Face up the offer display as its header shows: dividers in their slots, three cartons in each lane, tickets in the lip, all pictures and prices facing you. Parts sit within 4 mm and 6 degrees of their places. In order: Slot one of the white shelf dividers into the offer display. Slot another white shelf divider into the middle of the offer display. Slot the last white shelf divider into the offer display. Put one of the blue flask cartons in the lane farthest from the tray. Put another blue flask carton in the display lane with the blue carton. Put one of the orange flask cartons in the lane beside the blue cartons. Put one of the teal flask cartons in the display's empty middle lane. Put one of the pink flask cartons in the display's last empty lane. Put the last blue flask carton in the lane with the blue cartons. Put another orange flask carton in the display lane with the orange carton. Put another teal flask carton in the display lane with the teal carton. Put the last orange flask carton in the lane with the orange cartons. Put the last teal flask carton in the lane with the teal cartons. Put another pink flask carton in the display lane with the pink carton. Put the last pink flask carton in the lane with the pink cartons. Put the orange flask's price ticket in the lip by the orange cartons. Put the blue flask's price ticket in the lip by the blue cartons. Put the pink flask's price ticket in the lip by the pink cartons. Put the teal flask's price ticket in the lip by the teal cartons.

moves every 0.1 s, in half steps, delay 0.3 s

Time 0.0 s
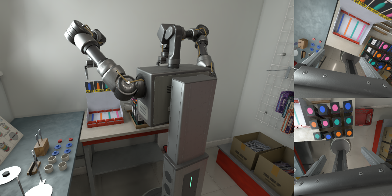C521 R533563538500600501590500544110e595492554 L407569526500600500590500544110e411495463

hold
R500496500 L500496500
R500486500e500488500 L500486500e500488500
R500474500e500472500 L500474500e500472500
R501460498e500458500 L500458500e500458500
R502448499e501452498 L501448498e502452501
R501440498e502448494 L501440498e504448499
R500446500e501450496 L500446500e504450499
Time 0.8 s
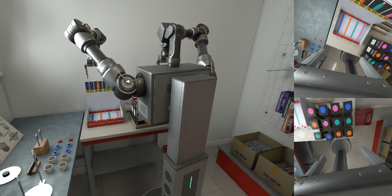C521 R533560538500600500590500544110e595489554 L407567526500600500590500544110e411493464

R500452500e501452498 L500452500e502452501
R500456500e499456502 L500456500e500456500
R500458500e499456502 L500458500e498456499
R500456500e499456502 L500456500e498456499
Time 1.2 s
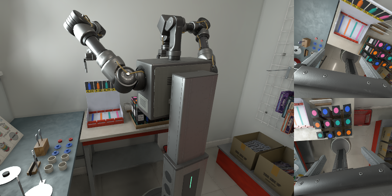C521 R534549538500600501590500544110e595477554 L407555526500600500590500544110e412481464

R500456500e500454500 L501456498e498456499
R500454500e500456500 L501454498e500456500
R500456500e500456500 L500456500e500456500
R500456500e500456500 L500456500e500456500
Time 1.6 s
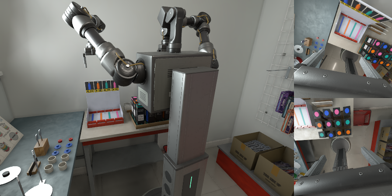C521 R533540538500600501590500544110e595469554 L407546526500600500590500544110e412472463

R500456500e500456500 L500456500e500456500
R500456500e500456500 L500458500e500456500
R501458498e499458502 L500458500e498456499
R501468498e498460506 L502466501e494460500
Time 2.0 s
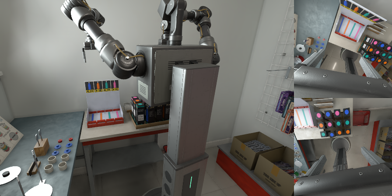C521 R533531538500600501590500544110e595460554 L407538526500600500590500544110e412464463

R502480501e498474506 L502478501e494474500
L500492500
hold
hold
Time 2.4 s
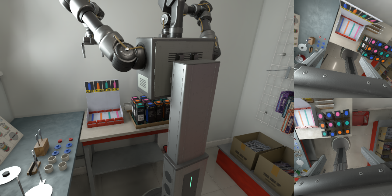C521 R533524537500600501590500544110e595452554 L407530526500600500590500544110e411456464

hold
R501498498
hold
B501500493
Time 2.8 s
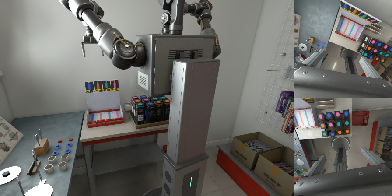C521 R534524538500600500590500544110e595453555 L407530526500600500590500544110e411456463

B503500481
L501500502 B505500464
B506500450
L506500508 B508500438
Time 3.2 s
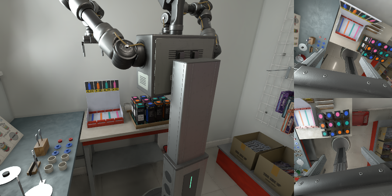C521 R534523538500600501590500543110e597452554 L407530527500600500590500543110e411456467

R508500502 L508498507 B509499430
R506500500 B510499424
B510499422
B510499425
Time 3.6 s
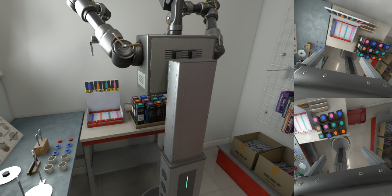C521 R547524540500600501596500529110e613452546 L420530549500600500596500530110e416456490

B509499430
B508499437
B507500447
L497500497 B506500461
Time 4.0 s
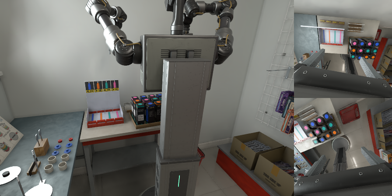C521 R566524540500600501599500510110e629452535 L443530574500600500599500511110e425456513

B503500477
R494498498 L493500496
R492498500
hold
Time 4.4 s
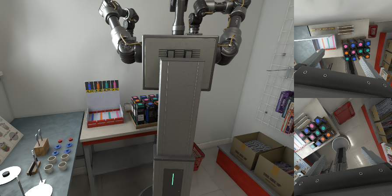C521 R581524538500600501600500494110e642453522 L465530591499600500600501494110e438456535

hold
hold
hold
hold
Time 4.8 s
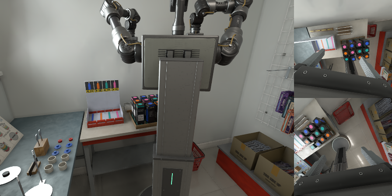C521 R580523537500600501600500493110e642452522 L465530591500600500600500493110e438456535

hold
hold
L500526500500510500460
L503556505500520500460
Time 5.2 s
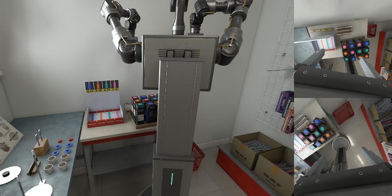C521 R581524538500600501600500493110e642452522 L465530591500600500600500493110e437456534

L506594508500534500460
L505618512500544500460
L505636512500550500460
L505642512500552500460e482584547
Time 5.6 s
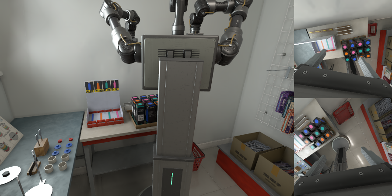C521 R581523537500600501600500493110e642452522 L466537591499600500599500485087e435461537

L505642510501552498469e479600548
L505642510501552498500e482606545
L503642509502550499500e490604541
L503642511502550501500e497604537
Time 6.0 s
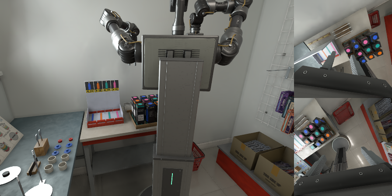C521 R581524538500600501600500493110e642452522 L467563594499600499588500453031e432477547

L505640512502550501500e505604533
L503642509500548500500e514598529
L503640509501544498500e518592524
L503642509500542500500e522602523
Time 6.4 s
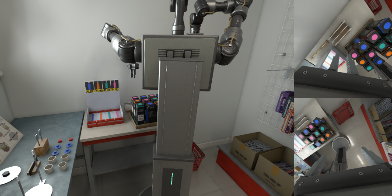C521 R581524538500600501600500493110e642452522 L467591596500600500567500426022e431498554

L503642509502536501500
L504642507502528501500
L502636509502520501500
L502624507502514501500e537600503
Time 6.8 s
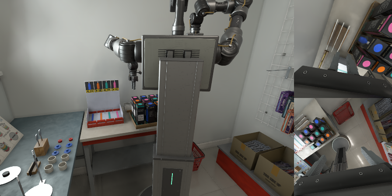C521 R581524538500600501600500493110e642452522 L468615597500600499545499411022e434512558

L501596504502508501500
L499566502502504499500
L499530504
L500512500
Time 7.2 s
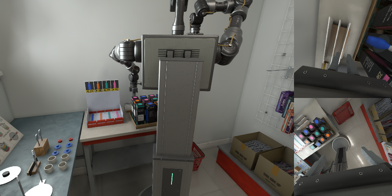C521 R581524538500600501600500493110e642452522 L469641599500600499531499405022e442532560

L502500501500500500500
hold
hold
hold
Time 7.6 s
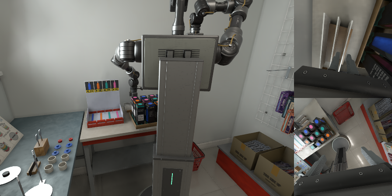C521 R581524538500600501600500493110e642452522 L468650599500600500529500404022e444539559

hold
L500520500
L502540501
L502552499
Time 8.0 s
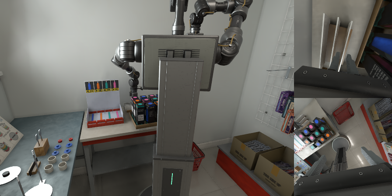C521 R581524538500600501600500493110e642452522 L469650599500600500529500404022e444539559

L504546501
L502530501
hold
L498500499
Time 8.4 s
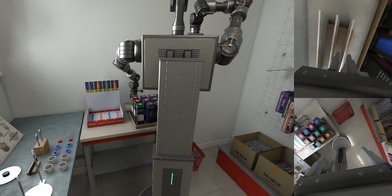C521 R581524538500600501600500493110e642452522 L469658599500600500529500404022e447544559

L499498498502500501478
hold
L500500500500500500500
hold
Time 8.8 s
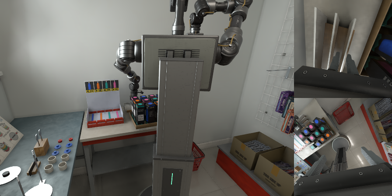C521 R581524538500600501600500493110e642452522 L469660599500600500529500404022e449547559

L500500500
hold
L500500500
hold
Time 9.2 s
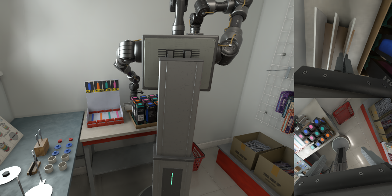C521 R581524538500600501600500493110e642452522 L469660599500600500529500404003e449547559

hold
L500472500
L499442498
L492402491500494500500e448418505
L484380478500488500500
L468370461500478500500
L453376442498468499500
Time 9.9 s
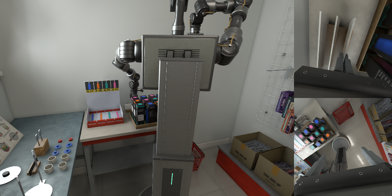C521 R581524538500600501600500493110e642452522 L469653599500600500529500404003e446543559

L436394422498458499500
L425408410498450499500
Re500500500 L415428401498442499500e387454416
L409442400498438499500e390464406
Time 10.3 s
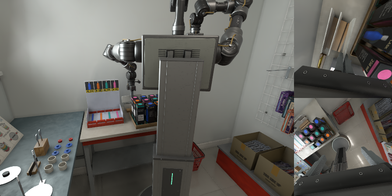C521 R581524538500600501600500493110e642452522 L462629591500600501544501410003e430526556

Re499500502 L397460398498434499500e394480393
L390478402498430499500e402494383
L380502412498428499500
L377522421498430499500
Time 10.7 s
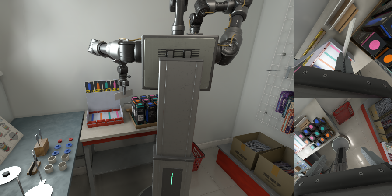C521 R581524538500600501600500493110e642452522 L446616572500600501574501433003e408516540

L375544437498432499500
L377562450500436500500
L381578464500440500500
L390588471499444502500
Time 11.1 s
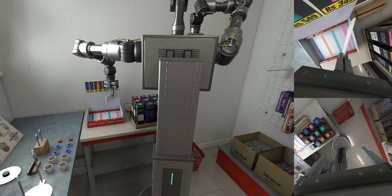C521 R580523537500600501600500493110e642453522 L423617556500600500597500475003e391517517

L404596479499452502500
L421600485501462502500
L449586495502476501500
L475562501
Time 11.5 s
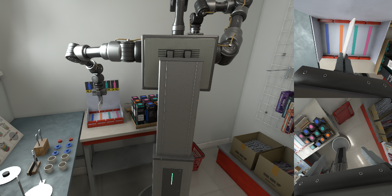C521 R581523537500600501600500493110e642453522 L398635548500600499598500519003e385524504

L494532505
hold
L502500501500500500500
L502498499
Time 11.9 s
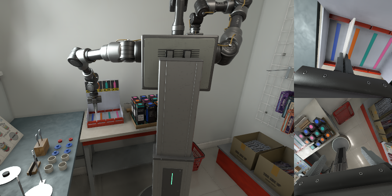C521 R580524538500600501600500493110e642453522 L391648547500600500596500529003e387530507

hold
hold
hold
hold
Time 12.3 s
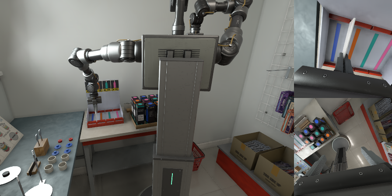C521 R581524538500600501600500493110e642453522 L391648547500600500596500529003e387531508

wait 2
L500500500
L498502506
L497504510
L498504512500502500500
L498504508
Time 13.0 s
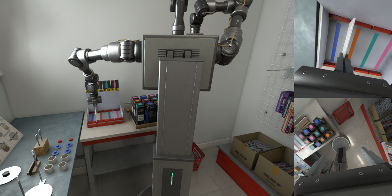C521 R581524538500600501600500493110e642453522 L391648547500600500596500529003e387530508

L499506504
L500510500
L500512500
L500512500
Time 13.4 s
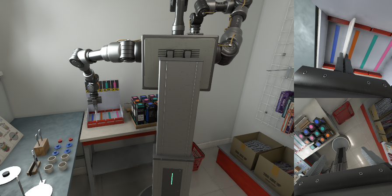C521 R581524538500600501600500493110e642453522 L391649549500600500596500528003e388531510

L500512500
L500512500
L500512500
L500512500
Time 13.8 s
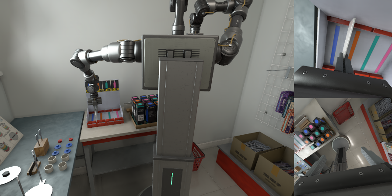C521 R581524538500600501600500493110e642453522 L391651549500600500596500528003e389533511

L501510498
hold
hold
L500502500500500500510
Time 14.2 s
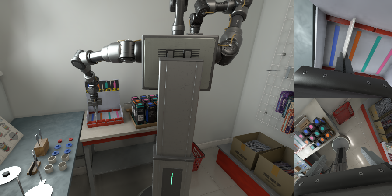C521 R581524538500600501600500493110e642453522 L391654549500600500596500528003e390535512

L500504500500500500506
hold
hold
L500498500
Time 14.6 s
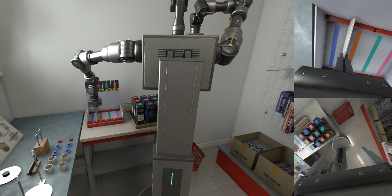C521 R581524538500600501600500493110e642453522 L391654549500600500596500528008e390535512

hold
hold
L500482500
L500456500
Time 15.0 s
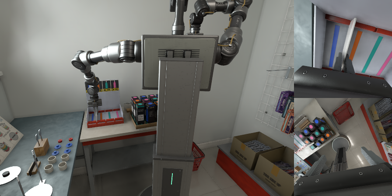C521 R581524538500600501600500493110e642453522 L390655549500600500596500528008e390535512

L502418501
L504384499
L528370498500508500500
L562376496500520500514
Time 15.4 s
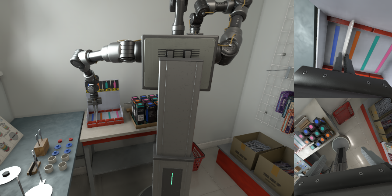C521 R580524538500600501600500493110e642453522 L390650549500600500596500528008e389533510

L597396496500532500500e491466487
L621416499498540499500
L635440509498546501500
L642456522498550501500
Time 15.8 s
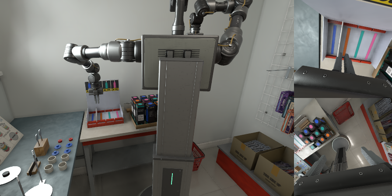C521 R580523537500600501600500493110e642453522 L398626549500600501598500521009e384523500

L639474544498550499500
L635488566498550499500e568492629
L622504587498548499500e584494632
L612514600500548500500e595500629
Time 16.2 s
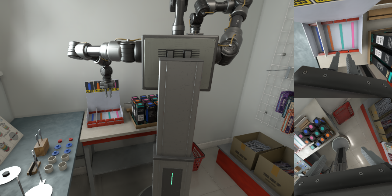C521 R581524538500600501600500493110e642453522 L423614552499600501600501490022e386519508

L601524610501546498500e598508611
L593532614501546498500e605516603
L584540617501552498500e610520592
L576550615502560501500e617528583
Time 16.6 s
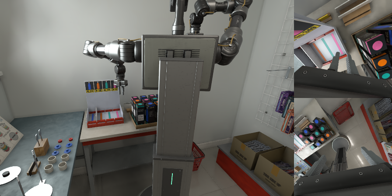C521 R581524538500600501600500493110e642453522 L449616571500600500589500455022e406519538

L562564615502572501500e622532572
L541584608502582501500
L520598587502578501500
L507602561502558501500
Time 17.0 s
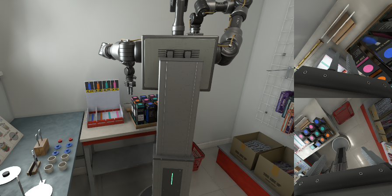C521 R581524538500600501600500493110e642453522 L463624591500600500570500429022e423522552

L498592533502534501500
L496574513
L493546502
hold
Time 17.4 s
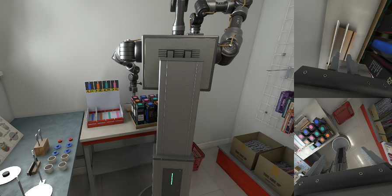C521 R581524538500600501600500493110e642453522 L467644607500600499529499404022e449537561

hold
hold
L500500500
hold
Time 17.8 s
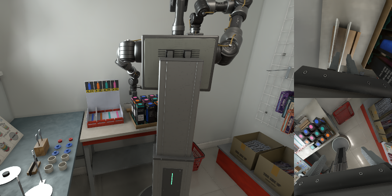C521 R581524538500600501600500493110e642453522 L467650607500600500528500404022e452542561

L500500500
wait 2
L500522500
L498542499
L498554499
L499544502
L500528500
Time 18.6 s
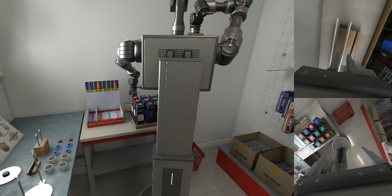C521 R581524538500600501600500493110e642453522 L467651608500600500528500404022e452543561

hold
L498502499
L498500499500498500478
hold
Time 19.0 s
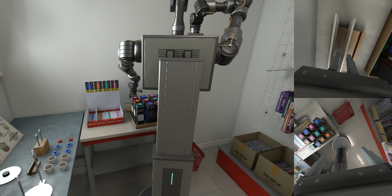C521 R581524538500600501600500493110e642453522 L467660608500600500528500404022e458551559

hold
hold
hold
hold
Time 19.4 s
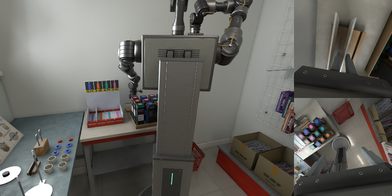C521 R581524538500600501600500493110e642453522 L466660608500600500529500404008e458551559

L501472498
L499440498
L494398492501494498500
L489378476501486498500
L476368455500472500500
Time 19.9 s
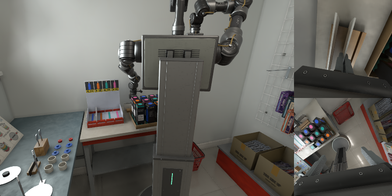C521 R581524538500600501600500493110e642453522 L467659607500600500529500404003e457550559

L464374433498460499500
L452390410498446499500
L443406397498438499500
L434424386498430499500e381458418
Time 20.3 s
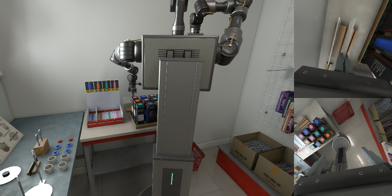C521 R581524538500600501600500493110e642453522 L463635602500600501541501409003e433529557

L427436382498426499500e391464413
L417450381498420499500
L409460387498418499500
L394478395496418499500
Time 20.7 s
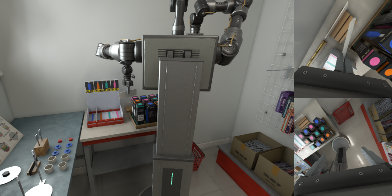C521 R581524538500600501600500493110e642453522 L454619585500600501570501429003e415522546

L383494410498420499500
L378524428498424499500
L381556443500432500500
L402592464498446499500
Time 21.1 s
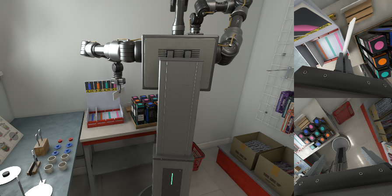C521 R581524538500600501600500493110e642453522 L434610561500600500598500481003e392519519

L427618484500462500500e496530486
L457632504500480500500
L478630512502492501500
L493602515
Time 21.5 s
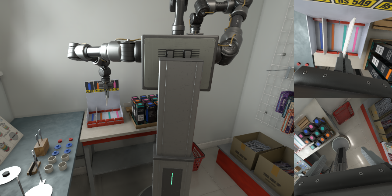C521 R580523537500600501600500493110e642453522 L414620552500600500598500520003e386522506

L499570510
L503534505
hold
L502500501
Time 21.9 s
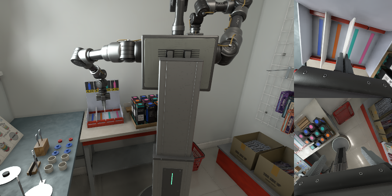C521 R581524538500600501600500493110e642453522 L408644553500600499596500529003e389531513

hold
hold
hold
hold
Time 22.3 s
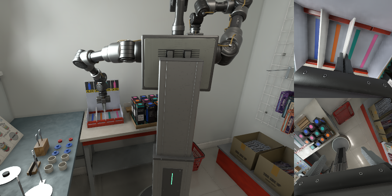C521 R581523537500600501600500493110e642453522 L408648553500600500596500529003e391533514

hold
hold
L501502504
L500506508
L500508506499502502500
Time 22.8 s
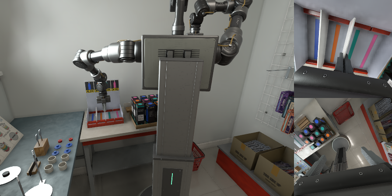C521 R581524538500600501600500493110e642453522 L408648554500600500596499529003e391533514

L499510502
L498510499
L498512499
L501512498
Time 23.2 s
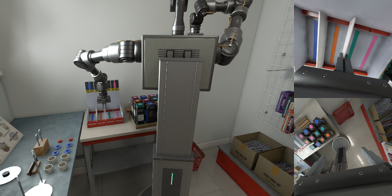C521 R581524538500600501600500493110e642453522 L408649555500600500596500528003e392534516

L501512498
L500512500
L500512500
L502512501
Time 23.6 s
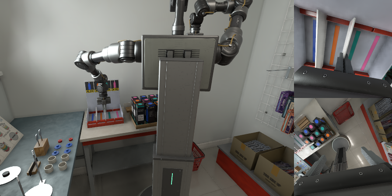C521 R581524538500600501600500493110e642453522 L408652554500600500596500528003e392536517

L500510500
hold
hold
hold
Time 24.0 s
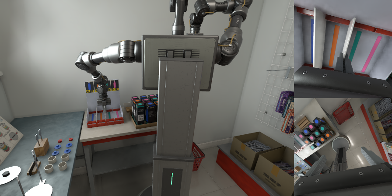C521 R581524538500600501600500493110e642453522 L408654555500600500596500528003e393537517

hold
L500500500
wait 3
L500500500500500500510
L500500500500500500506
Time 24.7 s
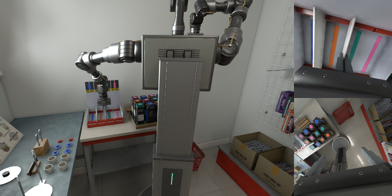C521 R581524538500600501600500493110e642453522 L408654555500600500596500528003e393537517

hold
hold
L500492500
L500470500
L500438500
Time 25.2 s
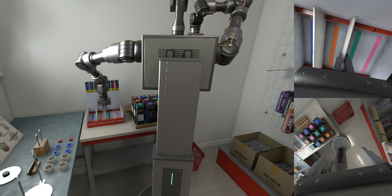C521 R581524538500600501600500493110e642453522 L408654555500600500596500528008e393537517

L502404499
L508380502502504499500
L528372512502520499500
L553378526504540501514e494452498
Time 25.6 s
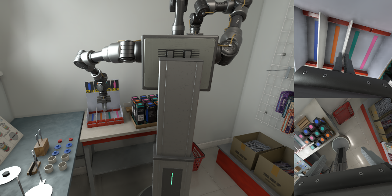C521 R581524538500600501600500493110e642453522 L408644555500600500596500528008e390532514

L577388542506558502500e509460526
L591398550508568500500e517464541
L604408556509576498500e525466556
L609416562509578498500
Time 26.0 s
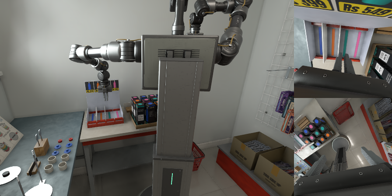C521 R580523537500600501600500493110e642453522 L414623558500600503599500511012e387524510

L610432571509578497500
L609450583509574497500
L607474597508568494500
L604496606506562493500
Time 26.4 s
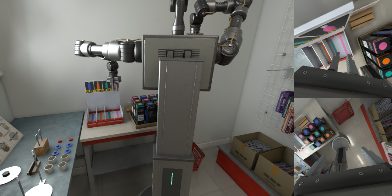C521 R581524538500600501600500493110e642453522 L434605569503600508593500462022e392518519

L595518614504554495500e590502596
L584536615504548495500e600514591
L570554613506544495500e603522581
L554570604506542495500
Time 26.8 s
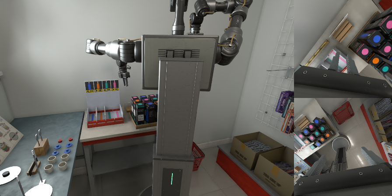C521 R581524538500600501600500493110e642453522 L456602591512599509563499423022e409515541

L519582583504536495500
L484594554503528497500
L451612525502520499500
L440624505502514499500
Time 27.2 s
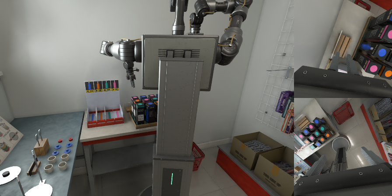C521 R581524538500600501600500493110e642452522 L468614611518598507539499408022e429521555

L451630498
L471624498
L489598501
L496564501
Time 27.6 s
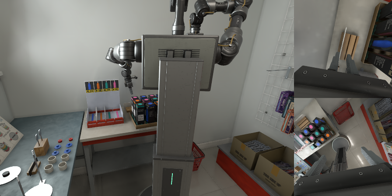C521 R581524538500600501600500493110e642453522 L460633614520598505529499404022e434532557

L498530501
hold
hold
hold
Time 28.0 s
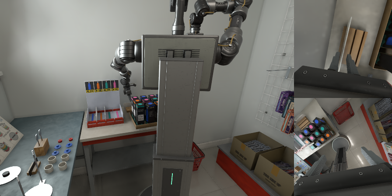C521 R581524538500600501600500493110e642452522 L458650614520598505529499404022e443546557

hold
hold
hold
hold
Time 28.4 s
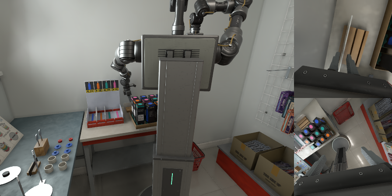C521 R580523537500600501600500493110e642453522 L458650614520598506529500404022e444547557

L493520496
L485542495
L487556494
L496548501e543546494
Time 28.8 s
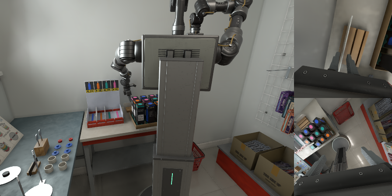C521 R581524538500600501600500493110e642453522 L458651614520598506529500404022e444548557

L502530501e528528496
Le511510497
hold
L498500499500500500478
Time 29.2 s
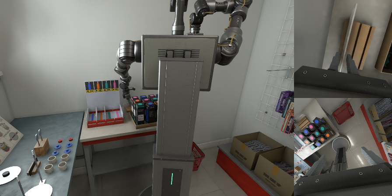C521 R581524538500600501600500493110e642453522 L456660614520598506529500404022e450555556

L498500499
hold
hold
hold
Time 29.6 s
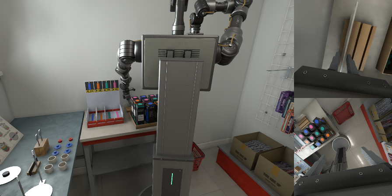C521 R581524537500600501600500493110e642453522 L456660614520598506529500404017e452557555

hold
L500472500
L500442500
L499398502
L501374498
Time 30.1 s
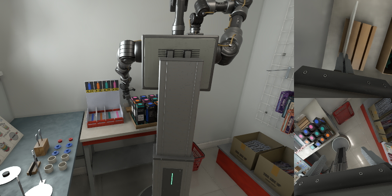C521 R581524538500600501600500493110e642453522 L456660614520598506529500404003e452557555

L500352500
L501350496
L506348495
L512356489500498500500e454406486
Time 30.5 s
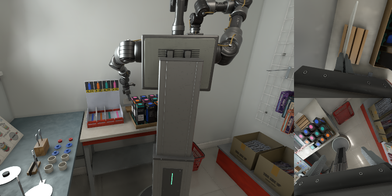C521 R581524538500600501600500493110e642453522 L456644614520598506529500404003e438542556

L527388473498492499500e462424482
L540430449498482499500
L542474417498466499500
L531504390500450500500
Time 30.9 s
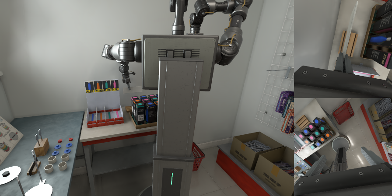C521 R581524538500600501600500493110e642453522 L457616613520598507529501404003e426523554

L506522368499438498500
L485524362499428498500e421524428
L464522362499424498500e428514426
L453522365498420499500
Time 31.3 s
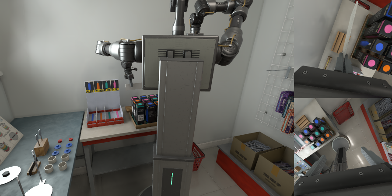C521 R581524538500600500600500493110e642453522 L464608599517598511548501412003e416519547

L436522374498416499500
L418524385498412499500
L395528406501410498500
L381538424500412500500
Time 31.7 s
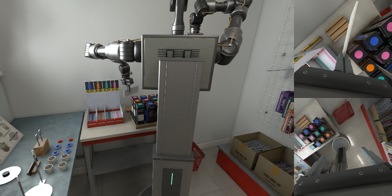C521 R580524538500600501600500493110e642452522 L457612569510598519588501453003e398523528

L391568453498426499500
L418602475498446499500
L452624498500470500500e506544500
L478624512e516548522
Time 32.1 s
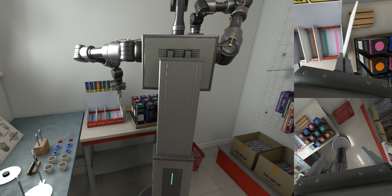C521 R581524538500600501600500493110e642453522 L440617554499598521600500503003e389525514

L493600517502498501500e522544530
L498568512
L502534507
hold
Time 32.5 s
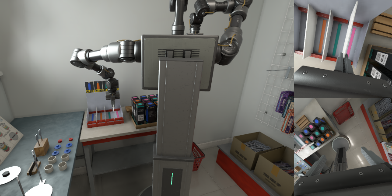C521 R580524538500600501600500493110e642453522 L428639551494598519596500529003e389533511

hold
hold
hold
L501500502
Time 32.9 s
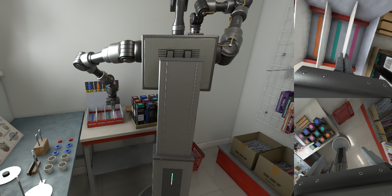C521 R581523537500600501600500493110e642453522 L427648552494598520596500529003e391537514

hold
hold
hold
hold
L501504504500502500500
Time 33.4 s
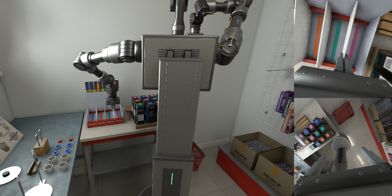C521 R581524537500600501600500493110e642453522 L427648552494598520596500529003e391537514

L501508504
L501510504
L499512504
L499512504
L499514504
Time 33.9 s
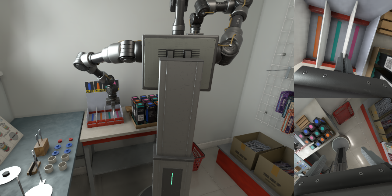C521 R581523537500600501600500493110e642453522 L427649552494598520596500528003e391538514

L499512504
L499514504
L499514504
L499514504
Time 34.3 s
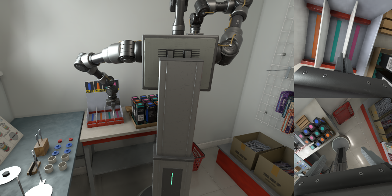C521 R581524537500600501600500493110e642453522 L427651552494598520596500528003e392539514

L499512504
L499508504
hold
hold
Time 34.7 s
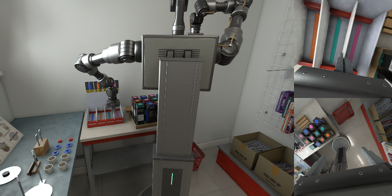C521 R581524537500600501600500493110e642453522 L427654552494598520596500528003e393541515

L499502504500500500510
L499502504500500500506
hold
hold
L501484498
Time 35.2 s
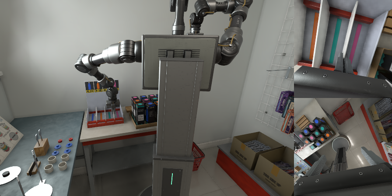C521 R581524537500600501600500493110e642453522 L427654552494598520596500528011e393541515

L501456496
L504418495
L505388491
L505388483e478444470
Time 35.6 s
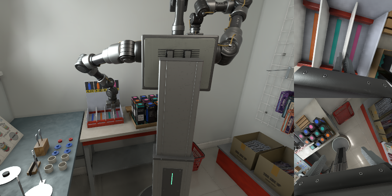C521 R581524538500600501600500493110e642453522 L427653553494598520596500528008e392539514

L507416475
L507456475
L504482487
hold
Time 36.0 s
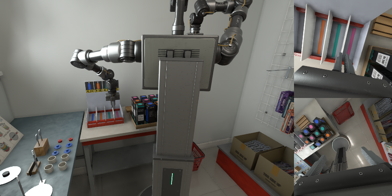C521 R581524538500600501600500493110e642453522 L428635551494598520596500528008e388531509

hold
hold
hold
B499500501
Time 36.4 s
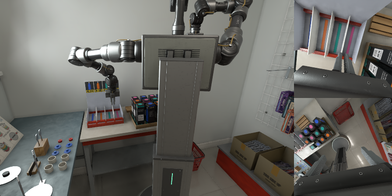C521 R581524538500600501600500493110e642453522 L429630548494598520596500528008e387528507

B491500505
B479500511
B470500516
B474500515
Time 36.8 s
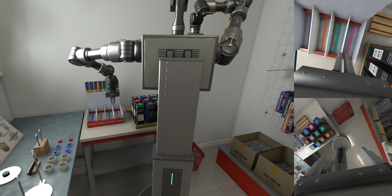C521 R581524538500600501600500493110e642453522 L429630548494598520596500528008e387528507

B486500509
hold
hold
hold
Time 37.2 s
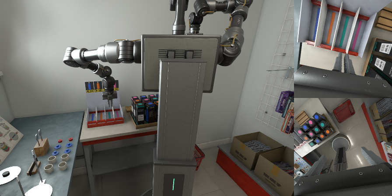C521 R577523529500600501600500496110e639453516 L425630534494598520595500531008e385528493

hold
hold
hold
hold
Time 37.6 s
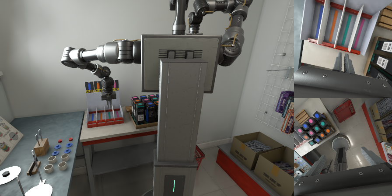C521 R577524530500600500600500497110e639453516 L424630534493598519595500532008e384528491

hold
hold
hold
L513490506500518500540
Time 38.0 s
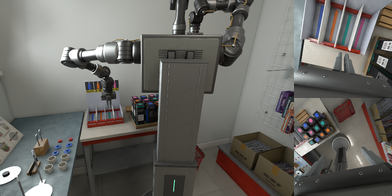C521 R577523527500600501600500497110e639452515 L424629532494598520595500532008e384528491

L528480511500538500540
L549468525500564500540
L562464535498582499540
L572460545498594499540
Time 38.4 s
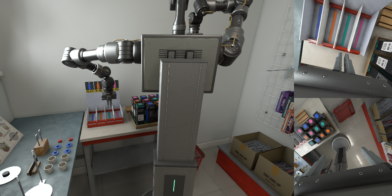C521 R577524529500600500600500497110e639453515 L425629534494598520596500529008e384528491

L575462543498598499529e520486550
L575464541500598500500e526486558
L573468541499598502500e534484569
L573474543499596502500
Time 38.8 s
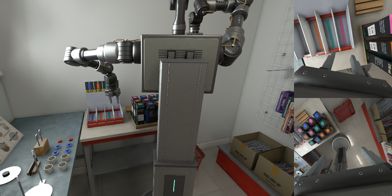C521 R577524529500600501600500497110e639452515 L436623540504598519598500479054e386527496

L574478547500596500500
L574484547500596500500
L574486547500598500500
L574490547499598502500e573484583
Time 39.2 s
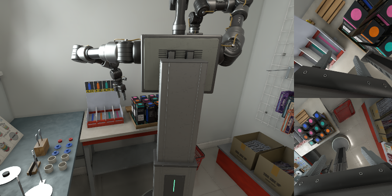C521 R577523528500600501600500497110e639452515 L450616548515598512564500423068e393525509

L572494545501598502500e585480586
L570498544501596502500
L573502543502598501500
L573508543500598500500
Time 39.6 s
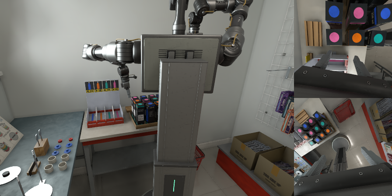C521 R577524529500600501600500497110e639452515 L466614559519598499496499400068e409522529

L571512542502596501500
L567514541502594501500
L562516537502586501500e613490549
L548514529502568501500
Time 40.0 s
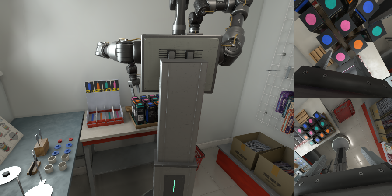C521 R577524529500600501600500497110e639452515 L478614566515598489442500418068e423521540

L534510521502546501500
L514504510502522501500
hold
hold
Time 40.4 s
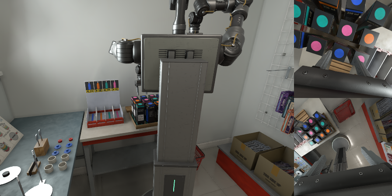C521 R577524529500600501600500497110e639452516 L491617574506598483406500466068e447519550

L498500499500500500500
hold
hold
hold
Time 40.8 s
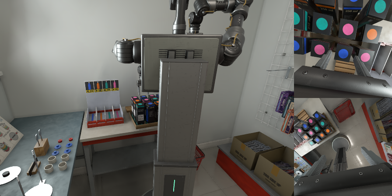C521 R577524529500600501600500497110e639452516 L492618575505599483404500472068e449519551

hold
hold
hold
hold
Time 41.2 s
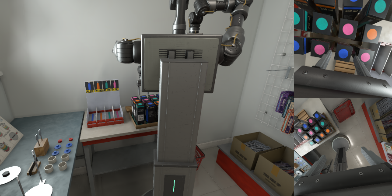C521 R577524529500600501600500497110e639452516 L492618575504598483404499472068e449519551

L502522494
L501542490500502500500
L501554490
L499544498
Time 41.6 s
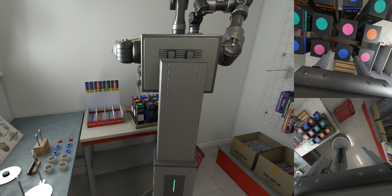C521 R577524529500600501600500497110e639452516 L492618575504598483404500472068e449520551

L500528500
hold
hold
L500500500501500498483
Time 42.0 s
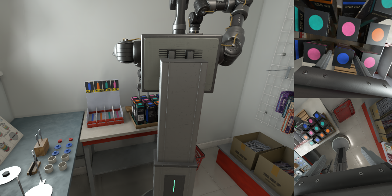C521 R577524529500600501600500497110e639452516 L492626573504598483404499473068e450525551

hold
hold
hold
hold
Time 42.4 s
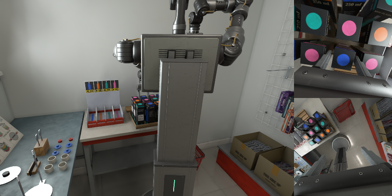C521 R577524529500600501600500497110e639452516 L492628573505598483404500473057e450526551

hold
L500474500
L500442500
L500400500
L501376498e481416494
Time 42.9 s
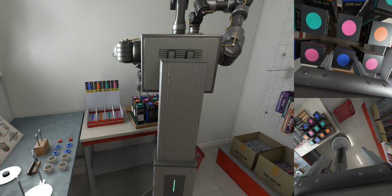C521 R577524529500600501600500497110e639452516 L492627573505598483404500473054e450525551

L500356500e482400490
L501350498e489390486
L501352498e496384480
L498354499500496500500e500380473
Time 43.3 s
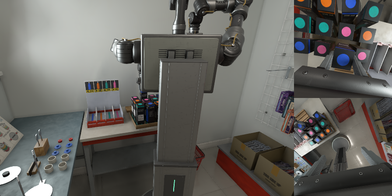C521 R577524529500600500600500497110e639452516 L492608573505598483404500473054e446515550

L478370496500482500500e482394463
L454390492500462500500
L420432488498436499500e415460449
L396470485498418499500e394486443
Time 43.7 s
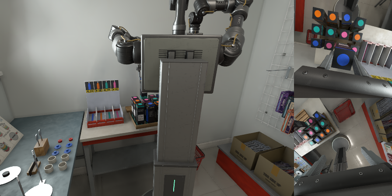C521 R577524529500600501600500497110e639453515 L491577573506599484405500469054e444488544

L382502483498408499500e383510438
L381516485500404500500e384526434
L383522486500402500500e390538429
L384522484500402500500e399540426
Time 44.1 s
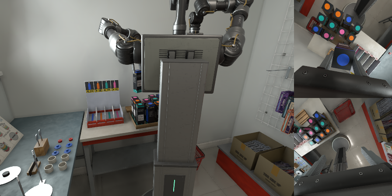C521 R577524529500600501600500497110e639452515 L474569571513598488431500427054e425484534

L384522484500404500500e409540422
L382522483499404502500e417538421
L379522485498404499500e429538422
L379522485498404499500e439538425
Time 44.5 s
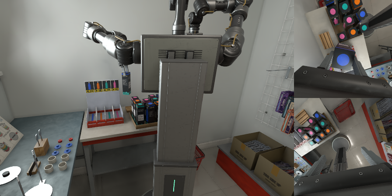C521 R577524529500600501600500497110e639453515 L454573568518598497482500402054e409489523

L381522485500404500500e449534428
L379522485499404502500
L380520483500404500500
L380520483500406500500
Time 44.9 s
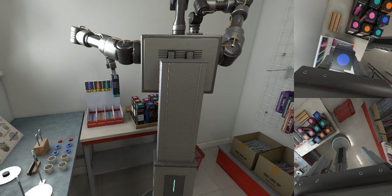C521 R577524529500600501600500497110e639453515 L430577565516598508545500411054e394497508

L380522483500406500500
L377528484498404499500
L379542485498406499500
L385560486499412502500
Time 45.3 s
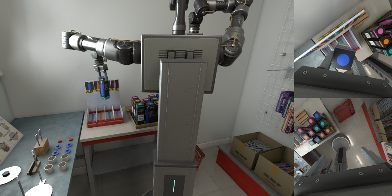C521 R577524529500600501600500497110e639453515 L403582562507598516593500463054e385506492

L414578493499434502500
L450584500499460502500
L478572504500482500500
L489552503502492501500
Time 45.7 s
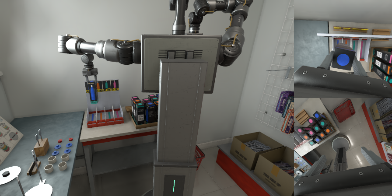C521 R577524529500600501600500497110e639453515 L383591559498599517599500515054e383510488

L496526501502496501500
L500508500
hold
hold
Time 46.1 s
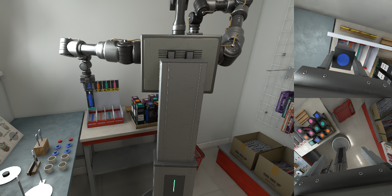C521 R577524529500600501600500497110e639453515 L378605559495598517596500529054e383514490

hold
hold
hold
hold
L502496499
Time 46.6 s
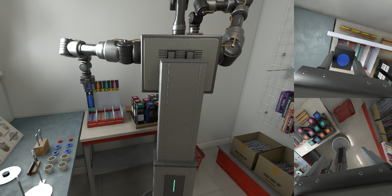C521 R577524529500600501600500497110e639453515 L378605559495598517596500529054e383515490

hold
hold
hold
L500510500
L499524502
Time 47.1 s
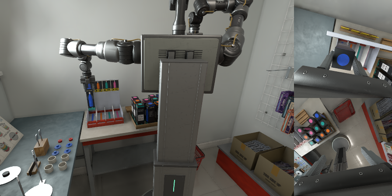C521 R577524529500600501600500497110e639453515 L378605559495598517596500529054e383515490

L499544504e509504519
L500554506e508514523
L500556506e508524521
L498550506
L498534506
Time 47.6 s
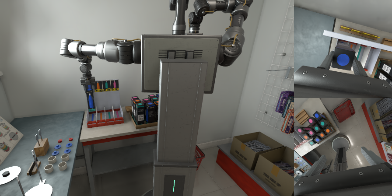C521 R577524529500600501600500497110e639452515 L378609560495598517596500529054e384516492

L499524502
hold
hold
L500498500
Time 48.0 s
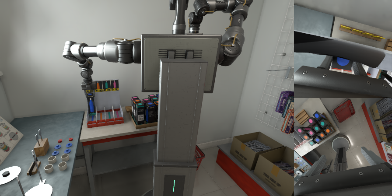C521 R577524529500600501600500497110e639452515 L378619561495598517596500529054e386520496

hold
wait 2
L501498498500500500509
hold
hold
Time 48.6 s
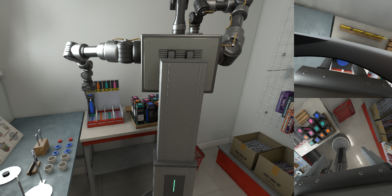C521 R577524529500600501600500497110e639452515 L378621561495598517596500529054e386520497

hold
hold
hold
L500486500
L500460500
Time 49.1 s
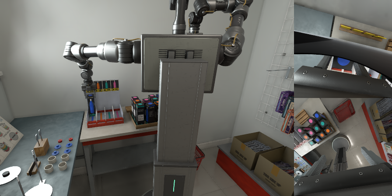C521 R577524529500600501600500497110e639452515 L378621561495598517596500529063e386520496

L513432504500510500500
L538414505498530499500
L568424510498556501500
L595452516496578501500
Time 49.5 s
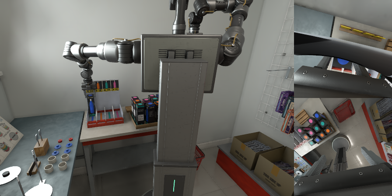C521 R577524529500600501600500497110e639452515 L378618561495598517596500529063e385519495

L611486519496592501507e516480536
L619504521496598501500
L616510518496600501500
L618512517496600501500
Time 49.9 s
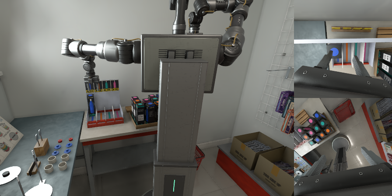C521 R577523528500600501600500497110e639452515 L389604563500599517600500497063e385515494

L614510516498598501500
L617510514497600503500e548486575
L614512516499600504500e559484581
L616512518499600504500
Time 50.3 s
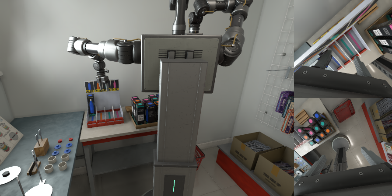C521 R577524529500600501600500497110e639452515 L414606567509599509571500430070e392512508

L614512518499598502500
L614510518499598502500
L612512517501598502500e586490576
L612512517501600502500e595486574
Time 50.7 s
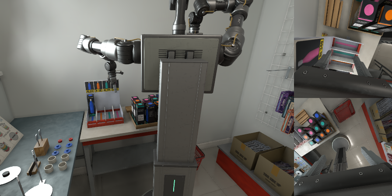C521 R577524529500600501600500497110e639453515 L433608570510599502520500402070e401510520

L611510519503600503500e593498566
L613510519503600503500e593508559
L613510519503598503500
L611510519503598503500
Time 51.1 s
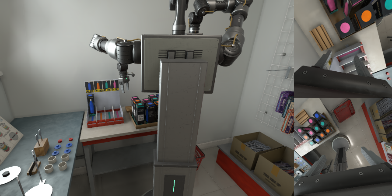C521 R577524529500600501600500497110e639453515 L458611574507600495448500414070e422508538

L611512519504600501500
L611512521504598499500e602508535
L611510521504600499500e608512528
L613510521504600499500
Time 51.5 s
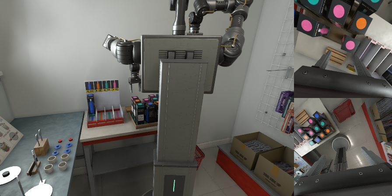C521 R577524529500600501600500497110e639453515 L480613578502600494406499465070e443509549

L613512521504600499500e610514516
L613510521505598497500e603514510
L611512519503596497500
L607510520503594497500e602516500
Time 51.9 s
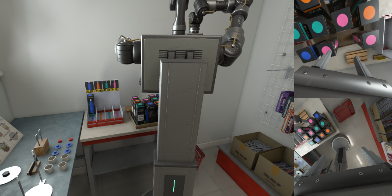C521 R577524529500600501600500497110e639453515 L499615581499600496403500523070e459511553

L592510515503580497500e585520494
L567506512503560497500e561516493
L538504507502536499500e534512498
hold
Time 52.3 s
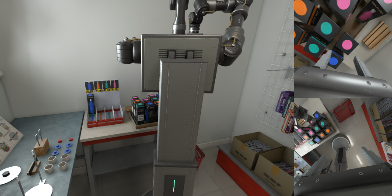C521 R577524529500600501600500497110e639452515 L520617585499600499436500577070e480513554

hold
hold
hold
hold
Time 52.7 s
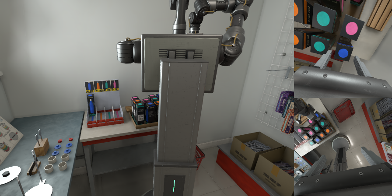C521 R577524529500600501600500497110e639453515 L530618587500600500462500593070e489516553

hold
hold
L500500500
hold
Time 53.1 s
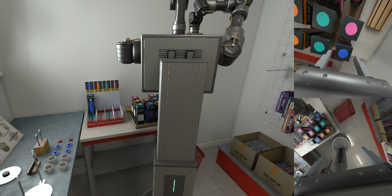C521 R577524529500600501600500497110e639452515 L530618587500600500462500592070e488516553

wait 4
L498500499
hold
hold
hold
L500522500
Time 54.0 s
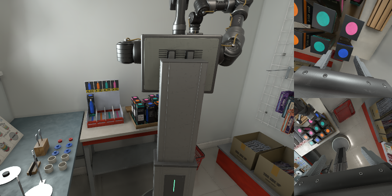C521 R577524529500600501600500497110e639452515 L530618587500600500462500592070e488516553

L498542499
L498554499500502500500e504556499
L498546501e502548499
L498530499
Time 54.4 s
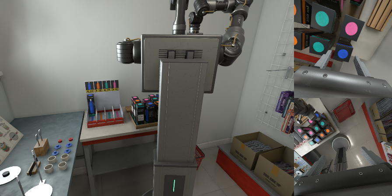C521 R577524529500600501600500497110e639452515 L530620587500600500461500592070e488517553

L498512499500500500500
L500500500
L501498498500500500482
hold
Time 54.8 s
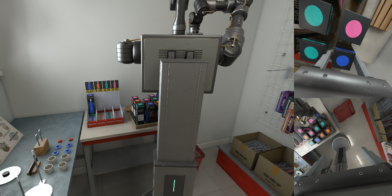C521 R577524529500600501600500497110e639453515 L529628587500600500462500593070e489525552

hold
hold
hold
hold
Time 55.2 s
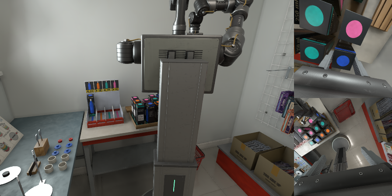C521 R577524529500600501600500497110e639453515 L529628587500600500462500593055e489525552

L500474500
L500442500
L499398502
L500372500
L500354500
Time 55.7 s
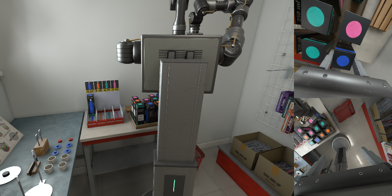C521 R577524529500600501600500497110e639453515 L529625587500600500462500593054e489525552

L501348498
L501348498
L497352497500496500500
L476368489500476500500
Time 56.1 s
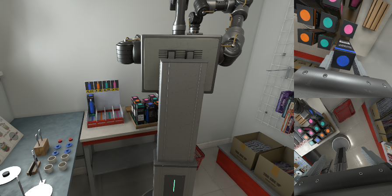C521 R577524529500600501600500497110e639453515 L529601587500600500462500593054e485508553

L451392477498454499500e442418478
L424434462498428499500e412438480
L405468455498412499500e395456481
L394498449500404500500e383488486
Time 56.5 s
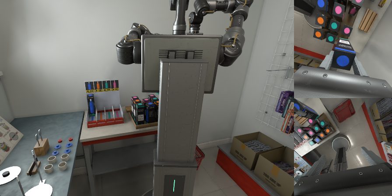C521 R577524529500600501600500497110e639453515 L527574586500600500454500589054e481490549

L394510451500402500500e387492481
L398516450498402499500e392498476
L400514451498402499500e395504473
L398514450498400501500e394516470
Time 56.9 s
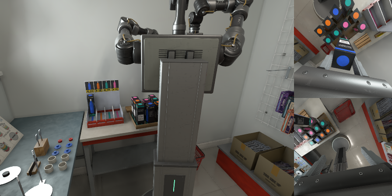C521 R577524529500600501600500497110e639453515 L506569576500600501409500541054e456481545

L395516452499400502500e396520464
L395516454500402500500e403512456
L394516458500402500500e409502450
L395514460498402499500e414508447
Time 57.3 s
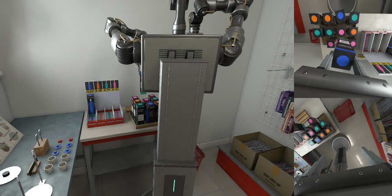C521 R577524529500600501600500497110e639453515 L486572567500600500403500476054e435483539

L396514463498402499500e413516442
L393514466498400499500e413522436
L392514470499402502500
L392516470498402501500
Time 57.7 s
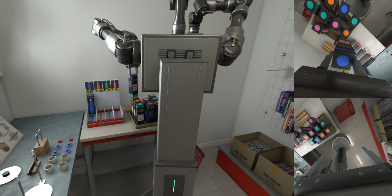C521 R577524529500600501600500497110e639452515 L468575560500600500432500427054e421484531

L392516472500402500500
L388514477500400500500
L389514479500402500500
L391514482499404502500e451528433
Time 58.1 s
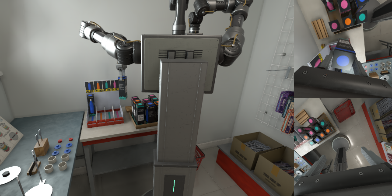C521 R577524529500600501600500497110e639453515 L447578554500600500491500400054e405489519

L390514484499404502500
L389514486499404502500
L388516485500402500500
L386516484500402500500
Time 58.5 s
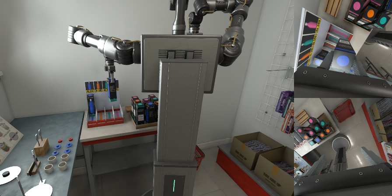C521 R577523529500600501600500497110e639453515 L425581550500600500554500416054e392497504

L387520487500402500500
L389532487500404500500
L392552491500408500500
L415586497499428502500
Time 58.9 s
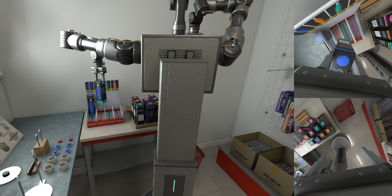C521 R577524529500600501600500497110e639453515 L401585546500600500597500475054e384505490

L441614503499450502500
L470620508499476502500
Re500500500 L488606511e509540532
L500582513
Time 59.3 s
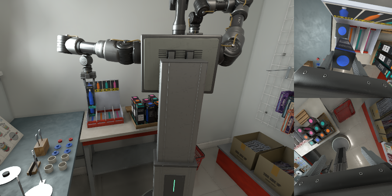C521 R577523528500600501600500497110e639453515 L385597545500600500597500523054e383510487

L503558509
L502536507
L501522502
L501512502
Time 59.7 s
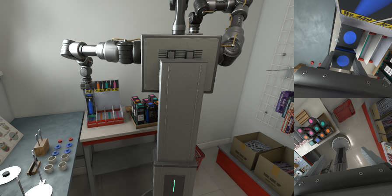C521 R577524529500600501600500497110e639453515 L382617547500600499595500530054e384517493

hold
hold
hold
hold
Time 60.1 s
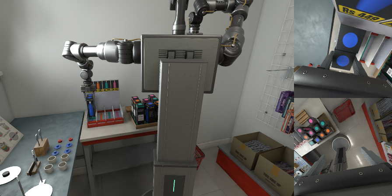C521 R577524529500600501600500497110e639453515 L382621547500600500596500529054e385519495

L500500500500500500509
hold
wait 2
L501486498
L502460499
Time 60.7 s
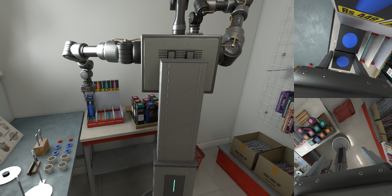C521 R577524529500600501600500497110e639453515 L382621547500600499596500529063e385519496

L506432500500502500500
L513414500500506500500
L538424499496516499500
L575454500492532498500
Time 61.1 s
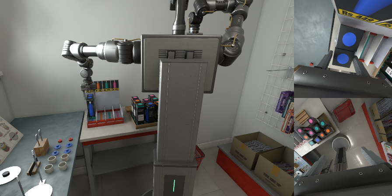C521 R577524529500600501600500497110e639453515 L382615547500600500596500529063e384517493

L610486502488548498505e520480546
L631508502485556500500
L640518500485560500500
L644522500485562502500
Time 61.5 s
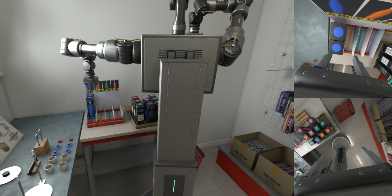C521 R577523528500600501600500497110e639452515 L394605547500600496599500510063e385513495

L640520498485562502500
L640520498484560504500e581498612
L640520500486560504500e597496615
L641518503488562507500e617488619
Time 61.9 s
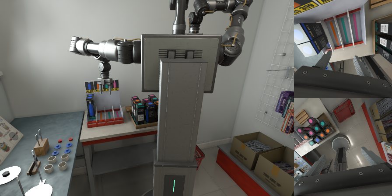C521 R577524529500600501600500497110e639452515 L418608547496599488597501475068e391512507

L637518502489562507500e632494611
L637518502489560509500e644500604
L635520503491558510500e655510590
L630518504491558510500e669498578
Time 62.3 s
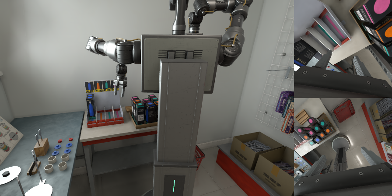C521 R577523529500600501600500497110e639452515 L448612548484597483575500433068e416511535

L608514503493548508500e651496554
L579510503496536507500
L546506501499520504500
L519502499
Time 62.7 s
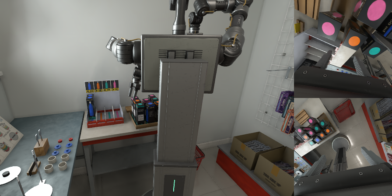C521 R577524529500600501600500497110e639453515 L471616548472595484548500412068e439512548

hold
hold
hold
L502500501
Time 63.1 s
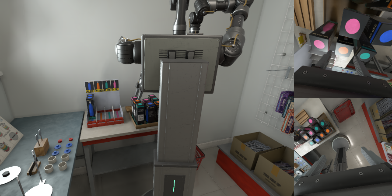C521 R577524529500600501600500497110e639453515 L479617549468594487537500407068e455512552

hold
hold
hold
hold
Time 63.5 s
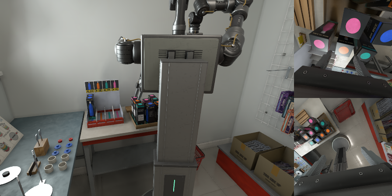C521 R577524529500600501600500497110e639453515 L479617549468594487537500407068e455512552

hold
L498522499
L500542500500498500500
L498554499
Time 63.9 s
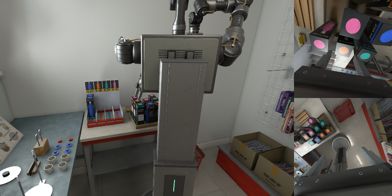C521 R577524529500600501600500497110e639453515 L479617549468594487537500407068e455512552

L500546500500498500500
L498530499
hold
hold
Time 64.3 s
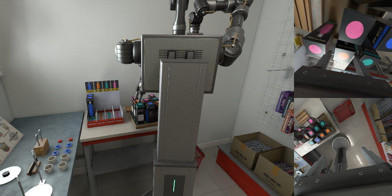C521 R577524529500600501600500497110e639453515 L479625549468594487538499407068e456520552

L501498498500500500483
hold
hold
hold
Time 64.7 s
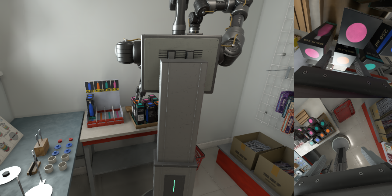C521 R577524529500600501600500497110e639453515 L479627548468594487538500407068e456521552

hold
hold
L500474500
L500444500e492452500
L499404502e485420495
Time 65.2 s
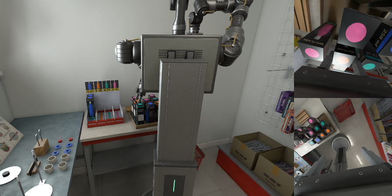C521 R577524529500600501600500497110e639453515 L479627549468594487538499407054e456521552

L500376500e493390489
L502360499e493372481
L502354499e492370472
L501356498e497366461
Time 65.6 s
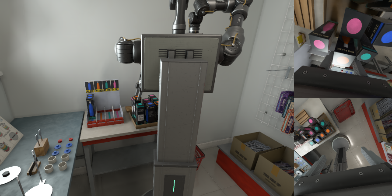C521 R577524529500600501600500497110e639452516 L479614549469594487538500407054e455513552

L496362501e497370453
L478390504500510500500e487396452
L453422509500526500500
L416468516500548500500
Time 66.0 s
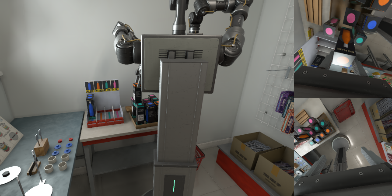C521 R577524529500600501600500497110e639452515 L479584549469594487538500407054e453482545

L384500524500564500500
L362522527500574500500
L358528528502578501500
L360528527502580501500
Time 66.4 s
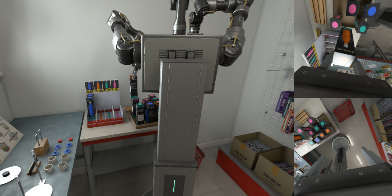C521 R577524529500600501600500497110e639453515 L465574551466594496511500401054e442473537

L363526526501582502500
L365526526501580502500
L363526526502580501500e351584376
L367526525500576500500e365596365
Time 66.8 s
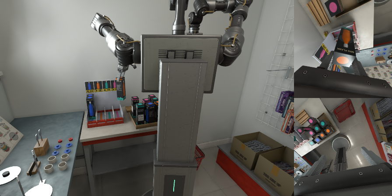C521 R577524529500600501600500497110e639453515 L438580557469594514459500409054e415480525

L370526523502574501500e390606367
L380534522502570501500e420608384
L389546521502564501500e445598406
L417572519502546501500e471580450
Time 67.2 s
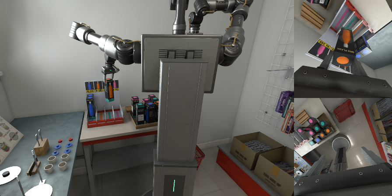C521 R577524529500600501600500497110e639452515 L415585561479594525423500436054e395492507

L453600517502526501500
L481612513
L494604513
Re500500500 L497584510e509534526
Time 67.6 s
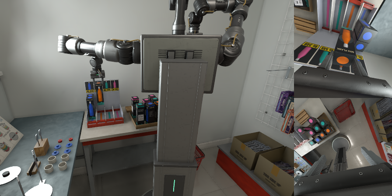C521 R577523528500600501600500497110e639453515 L396599565490594532404500470054e383513489

L500560508
L498540506
L501526504
L501514502
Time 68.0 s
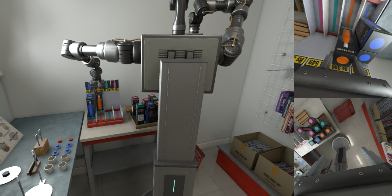C521 R577524529500600501600500497110e639453515 L394616567490594532404500471054e385519494

hold
hold
hold
hold
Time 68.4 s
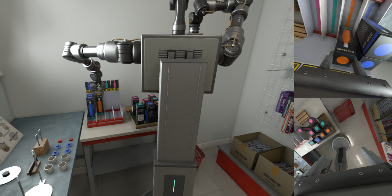C521 R577524529500600501600500497110e639453515 L394620568490594532404500471054e385520495

L501500498500500500509
hold
hold
hold
L500490500
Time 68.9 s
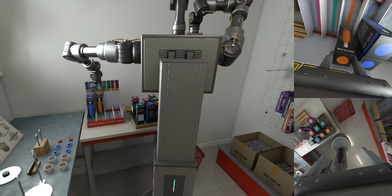C521 R577524529500600501600500497110e639453515 L394620568490594532404500471062e385520495

L500468500
L502440501
L509418497
L528420490496500499500
L560446474490500497500
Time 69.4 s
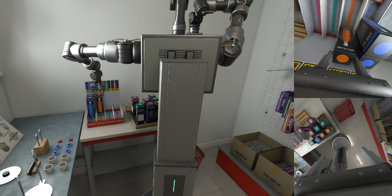C521 R577524529500600501600500497110e639453515 L394618568490594532404500471063e385520495

L593480463484500497506
L616508454480500496500e522484551
L630520451479500494500
L636524445477500493500
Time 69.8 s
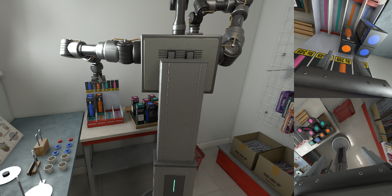C521 R577523528500600501600500497110e639453515 L400604565491595531404501471063e384516492

L637526441477500493500
L635524440477500493500
L634524442477500493500e564504592
L634524444477502493500e570508592
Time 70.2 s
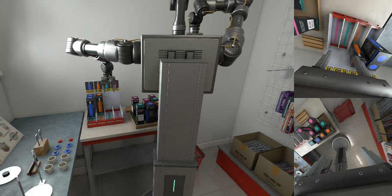C521 R577524529500600501600500497110e639453515 L423606556494598518404500471069e389514503

L634524444477502493500e582512594
L636522445480500492500e586520589
L631520447480500492500e594522583
L624522448479500494500
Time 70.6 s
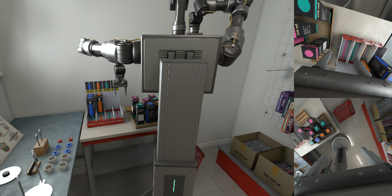C521 R577523529500600501600500497110e639453515 L449611545498600504404499471069e401515521

L608518455483500495500
L579514465487500496500
L551508478491500495500
L522502490
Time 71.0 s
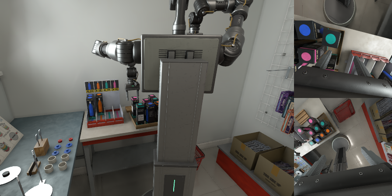C521 R577524529500600501600500497110e639452515 L477616533503599488404499472069e423520540

hold
L500500500
hold
hold
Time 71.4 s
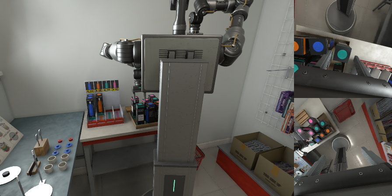C521 R577524529500600501600500497110e639452515 L486617530505598483404500471069e428523542

hold
hold
hold
L498522499500502500500
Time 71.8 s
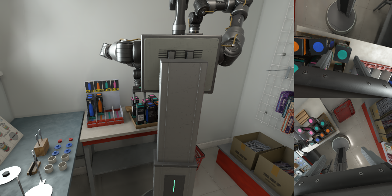C521 R577524529500600501600500497110e639452515 L486617530505598483404500471069e428523542

L500542500
L501554498
L500546500502502501500
L498530499
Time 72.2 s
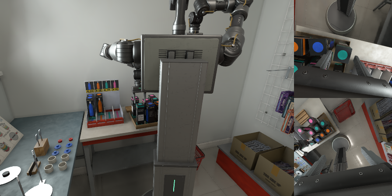C521 R577524529500600501600500497110e639452515 L486620530505598483404500472069e428523542

hold
L501500498500500500500
L501498498500500500483
hold
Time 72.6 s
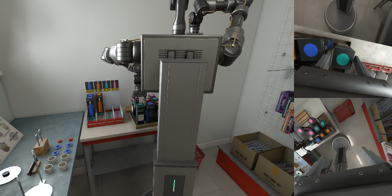C521 R577524529500600501600500497110e639452515 L486628530505599483404500473069e429531542

hold
hold
L500500500
hold
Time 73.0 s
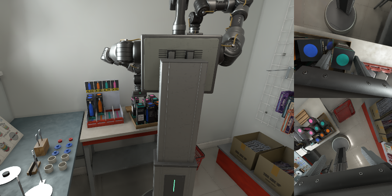C521 R577524529500600501600500497110e639452515 L486627529505599483404500473061e429531542

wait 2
L500476500
L500446500e499456504
L501406502500498500500e493424504
Re500500500 L495382503500492500500e481408494
L480372511500470500500e454402474
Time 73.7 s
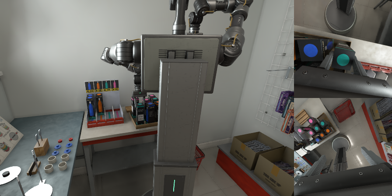C521 R577524529500600501600500497110e639453515 L486627529504598483404500473054e429530542

L460376521500446500500e427404451
L443402529498426499500
L435420535498414499500
L430442537500408500500
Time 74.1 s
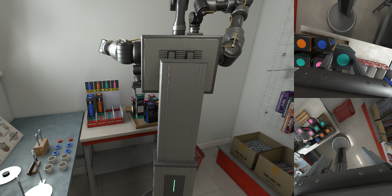C521 R577523529500600501600500497110e639452515 L484603531506599484408500461054e421509538

L432452540500408500500
L432460540500408500500
L431464542500408500500e449492434
L429470541500406500500e456494439
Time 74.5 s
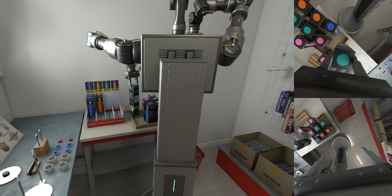C521 R576524529500600501600500497110e639452515 L471588538514598490444500417054e405503523

L429476541500406500500e460498444
L425482540500406500500e467492448
L425486542499408502500e477488460
L425492542499408502500e481496467
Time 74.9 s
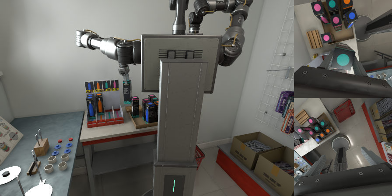C521 R577524529500600501600500497110e639453515 L460582545518598499495500400054e397502514

L425498542500406500500e487504475
L423508541500406500500
L420512543500406500500
L419522540499408502500
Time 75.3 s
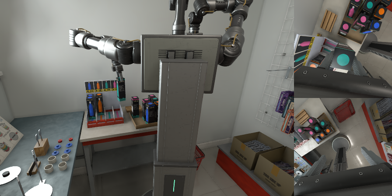C521 R577524529500600501600500497110e639453515 L443580554514599510561500421054e391501504

L419530540499408502500
L419548540500410500500
L423566540502412501500e506524516
L440594534502432501500e511536526
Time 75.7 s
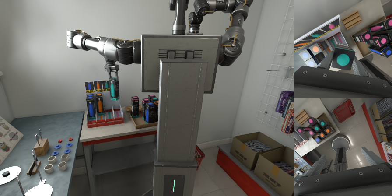C521 R577524529500600501600500497110e639452515 L429582561506599516594499465054e390503502

L461614526499458502500e515550534
L480618517499480502500e512554529
L493602510e515548527
L500578508e513534519
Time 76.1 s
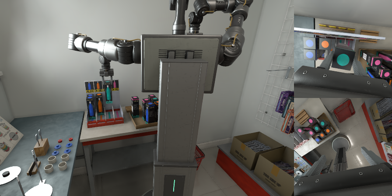C521 R577524529500600501600500497110e639452515 L415595569497598517598500521054e391508505

L503556505
L503536503
L502524501
hold
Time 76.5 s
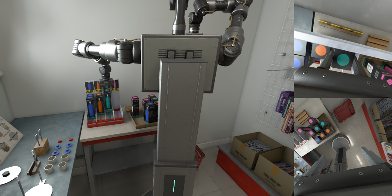C521 R577524529500600501600500497110e639452515 L412615571494599516595501530054e393518511

L502502501
hold
hold
hold
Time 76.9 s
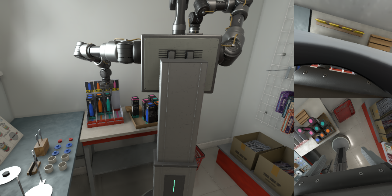C521 R577524529500600501600500497110e639452515 L412621572494598516596501529054e394521512

hold
L500500500500500500509
hold
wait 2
L501496498
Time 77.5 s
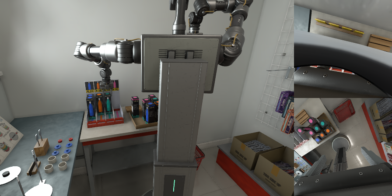C521 R577524529500600501600500497110e639452515 L412621572495598516596500529056e395521512

L501472498
L502444501
L506418500501506498500
L516412496500514500500
L540434493500538500500e495464490
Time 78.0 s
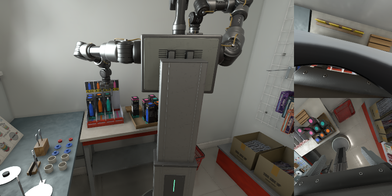C521 R577524529500600501600500497110e639452515 L412619572494598516596501529063e394520512

L566472489500564500506e503478503
L586502486498584499500
L596514485498594499500
L601516484500598500500
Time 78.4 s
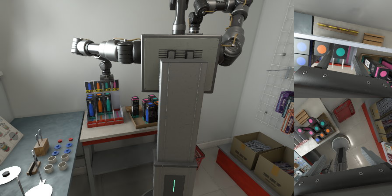C521 R577523528500600501600500497110e639452515 L417604571498598518599500513063e393512509

L602518481500598500500e523502534
L600516480500598500500e533500543
L599516477500598500500e536496546
L601516478500598500500e545496553
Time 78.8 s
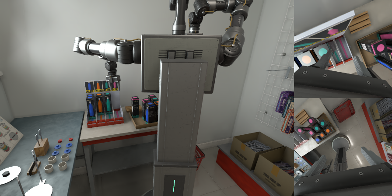C521 R577524529500600501600500497110e639453515 L433606569507599516591500459069e395513513

L599518477500598500500
L598518479500598500500
L596518479500598500500
L596516479501598498500e577496563
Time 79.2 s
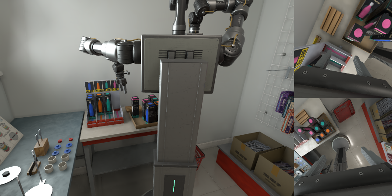C521 R577523529500600501600500497110e639452515 L455609564515599507540500408069e405512525

L596514479500598500500e587498564
L594514480500596500500e592500561
L594516480500596500500e597500559
L589516481500594500500e603496554
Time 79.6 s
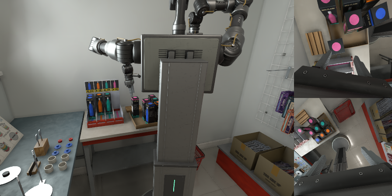C521 R577524529500600501600500497110e639452515 L471613561517599497482500402069e415513534

L583516481498588499500e603502546
L563512485500568500500e584498532
L542508492500546500500e559498520
L520502496500524500500
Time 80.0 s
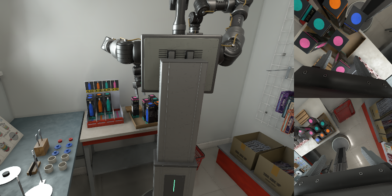C521 R577524529500600501600500497110e639452515 L489616557512599487427500432069e434513545

hold
hold
hold
hold
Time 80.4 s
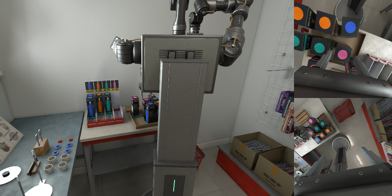C521 R577524529500600501600500497110e639453515 L499617555506598484407499462069e447512550

hold
hold
hold
hold
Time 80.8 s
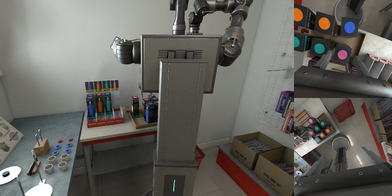C521 R577524529500600501600500497110e639453515 L499617555506598483407500463069e447512550

L498522499500502500500
L500544500
L501554498500502500500
L500546500
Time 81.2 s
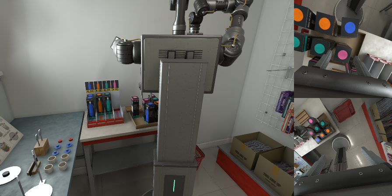C521 R577524529500600501600500497110e639453515 L499617555506598484407500463069e447512550

L498528499501502498500
L500512500
hold
L501500498502500501483
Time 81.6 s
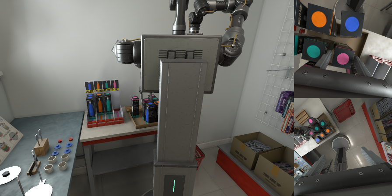C521 R577524529500600501600500497110e639453515 L499627555506598483407500464069e449520551

hold
hold
hold
hold
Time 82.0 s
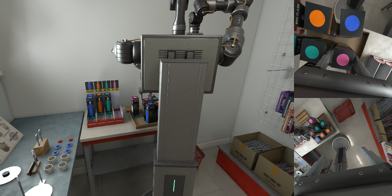C521 R577524529500600501600500497110e639453515 L499628555506598484407500464060e448520551

hold
L500474500
L500444500
L501404502500500500500e487428494
L499384498500498500500e483412488
L492380493500490500500e472410481
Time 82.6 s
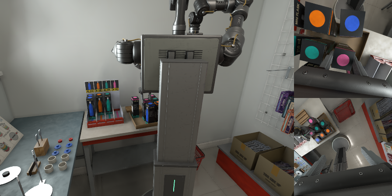C521 R577524529500600501600500497110e639453515 L499627554506598484407500464054e448520551

L478398483500476500500
L451432469498452499500
L429462458498428499500
L412486451498412499500
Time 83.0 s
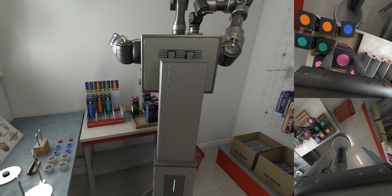C521 R577524529500600501600500497110e639453515 L498606554507599484407500462054e444504549

L412494453500408500500e385508432
L413496457500406500500e391508423
L416496466500406500500e403508421
L420496476498406499500e410512417
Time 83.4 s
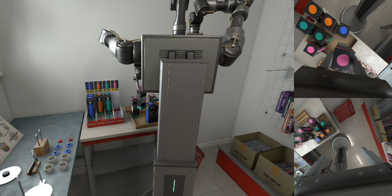C521 R577524529500600501600500497110e639453515 L487597547513598488431500427054e425500539

L421496487498406499500e420510418
L421498497498406499500e437512425
L422498508499406502500e447510434
L425500521499404502500e460510446
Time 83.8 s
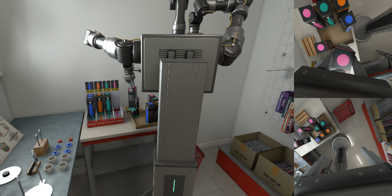C521 R577524529500600501600500497110e639453515 L468596540518598500495500400054e401503520

L431498536500404500500e471508458
L436498554500406500500e484502476
L439500569500408500500e499498498
L441502585500406500500e513498519
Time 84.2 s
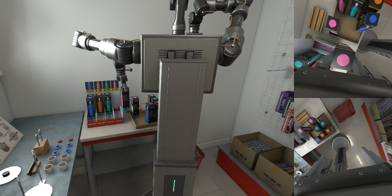C521 R576523529500600501600500497110e639453515 L455596541515598509549500413054e394504510

L445502592500406500500e520498531
L446504595500408500500e529496542
L447508593500410500500e534502548
L455532579500426500500e532526547
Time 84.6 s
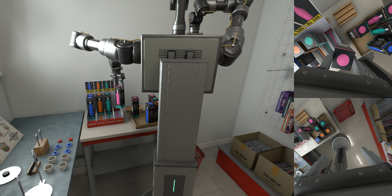C521 R577523529500600501600500497110e639452515 L442596554507598516591500459054e393505508

L468558559500446500500e524548539
L481582534500472500500e521556534
L492586519e516550524
L498576508e512540516
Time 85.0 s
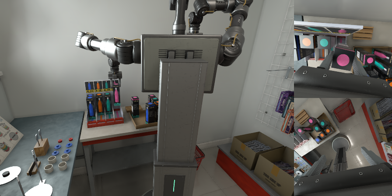C521 R577524529500600501600500497110e639453515 L431601573497599516598500521054e400509519

L501558504e510532516
L503536503
L502522501
L500512500
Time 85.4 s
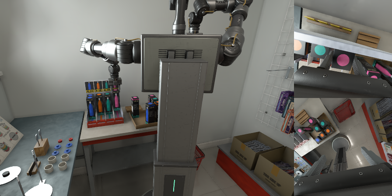C521 R577524529500600501600500497110e639453515 L429615577495599516596500529054e402516522

hold
hold
hold
hold
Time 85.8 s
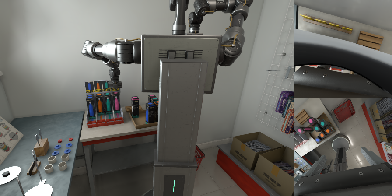C521 R577524529500600501600500497110e639453515 L429621577495599516596500529054e403519523

hold
hold
L501500498500500500509
hold
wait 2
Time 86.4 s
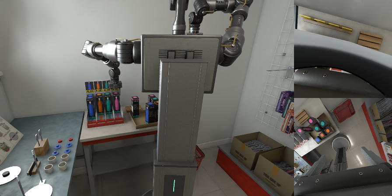C521 R577524529500600501600500497110e639453515 L429621577495599516596500529054e403519523

L500484500
L500460500
L502430499
L507410496499504502500
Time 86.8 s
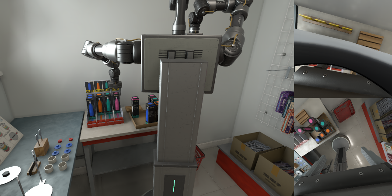C521 R577524529500600501600500497110e639453515 L429621577495599516596500529063e403519523

L532420485500514500500
L567456466500532500500e504470501
L600496446500548500508e511490512
L620518436499560502500e522502525
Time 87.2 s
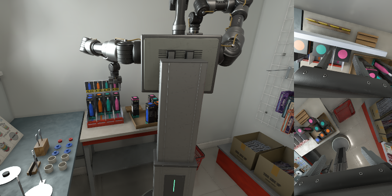C521 R577524529500600501600500497110e639453515 L430607577495598517596500527063e401513521

L628526430500564500500e535512538
L633526427498566499500e546512547
L631526427498566499500e559516555
L631524427500564500500e571518561
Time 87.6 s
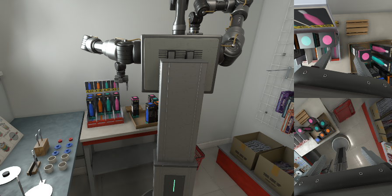C521 R577523529500600501600500497110e639453515 L449606567500598518600501495071e403510523

L631524427501564498500
L631526427498564499500
L625524431498564499500
L623524432500562500500
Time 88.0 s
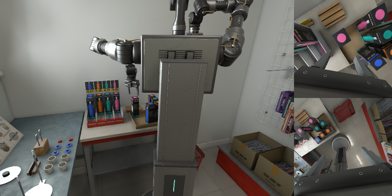C521 R577524529500600501600500497110e639453515 L475611552508598516588501453071e414513533

L603520441501552498500e604524544
L576514456501536498500e581514531
L544508473498522499500e545510516
L518504489
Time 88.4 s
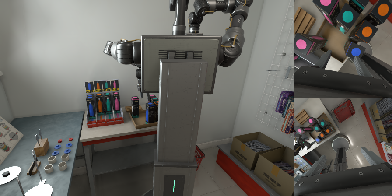C521 R577524529500600501600500497110e639453515 L499616539513599511561501420071e434519546

hold
hold
hold
hold
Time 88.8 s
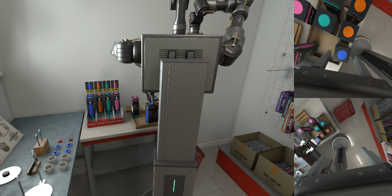C521 R577524529500600501600500497110e639452515 L507617534515599508549500413071e446522550

hold
hold
hold
hold
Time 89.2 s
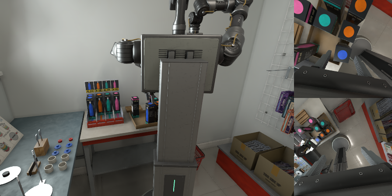C521 R577524529500600501600500497110e639452515 L507617534515599508549500413071e446522550

L500522500
L500542500502496501500
L500554500
L500546500500496500500
L500530500
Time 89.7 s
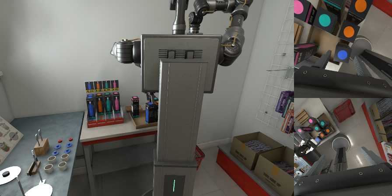C521 R577524529500600501600500497110e639452515 L507618535515599508549500413071e446523550

hold
hold
L501500498500500500480
hold
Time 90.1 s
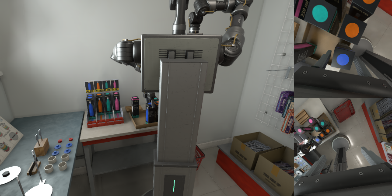C521 R577524529500600501600500497110e639452515 L507627535515599509552500414071e446531549

hold
hold
hold
hold
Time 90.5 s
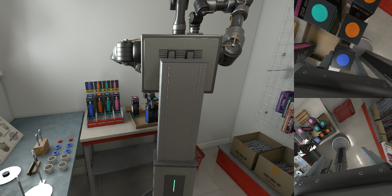C521 R577524529500600501600500497110e639452515 L507627534515599509552500414055e446531549

L500474500
L500444500
L502402501e505408512
L499382498e505388506
L488380498500496500500e489388495
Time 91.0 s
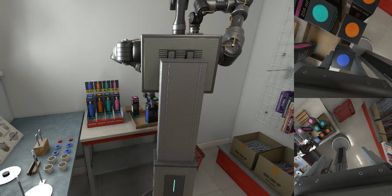C521 R577524529500600501600500497110e639452515 L507623535515599509552500414054e446527549

L469402499500490500500e463406483
L431440500501480498500e427442465
L394474499501470498500
L364500495500464500500
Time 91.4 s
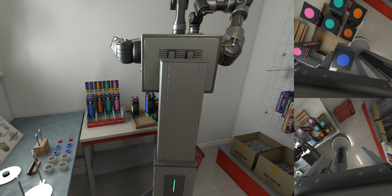C521 R577524529500600501600500497110e639453515 L505602534514599509554500416054e444508549

L355506490500462500500
L355508483500460500500e367486399
L358506478500460500500e382460387
L361502475501462502500e384474371
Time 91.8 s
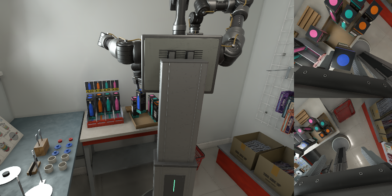C521 R577524529500600501600500497110e639453515 L485599534513598512569500427054e426505541

L363502469499462502500e374532341
L362502467500462500500e380574316
L356502465500460500500e401580303
L353500462499460502500
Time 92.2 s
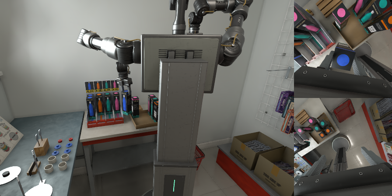C521 R577524529500600501600500497110e639452515 L458600530509598515585500448054e401501518

L357498461499460502500
L360496464499460502500
Re499500502 L361496471499458502500e494534360
L357494482499454502500e498504395
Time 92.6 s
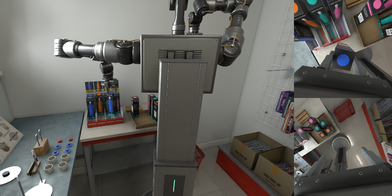C521 R576523529500600501600500497110e639453515 L426601522505598517597499475054e379518473

L356492499499452502500e500480437
L382488531499456502500e497474495
L415488562501462502500e498484541
L451506579501470502500
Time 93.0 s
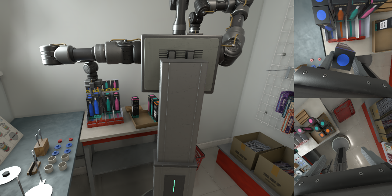C521 R577523528500600501600500497110e639453515 L403601517501599517600499501054e378522453

L470530579499476502500
L485558556499486502500
L495574532
L498570512
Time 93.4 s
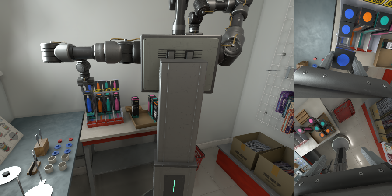C521 R577524529500600501600500497110e639453515 L387602529496599517596500526054e378519461

L500552506
L503536505
L503530503
L503524503500500500500
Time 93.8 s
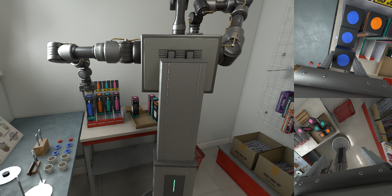C521 R576523529500600501600500497110e639453515 L386615533495599517596500529054e378520468

L501516502
L502508501
hold
hold
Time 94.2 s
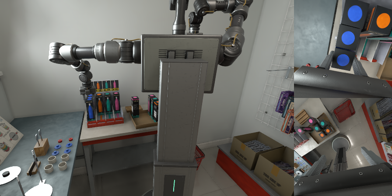C521 R577524529500600501600500497110e639453515 L386620534495599516596500529054e379521470

hold
hold
hold
L500500500500500500509
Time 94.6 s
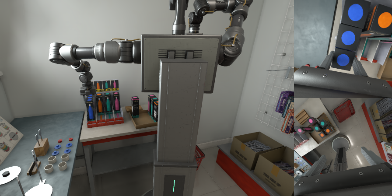C521 R577524529500600501600500497110e639453515 L386621534495598517596500529054e379521471

hold
hold
hold
L500494500
L500474500
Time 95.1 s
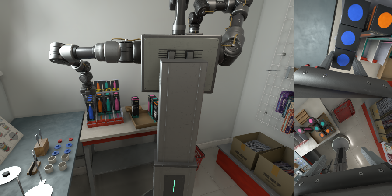C521 R577524529500600501600500497110e639453515 L386621534495599517596500529056e379521471

L504448499500502500500
L518426501500516500500
L539418501498536499500
L565438505498560499500
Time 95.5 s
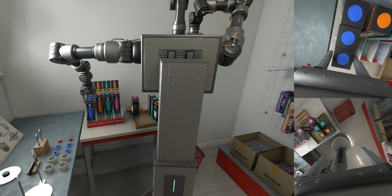C521 R577524529500600501600500497110e639453515 L386619534495599516596500529063e379521470

L586464505496578501507
L600492507496590501500
L600504507496594501500
L601510505496594501500
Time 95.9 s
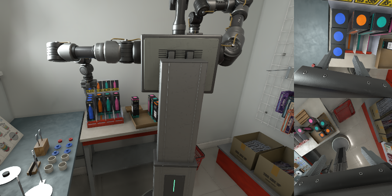C521 R577523528500600501600500497110e639453516 L392605534499599517600500508063e378519467

L601510505498594501500e513502569
L599512503498594501500e517500576
L599512503498594501500e523500584
L597512504497594503500
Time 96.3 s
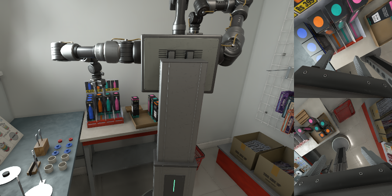C521 R577524529500600501600500497110e639452516 L414605536508599511582500442070e380520479

L597510504499592504500
L597510504499592504500
L597510504499594502500
L596510506501594502500e561504602
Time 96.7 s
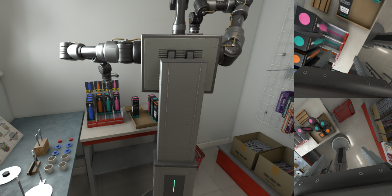C521 R577524529500600501600500497110e639453515 L433607537511599503531500405070e386520496

L597510504501594502500e569494602
L594510505501592502500e582488604
L594510505501592502500e588494597
L596512506503592503500e595498593
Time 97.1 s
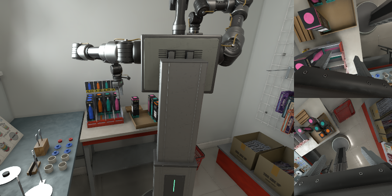C521 R577524529500600501600500497110e639453515 L452610537509600497469500405070e397521516

L596510506504592501500e605490588
L594510505504592501500e611486582
L594508507502594501500e611490569
Re501502498 L594512505502594501500e609504560
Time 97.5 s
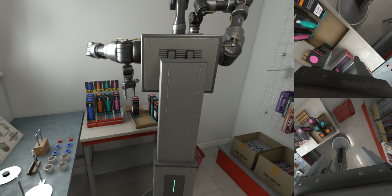C521 R577524529500600501600500497110e639453515 L468612538504600494424500435070e410520530

L596510508504592499500e608506549
L596510508505592497500e605506540
L596512508503594497500e605506534
L596510508502594499500
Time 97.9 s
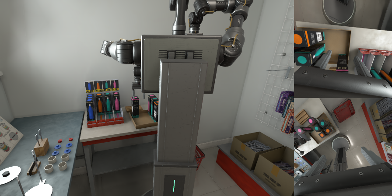C521 R577524529500600501600500497110e639453515 L486614540500600495400499493070e432519544

L594512507502592499500
L592510507503588497500
L586508507503582497500
L565506505503564497500
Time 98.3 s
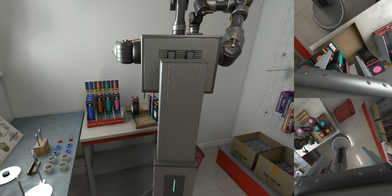C521 R577524529500600501600500497110e639453515 L505616541498600497415500553070e452520552

L543504503501544498500
L519502499501520498500
L506500500
L500500500
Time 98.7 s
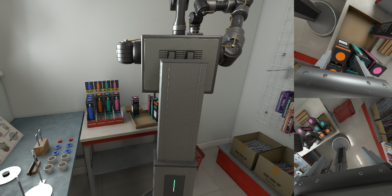C521 R577524529500600501600500497110e639453515 L521618543499600500455500589070e469521554

hold
L500500500500500500500
hold
hold
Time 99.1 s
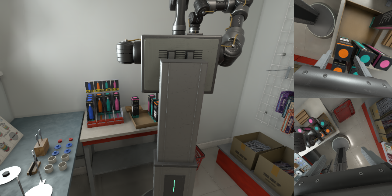C521 R577524529500600501600500497110e639453515 L524618543500600500463500593070e471521554

hold
L498522499
L498542499
L498554499
L500546500
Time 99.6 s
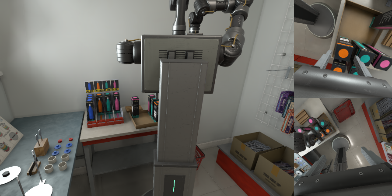C521 R577524529500600501600500497110e639453515 L524618543500600500463500593070e471521554

L500528500
hold
L500500500
L498500499500500500482
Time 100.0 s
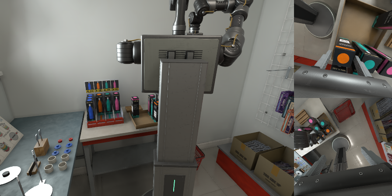C521 R577524529500600501600500497110e639453515 L524627543500600500463500593070e472529553

hold
hold
hold
hold
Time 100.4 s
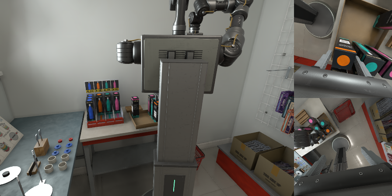C521 R577524529500600501600500497110e639453515 L524628543500600500463500593070e472529553

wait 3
L500472500
L500442500e499450504
L502400501e494418507
L499378498500496500500e489400501
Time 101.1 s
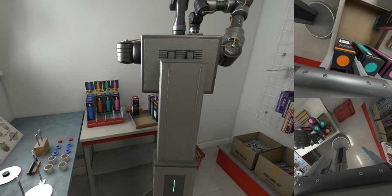C521 R577524529500600501600500497110e639453515 L524628543500600500463500593054e472529553

L487380494500484500500
L469400493500468500500e463406491
L441440487500442500500e445432488
L419466484500420500500e425456486
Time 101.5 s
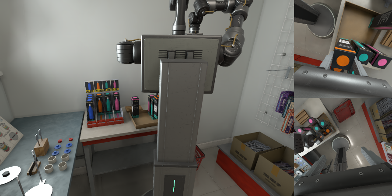C521 R577524529500600500600500497110e639453515 L524612543500600500463500593054e470516554

L404488478500408500500e408486485
L402496479500404500500e403498481
L401498476500402500500e403500475
L404498478500402500500e400498470
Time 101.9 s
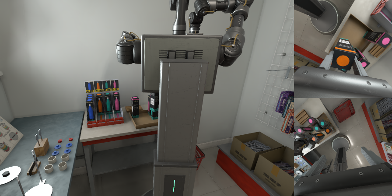C521 R577524529500600501600500497110e639452515 L512598540500600500428500569054e456502551

L404496478498404499500e401498462
L404496478498402501500e404498457
L403496477499402502500e404498450
L403498477499402502500e405502442
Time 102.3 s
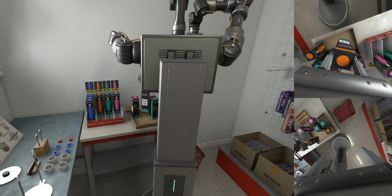C521 R577524529500600501600500497110e639453515 L495597536500600501402500519054e441502547

L404496479500404500500e399500432
L403496481500402500500e400502424
L407496482500404500500e406504417
L407498484500404500500e412506411
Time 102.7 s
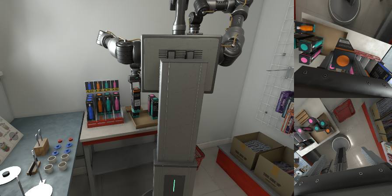C521 R577524529500600501600500497110e639453515 L474597532500600500415500448054e417502534

L407496489500402500500
L407492495499402502500
L411492498498404501500
L411490505500404500500
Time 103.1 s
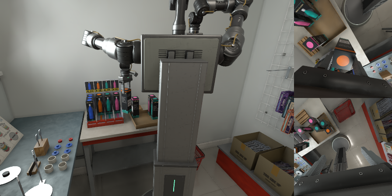C521 R577524529500600501600500497110e639453515 L458597529500600500456500410054e403503521

L414490510500404500500
L412488515500402500500e466512425
L415488525500402500500e477508443
L419484534500404500500
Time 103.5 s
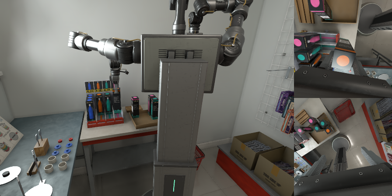C521 R577524529500600501600500497110e639452515 L440595528500600500520500402054e390505503

L420482545499404502500
L422480552499404502500
L424480559499404502500
L426484559502406501500
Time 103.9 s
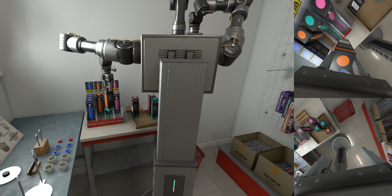C521 R577523529500600501600500497110e639452515 L421593533501600500581499442054e383508489

L434500553502416501500e509492519
L444524546501430502500
L464564535499456502500
L483600522499480502500
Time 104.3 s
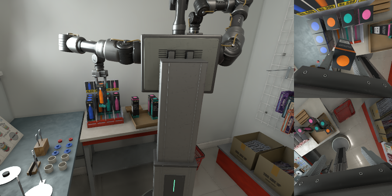C521 R577524529500600501600500497110e639452515 L408590543501600500600499494054e384508490

L494616513
L497606510
L500582506
L503560505
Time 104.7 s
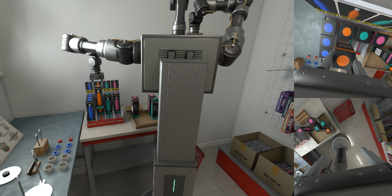C521 R577524529500600501600500497110e639453515 L400601550500600499596500529054e386510496

L503536505
L501524502
hold
hold
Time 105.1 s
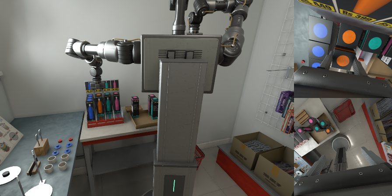C521 R577524529500600501600500497110e639453515 L399618552500600500596500529054e388516501

hold
hold
hold
hold
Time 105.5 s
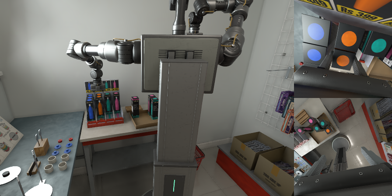C521 R577524529500600501600500497110e639453515 L399621552500600500596500529054e389518502

L502500501500500500509
hold
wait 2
L501496498
L501472498
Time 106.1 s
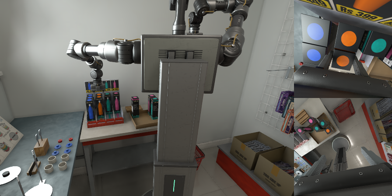C521 R577524529500600501600500497110e639453515 L399621553500600500596500529063e389518503

L500444500
L506416502500502500500
L518410501500506500500
L558436503500522500500
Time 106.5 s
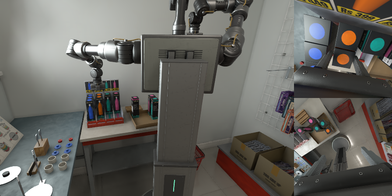C521 R577524529500600501600500497110e639453515 L399616552500600500596500529063e388516501

L598474507500536500507
L631504510498548499500
L644516514498552499500e545492578
L648520513500556500500e557494588
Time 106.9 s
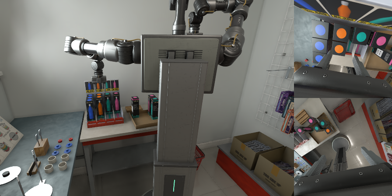C521 R577523528500600501600500497110e639453515 L406604553500600501598500520063e387512499

L652520510500558500500e566496593
L650518508500556500500e576504594
L650520510499556498500e588504595
L647518511501556498500
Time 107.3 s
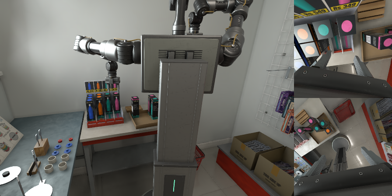C521 R577524529500600501600500497110e639453515 L433607555499600500599501485070e395511513

L647518511500556500500
L647520511500554500500
L649520511500556500500e626512575
L649518511501556498500e631510564
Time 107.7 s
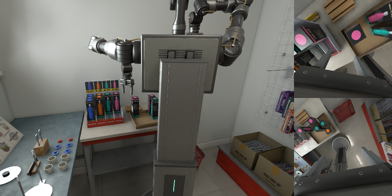C521 R577523529500600501600500497110e639452515 L462611557500600500586500449070e412511532

L645518510500554500500e634510555
L643518510500552500500e635516543
L633518509500550500500e631516531
L604510508501540498500e599506519
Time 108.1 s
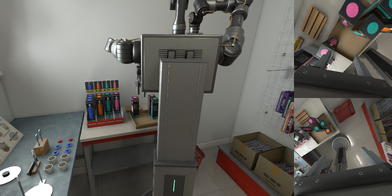C521 R577524529500600501600500497110e639452515 L491615560500600500561500421070e436514547

L569506506501526498500e564506509
L531506501500512500500e532508503
L509502498500504500500e511502503
hold
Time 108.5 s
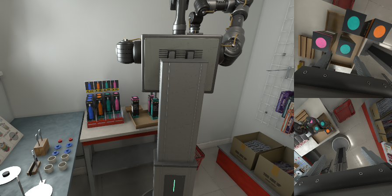C521 R577524529500600501600500497110e639452515 L516618561500600500533500406070e464517554

hold
L500500500
hold
hold
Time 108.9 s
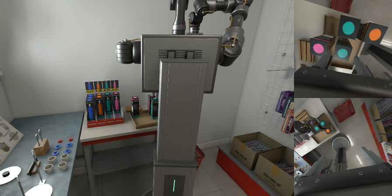C521 R577524529500600501600500497110e639453515 L517618561500600500531500405070e466517554

hold
hold
hold
L500522500500502500500
L500542500500504500500
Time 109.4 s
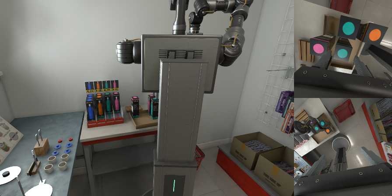C521 R577524529500600501600500497110e639452515 L517618561500600500531500405070e465517554

L500554500500504500500
L501544502500504500500
L500528500
L500512500
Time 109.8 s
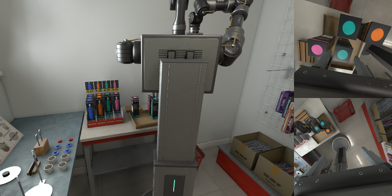C521 R577524529500600501600500497110e639453515 L517622561500600500530500405070e466520554

hold
L500498500500500500481
hold
L500500500
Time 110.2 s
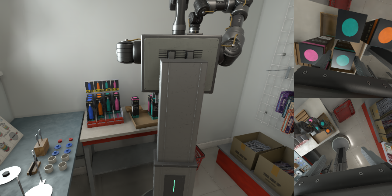C521 R577524529500600501600500497110e639452515 L517628562500600499528500404070e467525553

hold
hold
hold
hold
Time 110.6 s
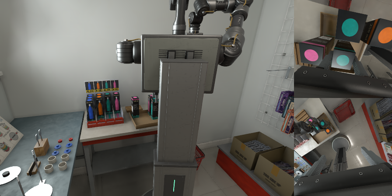C521 R577524529500600501600500497110e639452515 L517628562500600499528500404055e467525553

hold
L501474498
L501446498
L500404500e485426502
L498378499500498500500e478408497
L487362496502494501500e471400491
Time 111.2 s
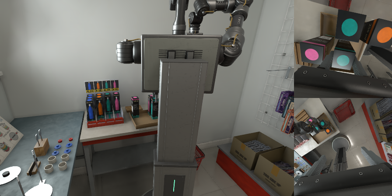C521 R577524529500600501600500497110e639452515 L517624561500600499528500404054e466522554

L474362490500488500500e455402484
L448374480500476500500e434410476
L421392472500464500500e410410465
L392416463500452500500e393420453
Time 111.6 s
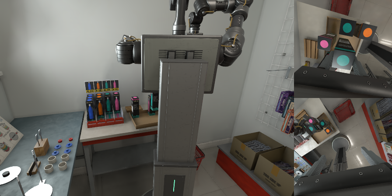C521 R577524529500600501600500497110e639453515 L516602561500600500531500405054e463508553

L377440459498444499500e379442445
L367460458498438499500e370468438
L363474463500436500500e366490431
L360480472500434500500e369498421
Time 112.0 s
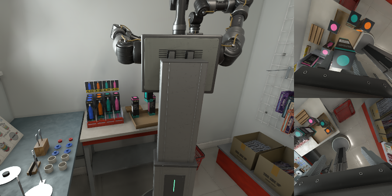C521 R577524529500600501600500497110e639452515 L500583556500600500554500416054e448491547

L358484480500434500500e379492409
L357486490498434499500e395492406
L359488497500434500500e404500404
L360492506499436502500
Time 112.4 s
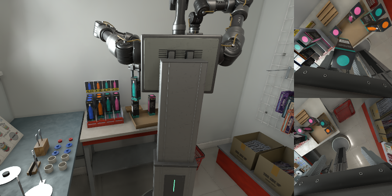C521 R577524529500600501600500497110e639453515 L474578549500600500584500445054e422487533

L360498514499438502500
L362516521499440502500
L367538525500442500500
L388572525499452502500
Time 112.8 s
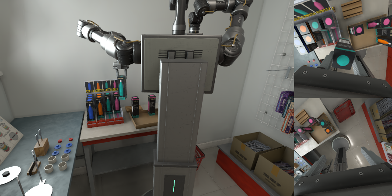C521 R577524529500600501600500497110e639453515 L446576549500600500599500486054e402488515

L412600522499464502500
L444624519501478502500
L472630517
L490622514e505568525
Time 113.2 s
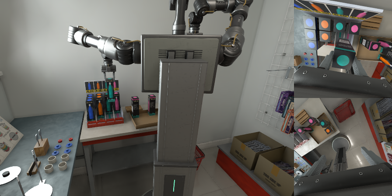C521 R577523529500600501600500497110e639453515 L421588554501600499597500524054e392500505

L497606511502500501500e510572524
L499580510e508564515
L500558508e506542514
L501536504500500500500
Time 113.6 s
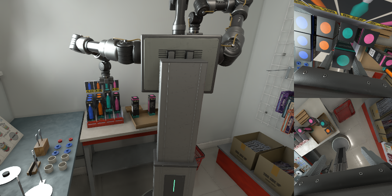C521 R577524529500600501600500497110e639452515 L417609556500600500596500529054e392509508

L501524502
L502514501
hold
hold
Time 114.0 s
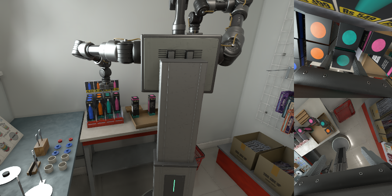C521 R577524529500600501600500497110e639452515 L416621557500600500596500529054e393519511

hold
L500498500
hold
hold
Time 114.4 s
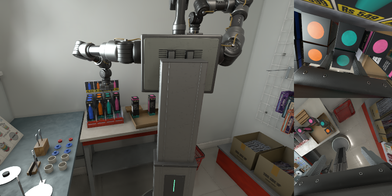C521 R577524529500600501600500497110e639452515 L416621557500600500596500529054e393519511

hold
L501500498500500500509
L501500498
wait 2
L500486500
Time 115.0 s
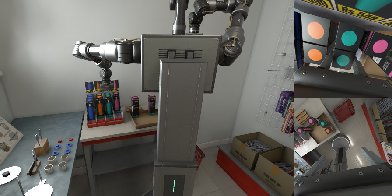C521 R577524529500600501600500497110e639452515 L416621557500600500596500529054e394519511

L500462500
L506434502500502500500
L513414500500504500500
L539420497500514500500
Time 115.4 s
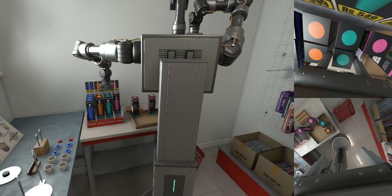C521 R577524529500600501600500497110e639452515 L416620557500600500596500529063e393519511

L573450493500526500500e516472522
L609486493499538502507e535484550
L630506493499544502500e547494566
L640514492498548499500e564500580
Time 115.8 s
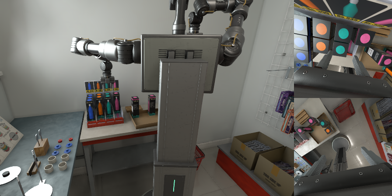C521 R577524528500600501600500497110e639452515 L421605557500600500597500523063e392513508

L643516491498550499500
L643518489498550499500
L641518488501550498500
L641516490501550498500e602510579
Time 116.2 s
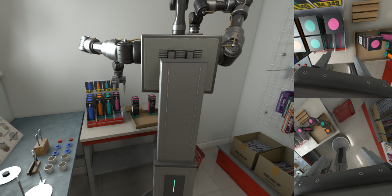C521 R577523529500600501600500497110e639452515 L445606556499600500600501494070e400511520

L641516490501550498500e613506576
L641516490500550500500
L641516490500550500500
L643518491500550500500
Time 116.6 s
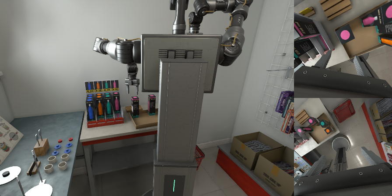C521 R577524529500600501600500497110e639452515 L473610554500600500592500460070e418513537

L641518490500548500500e637518543
L641516490501548498500e639512531
L641516490501550498500e640512521
L639516490501550498500e640514513
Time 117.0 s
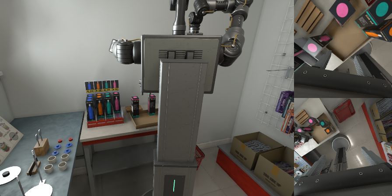C521 R577524529500600501600500497110e639453515 L504613552499600500571500429070e450517551

L631516489500546500500e632514500
L611512492500538500500e612512494
L581510495500528500500e582508491
L545506497501516498500
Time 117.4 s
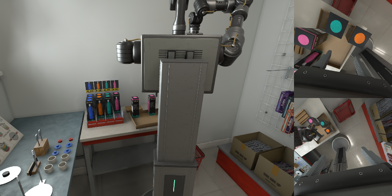C521 R577524529500600501600500497110e639452515 L531617550500600500544500410070e477519554

L516500501
L502500499501502498500
hold
hold
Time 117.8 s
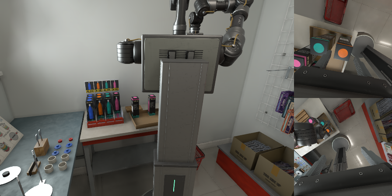C521 R577524529500600501600500497110e639453515 L542618549500600500532500405070e488520553

hold
hold
hold
hold
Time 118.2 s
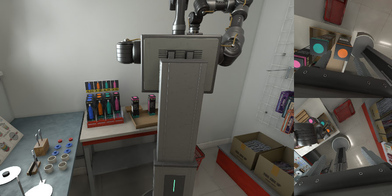C521 R577524529500600501600500497110e639453515 L542618549500600500531500405070e488520553

hold
hold
L500522500500502500500
L500542500
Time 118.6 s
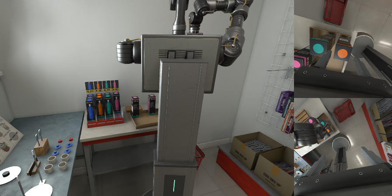C521 R577524529500600501600500497110e639453515 L542618549500600500531500405070e488520553

L500554500499504502500
L499546502
L499528502500502500500
hold
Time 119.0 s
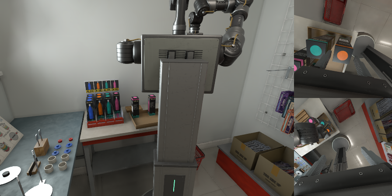C521 R577524529500600501600500497110e639453515 L542624549500600500530500405070e489525552

hold
L500498500500500500481
L500500500
L500500500
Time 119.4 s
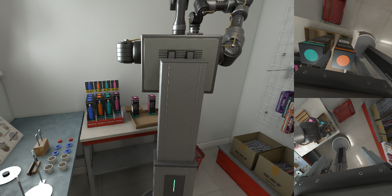C521 R577524529500600501600500497110e639453515 L542628549500600500529500404070e490528552

hold
hold
hold
hold
hold
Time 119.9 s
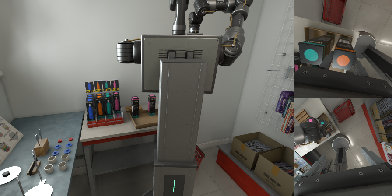C521 R577524529500600501600500497110e639453515 L542628549500600500529500404054e490528552

L500472500
L500440500
L500398500e489420507
L497376497e484406504
L483376495500494500500e468402503
L460398488500486500500e457404497
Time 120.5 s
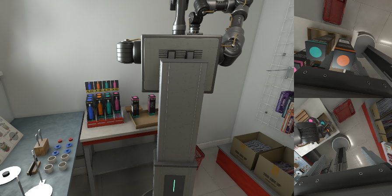C521 R577524529500600501600500497110e639453515 L542621549500600500529500404054e489525552

L417430477500474500500e423424498
L383460467500464500500e394454497
L359480462500456500500e368480496
L353484460498452499500e362486486
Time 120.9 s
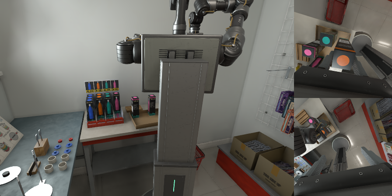C521 R577524529500600501600500497110e639452515 L538599548500600500535500406054e484506553

L353486462498452501500
L354488464499452502500
L355490469499452502500
L356492473500450500500e350496436
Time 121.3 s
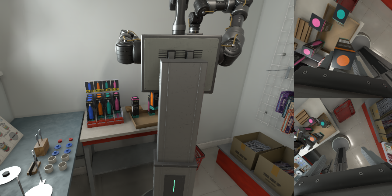C521 R577524529500600501600500497110e639453515 L508594540501600500563500423054e454499550

L352494478498450499500e345498418
L353496483500450500500e352504403
L350498490499450502500e356514390
L352500493499452502500e368520377
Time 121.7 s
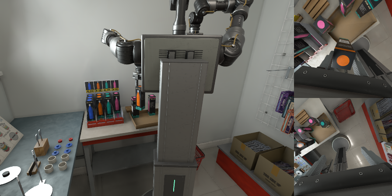C521 R577524529500600501600500497110e639453515 L483593535500600500583500444054e432499542

L354502500500452500500e383524369
L355504504500452500500
L353504510499452502500
L352506512499454502500
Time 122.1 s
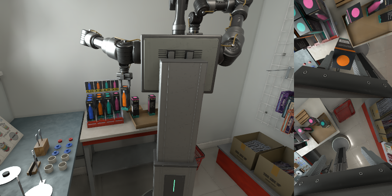C521 R577524529500600501600500497110e639452515 L454593533500600500597500474054e403501521

L352508514501454502500
L358514514502456501500
L381534512501464502500
L415560512499474502500
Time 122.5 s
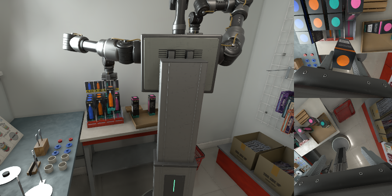C521 R577524529500600501600500497110e639452515 L426594535501600499600499506054e386507497

L454582513499486502500
L481590513
L497576511
L501554511
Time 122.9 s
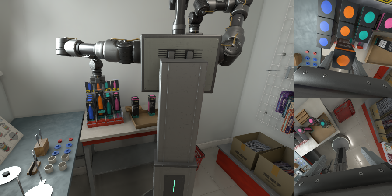C521 R576523528500600501600500497110e639452515 L405603536501600500596500528054e382513485

L502536507
L501530502
L500524500
L502516501e502514501
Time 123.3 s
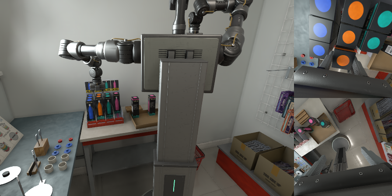C521 R577524529500600501600500497110e639452515 L403617538500600500596500529054e383517489

L502508501
hold
hold
hold
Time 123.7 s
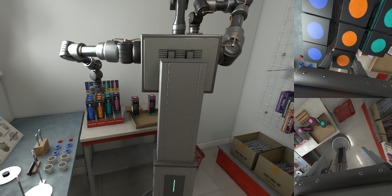C521 R577524529500600501600500497110e639452515 L403621539500600500596500529054e384519491

hold
hold
L502500501500500500510
L502500501500500500509
hold
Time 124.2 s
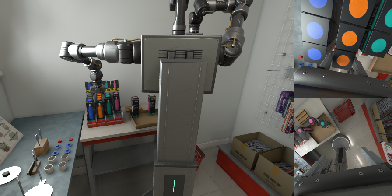C521 R577524529500600501600500497110e639453515 L403621538500600500596500529054e383520491

hold
L500494500
L500474500
L500450500
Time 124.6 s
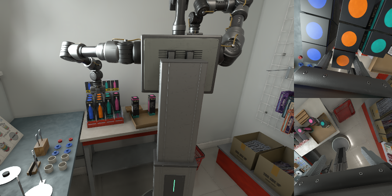C521 R577524529500600501600500497110e639453515 L404621539500600500596500529063e384520491

L504422499500502500500
L512412502500508500500
L545432509500528500500
L581466516499552502508
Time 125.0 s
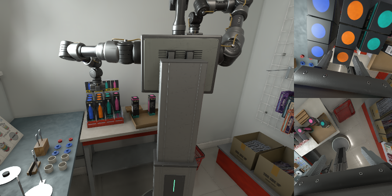C521 R577524529500600501600500497110e639453515 L403615539500600500596500529063e383519489

L611496525499574502500e532482581
L629510530500586500500e545486599
L636514533498590499500e556490611
L639516529498592499500e566498614
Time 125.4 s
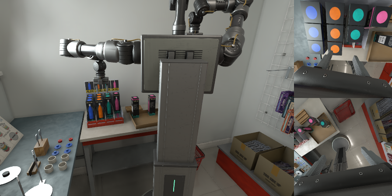C521 R577523528500600501600500497110e639453515 L417604541499600500600501498070e385514495

L638516529500592500500e577500613
L638516529501592498500e590498611
L638516529501590498500
L637514531500590500500
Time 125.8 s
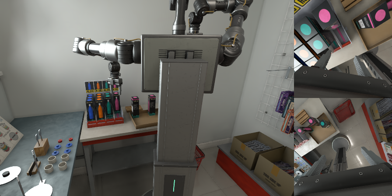C521 R577524529500600501600500497110e639452515 L440607547499600500585500448071e394513511

L635516530500590500500
L637514531500592500500
L636514528501590498500e623502570
L638516529501590498500
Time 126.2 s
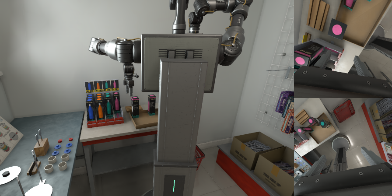C521 R577524529500600501600500497110e639452516 L466610553499600500539500408071e412514532

L636514528500590500500
L638514529500592500500
L637514531500592500500
L635516530501590498500e638502521
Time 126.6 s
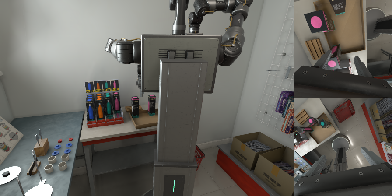C521 R577524529500600501600500497110e639452515 L496613559500600499472499404071e443515549

L631516529501588498500e636500512
L618512525502580499500e625500500
L590508519502562499500e595500495
L559506513502540499500
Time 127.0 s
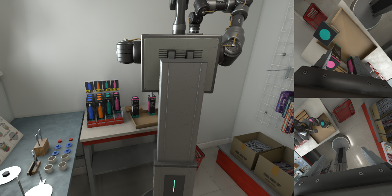C521 R577524529500600501600500497110e639452515 L522617565500600499422499437071e471516554

L527504508500520500500
hold
hold
hold
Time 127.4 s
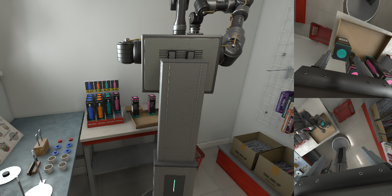C521 R577524529500600501600500497110e639453515 L536618568500600500407500464071e484516553

hold
hold
hold
hold
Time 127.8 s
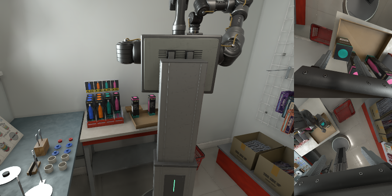C521 R577524529500600501600500497110e639453515 L536618568500600500406500465071e486516553

hold
L500522500
L500542500500502500500
L501554498
L500546500
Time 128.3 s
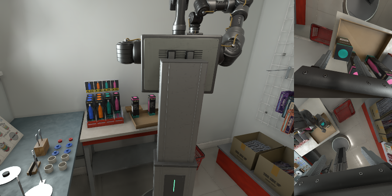C521 R577524529500600501600500497110e639453515 L536618568500600500406500465071e486516553

L501530498
hold
hold
L500498500500502500480
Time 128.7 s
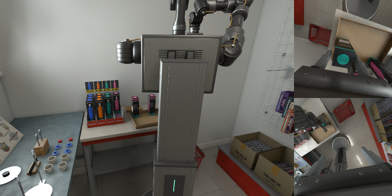C521 R577524529500600501600500497110e639453515 L536627568500600499406499466071e487523553

hold
hold
hold
hold
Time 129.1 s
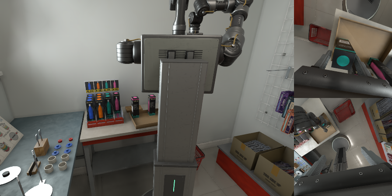C521 R577524529500600501600500497110e639453515 L536628568500600500406499467066e488524553

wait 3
L500474500
L500444500
L500404500
L497380497500498500500
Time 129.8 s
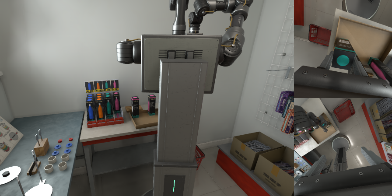C521 R577524529500600501600500497110e639453515 L536628568500600499406499467054e488524553

L488378492502490499500e467410498
L471396485500476500500e451424498
L436434468500450500500e421456499
L404464457498426499500e392482499
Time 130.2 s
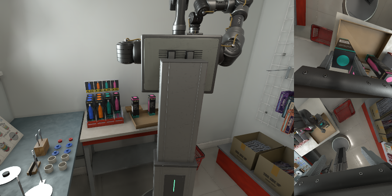C521 R577524529500600501600500497110e639453515 L536609568500600500406500466054e483509553

L381488445500410500500e372500495
L373494443500406500500e372506487
L374498441500404500500e377490478
L378498440498404499500e388480468
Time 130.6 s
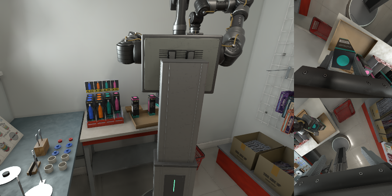C521 R577524529500600501600500497110e639453515 L523598561500600500424500435054e464503552

L378496440498404501500e380484462
L380498441498404501500e382498454
L377498444498404499500e377502442
L374498447498404499500
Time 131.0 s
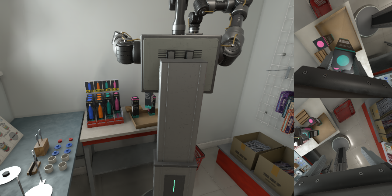C521 R576523529500600501600500497110e639452515 L501597552500600501471501404054e447501549

L373496451500404500500
L375496456499404502500
L379496466499404502500
L378496474498404499500e398508388
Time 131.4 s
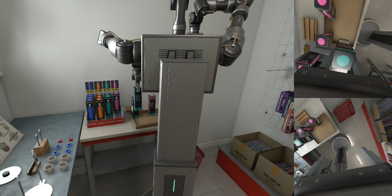C521 R577524529500600501600500497110e639452515 L478597541501600500534500406054e423501538

L380496491500404500500
L379496507500406500500
L379498528500408500500
L382504544500410500500
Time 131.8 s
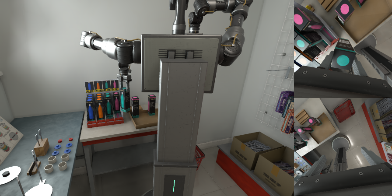C521 R577524529500600501600500497110e639452515 L453596534500600500584500446054e400504518

L405528545499428502500
L435554537499450502500
L465578525499474502500
L487586517
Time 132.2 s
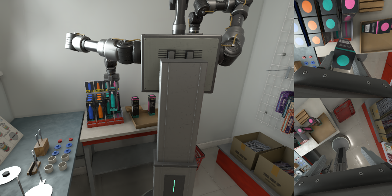C521 R577523528500600501600500497110e639452515 L430596538501600500600499506054e388507499

L499574510
L502556507
L501538504
L502530501
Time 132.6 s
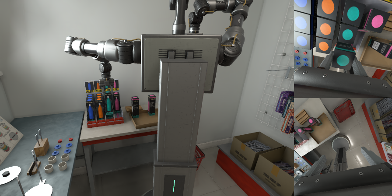C521 R577524529500600501600500497110e639452515 L420612543500600499595500530054e388515501

L502522501
L502516501
L502508501
hold
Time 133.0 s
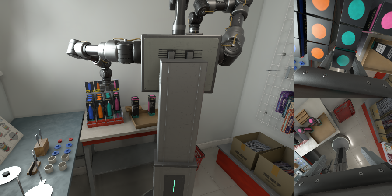C521 R577524529500600501600500497110e639452515 L420619544500600500596500529054e389518503

hold
L501498498
hold
hold
hold
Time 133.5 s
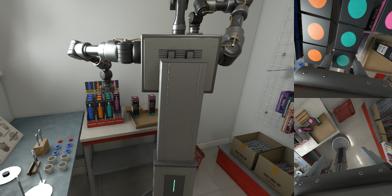C521 R577524529500600501600500497110e639452515 L420621544500600500596500529054e389518504

L500500500500500500509
hold
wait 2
L500486500
L500464500
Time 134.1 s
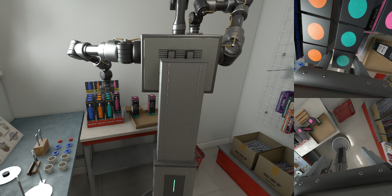C521 R577524529500600501600500497110e639452515 L420621544500600500596500529063e389518504

L504438501500502500500
L508418502500506500500
L526426510498520499500
L552454520494542498500
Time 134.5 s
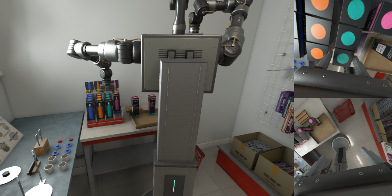C521 R577524529500600501600500497110e639452515 L420615544500600500596500529063e388516502

L579490534492564500508
L597514546489578501500e573488610
L608526551489586503500e593494622
L608530549491590503500e605498617
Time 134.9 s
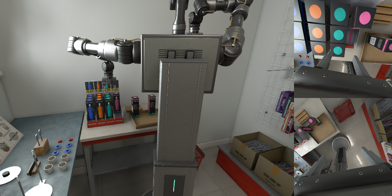C521 R577523528500600501600500497110e639452515 L427605546500600498599500511063e390512504

L611530548491592503500
L607530547492590506500
L603528546494586507500
L597526546496582507500
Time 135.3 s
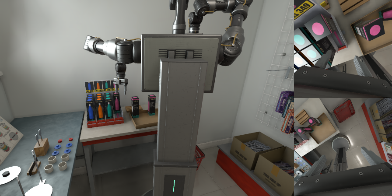C521 R577524529500600501600500497110e639452515 L447610556496600492589500454071e406511526

L580522539496570505500
L558516528499550504500e578500534
L533508516499528502500e545496518
L513504506499512502500
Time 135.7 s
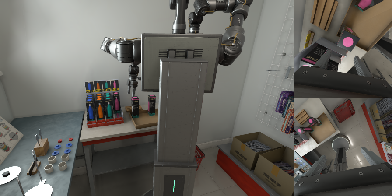C521 R577524529500600501600500497110e639452516 L467616565486599492549500413071e430513544

L502500501500504500500
hold
hold
hold
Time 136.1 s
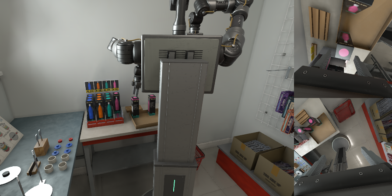C521 R577524529500600501600500497110e639453515 L473617568483598494533500405071e441514548

hold
hold
hold
hold
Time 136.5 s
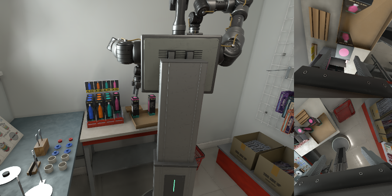C521 R577524529500600501600500497110e639453515 L473617568484598494532500405071e441514548

L498522499
L501542498500498500500
L501554496
L501546498
L499528498
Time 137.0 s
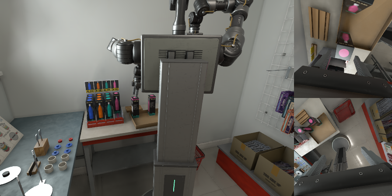C521 R577524529500600501600500497110e639453515 L473620568484598494532500405071e441514548

hold
L501500498
L501500498500500500481
hold
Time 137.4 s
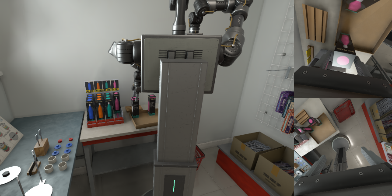C521 R577524529500600501600500497110e639453515 L473627568484598494533500406071e442521549

hold
hold
hold
hold
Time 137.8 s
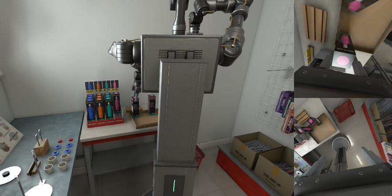C521 R577524529500600501600500497110e639453515 L473627567484598494533500406054e442521549

L500476500
L500446500
L499406502502502501500
L494382498500508500500e479412487
L475374494500532500500e463402476
L451386489500558500500e444406462
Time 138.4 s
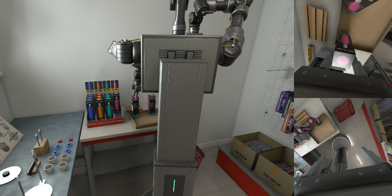C521 R577524529500600501600500497110e639453515 L473623568484598494533500406054e441518549

L429414485500580500500e430430454
L421442485500590500500e424450448
L419464484500592500500e417466442
L423476485500592500500e417482437
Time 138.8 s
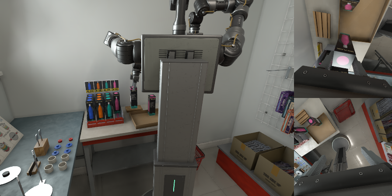C521 R577524529500600501600500497110e639452515 L469601567483598498515500401054e434501544

L425480486500592500500e414492430
L425486486499594502500e410500423
L427502484500592500500e411528421
L429524487500586500500e416552425
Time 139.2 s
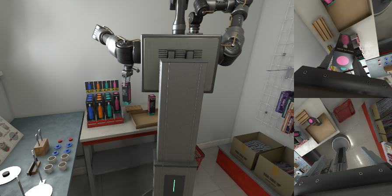C521 R577524529500600501600500497110e639452515 L453592564485599508455500411054e418494533

L443562495500566500500e438576448
L461594503500542500500
L482610505499522502500
L495598509
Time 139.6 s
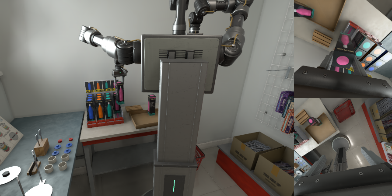C521 R577523529500600501600500497110e639452515 L439592561492599515412500453054e401498518

L500576508
L502554507e503544505
L501536504
L498526499
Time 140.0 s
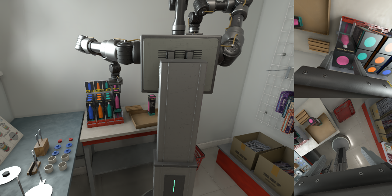C521 R577524529500600501600500497110e639453515 L434613562495599516404500471054e398514517

hold
hold
hold
hold
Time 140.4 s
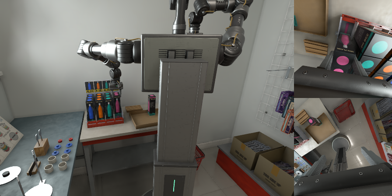C521 R577524529500600501600500497110e639452515 L433621563495599516404499471054e398519518

hold
hold
L500500500500500500509
hold
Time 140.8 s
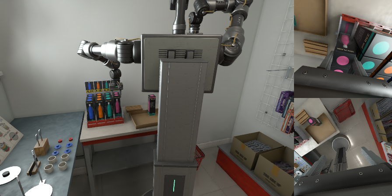C521 R577524529500600501600500497110e639452515 L434621563494599516404499471054e398519518

hold
hold
L501496498
L500476500
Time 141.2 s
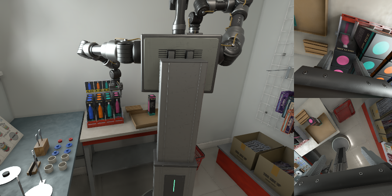C521 R577524529500600501600500497110e639452515 L433621563495599516404500471063e399519518

L500452500
L506426502500498500500
L516416503500492500500
L545436509498474499500
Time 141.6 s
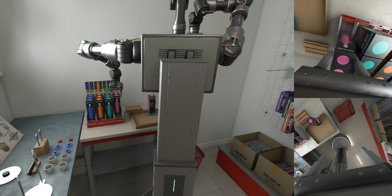C521 R577524529500600501600500497110e639452515 L434619563495599516404499471063e398518518

L577468515494454498508e558474565
L608502524493438496500e591492594
L625518529491428495500e611506602
L635526530493422494500e617520596
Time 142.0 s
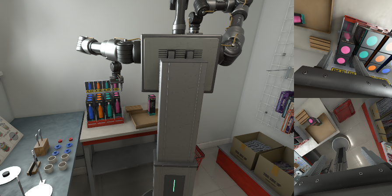C521 R577523528500600501600500497110e639452515 L439605564494599515408500461063e402510522

L636528528493420494500
L634528526496420493500
Re500502500 L634526526497420491500e620520559
L632526527498422491500e615516549
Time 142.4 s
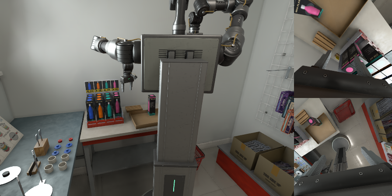C521 R577524529500600501600500497110e639452516 L463608570491599507436500423071e424513540

L631526531498424491500e613528540
L629526530500426492500e605538527
L617522527500432492500
L588518520502446494500
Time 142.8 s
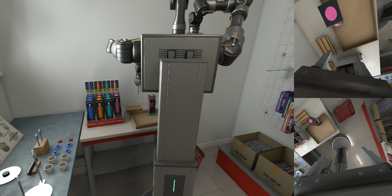C521 R577524529500600501600500497110e639452516 L485612574494600501478500402071e441516549

L557512513501464496500
L527506506501482496500
hold
hold
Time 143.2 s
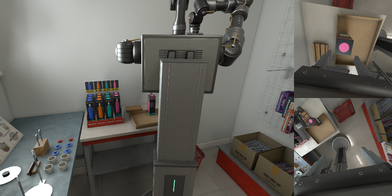C521 R577524529500600501600500497110e639453515 L508617580499600499523500403071e460523553

L498500499
hold
hold
hold
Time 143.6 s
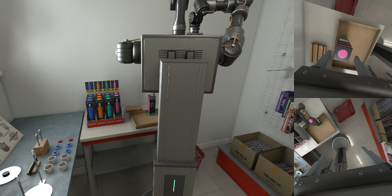C521 R577524529500600501600500497110e639453515 L511618580500600500531500405071e463525553

hold
hold
L498522499
L498542499499502502500
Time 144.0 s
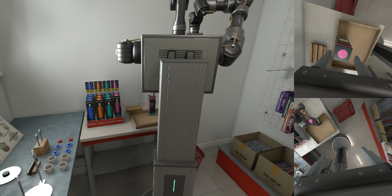C521 R577524529500600501600500497110e639453515 L511618580500600500530500405071e463525553

L498554499
L500544500502502501500
L501528498
L500512500
hold
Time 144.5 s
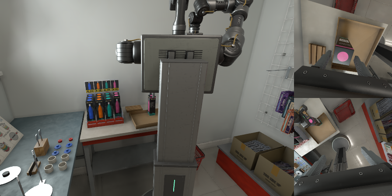C521 R577524529500600501600500497110e639453515 L511625580500600499529500404071e464530553

L500500500500500500481
hold
hold
hold
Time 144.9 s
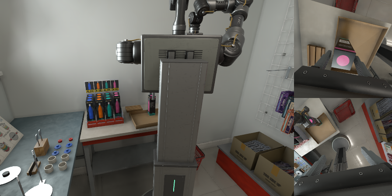C521 R577524529500600501600500497110e639453515 L511628580500600500529500404071e464531553

hold
hold
hold
hold
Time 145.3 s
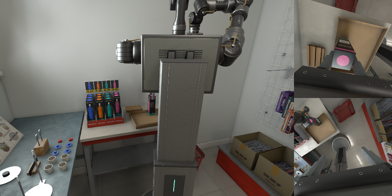C521 R577524529500600501600500497110e639453515 L511628580500600500529500404054e465531553

L501476498
L501446498
L500408500e486422504
L495382496500496500500e484394504
L480370482500486500500e466378496
L462374466500472500500e444386485
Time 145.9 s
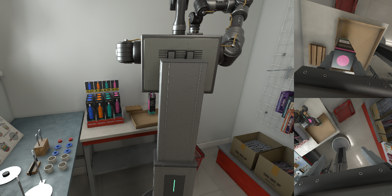C521 R577524529500600501600500497110e639453515 L511622580500600500529500404054e464529553

L441392445498456499500e424400475
L424408433498444499500e413404463
L409426422498434499500e397424454
L401438420500430500500e390450448
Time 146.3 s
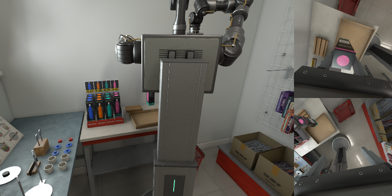C521 R577524529500600501600500497110e639453515 L505596575500600500544501410054e454503551

L392450422500424500500e384462440
L388460429500424500500e389460431
L379474438498422499500e388472422
L374488447498422499500e385496417
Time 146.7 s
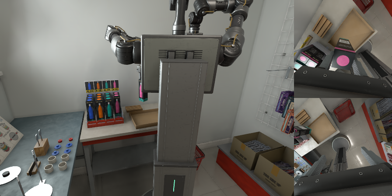C521 R577524529500600501600500497110e639453515 L487583560500600501579501439054e433492541

L368506460498424499500e388520414
L367524470498428499500e398536415
L374548481498434499500e412550423
L390570490500444500500
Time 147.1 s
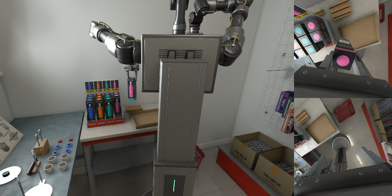C521 R577524529500600501600500497110e639453515 L463580550500600501599500486054e411490525

L421598497499460502500
L453616503499476502500
L481614509
L493600508e500572513
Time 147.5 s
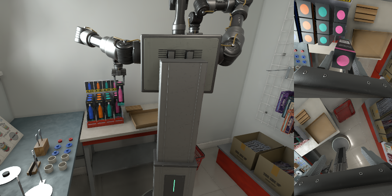C521 R576523529500600501600500497110e639452515 L443591547501600500598499522054e398497514

L500574508
L499552504
L501536504
L502530501
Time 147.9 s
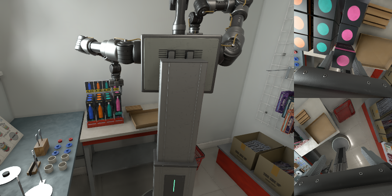C521 R577524529500600501600500497110e639453515 L438612548500600500596500529054e397511515

L502524501
L502516501
L502508501
hold
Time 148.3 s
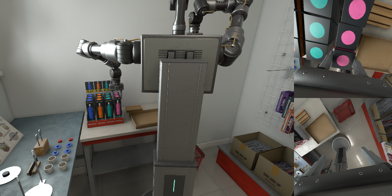C521 R577523529500600501600500497110e639453515 L438619549500600500596500529054e398517517

hold
hold
hold
hold
L500500500500500500509
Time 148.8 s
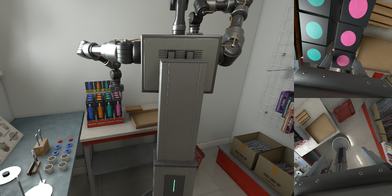C521 R577524529500600501600500497110e639453515 L438621549500600500596500529054e398519517

hold
hold
hold
L500486500
L502462501
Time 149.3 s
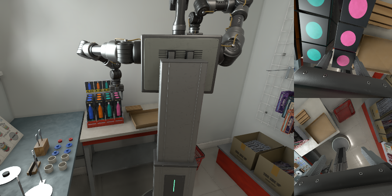C521 R577524529500600501600500497110e639453515 L438621549500600500596500529063e398519517

L506428500500508500500
L511398497500518500500
L520376496500534500500e497430489
L531364495500548500500e504420493
L540368493499564502500e516404501
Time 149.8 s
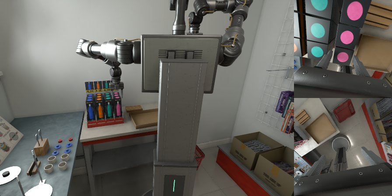C521 R577524529500600501600500497110e639453515 L439612549500600500597500525063e396513515

L545380490498572501500e524404503
L540404491498568501500e527410502
L531432493498552499500e523436501
L518462497500532500500
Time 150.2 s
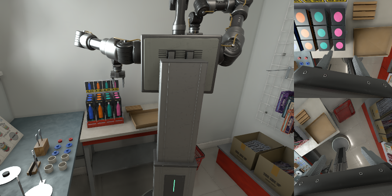C521 R577524529500600501600500497110e639453515 L444590548500600501600500498063e397501514

L507484498
hold
L498500499498500499500
hold
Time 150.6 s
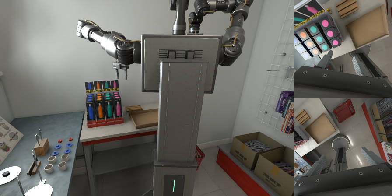C521 R577524529500600501600500497110e639453515 L450575547500600500592500461063e402487514

hold
L502500501 B500500501
B500500507
B501500519
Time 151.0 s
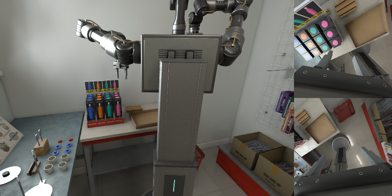C521 R577524529500600501600500497110e639453515 L450575547500600500592500461063e402487514

B503500534
L494502498 B504500547
R493500502 L494502498 B504500558
B505500567
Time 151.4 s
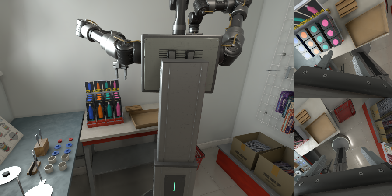C521 R575524530500600501600500499110e637453518 L448574545500600500593500463063e400487512

L497500497 B506500574
B506500578
B506500579
B506501579
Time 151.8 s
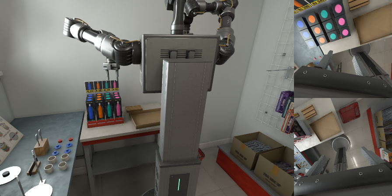C521 R560524536500600500599500515110e623453534 L432575532500600500597500478063e391487491

B506500573
B505500568
B504500558
B503500548
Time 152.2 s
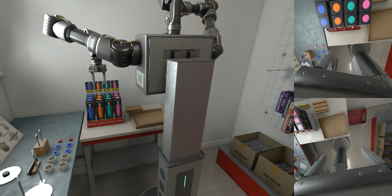C521 R535524542500600500592500539110e594453557 L412575505500600500600500503063e382487452

L504498501 B503500534
B502500520
R504500501 B501500509
R505500504 L503498505 B501500508
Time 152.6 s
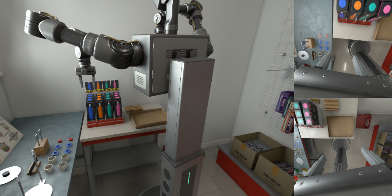C521 R519524542500600501585500553110e577453565 L403575486501600500598499518063e382487431

L503498503 B504500516
B506500528
R494500498 L497502497 B509500539
L495504496500500500500 B511501550
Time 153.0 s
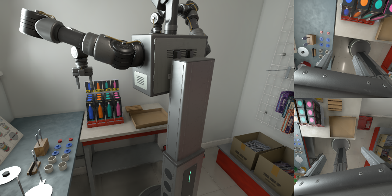C521 R516524542500600500583500555110e574453567 L402575483500600500598500521063e382487428

B513501558
B514501565
R501500498 L501498498 B515501570
B517501576
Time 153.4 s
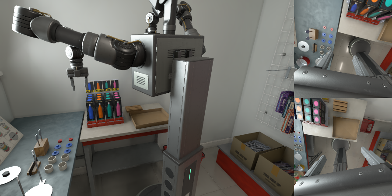C521 R505523542499600500577500564110e560453573 L397575472500600500595500531063e383487416

B518502581
L499502498 B518502584
L497502497 B518502584
B519502583
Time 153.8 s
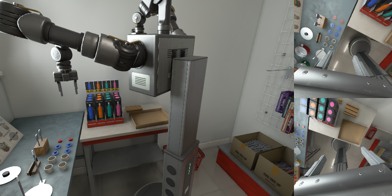C521 R479524538499600500561500579110e521453581 L391574445500600500585500552063e390487383

B518502582
B517502579
B516502575
B515501568
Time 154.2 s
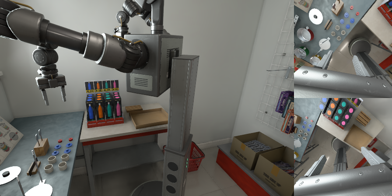C521 R456524529500600500543500590110e493453580 L390575419500600500572500569063e401487362

B514501561
B512501554
L501500502 B510501545
L501498504 B507501536
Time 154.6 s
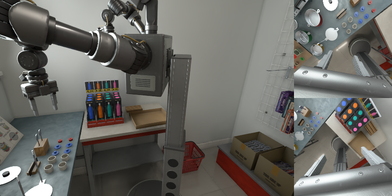C521 R436524515500600500522500598110e461453573 L395575393500600500556500583063e418487340

B505501526
R503498503 B503501515
R503500505 L501500504
L499500504
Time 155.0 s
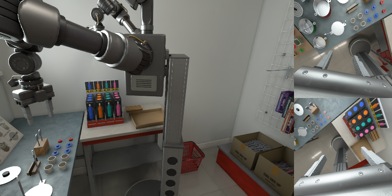C521 R425524503500600500508500600110e440453564 L401575378500600500543500590063e432487328

hold
hold
hold
hold
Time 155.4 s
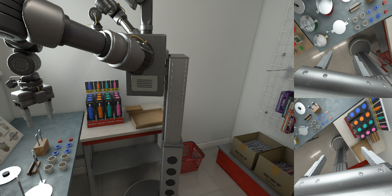C521 R424524502499600500506500600110e439453564 L401575376500600500542500591063e432487327

R498492499502508501460e513486498 B500500500
R498490501502520501460e525474493
R493504504505542504460e532466485
R490528505507566504460e524468476
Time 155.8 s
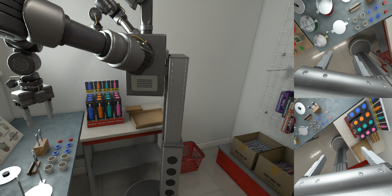C521 R424524502499600500506500600110e439452564 L401575376500600500542500591063e433487327

R487548509511584505460e499486468
R485558508511594503460e472506469
R483566507512598502460e453524467
R483568509513600500470
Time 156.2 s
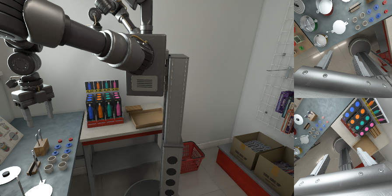C521 R422525503498600503531497595079e443447561 L402575376500600500542500591063e432487327

R487568509513600498500
R489568507514600496500e455534476
R491568508512598493500e463532483
R491566510511598493500e463540497
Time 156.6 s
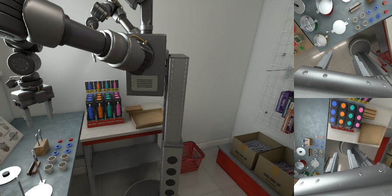C521 R419537505502599512582492557021e436450555 L401575376500600500542500591063e432487327

R492562512509598492500e461556520
R489560516507600490500e464564537
R489558522505600489500e471568554
R488554526503600489500e482570568
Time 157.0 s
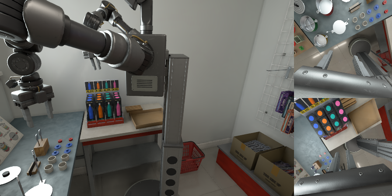C521 R417552506517598514598485485020e426461552 L402575376500600500542500591063e433487327

R491550529502600488500e494578588
R490548533500600487500
R490540539497600489500
R488536548495600490500
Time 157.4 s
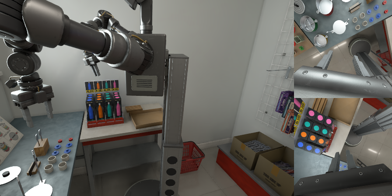C521 R415563510530595501566480427020e421475564 L401575376500600500542500591063e432487327

R487530557493600489500
R484526566492600491500
R483520576492600493500e601556614
R482514588489602495500e622550610
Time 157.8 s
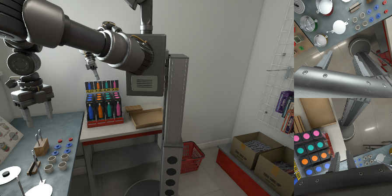C521 R413570517531593480513475404020e426486580 L401575376500600500542500591063e433487327

R484504602489602497500
R484496616488600498500
R483488633487600500500
R481488645489598501500
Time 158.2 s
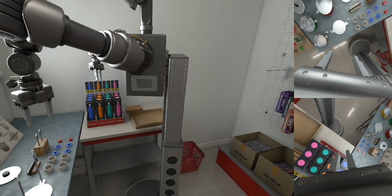C521 R409574531514590458448470420020e444497603 L401575376500600500542500591063e433487327

R482496649489598503500
R484512650490596505500
R485536646492592506500
R486560636494584507500
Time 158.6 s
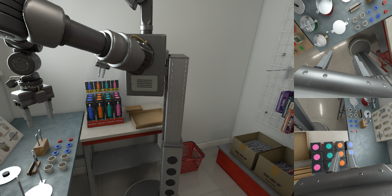C521 R405573560479585452408465480020e480511620 L402575376500600500542500591063e433487327

R488592616496570505500
R491616591498556506500
R493634558499536504500
R497642532501520502500
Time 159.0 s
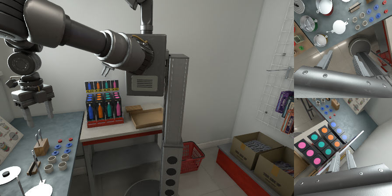C521 R403580587450581468415463537020e499519621 L402575376500600500542500591063e433487327

R498650512502508501500
R500650500
R499650496
R500644494
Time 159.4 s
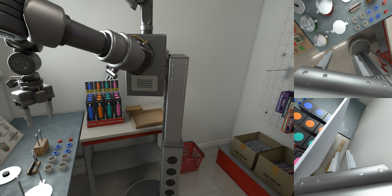C521 R402602598443579479426462556020e497521621 L402575376500600500542500591063e433487327

R500642494e415572477
R500636494e433590472
R502610492e458582473
R502578492e471562477
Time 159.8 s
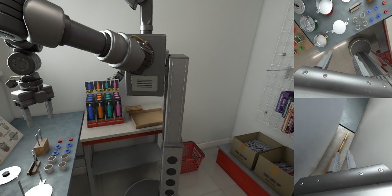C521 R402634599443580480427462557020e477530618 L401575376500600500542500591063e433487327

R500542492e479534485
hold
hold
hold
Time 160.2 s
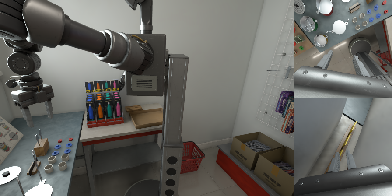C521 R402652599443580480427461556020e472541615 L401575376500600500542500591063e432487327

hold
R481494492
R459486483
R430488475498500499500
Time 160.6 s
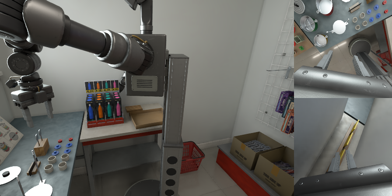C521 R402654598443580480427461556020e470542614 L401575376500600500542500591063e433487327

R416496473
R425506478
R448510486
R476508495
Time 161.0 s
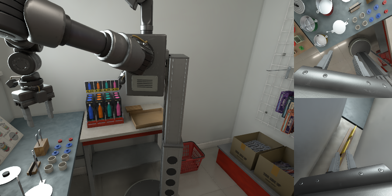C521 R393652595443579480427462556020e467543613 L402575376500600500542500591063e432487327

hold
R502500501
hold
hold
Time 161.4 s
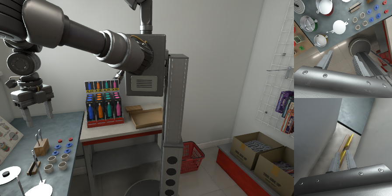C521 R383654593443580479426462556020e459546608 L401575376500600500542500591063e433487327

hold
R483492493
R462488487
R430494477e448508470
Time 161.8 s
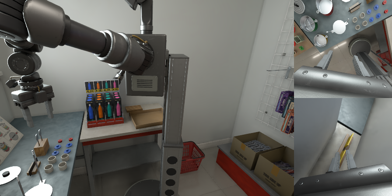C521 R384654593443580480427462556020e459546608 L401575376500600500542500591063e432487327

R414508472500498500500e432522455
R422512474e440524455
R448508486e464518468
R476502495e484508485
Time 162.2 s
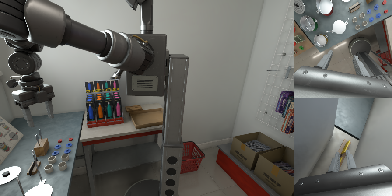C521 R375653590443579479427462556020e455547606 L402574376500600500542500591063e432487327

Re493502494
hold
hold
R498500499
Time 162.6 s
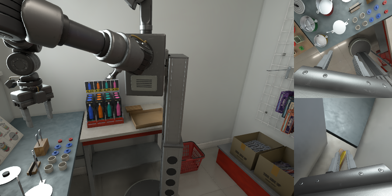C521 R366654587443580479426462556020e446550599 L401575376500600500542500591063e432487327

hold
hold
hold
hold
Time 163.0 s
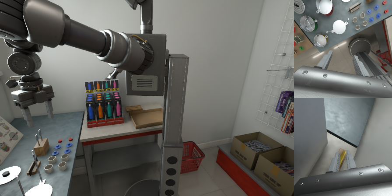C521 R366654587443579479426462556020e446550599 L401575376500600500542500591063e432487327

hold
R501500502502510494500
R501502504503524484500
R500504506502540471500
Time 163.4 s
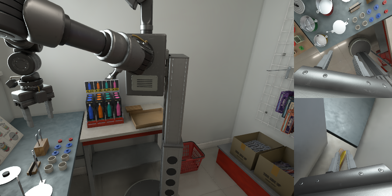C521 R366654587443579479426462556020e446550599 L402575376500600500542500591063e432487327

R502506507501552461500
R504504507495562455500
R505504506489568453500
R505504504484566456500
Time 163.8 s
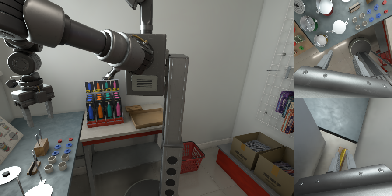C521 R366655588451586489433470568020e444548598 L402575376500600500542500591063e432487327

R506506500482560463500
R504516501487540475500
R504528501493518488480
R502524499
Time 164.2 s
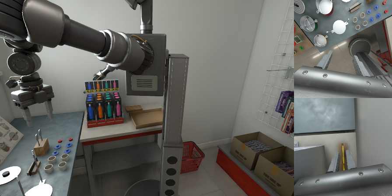C521 R367656589478597498467495594020e431549586 L401575376500600500542500591063e432487327

hold
hold
R500500500
hold
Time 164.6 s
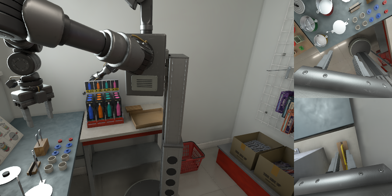C521 R367659589483598496475499597013e428553580 L401575376500600500542500591063e432487327

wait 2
R500474500
R496446499e506450535
R479414494500498500500
R462400482498492499500
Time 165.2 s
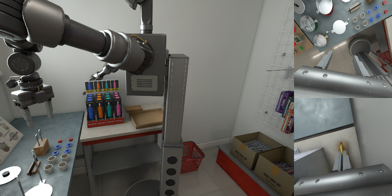C521 R367659589483598496474499597003e428552581 L401575376500600500542500591063e432487327

R433390472498486499500
R417396464498482499500
R405406461498480499500
R407414462498478499500e421480374
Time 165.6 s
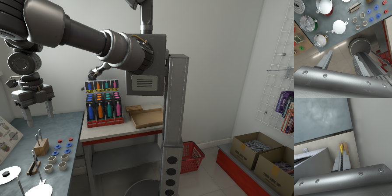C521 R362643587483598495471499596003e425540584 L402575376500600500542500591063e432487327

R414412445496470499500e430484366
R427408424496458499500e450480387
R460416398494444498500e469454436
R498432380492434498500
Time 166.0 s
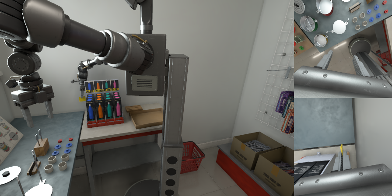C521 R347627581484598492460501592003e414535569 L401575376500600500542500591063e432487327

R536454373493430496500
R563468375493428496500
R582482374492426493500
R590490381492428491500
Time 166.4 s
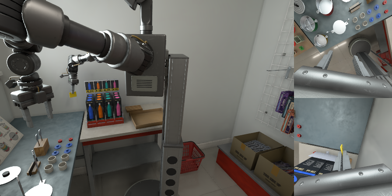C521 R338611563489598484431504573003e407527555 L401575376500600500542500591063e433487327

R598498381495426490500e501460498
R600504388497424491500e494468486
R606514396497416491500e490484470
R609522408497410489500e485500458
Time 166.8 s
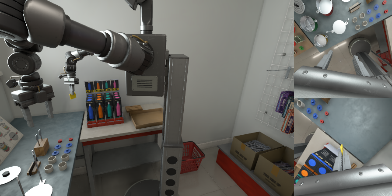C521 R351606539502597478406510532003e409514561 L402575377500600500542500591063e433487327

R609532428498404487500e483510447
R601536449502404486500e480512435
R592544471504402487500e480524435
R584552490505402489500e486540443
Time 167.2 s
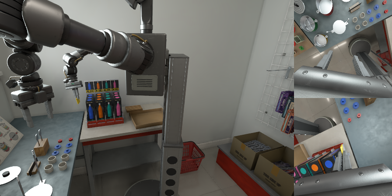C521 R371609518520597483404515478003e407510556 L402575376500600500542500591063e432487327

R579560509505402491500e490538451
R571564521507402492500e491534447
R565574532508402494500e493548454
R562584535510404495500
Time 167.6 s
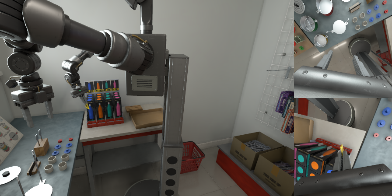C521 R389617512533594503439524424003e404515544 L401575376500600500542500591063e432487327

R549592538509416497500e503570463
R537604538509430498500e510588474
R520592531504458501500e514588496
R506568521502480501500e516572509
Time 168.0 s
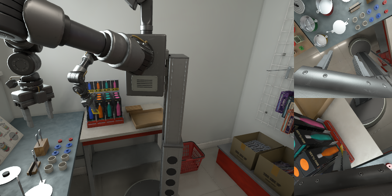C521 R404633518525591532506531405003e403527533 L401575376500600500542500591063e432487327

R498538514
hold
R499502502499502502500
R501498498
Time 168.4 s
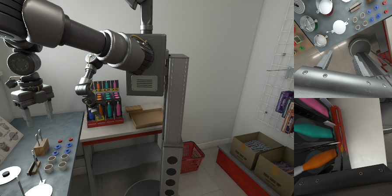C521 R407649523516590540531534411003e406542533 L401575376500600500542500591063e432487327

hold
hold
hold
R500502500
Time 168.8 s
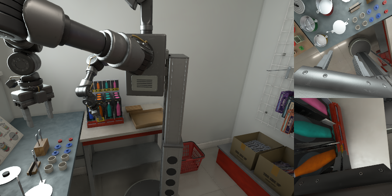C521 R407650523516590540530534411003e406542534 L401575376500600500542500591063e432487327

R502506501
R502510501
R502512501
R499512502
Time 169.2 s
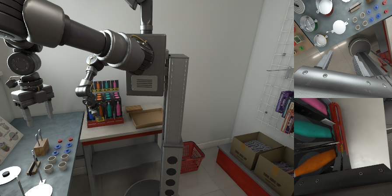C521 R407650524516590540530534411003e406542534 L401575376500600500542500591063e432487327

R497510503
R494506505
R495504503499500504500
R499506502497500510500
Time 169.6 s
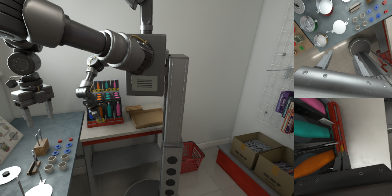C521 R407653524516590540530534411003e406544533 L401575376500600500542500591063e432487327

R501508502495500515500e505506531
R504508501495500515500e507514531
R502508501497500511500e507514525
hold
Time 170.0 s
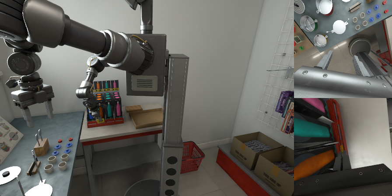C521 R407654524514591539529534411003e407544534 L402575376500600500542500591063e432487327

hold
hold
R501498498500500500510
R500500500500500500508
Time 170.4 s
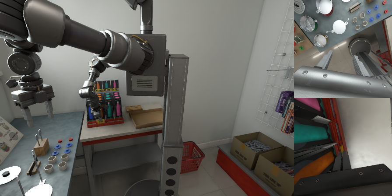C521 R407655525507593537526534410003e408546539 L401575376500600500542500591063e433487327

R500500500
hold
R499502502504500501500
R495504509513500504500
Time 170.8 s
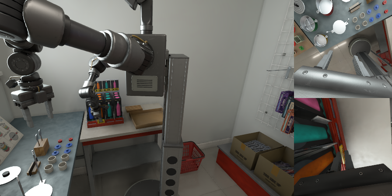C521 R407655524507592537526534410011e408546538 L401575376500600500542500591063e433487327

R492506514521500506500
R489506516519500506500
R490504512513500504500
R495502509
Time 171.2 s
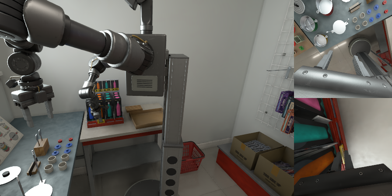C521 R407656525506591542526539412011e408548534 L401575376500600500542500591063e432487327

R499492498
R498468485
R498436470498510499500
R500400465496530499500e477412501
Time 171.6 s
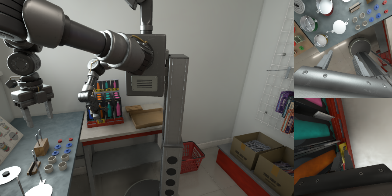C521 R405656527504587549525547415011e408550531 L401575376500600500542500591063e432487327

R502376471492556500500e474380517
R503360478489578501500e480356538
R506358487487592500509e493370571
R505360491485598502500e510384597
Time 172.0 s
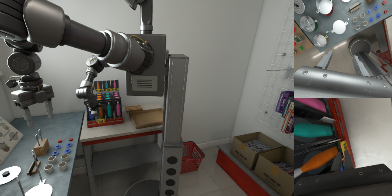C521 R405646523507588547518546413011e406542531 L401575376500600500542500591063e432487327

R501366496484600504500e523394611 Le500500500
R498370501486600506500e538406622
R497384511489598507500e551434628
R489386524491600510500e565444637
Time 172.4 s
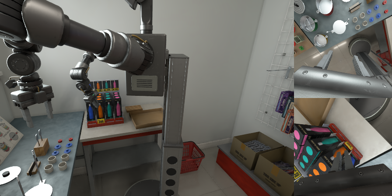C521 R406615519530592526460537416020e405511548 L401575376500600500542500591063e432486327

R485398543492602512500e578458636
R480410561494600513500e588466631
R474424580496600513500e597476623
R469436597500598515500
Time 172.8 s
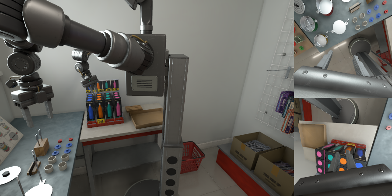C521 R405595521532595501418528450020e413501566 L401575376500600500542500591063e433487327

R465450615502596515500
R466464628504592514500
R465480638507588511500
R463494643508582509500
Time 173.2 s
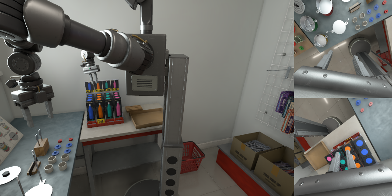C521 R400580536516597481402518512020e431496591 L401575376500600500542500591063e432487327

R463512643508578509500
R466532642510574507500
R470556629511568505500
R473584611511558505500
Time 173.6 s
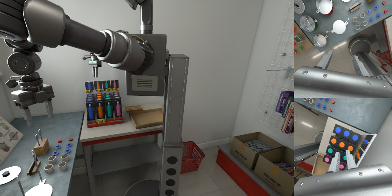C521 R392575565494598482430509570020e451500607 L402575376500600500542500591063e432487327

R481612584508544502500
R489632551506526502500e488550498
R494644525504512501500
R496646507
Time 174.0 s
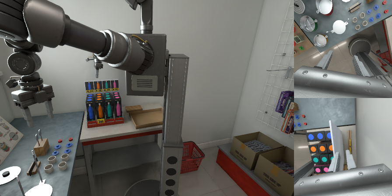C521 R387584587485598491463503593020e454505610 L402575376500600500542500591063e432487327

R498648499
R499648498
R501648496e462578472
R501642496e464576466
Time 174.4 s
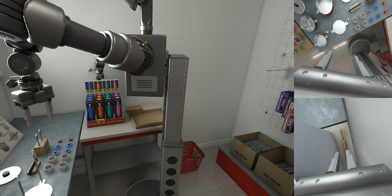C521 R385610594484599495475501597020e451516609 L401575376500600500542500591063e433488327

R502622494e471570466
R502592494
R500556494
R499526496
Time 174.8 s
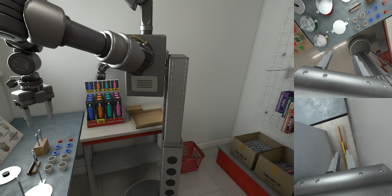C521 R385638595484599495475500597020e445530604 L401575376500600500542500591063e433488327

hold
hold
hold
hold
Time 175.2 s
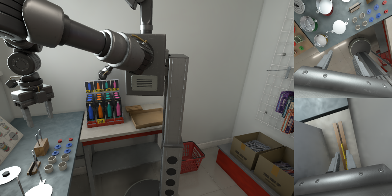C521 R385651594483599495475500597020e442539600 L401575376500600500542500591063e432487327

R501518498
R502538499
R502548501
R501540502502502501500
R500524500
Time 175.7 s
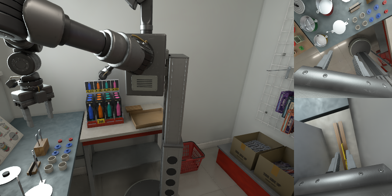C521 R385653594483598495474500597020e441541599 L401575376500600500542500591063e432487327

hold
hold
R502498501500500500480
hold
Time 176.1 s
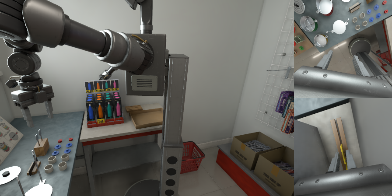C521 R385660594483599496475500597020e440545597 L401575376500600500542500591063e432487327

hold
hold
hold
hold
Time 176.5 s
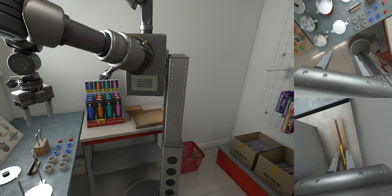C521 R386660594483599496475499597004e440545597 L401575376500600500542500591063e432487327

R500474500
R500442500
R498400501e520426537
R500374500e525414541
R501356498e532410541
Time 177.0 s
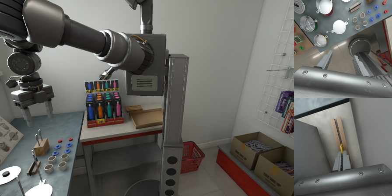C521 R385657594483598496475499597003e442542599 L401575376500600500542500591063e432487327

R501350498e536412534
R501350498e534418527
R499350498498498499500e531422522
R502354494499496498500
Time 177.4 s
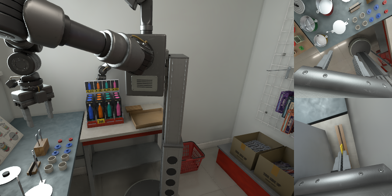C521 R385636594483598496475499597003e446530605 L401575376500600500542500591063e433488327

R499350489498492499500
R501352477499484498500
R501356461498474499500
R504364439496458499500e498424487
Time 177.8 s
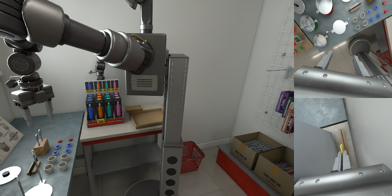C521 R386604594483598495473500596003e453512611 L401575376500600500542500591063e432487327

R506378416493444496500e489412476
R509398394491426495500e474410463
R511420374492414493500
R514448362490404493500
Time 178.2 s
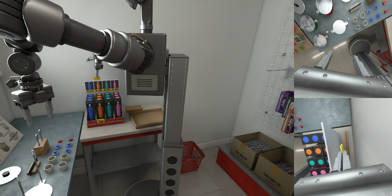C521 R386580587483598491459501591003e455503610 L401575376500600500542500591063e432487327

R515474358490400491500
R514496362491398489500
R515512367493398489500e408476410
R515528375495400488500e408480397
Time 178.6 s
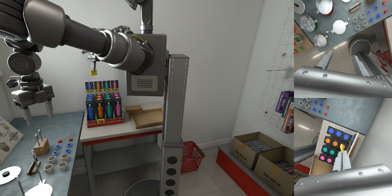C521 R388564565495598481418507557003e448489602 L402575376500600500542500591063e432487327

R514540385497400489500e407488384
R512560397500400487500e406504374
R510576411499400489500e411518365
R507602429503402490500
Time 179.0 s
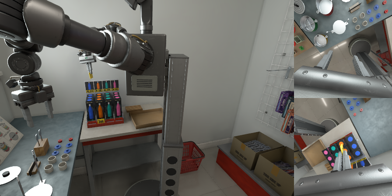C521 R391565539516597480401515492003e431484586 L401575376500600500542500591063e432487327

R502620444503404490500
R500634465504412493500
R498642480506422495500
R495646494505430497500e465608414
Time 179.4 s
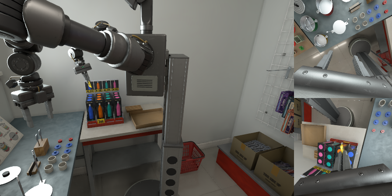C521 R393579521532595498429523433003e414487560 L401575376500600500542500591063e432487327

R493648502505436497500e474616427
R492646506504440499500e485620437
R492646506506440500500e498628439
R492644506506444502500e507634450
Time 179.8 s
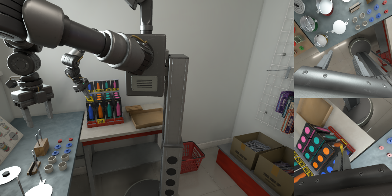C521 R393606516533592520476528407003e404503538 L401575376500600500542500591063e432487327

R491630508506452502500e516620455
R493602510503466503500e517596472
R493568510503480503500e517568486
R495534511501492502500
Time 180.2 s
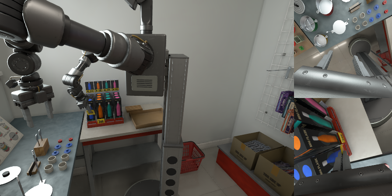C521 R391635516523591535515532406003e403528525 L401575376500600500542500591063e432487327

R498514506
hold
hold
hold
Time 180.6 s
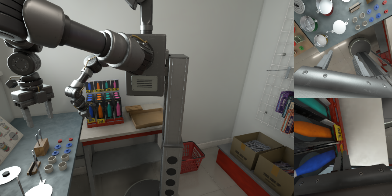C521 R390650518516590540530534411003e406543521 L401575376500600500542500591063e432487327

hold
hold
R499502502
R499506502
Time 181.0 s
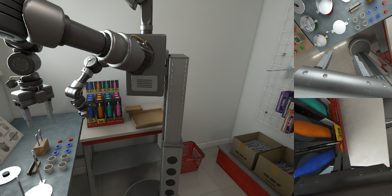C521 R390650518516590540530534411003e406543521 L401575376500600500542500591063e432487327

R501510502
R499512502
R499512504
R495510503
R493506502
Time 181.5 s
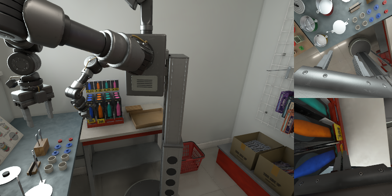C521 R390651518516590540530534411003e406544521 L401575376500600500542500591063e432487327

R497506503499500504500
R501506502497500511500
R503508503495500515500e499500544
R504508501495500515500e502506542
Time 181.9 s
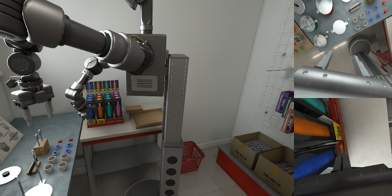C521 R389653519516590540530534411003e407546520 L401575376500600500542500591063e432487327

hold
R502504501499500504500
hold
hold
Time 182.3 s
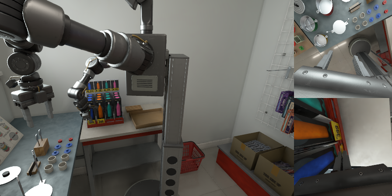C521 R389655519509592538527534410003e407546526 L402575376500600500542500591063e432487327

hold
R502500501500500500510
R499500502500500500508
R500500500
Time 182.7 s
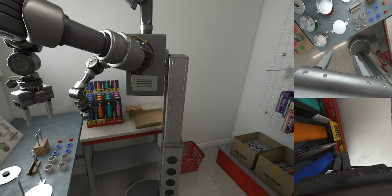C521 R390655519507593537526534410003e407546528 L401575376500600500542500591063e432487327

hold
R500500500502500501500
R496502505511500503500
R492504512519500506500
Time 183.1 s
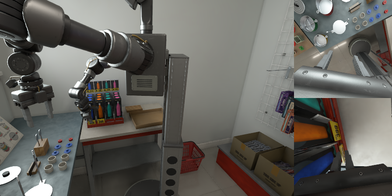C521 R390655520507592537526534410011e407546528 L401575376500600500542500591063e432487327

R490506514519500506500
R490506514515500505500
R493504508
R497496503
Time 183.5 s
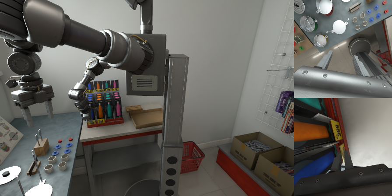C521 R389656521505590543526540412011e407548524 L401575376500600500542500591063e432487327

R500474492500504500500
R501444482498512499500
R504404474494534498500e477428520
R509376478492556500500e472394529
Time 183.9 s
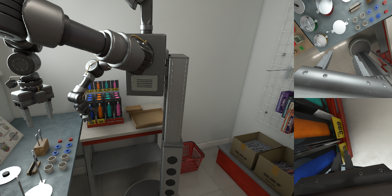C521 R387656522504587549525547415011e408549520 L401575376500600500542500591063e432487327

R511356484490576499500e475370543
R514352489487584500509e481362557
R512350493487590502500e495366578
R513352498486592504500e510374593
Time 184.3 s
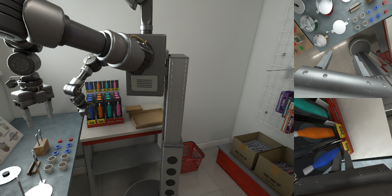C521 R388640518513589544507544410011e405538523 L401575376500600500542500591063e432487327

R513354504488596505500e524386614
R512358514488600507500e540406637
R512370531489602509500e558414647
R513382548490602512500e575430654
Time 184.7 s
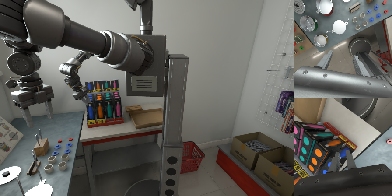C521 R391608517531593520449534421020e404506542 L401575376500600500542500591063e433487327

R513396567494604513500e591448657
R514412584496602513500e605470657
R516432607498600512500
R515452624500596513500
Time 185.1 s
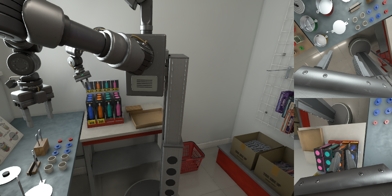C521 R393586521530595496412526461020e413494564 L401575376500600500542500591063e432487327

R517474639503592511500
R519492644505582510500
R519508646508576509500e607528576
R519522646508572507500e600534563
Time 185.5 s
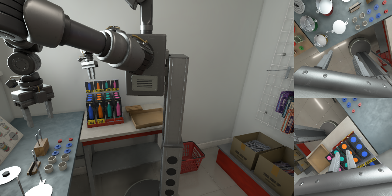C521 R395572541511597479405516526020e435491593 L401575376500600500542500591063e432487327

R519540639508568507500e591542552
R520560635509564505500e579548543
R518582622509558505500
R515604603510550503500
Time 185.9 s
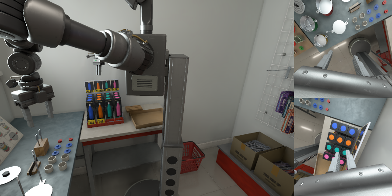C521 R399573569493598482431509571020e457497610 L402575376500600500542500591063e432487327

R510626576508538502500
R506636550506524502500
R503646526504512501500
R502648509
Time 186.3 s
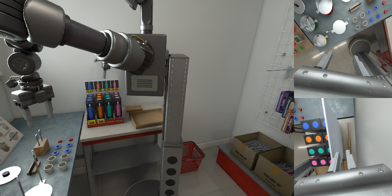C521 R403587593485598491464503593020e470507617 L402575376500600500542500591063e433487327

R501650498
R499650496
R500646494
R500634494
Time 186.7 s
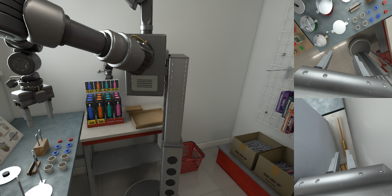C521 R404614600484599495475501597020e467517616 L401575376500600500542500591063e433487327

R499602496
R499570496
R499534496
hold
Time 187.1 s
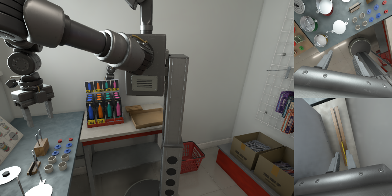C521 R404645600484599495475501597020e457532611 L401575376500600500542500591063e432487327

hold
hold
hold
R501520498
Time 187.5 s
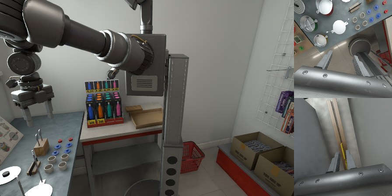C521 R404651600483598495475500597020e455535610 L401575376500600500542500591063e432487327

R501538498
R501546498
R500540500
R500524500
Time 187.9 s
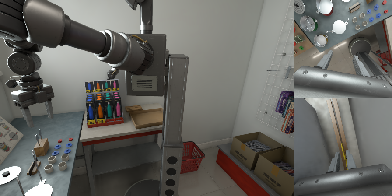C521 R404654599483598495475500597020e454537609 L401575376500600500542500591063e432487327

hold
hold
R500500500500500500480
hold
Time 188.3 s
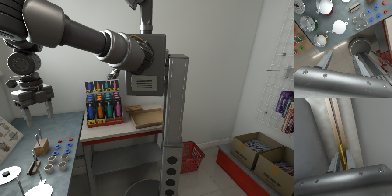C521 R404660599483599495475501597020e453541607 L401575376500600500542500591063e432487327

hold
hold
hold
hold
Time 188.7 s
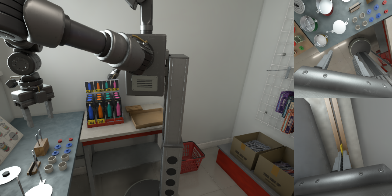C521 R404660599483598495475500597003e453541607 L401575376500600500542500591063e432487327

R500474500
R500446500
R502424501e524446524
R511424503e528446525
R540434512
R574452524
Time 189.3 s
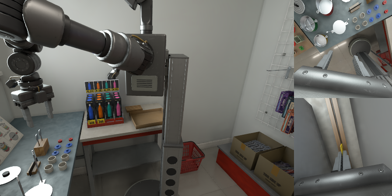C521 R403655599483598495475500597003e454538609 L401575376500600500542500591063e432487327

R609466535
R628472541
R640474536498494499500
R640476519498484499500
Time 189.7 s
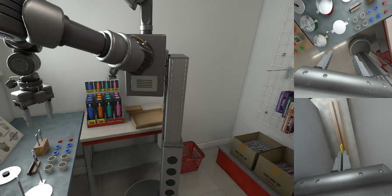C521 R410642601483599495475500597003e464529615 L401575376500600500542500591063e433487327

R634478480496464499500
R622478441494442498500
R604480406490424497500
R587482384489412497500
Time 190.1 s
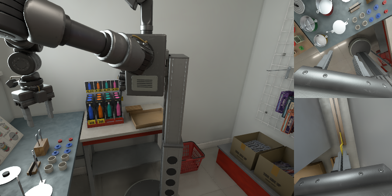C521 R439637608484598493468501595003e496523621 L402575377500600500542500591063e432487327

R569486368489406495500
R559488361490404493500
R547490358493404489500
R543490358493404489500
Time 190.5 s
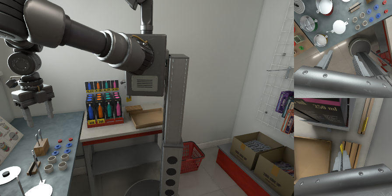C521 R458633592490598483431506572003e505521621 L402575376500600500542500591063e433487327

R536492360495404488500e328552475
R530494367497402489500e291564445
R522496379499404489500e272572411
R516500390500408487500e279578375
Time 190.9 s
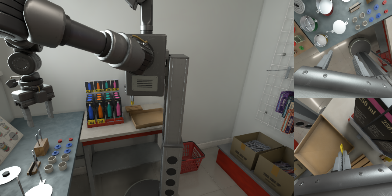C521 R469631562511597478401514508003e482528619 L402575376500600500542500591063e432487327

R505504399502408488500e285574333
R494508408503406490500e307564302
R476516426505402491500e342546290
R458524444507402492500e376518295
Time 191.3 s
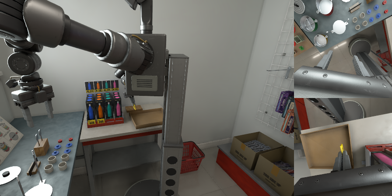C521 R473631542528595489413520454003e449539605 L401575376500600500542500591063e432487327

R428538476508404494500e415494337
R404550507507408496500
R386560531509414497500
R387562541509422498500
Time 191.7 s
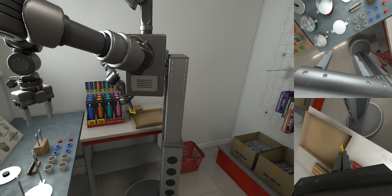C521 R469633527534593512460526412003e417548567 L401575376500600500542500591063e432487327

R412556536506442500500
R446544526502464501500
R478528512
R494512505499494502500
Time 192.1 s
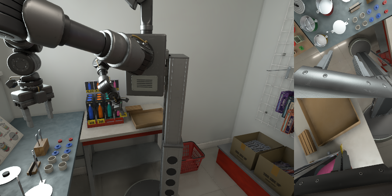C521 R449644530523591535515533407003e411548550 L401575376500600500542500591063e432487327

hold
R502500501500500500500
hold
R500500500
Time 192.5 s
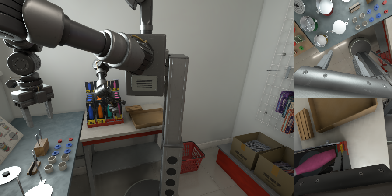C521 R442650534516590540530534411003e411550549 L401575376500600500542500591063e432487327

hold
hold
hold
R500504500
R498508501
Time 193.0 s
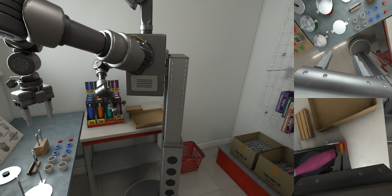C521 R442650534516590540530534411003e411550549 L401575376500600500542500591063e432487327

R498512501
R497512503
R497512503
R495508503
R493506502
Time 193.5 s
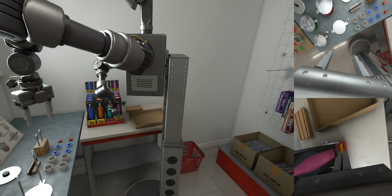C521 R441652534516590540530534411003e411551548 L401575376500600500542500591063e432487327

R495504503498500506500
R501506502496500513500
R504508501495500517500
R504508501496500513500
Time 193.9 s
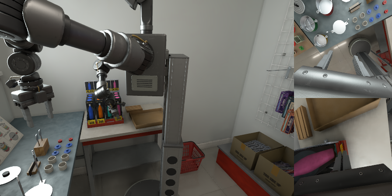C521 R440653534517590540530534411003e412552549 L401575376500600500542500591063e432487327

R502506501498500508500
hold
hold
R500500500
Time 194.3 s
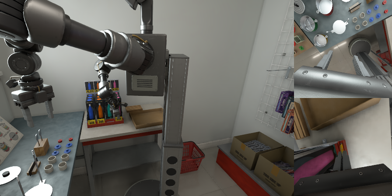C521 R441655535508592537527534410003e413553550 L402575376500600500542500591063e432487327

hold
R500500500500500500510
R500500500500500500508
hold
hold
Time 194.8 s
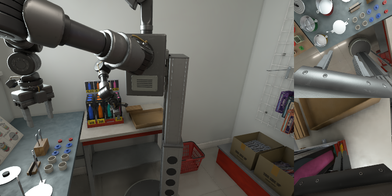C521 R441655535507593537527534410003e413554550 L402575376500600500542500591063e432487327

R500502500502500501500
R496504507511500503500
R492506512519500506500e493514448
R489506516521500506500
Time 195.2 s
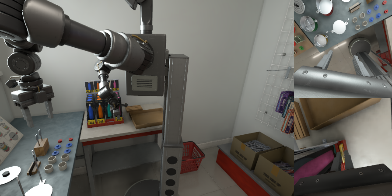C521 R441655535507593537527534410011e413554550 L401575376500600500542500591063e432487327

R490504514515500505500
R493502508
R498494501
R500472487e482468470
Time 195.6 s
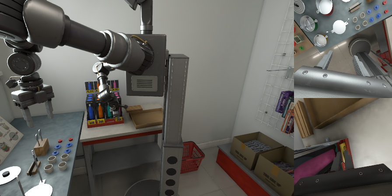C521 R439656537504588547525545414011e412556543 L401575376500600500542500591063e433487327

R507446471500504500500e471446450
R527416460498520499500e466422448
R560404462494540498500e474426482
R601414482492566500500e487448536
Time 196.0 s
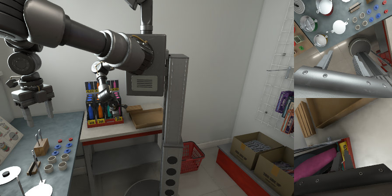C521 R439651535504587549524546415011e409551537 L401575377500600500542500591063e432487327

R629438508487586500509e508480592
R635462530487600502500
R618476544487602502500
R586488555486598504500
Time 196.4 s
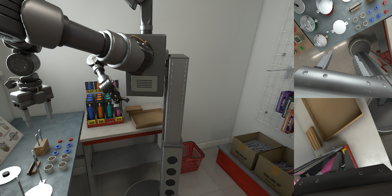C521 R452637530517589542498543410011e406542536 L401575375500600500542500591063e432487327

R556492565488596507500e627468737
R528498575491592510500e659444728
R509500582493588510500e690434701
R491504591495588511500e718434672
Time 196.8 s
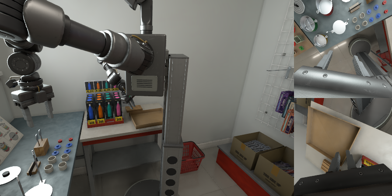C521 R473632541534593512435533432020e422540579 L401575376500600500542500591063e433487327

R476506601496592513500e739446635
R462510612498596514500e741466594
R450512623500600515500e719478556
R442512631504600516500
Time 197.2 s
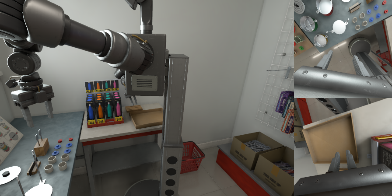C521 R473633556529595491407526473020e450530608 L401575376500600500542500591063e433487327

R434512637506600514500
R422516633509600513500
R413520628511600512500
R400526610512594510500
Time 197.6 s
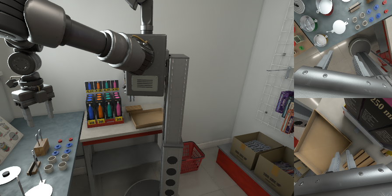C521 R464635580508597478409516537020e491524621 L402575376500600500542500591063e433487327

R387530583510580507500
R376538544509562505500
R373546506508542502500
R393552482504524501500
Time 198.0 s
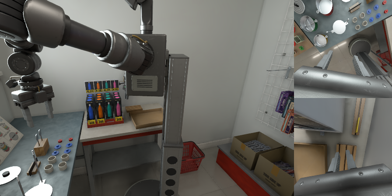C521 R447639603488598485449507586020e496523621 L402575376500600500542500591063e433487327

R429548481502510501500
R466536488502504501500
hold
hold
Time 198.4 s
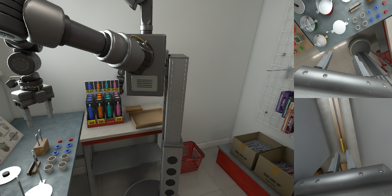C521 R424648605484598492474503596020e477530618 L401575376500600500542500591063e433487327

hold
hold
hold
hold
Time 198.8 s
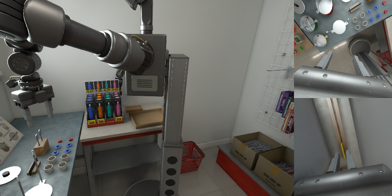C521 R422651604484598493475502597020e471533616 L402575376500600500542500591063e432487327

R500520500
R502538501
R502548501502500501500e475524486
R500540500
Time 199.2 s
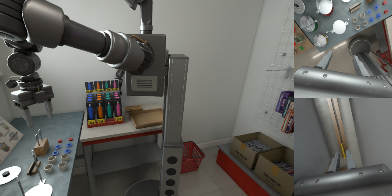C521 R422651604484598493475502597020e471533616 L401575376500600500542500591063e433487327

R498524499
hold
hold
R502498501500500500480
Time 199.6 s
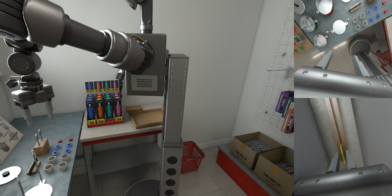C521 R422659604483598494475502597020e467537614 L401575376500600500542500591063e432487327

hold
R500500500
hold
hold
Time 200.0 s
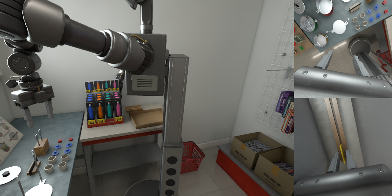C521 R422660604483598494475502597020e466538614 L402575376500600500542500591063e432487327

hold
hold
hold
hold
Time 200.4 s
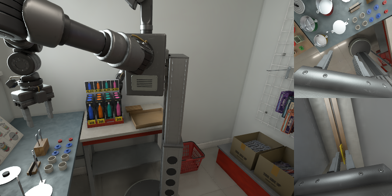C521 R422660604483598494475502597009e466538614 L401575376500600500542500591063e432487327

hold
R500474500
R506450502
R534436512
R570440519500498500500
R600452514498490499500
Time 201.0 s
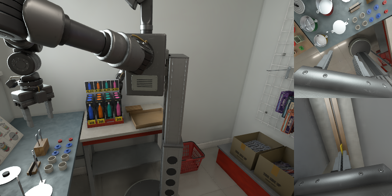C521 R422659604484598494475502597003e467537614 L401575376500600500542500591063e432487327

R612462496496476501500
R614470455494452498500
R603472414492428498500
R588472380490410497500
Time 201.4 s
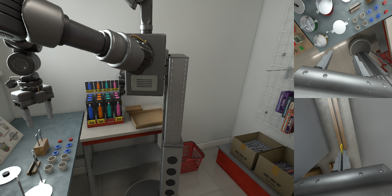C521 R436646607484598493471502596003e487527620 L401575376500600500542500591063e432487327

R580474367489402495500
R573476361490400493500
R569478362490400491500
R562478364493398489500
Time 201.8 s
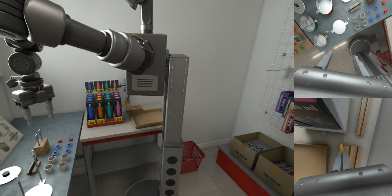C521 R453641593489598484435506576003e496524621 L402575376500600500542500591063e432487327

R553480372495398488500
R541482377497400489500e332558454
R529484383498400487500
R509486394502400488500
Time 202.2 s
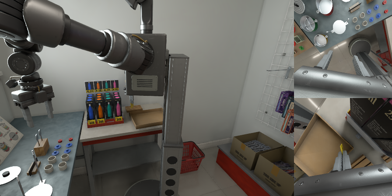C521 R468636564511597478401514510003e481530619 L402575376500600500542500591063e432487327

R490490403503400489500
R463496416505400489500e293542308
R436502427505398489500e323510298
R402508445507402492500e367484316
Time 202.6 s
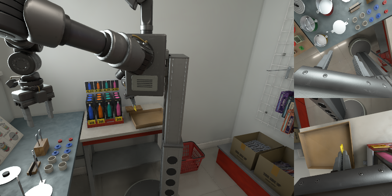C521 R473633542530595492418521446003e441543599 L401575376500600500542500591063e432487327

R376514463508408494500e404468340
R358524478507416496500e434466372
R353534489507422498500e456478391
R365548499506430500500e475500415
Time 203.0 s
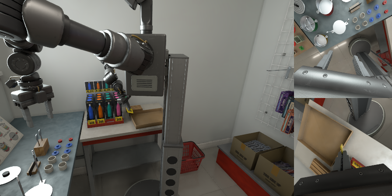C521 R462634530534593514464527411003e417544570 L401575376500600500542500591063e432487327

R384560503504440499500e489518432
R426564509504462501500e499530460
R463554512e505530483
R492534512499496502500
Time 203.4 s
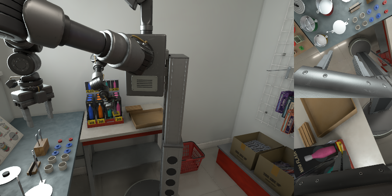C521 R434640527523591535514532406003e407539548 L401575376500600500542500591063e432487327

R500514506
hold
hold
R500500500
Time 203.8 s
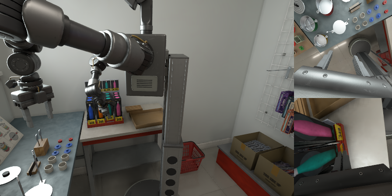C521 R424650528517590540530534411003e408544542 L401575376500600500542500591063e432487327

hold
hold
hold
R502502501
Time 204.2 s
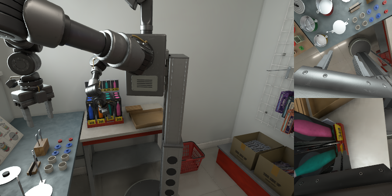C521 R424650529516590540530534411003e408545542 L401575376500600500542500591063e432487327

R500506500
R498512499
R498512499
R498512501
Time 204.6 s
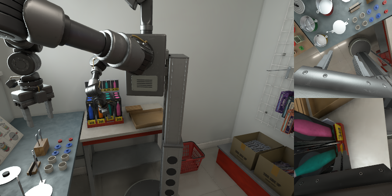C521 R424650529517590540530534411003e408545543 L401575376500600500542500591063e432487327

R497510503
R494506505
R495504503498500506500
R499504502497500511500
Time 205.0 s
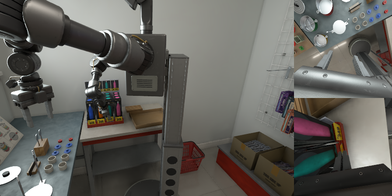C521 R424652529517590540530534411003e408546542 L401575376500600500542500591063e432487327

R502508501495500515500
R504510501495500515500
R502508501497500510500
hold
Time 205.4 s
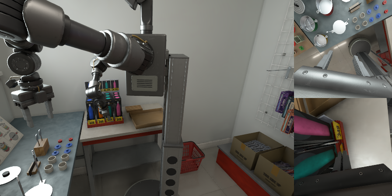C521 R423654529514591539529534411003e409547543 L401575376500600500542500591063e432487327

hold
R500500500
hold
R500500500499500502510
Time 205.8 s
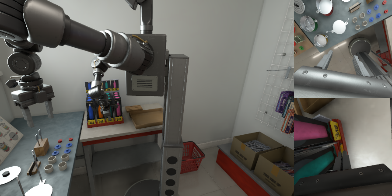C521 R424655530507593537527534410003e409548545 L401575376500600500542500591063e432487327

R500500500500500500508
R500500500500500500500
hold
R500500500502500501500
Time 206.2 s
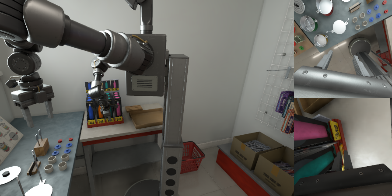C521 R424655530507593537526534410012e409548545 L401575376500600500542500591063e432487327

R496504505510500503500
R492506512519500506500
R489506516521500506500
R490504514515500505500
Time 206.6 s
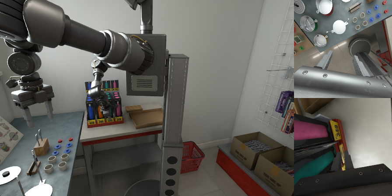C521 R424655530507592538526535410011e409548545 L401575376500600500542500591063e432487327

R493502508508500502500
R499498504
R499480489
R495456467498506501500
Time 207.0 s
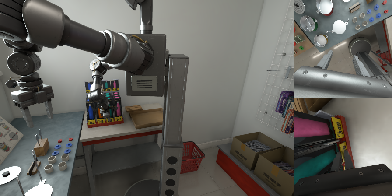C521 R422656532504587549525546415011e409551537 L401575376500600500542500591063e432487327

R485436433486520504500e479440487
R476430405476538510500e476420491
R467454394466556517500e484438510
R463484401463564520519e501482540
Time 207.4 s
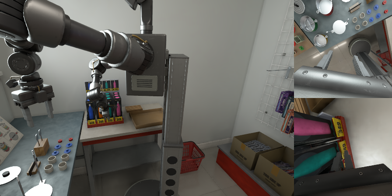C521 R421649527505589546520544413011e407546535 L401575376500600500542500591063e432487327

R466506427467558519500e509512547
R474512455477540514500
R486510477487522509500
hold
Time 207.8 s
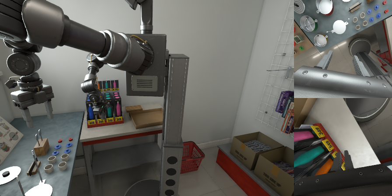C521 R415643509507597525485526405011e405538537 L401575376500600500542500591063e432487327

hold
hold
hold
hold
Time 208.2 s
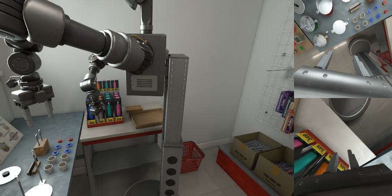C521 R412645505505599516471517406030e407540542 L401575376500600500542500591063e432487327

hold
hold
hold
hold
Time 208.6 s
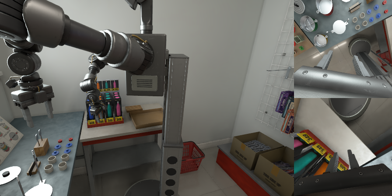C521 R412645505505599516471517406030e407541542 L401575376500600500542500591063e432487327

hold
hold
hold
hold
hold
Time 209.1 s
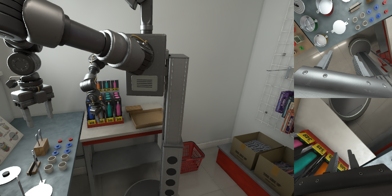C521 R412645505505599516471517406030e407541542 L401575376500600500542500591063e432487327

hold
hold
hold
hold
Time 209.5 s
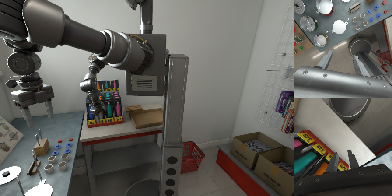C521 R412645505505599516471517406030e407541542 L401575376500600500542500591063e432487327

hold
hold
hold
hold
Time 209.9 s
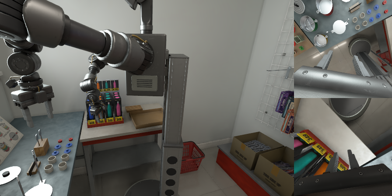C521 R412645505505599516471517406030e407541542 L401575376500600500542500591063e432487327

done
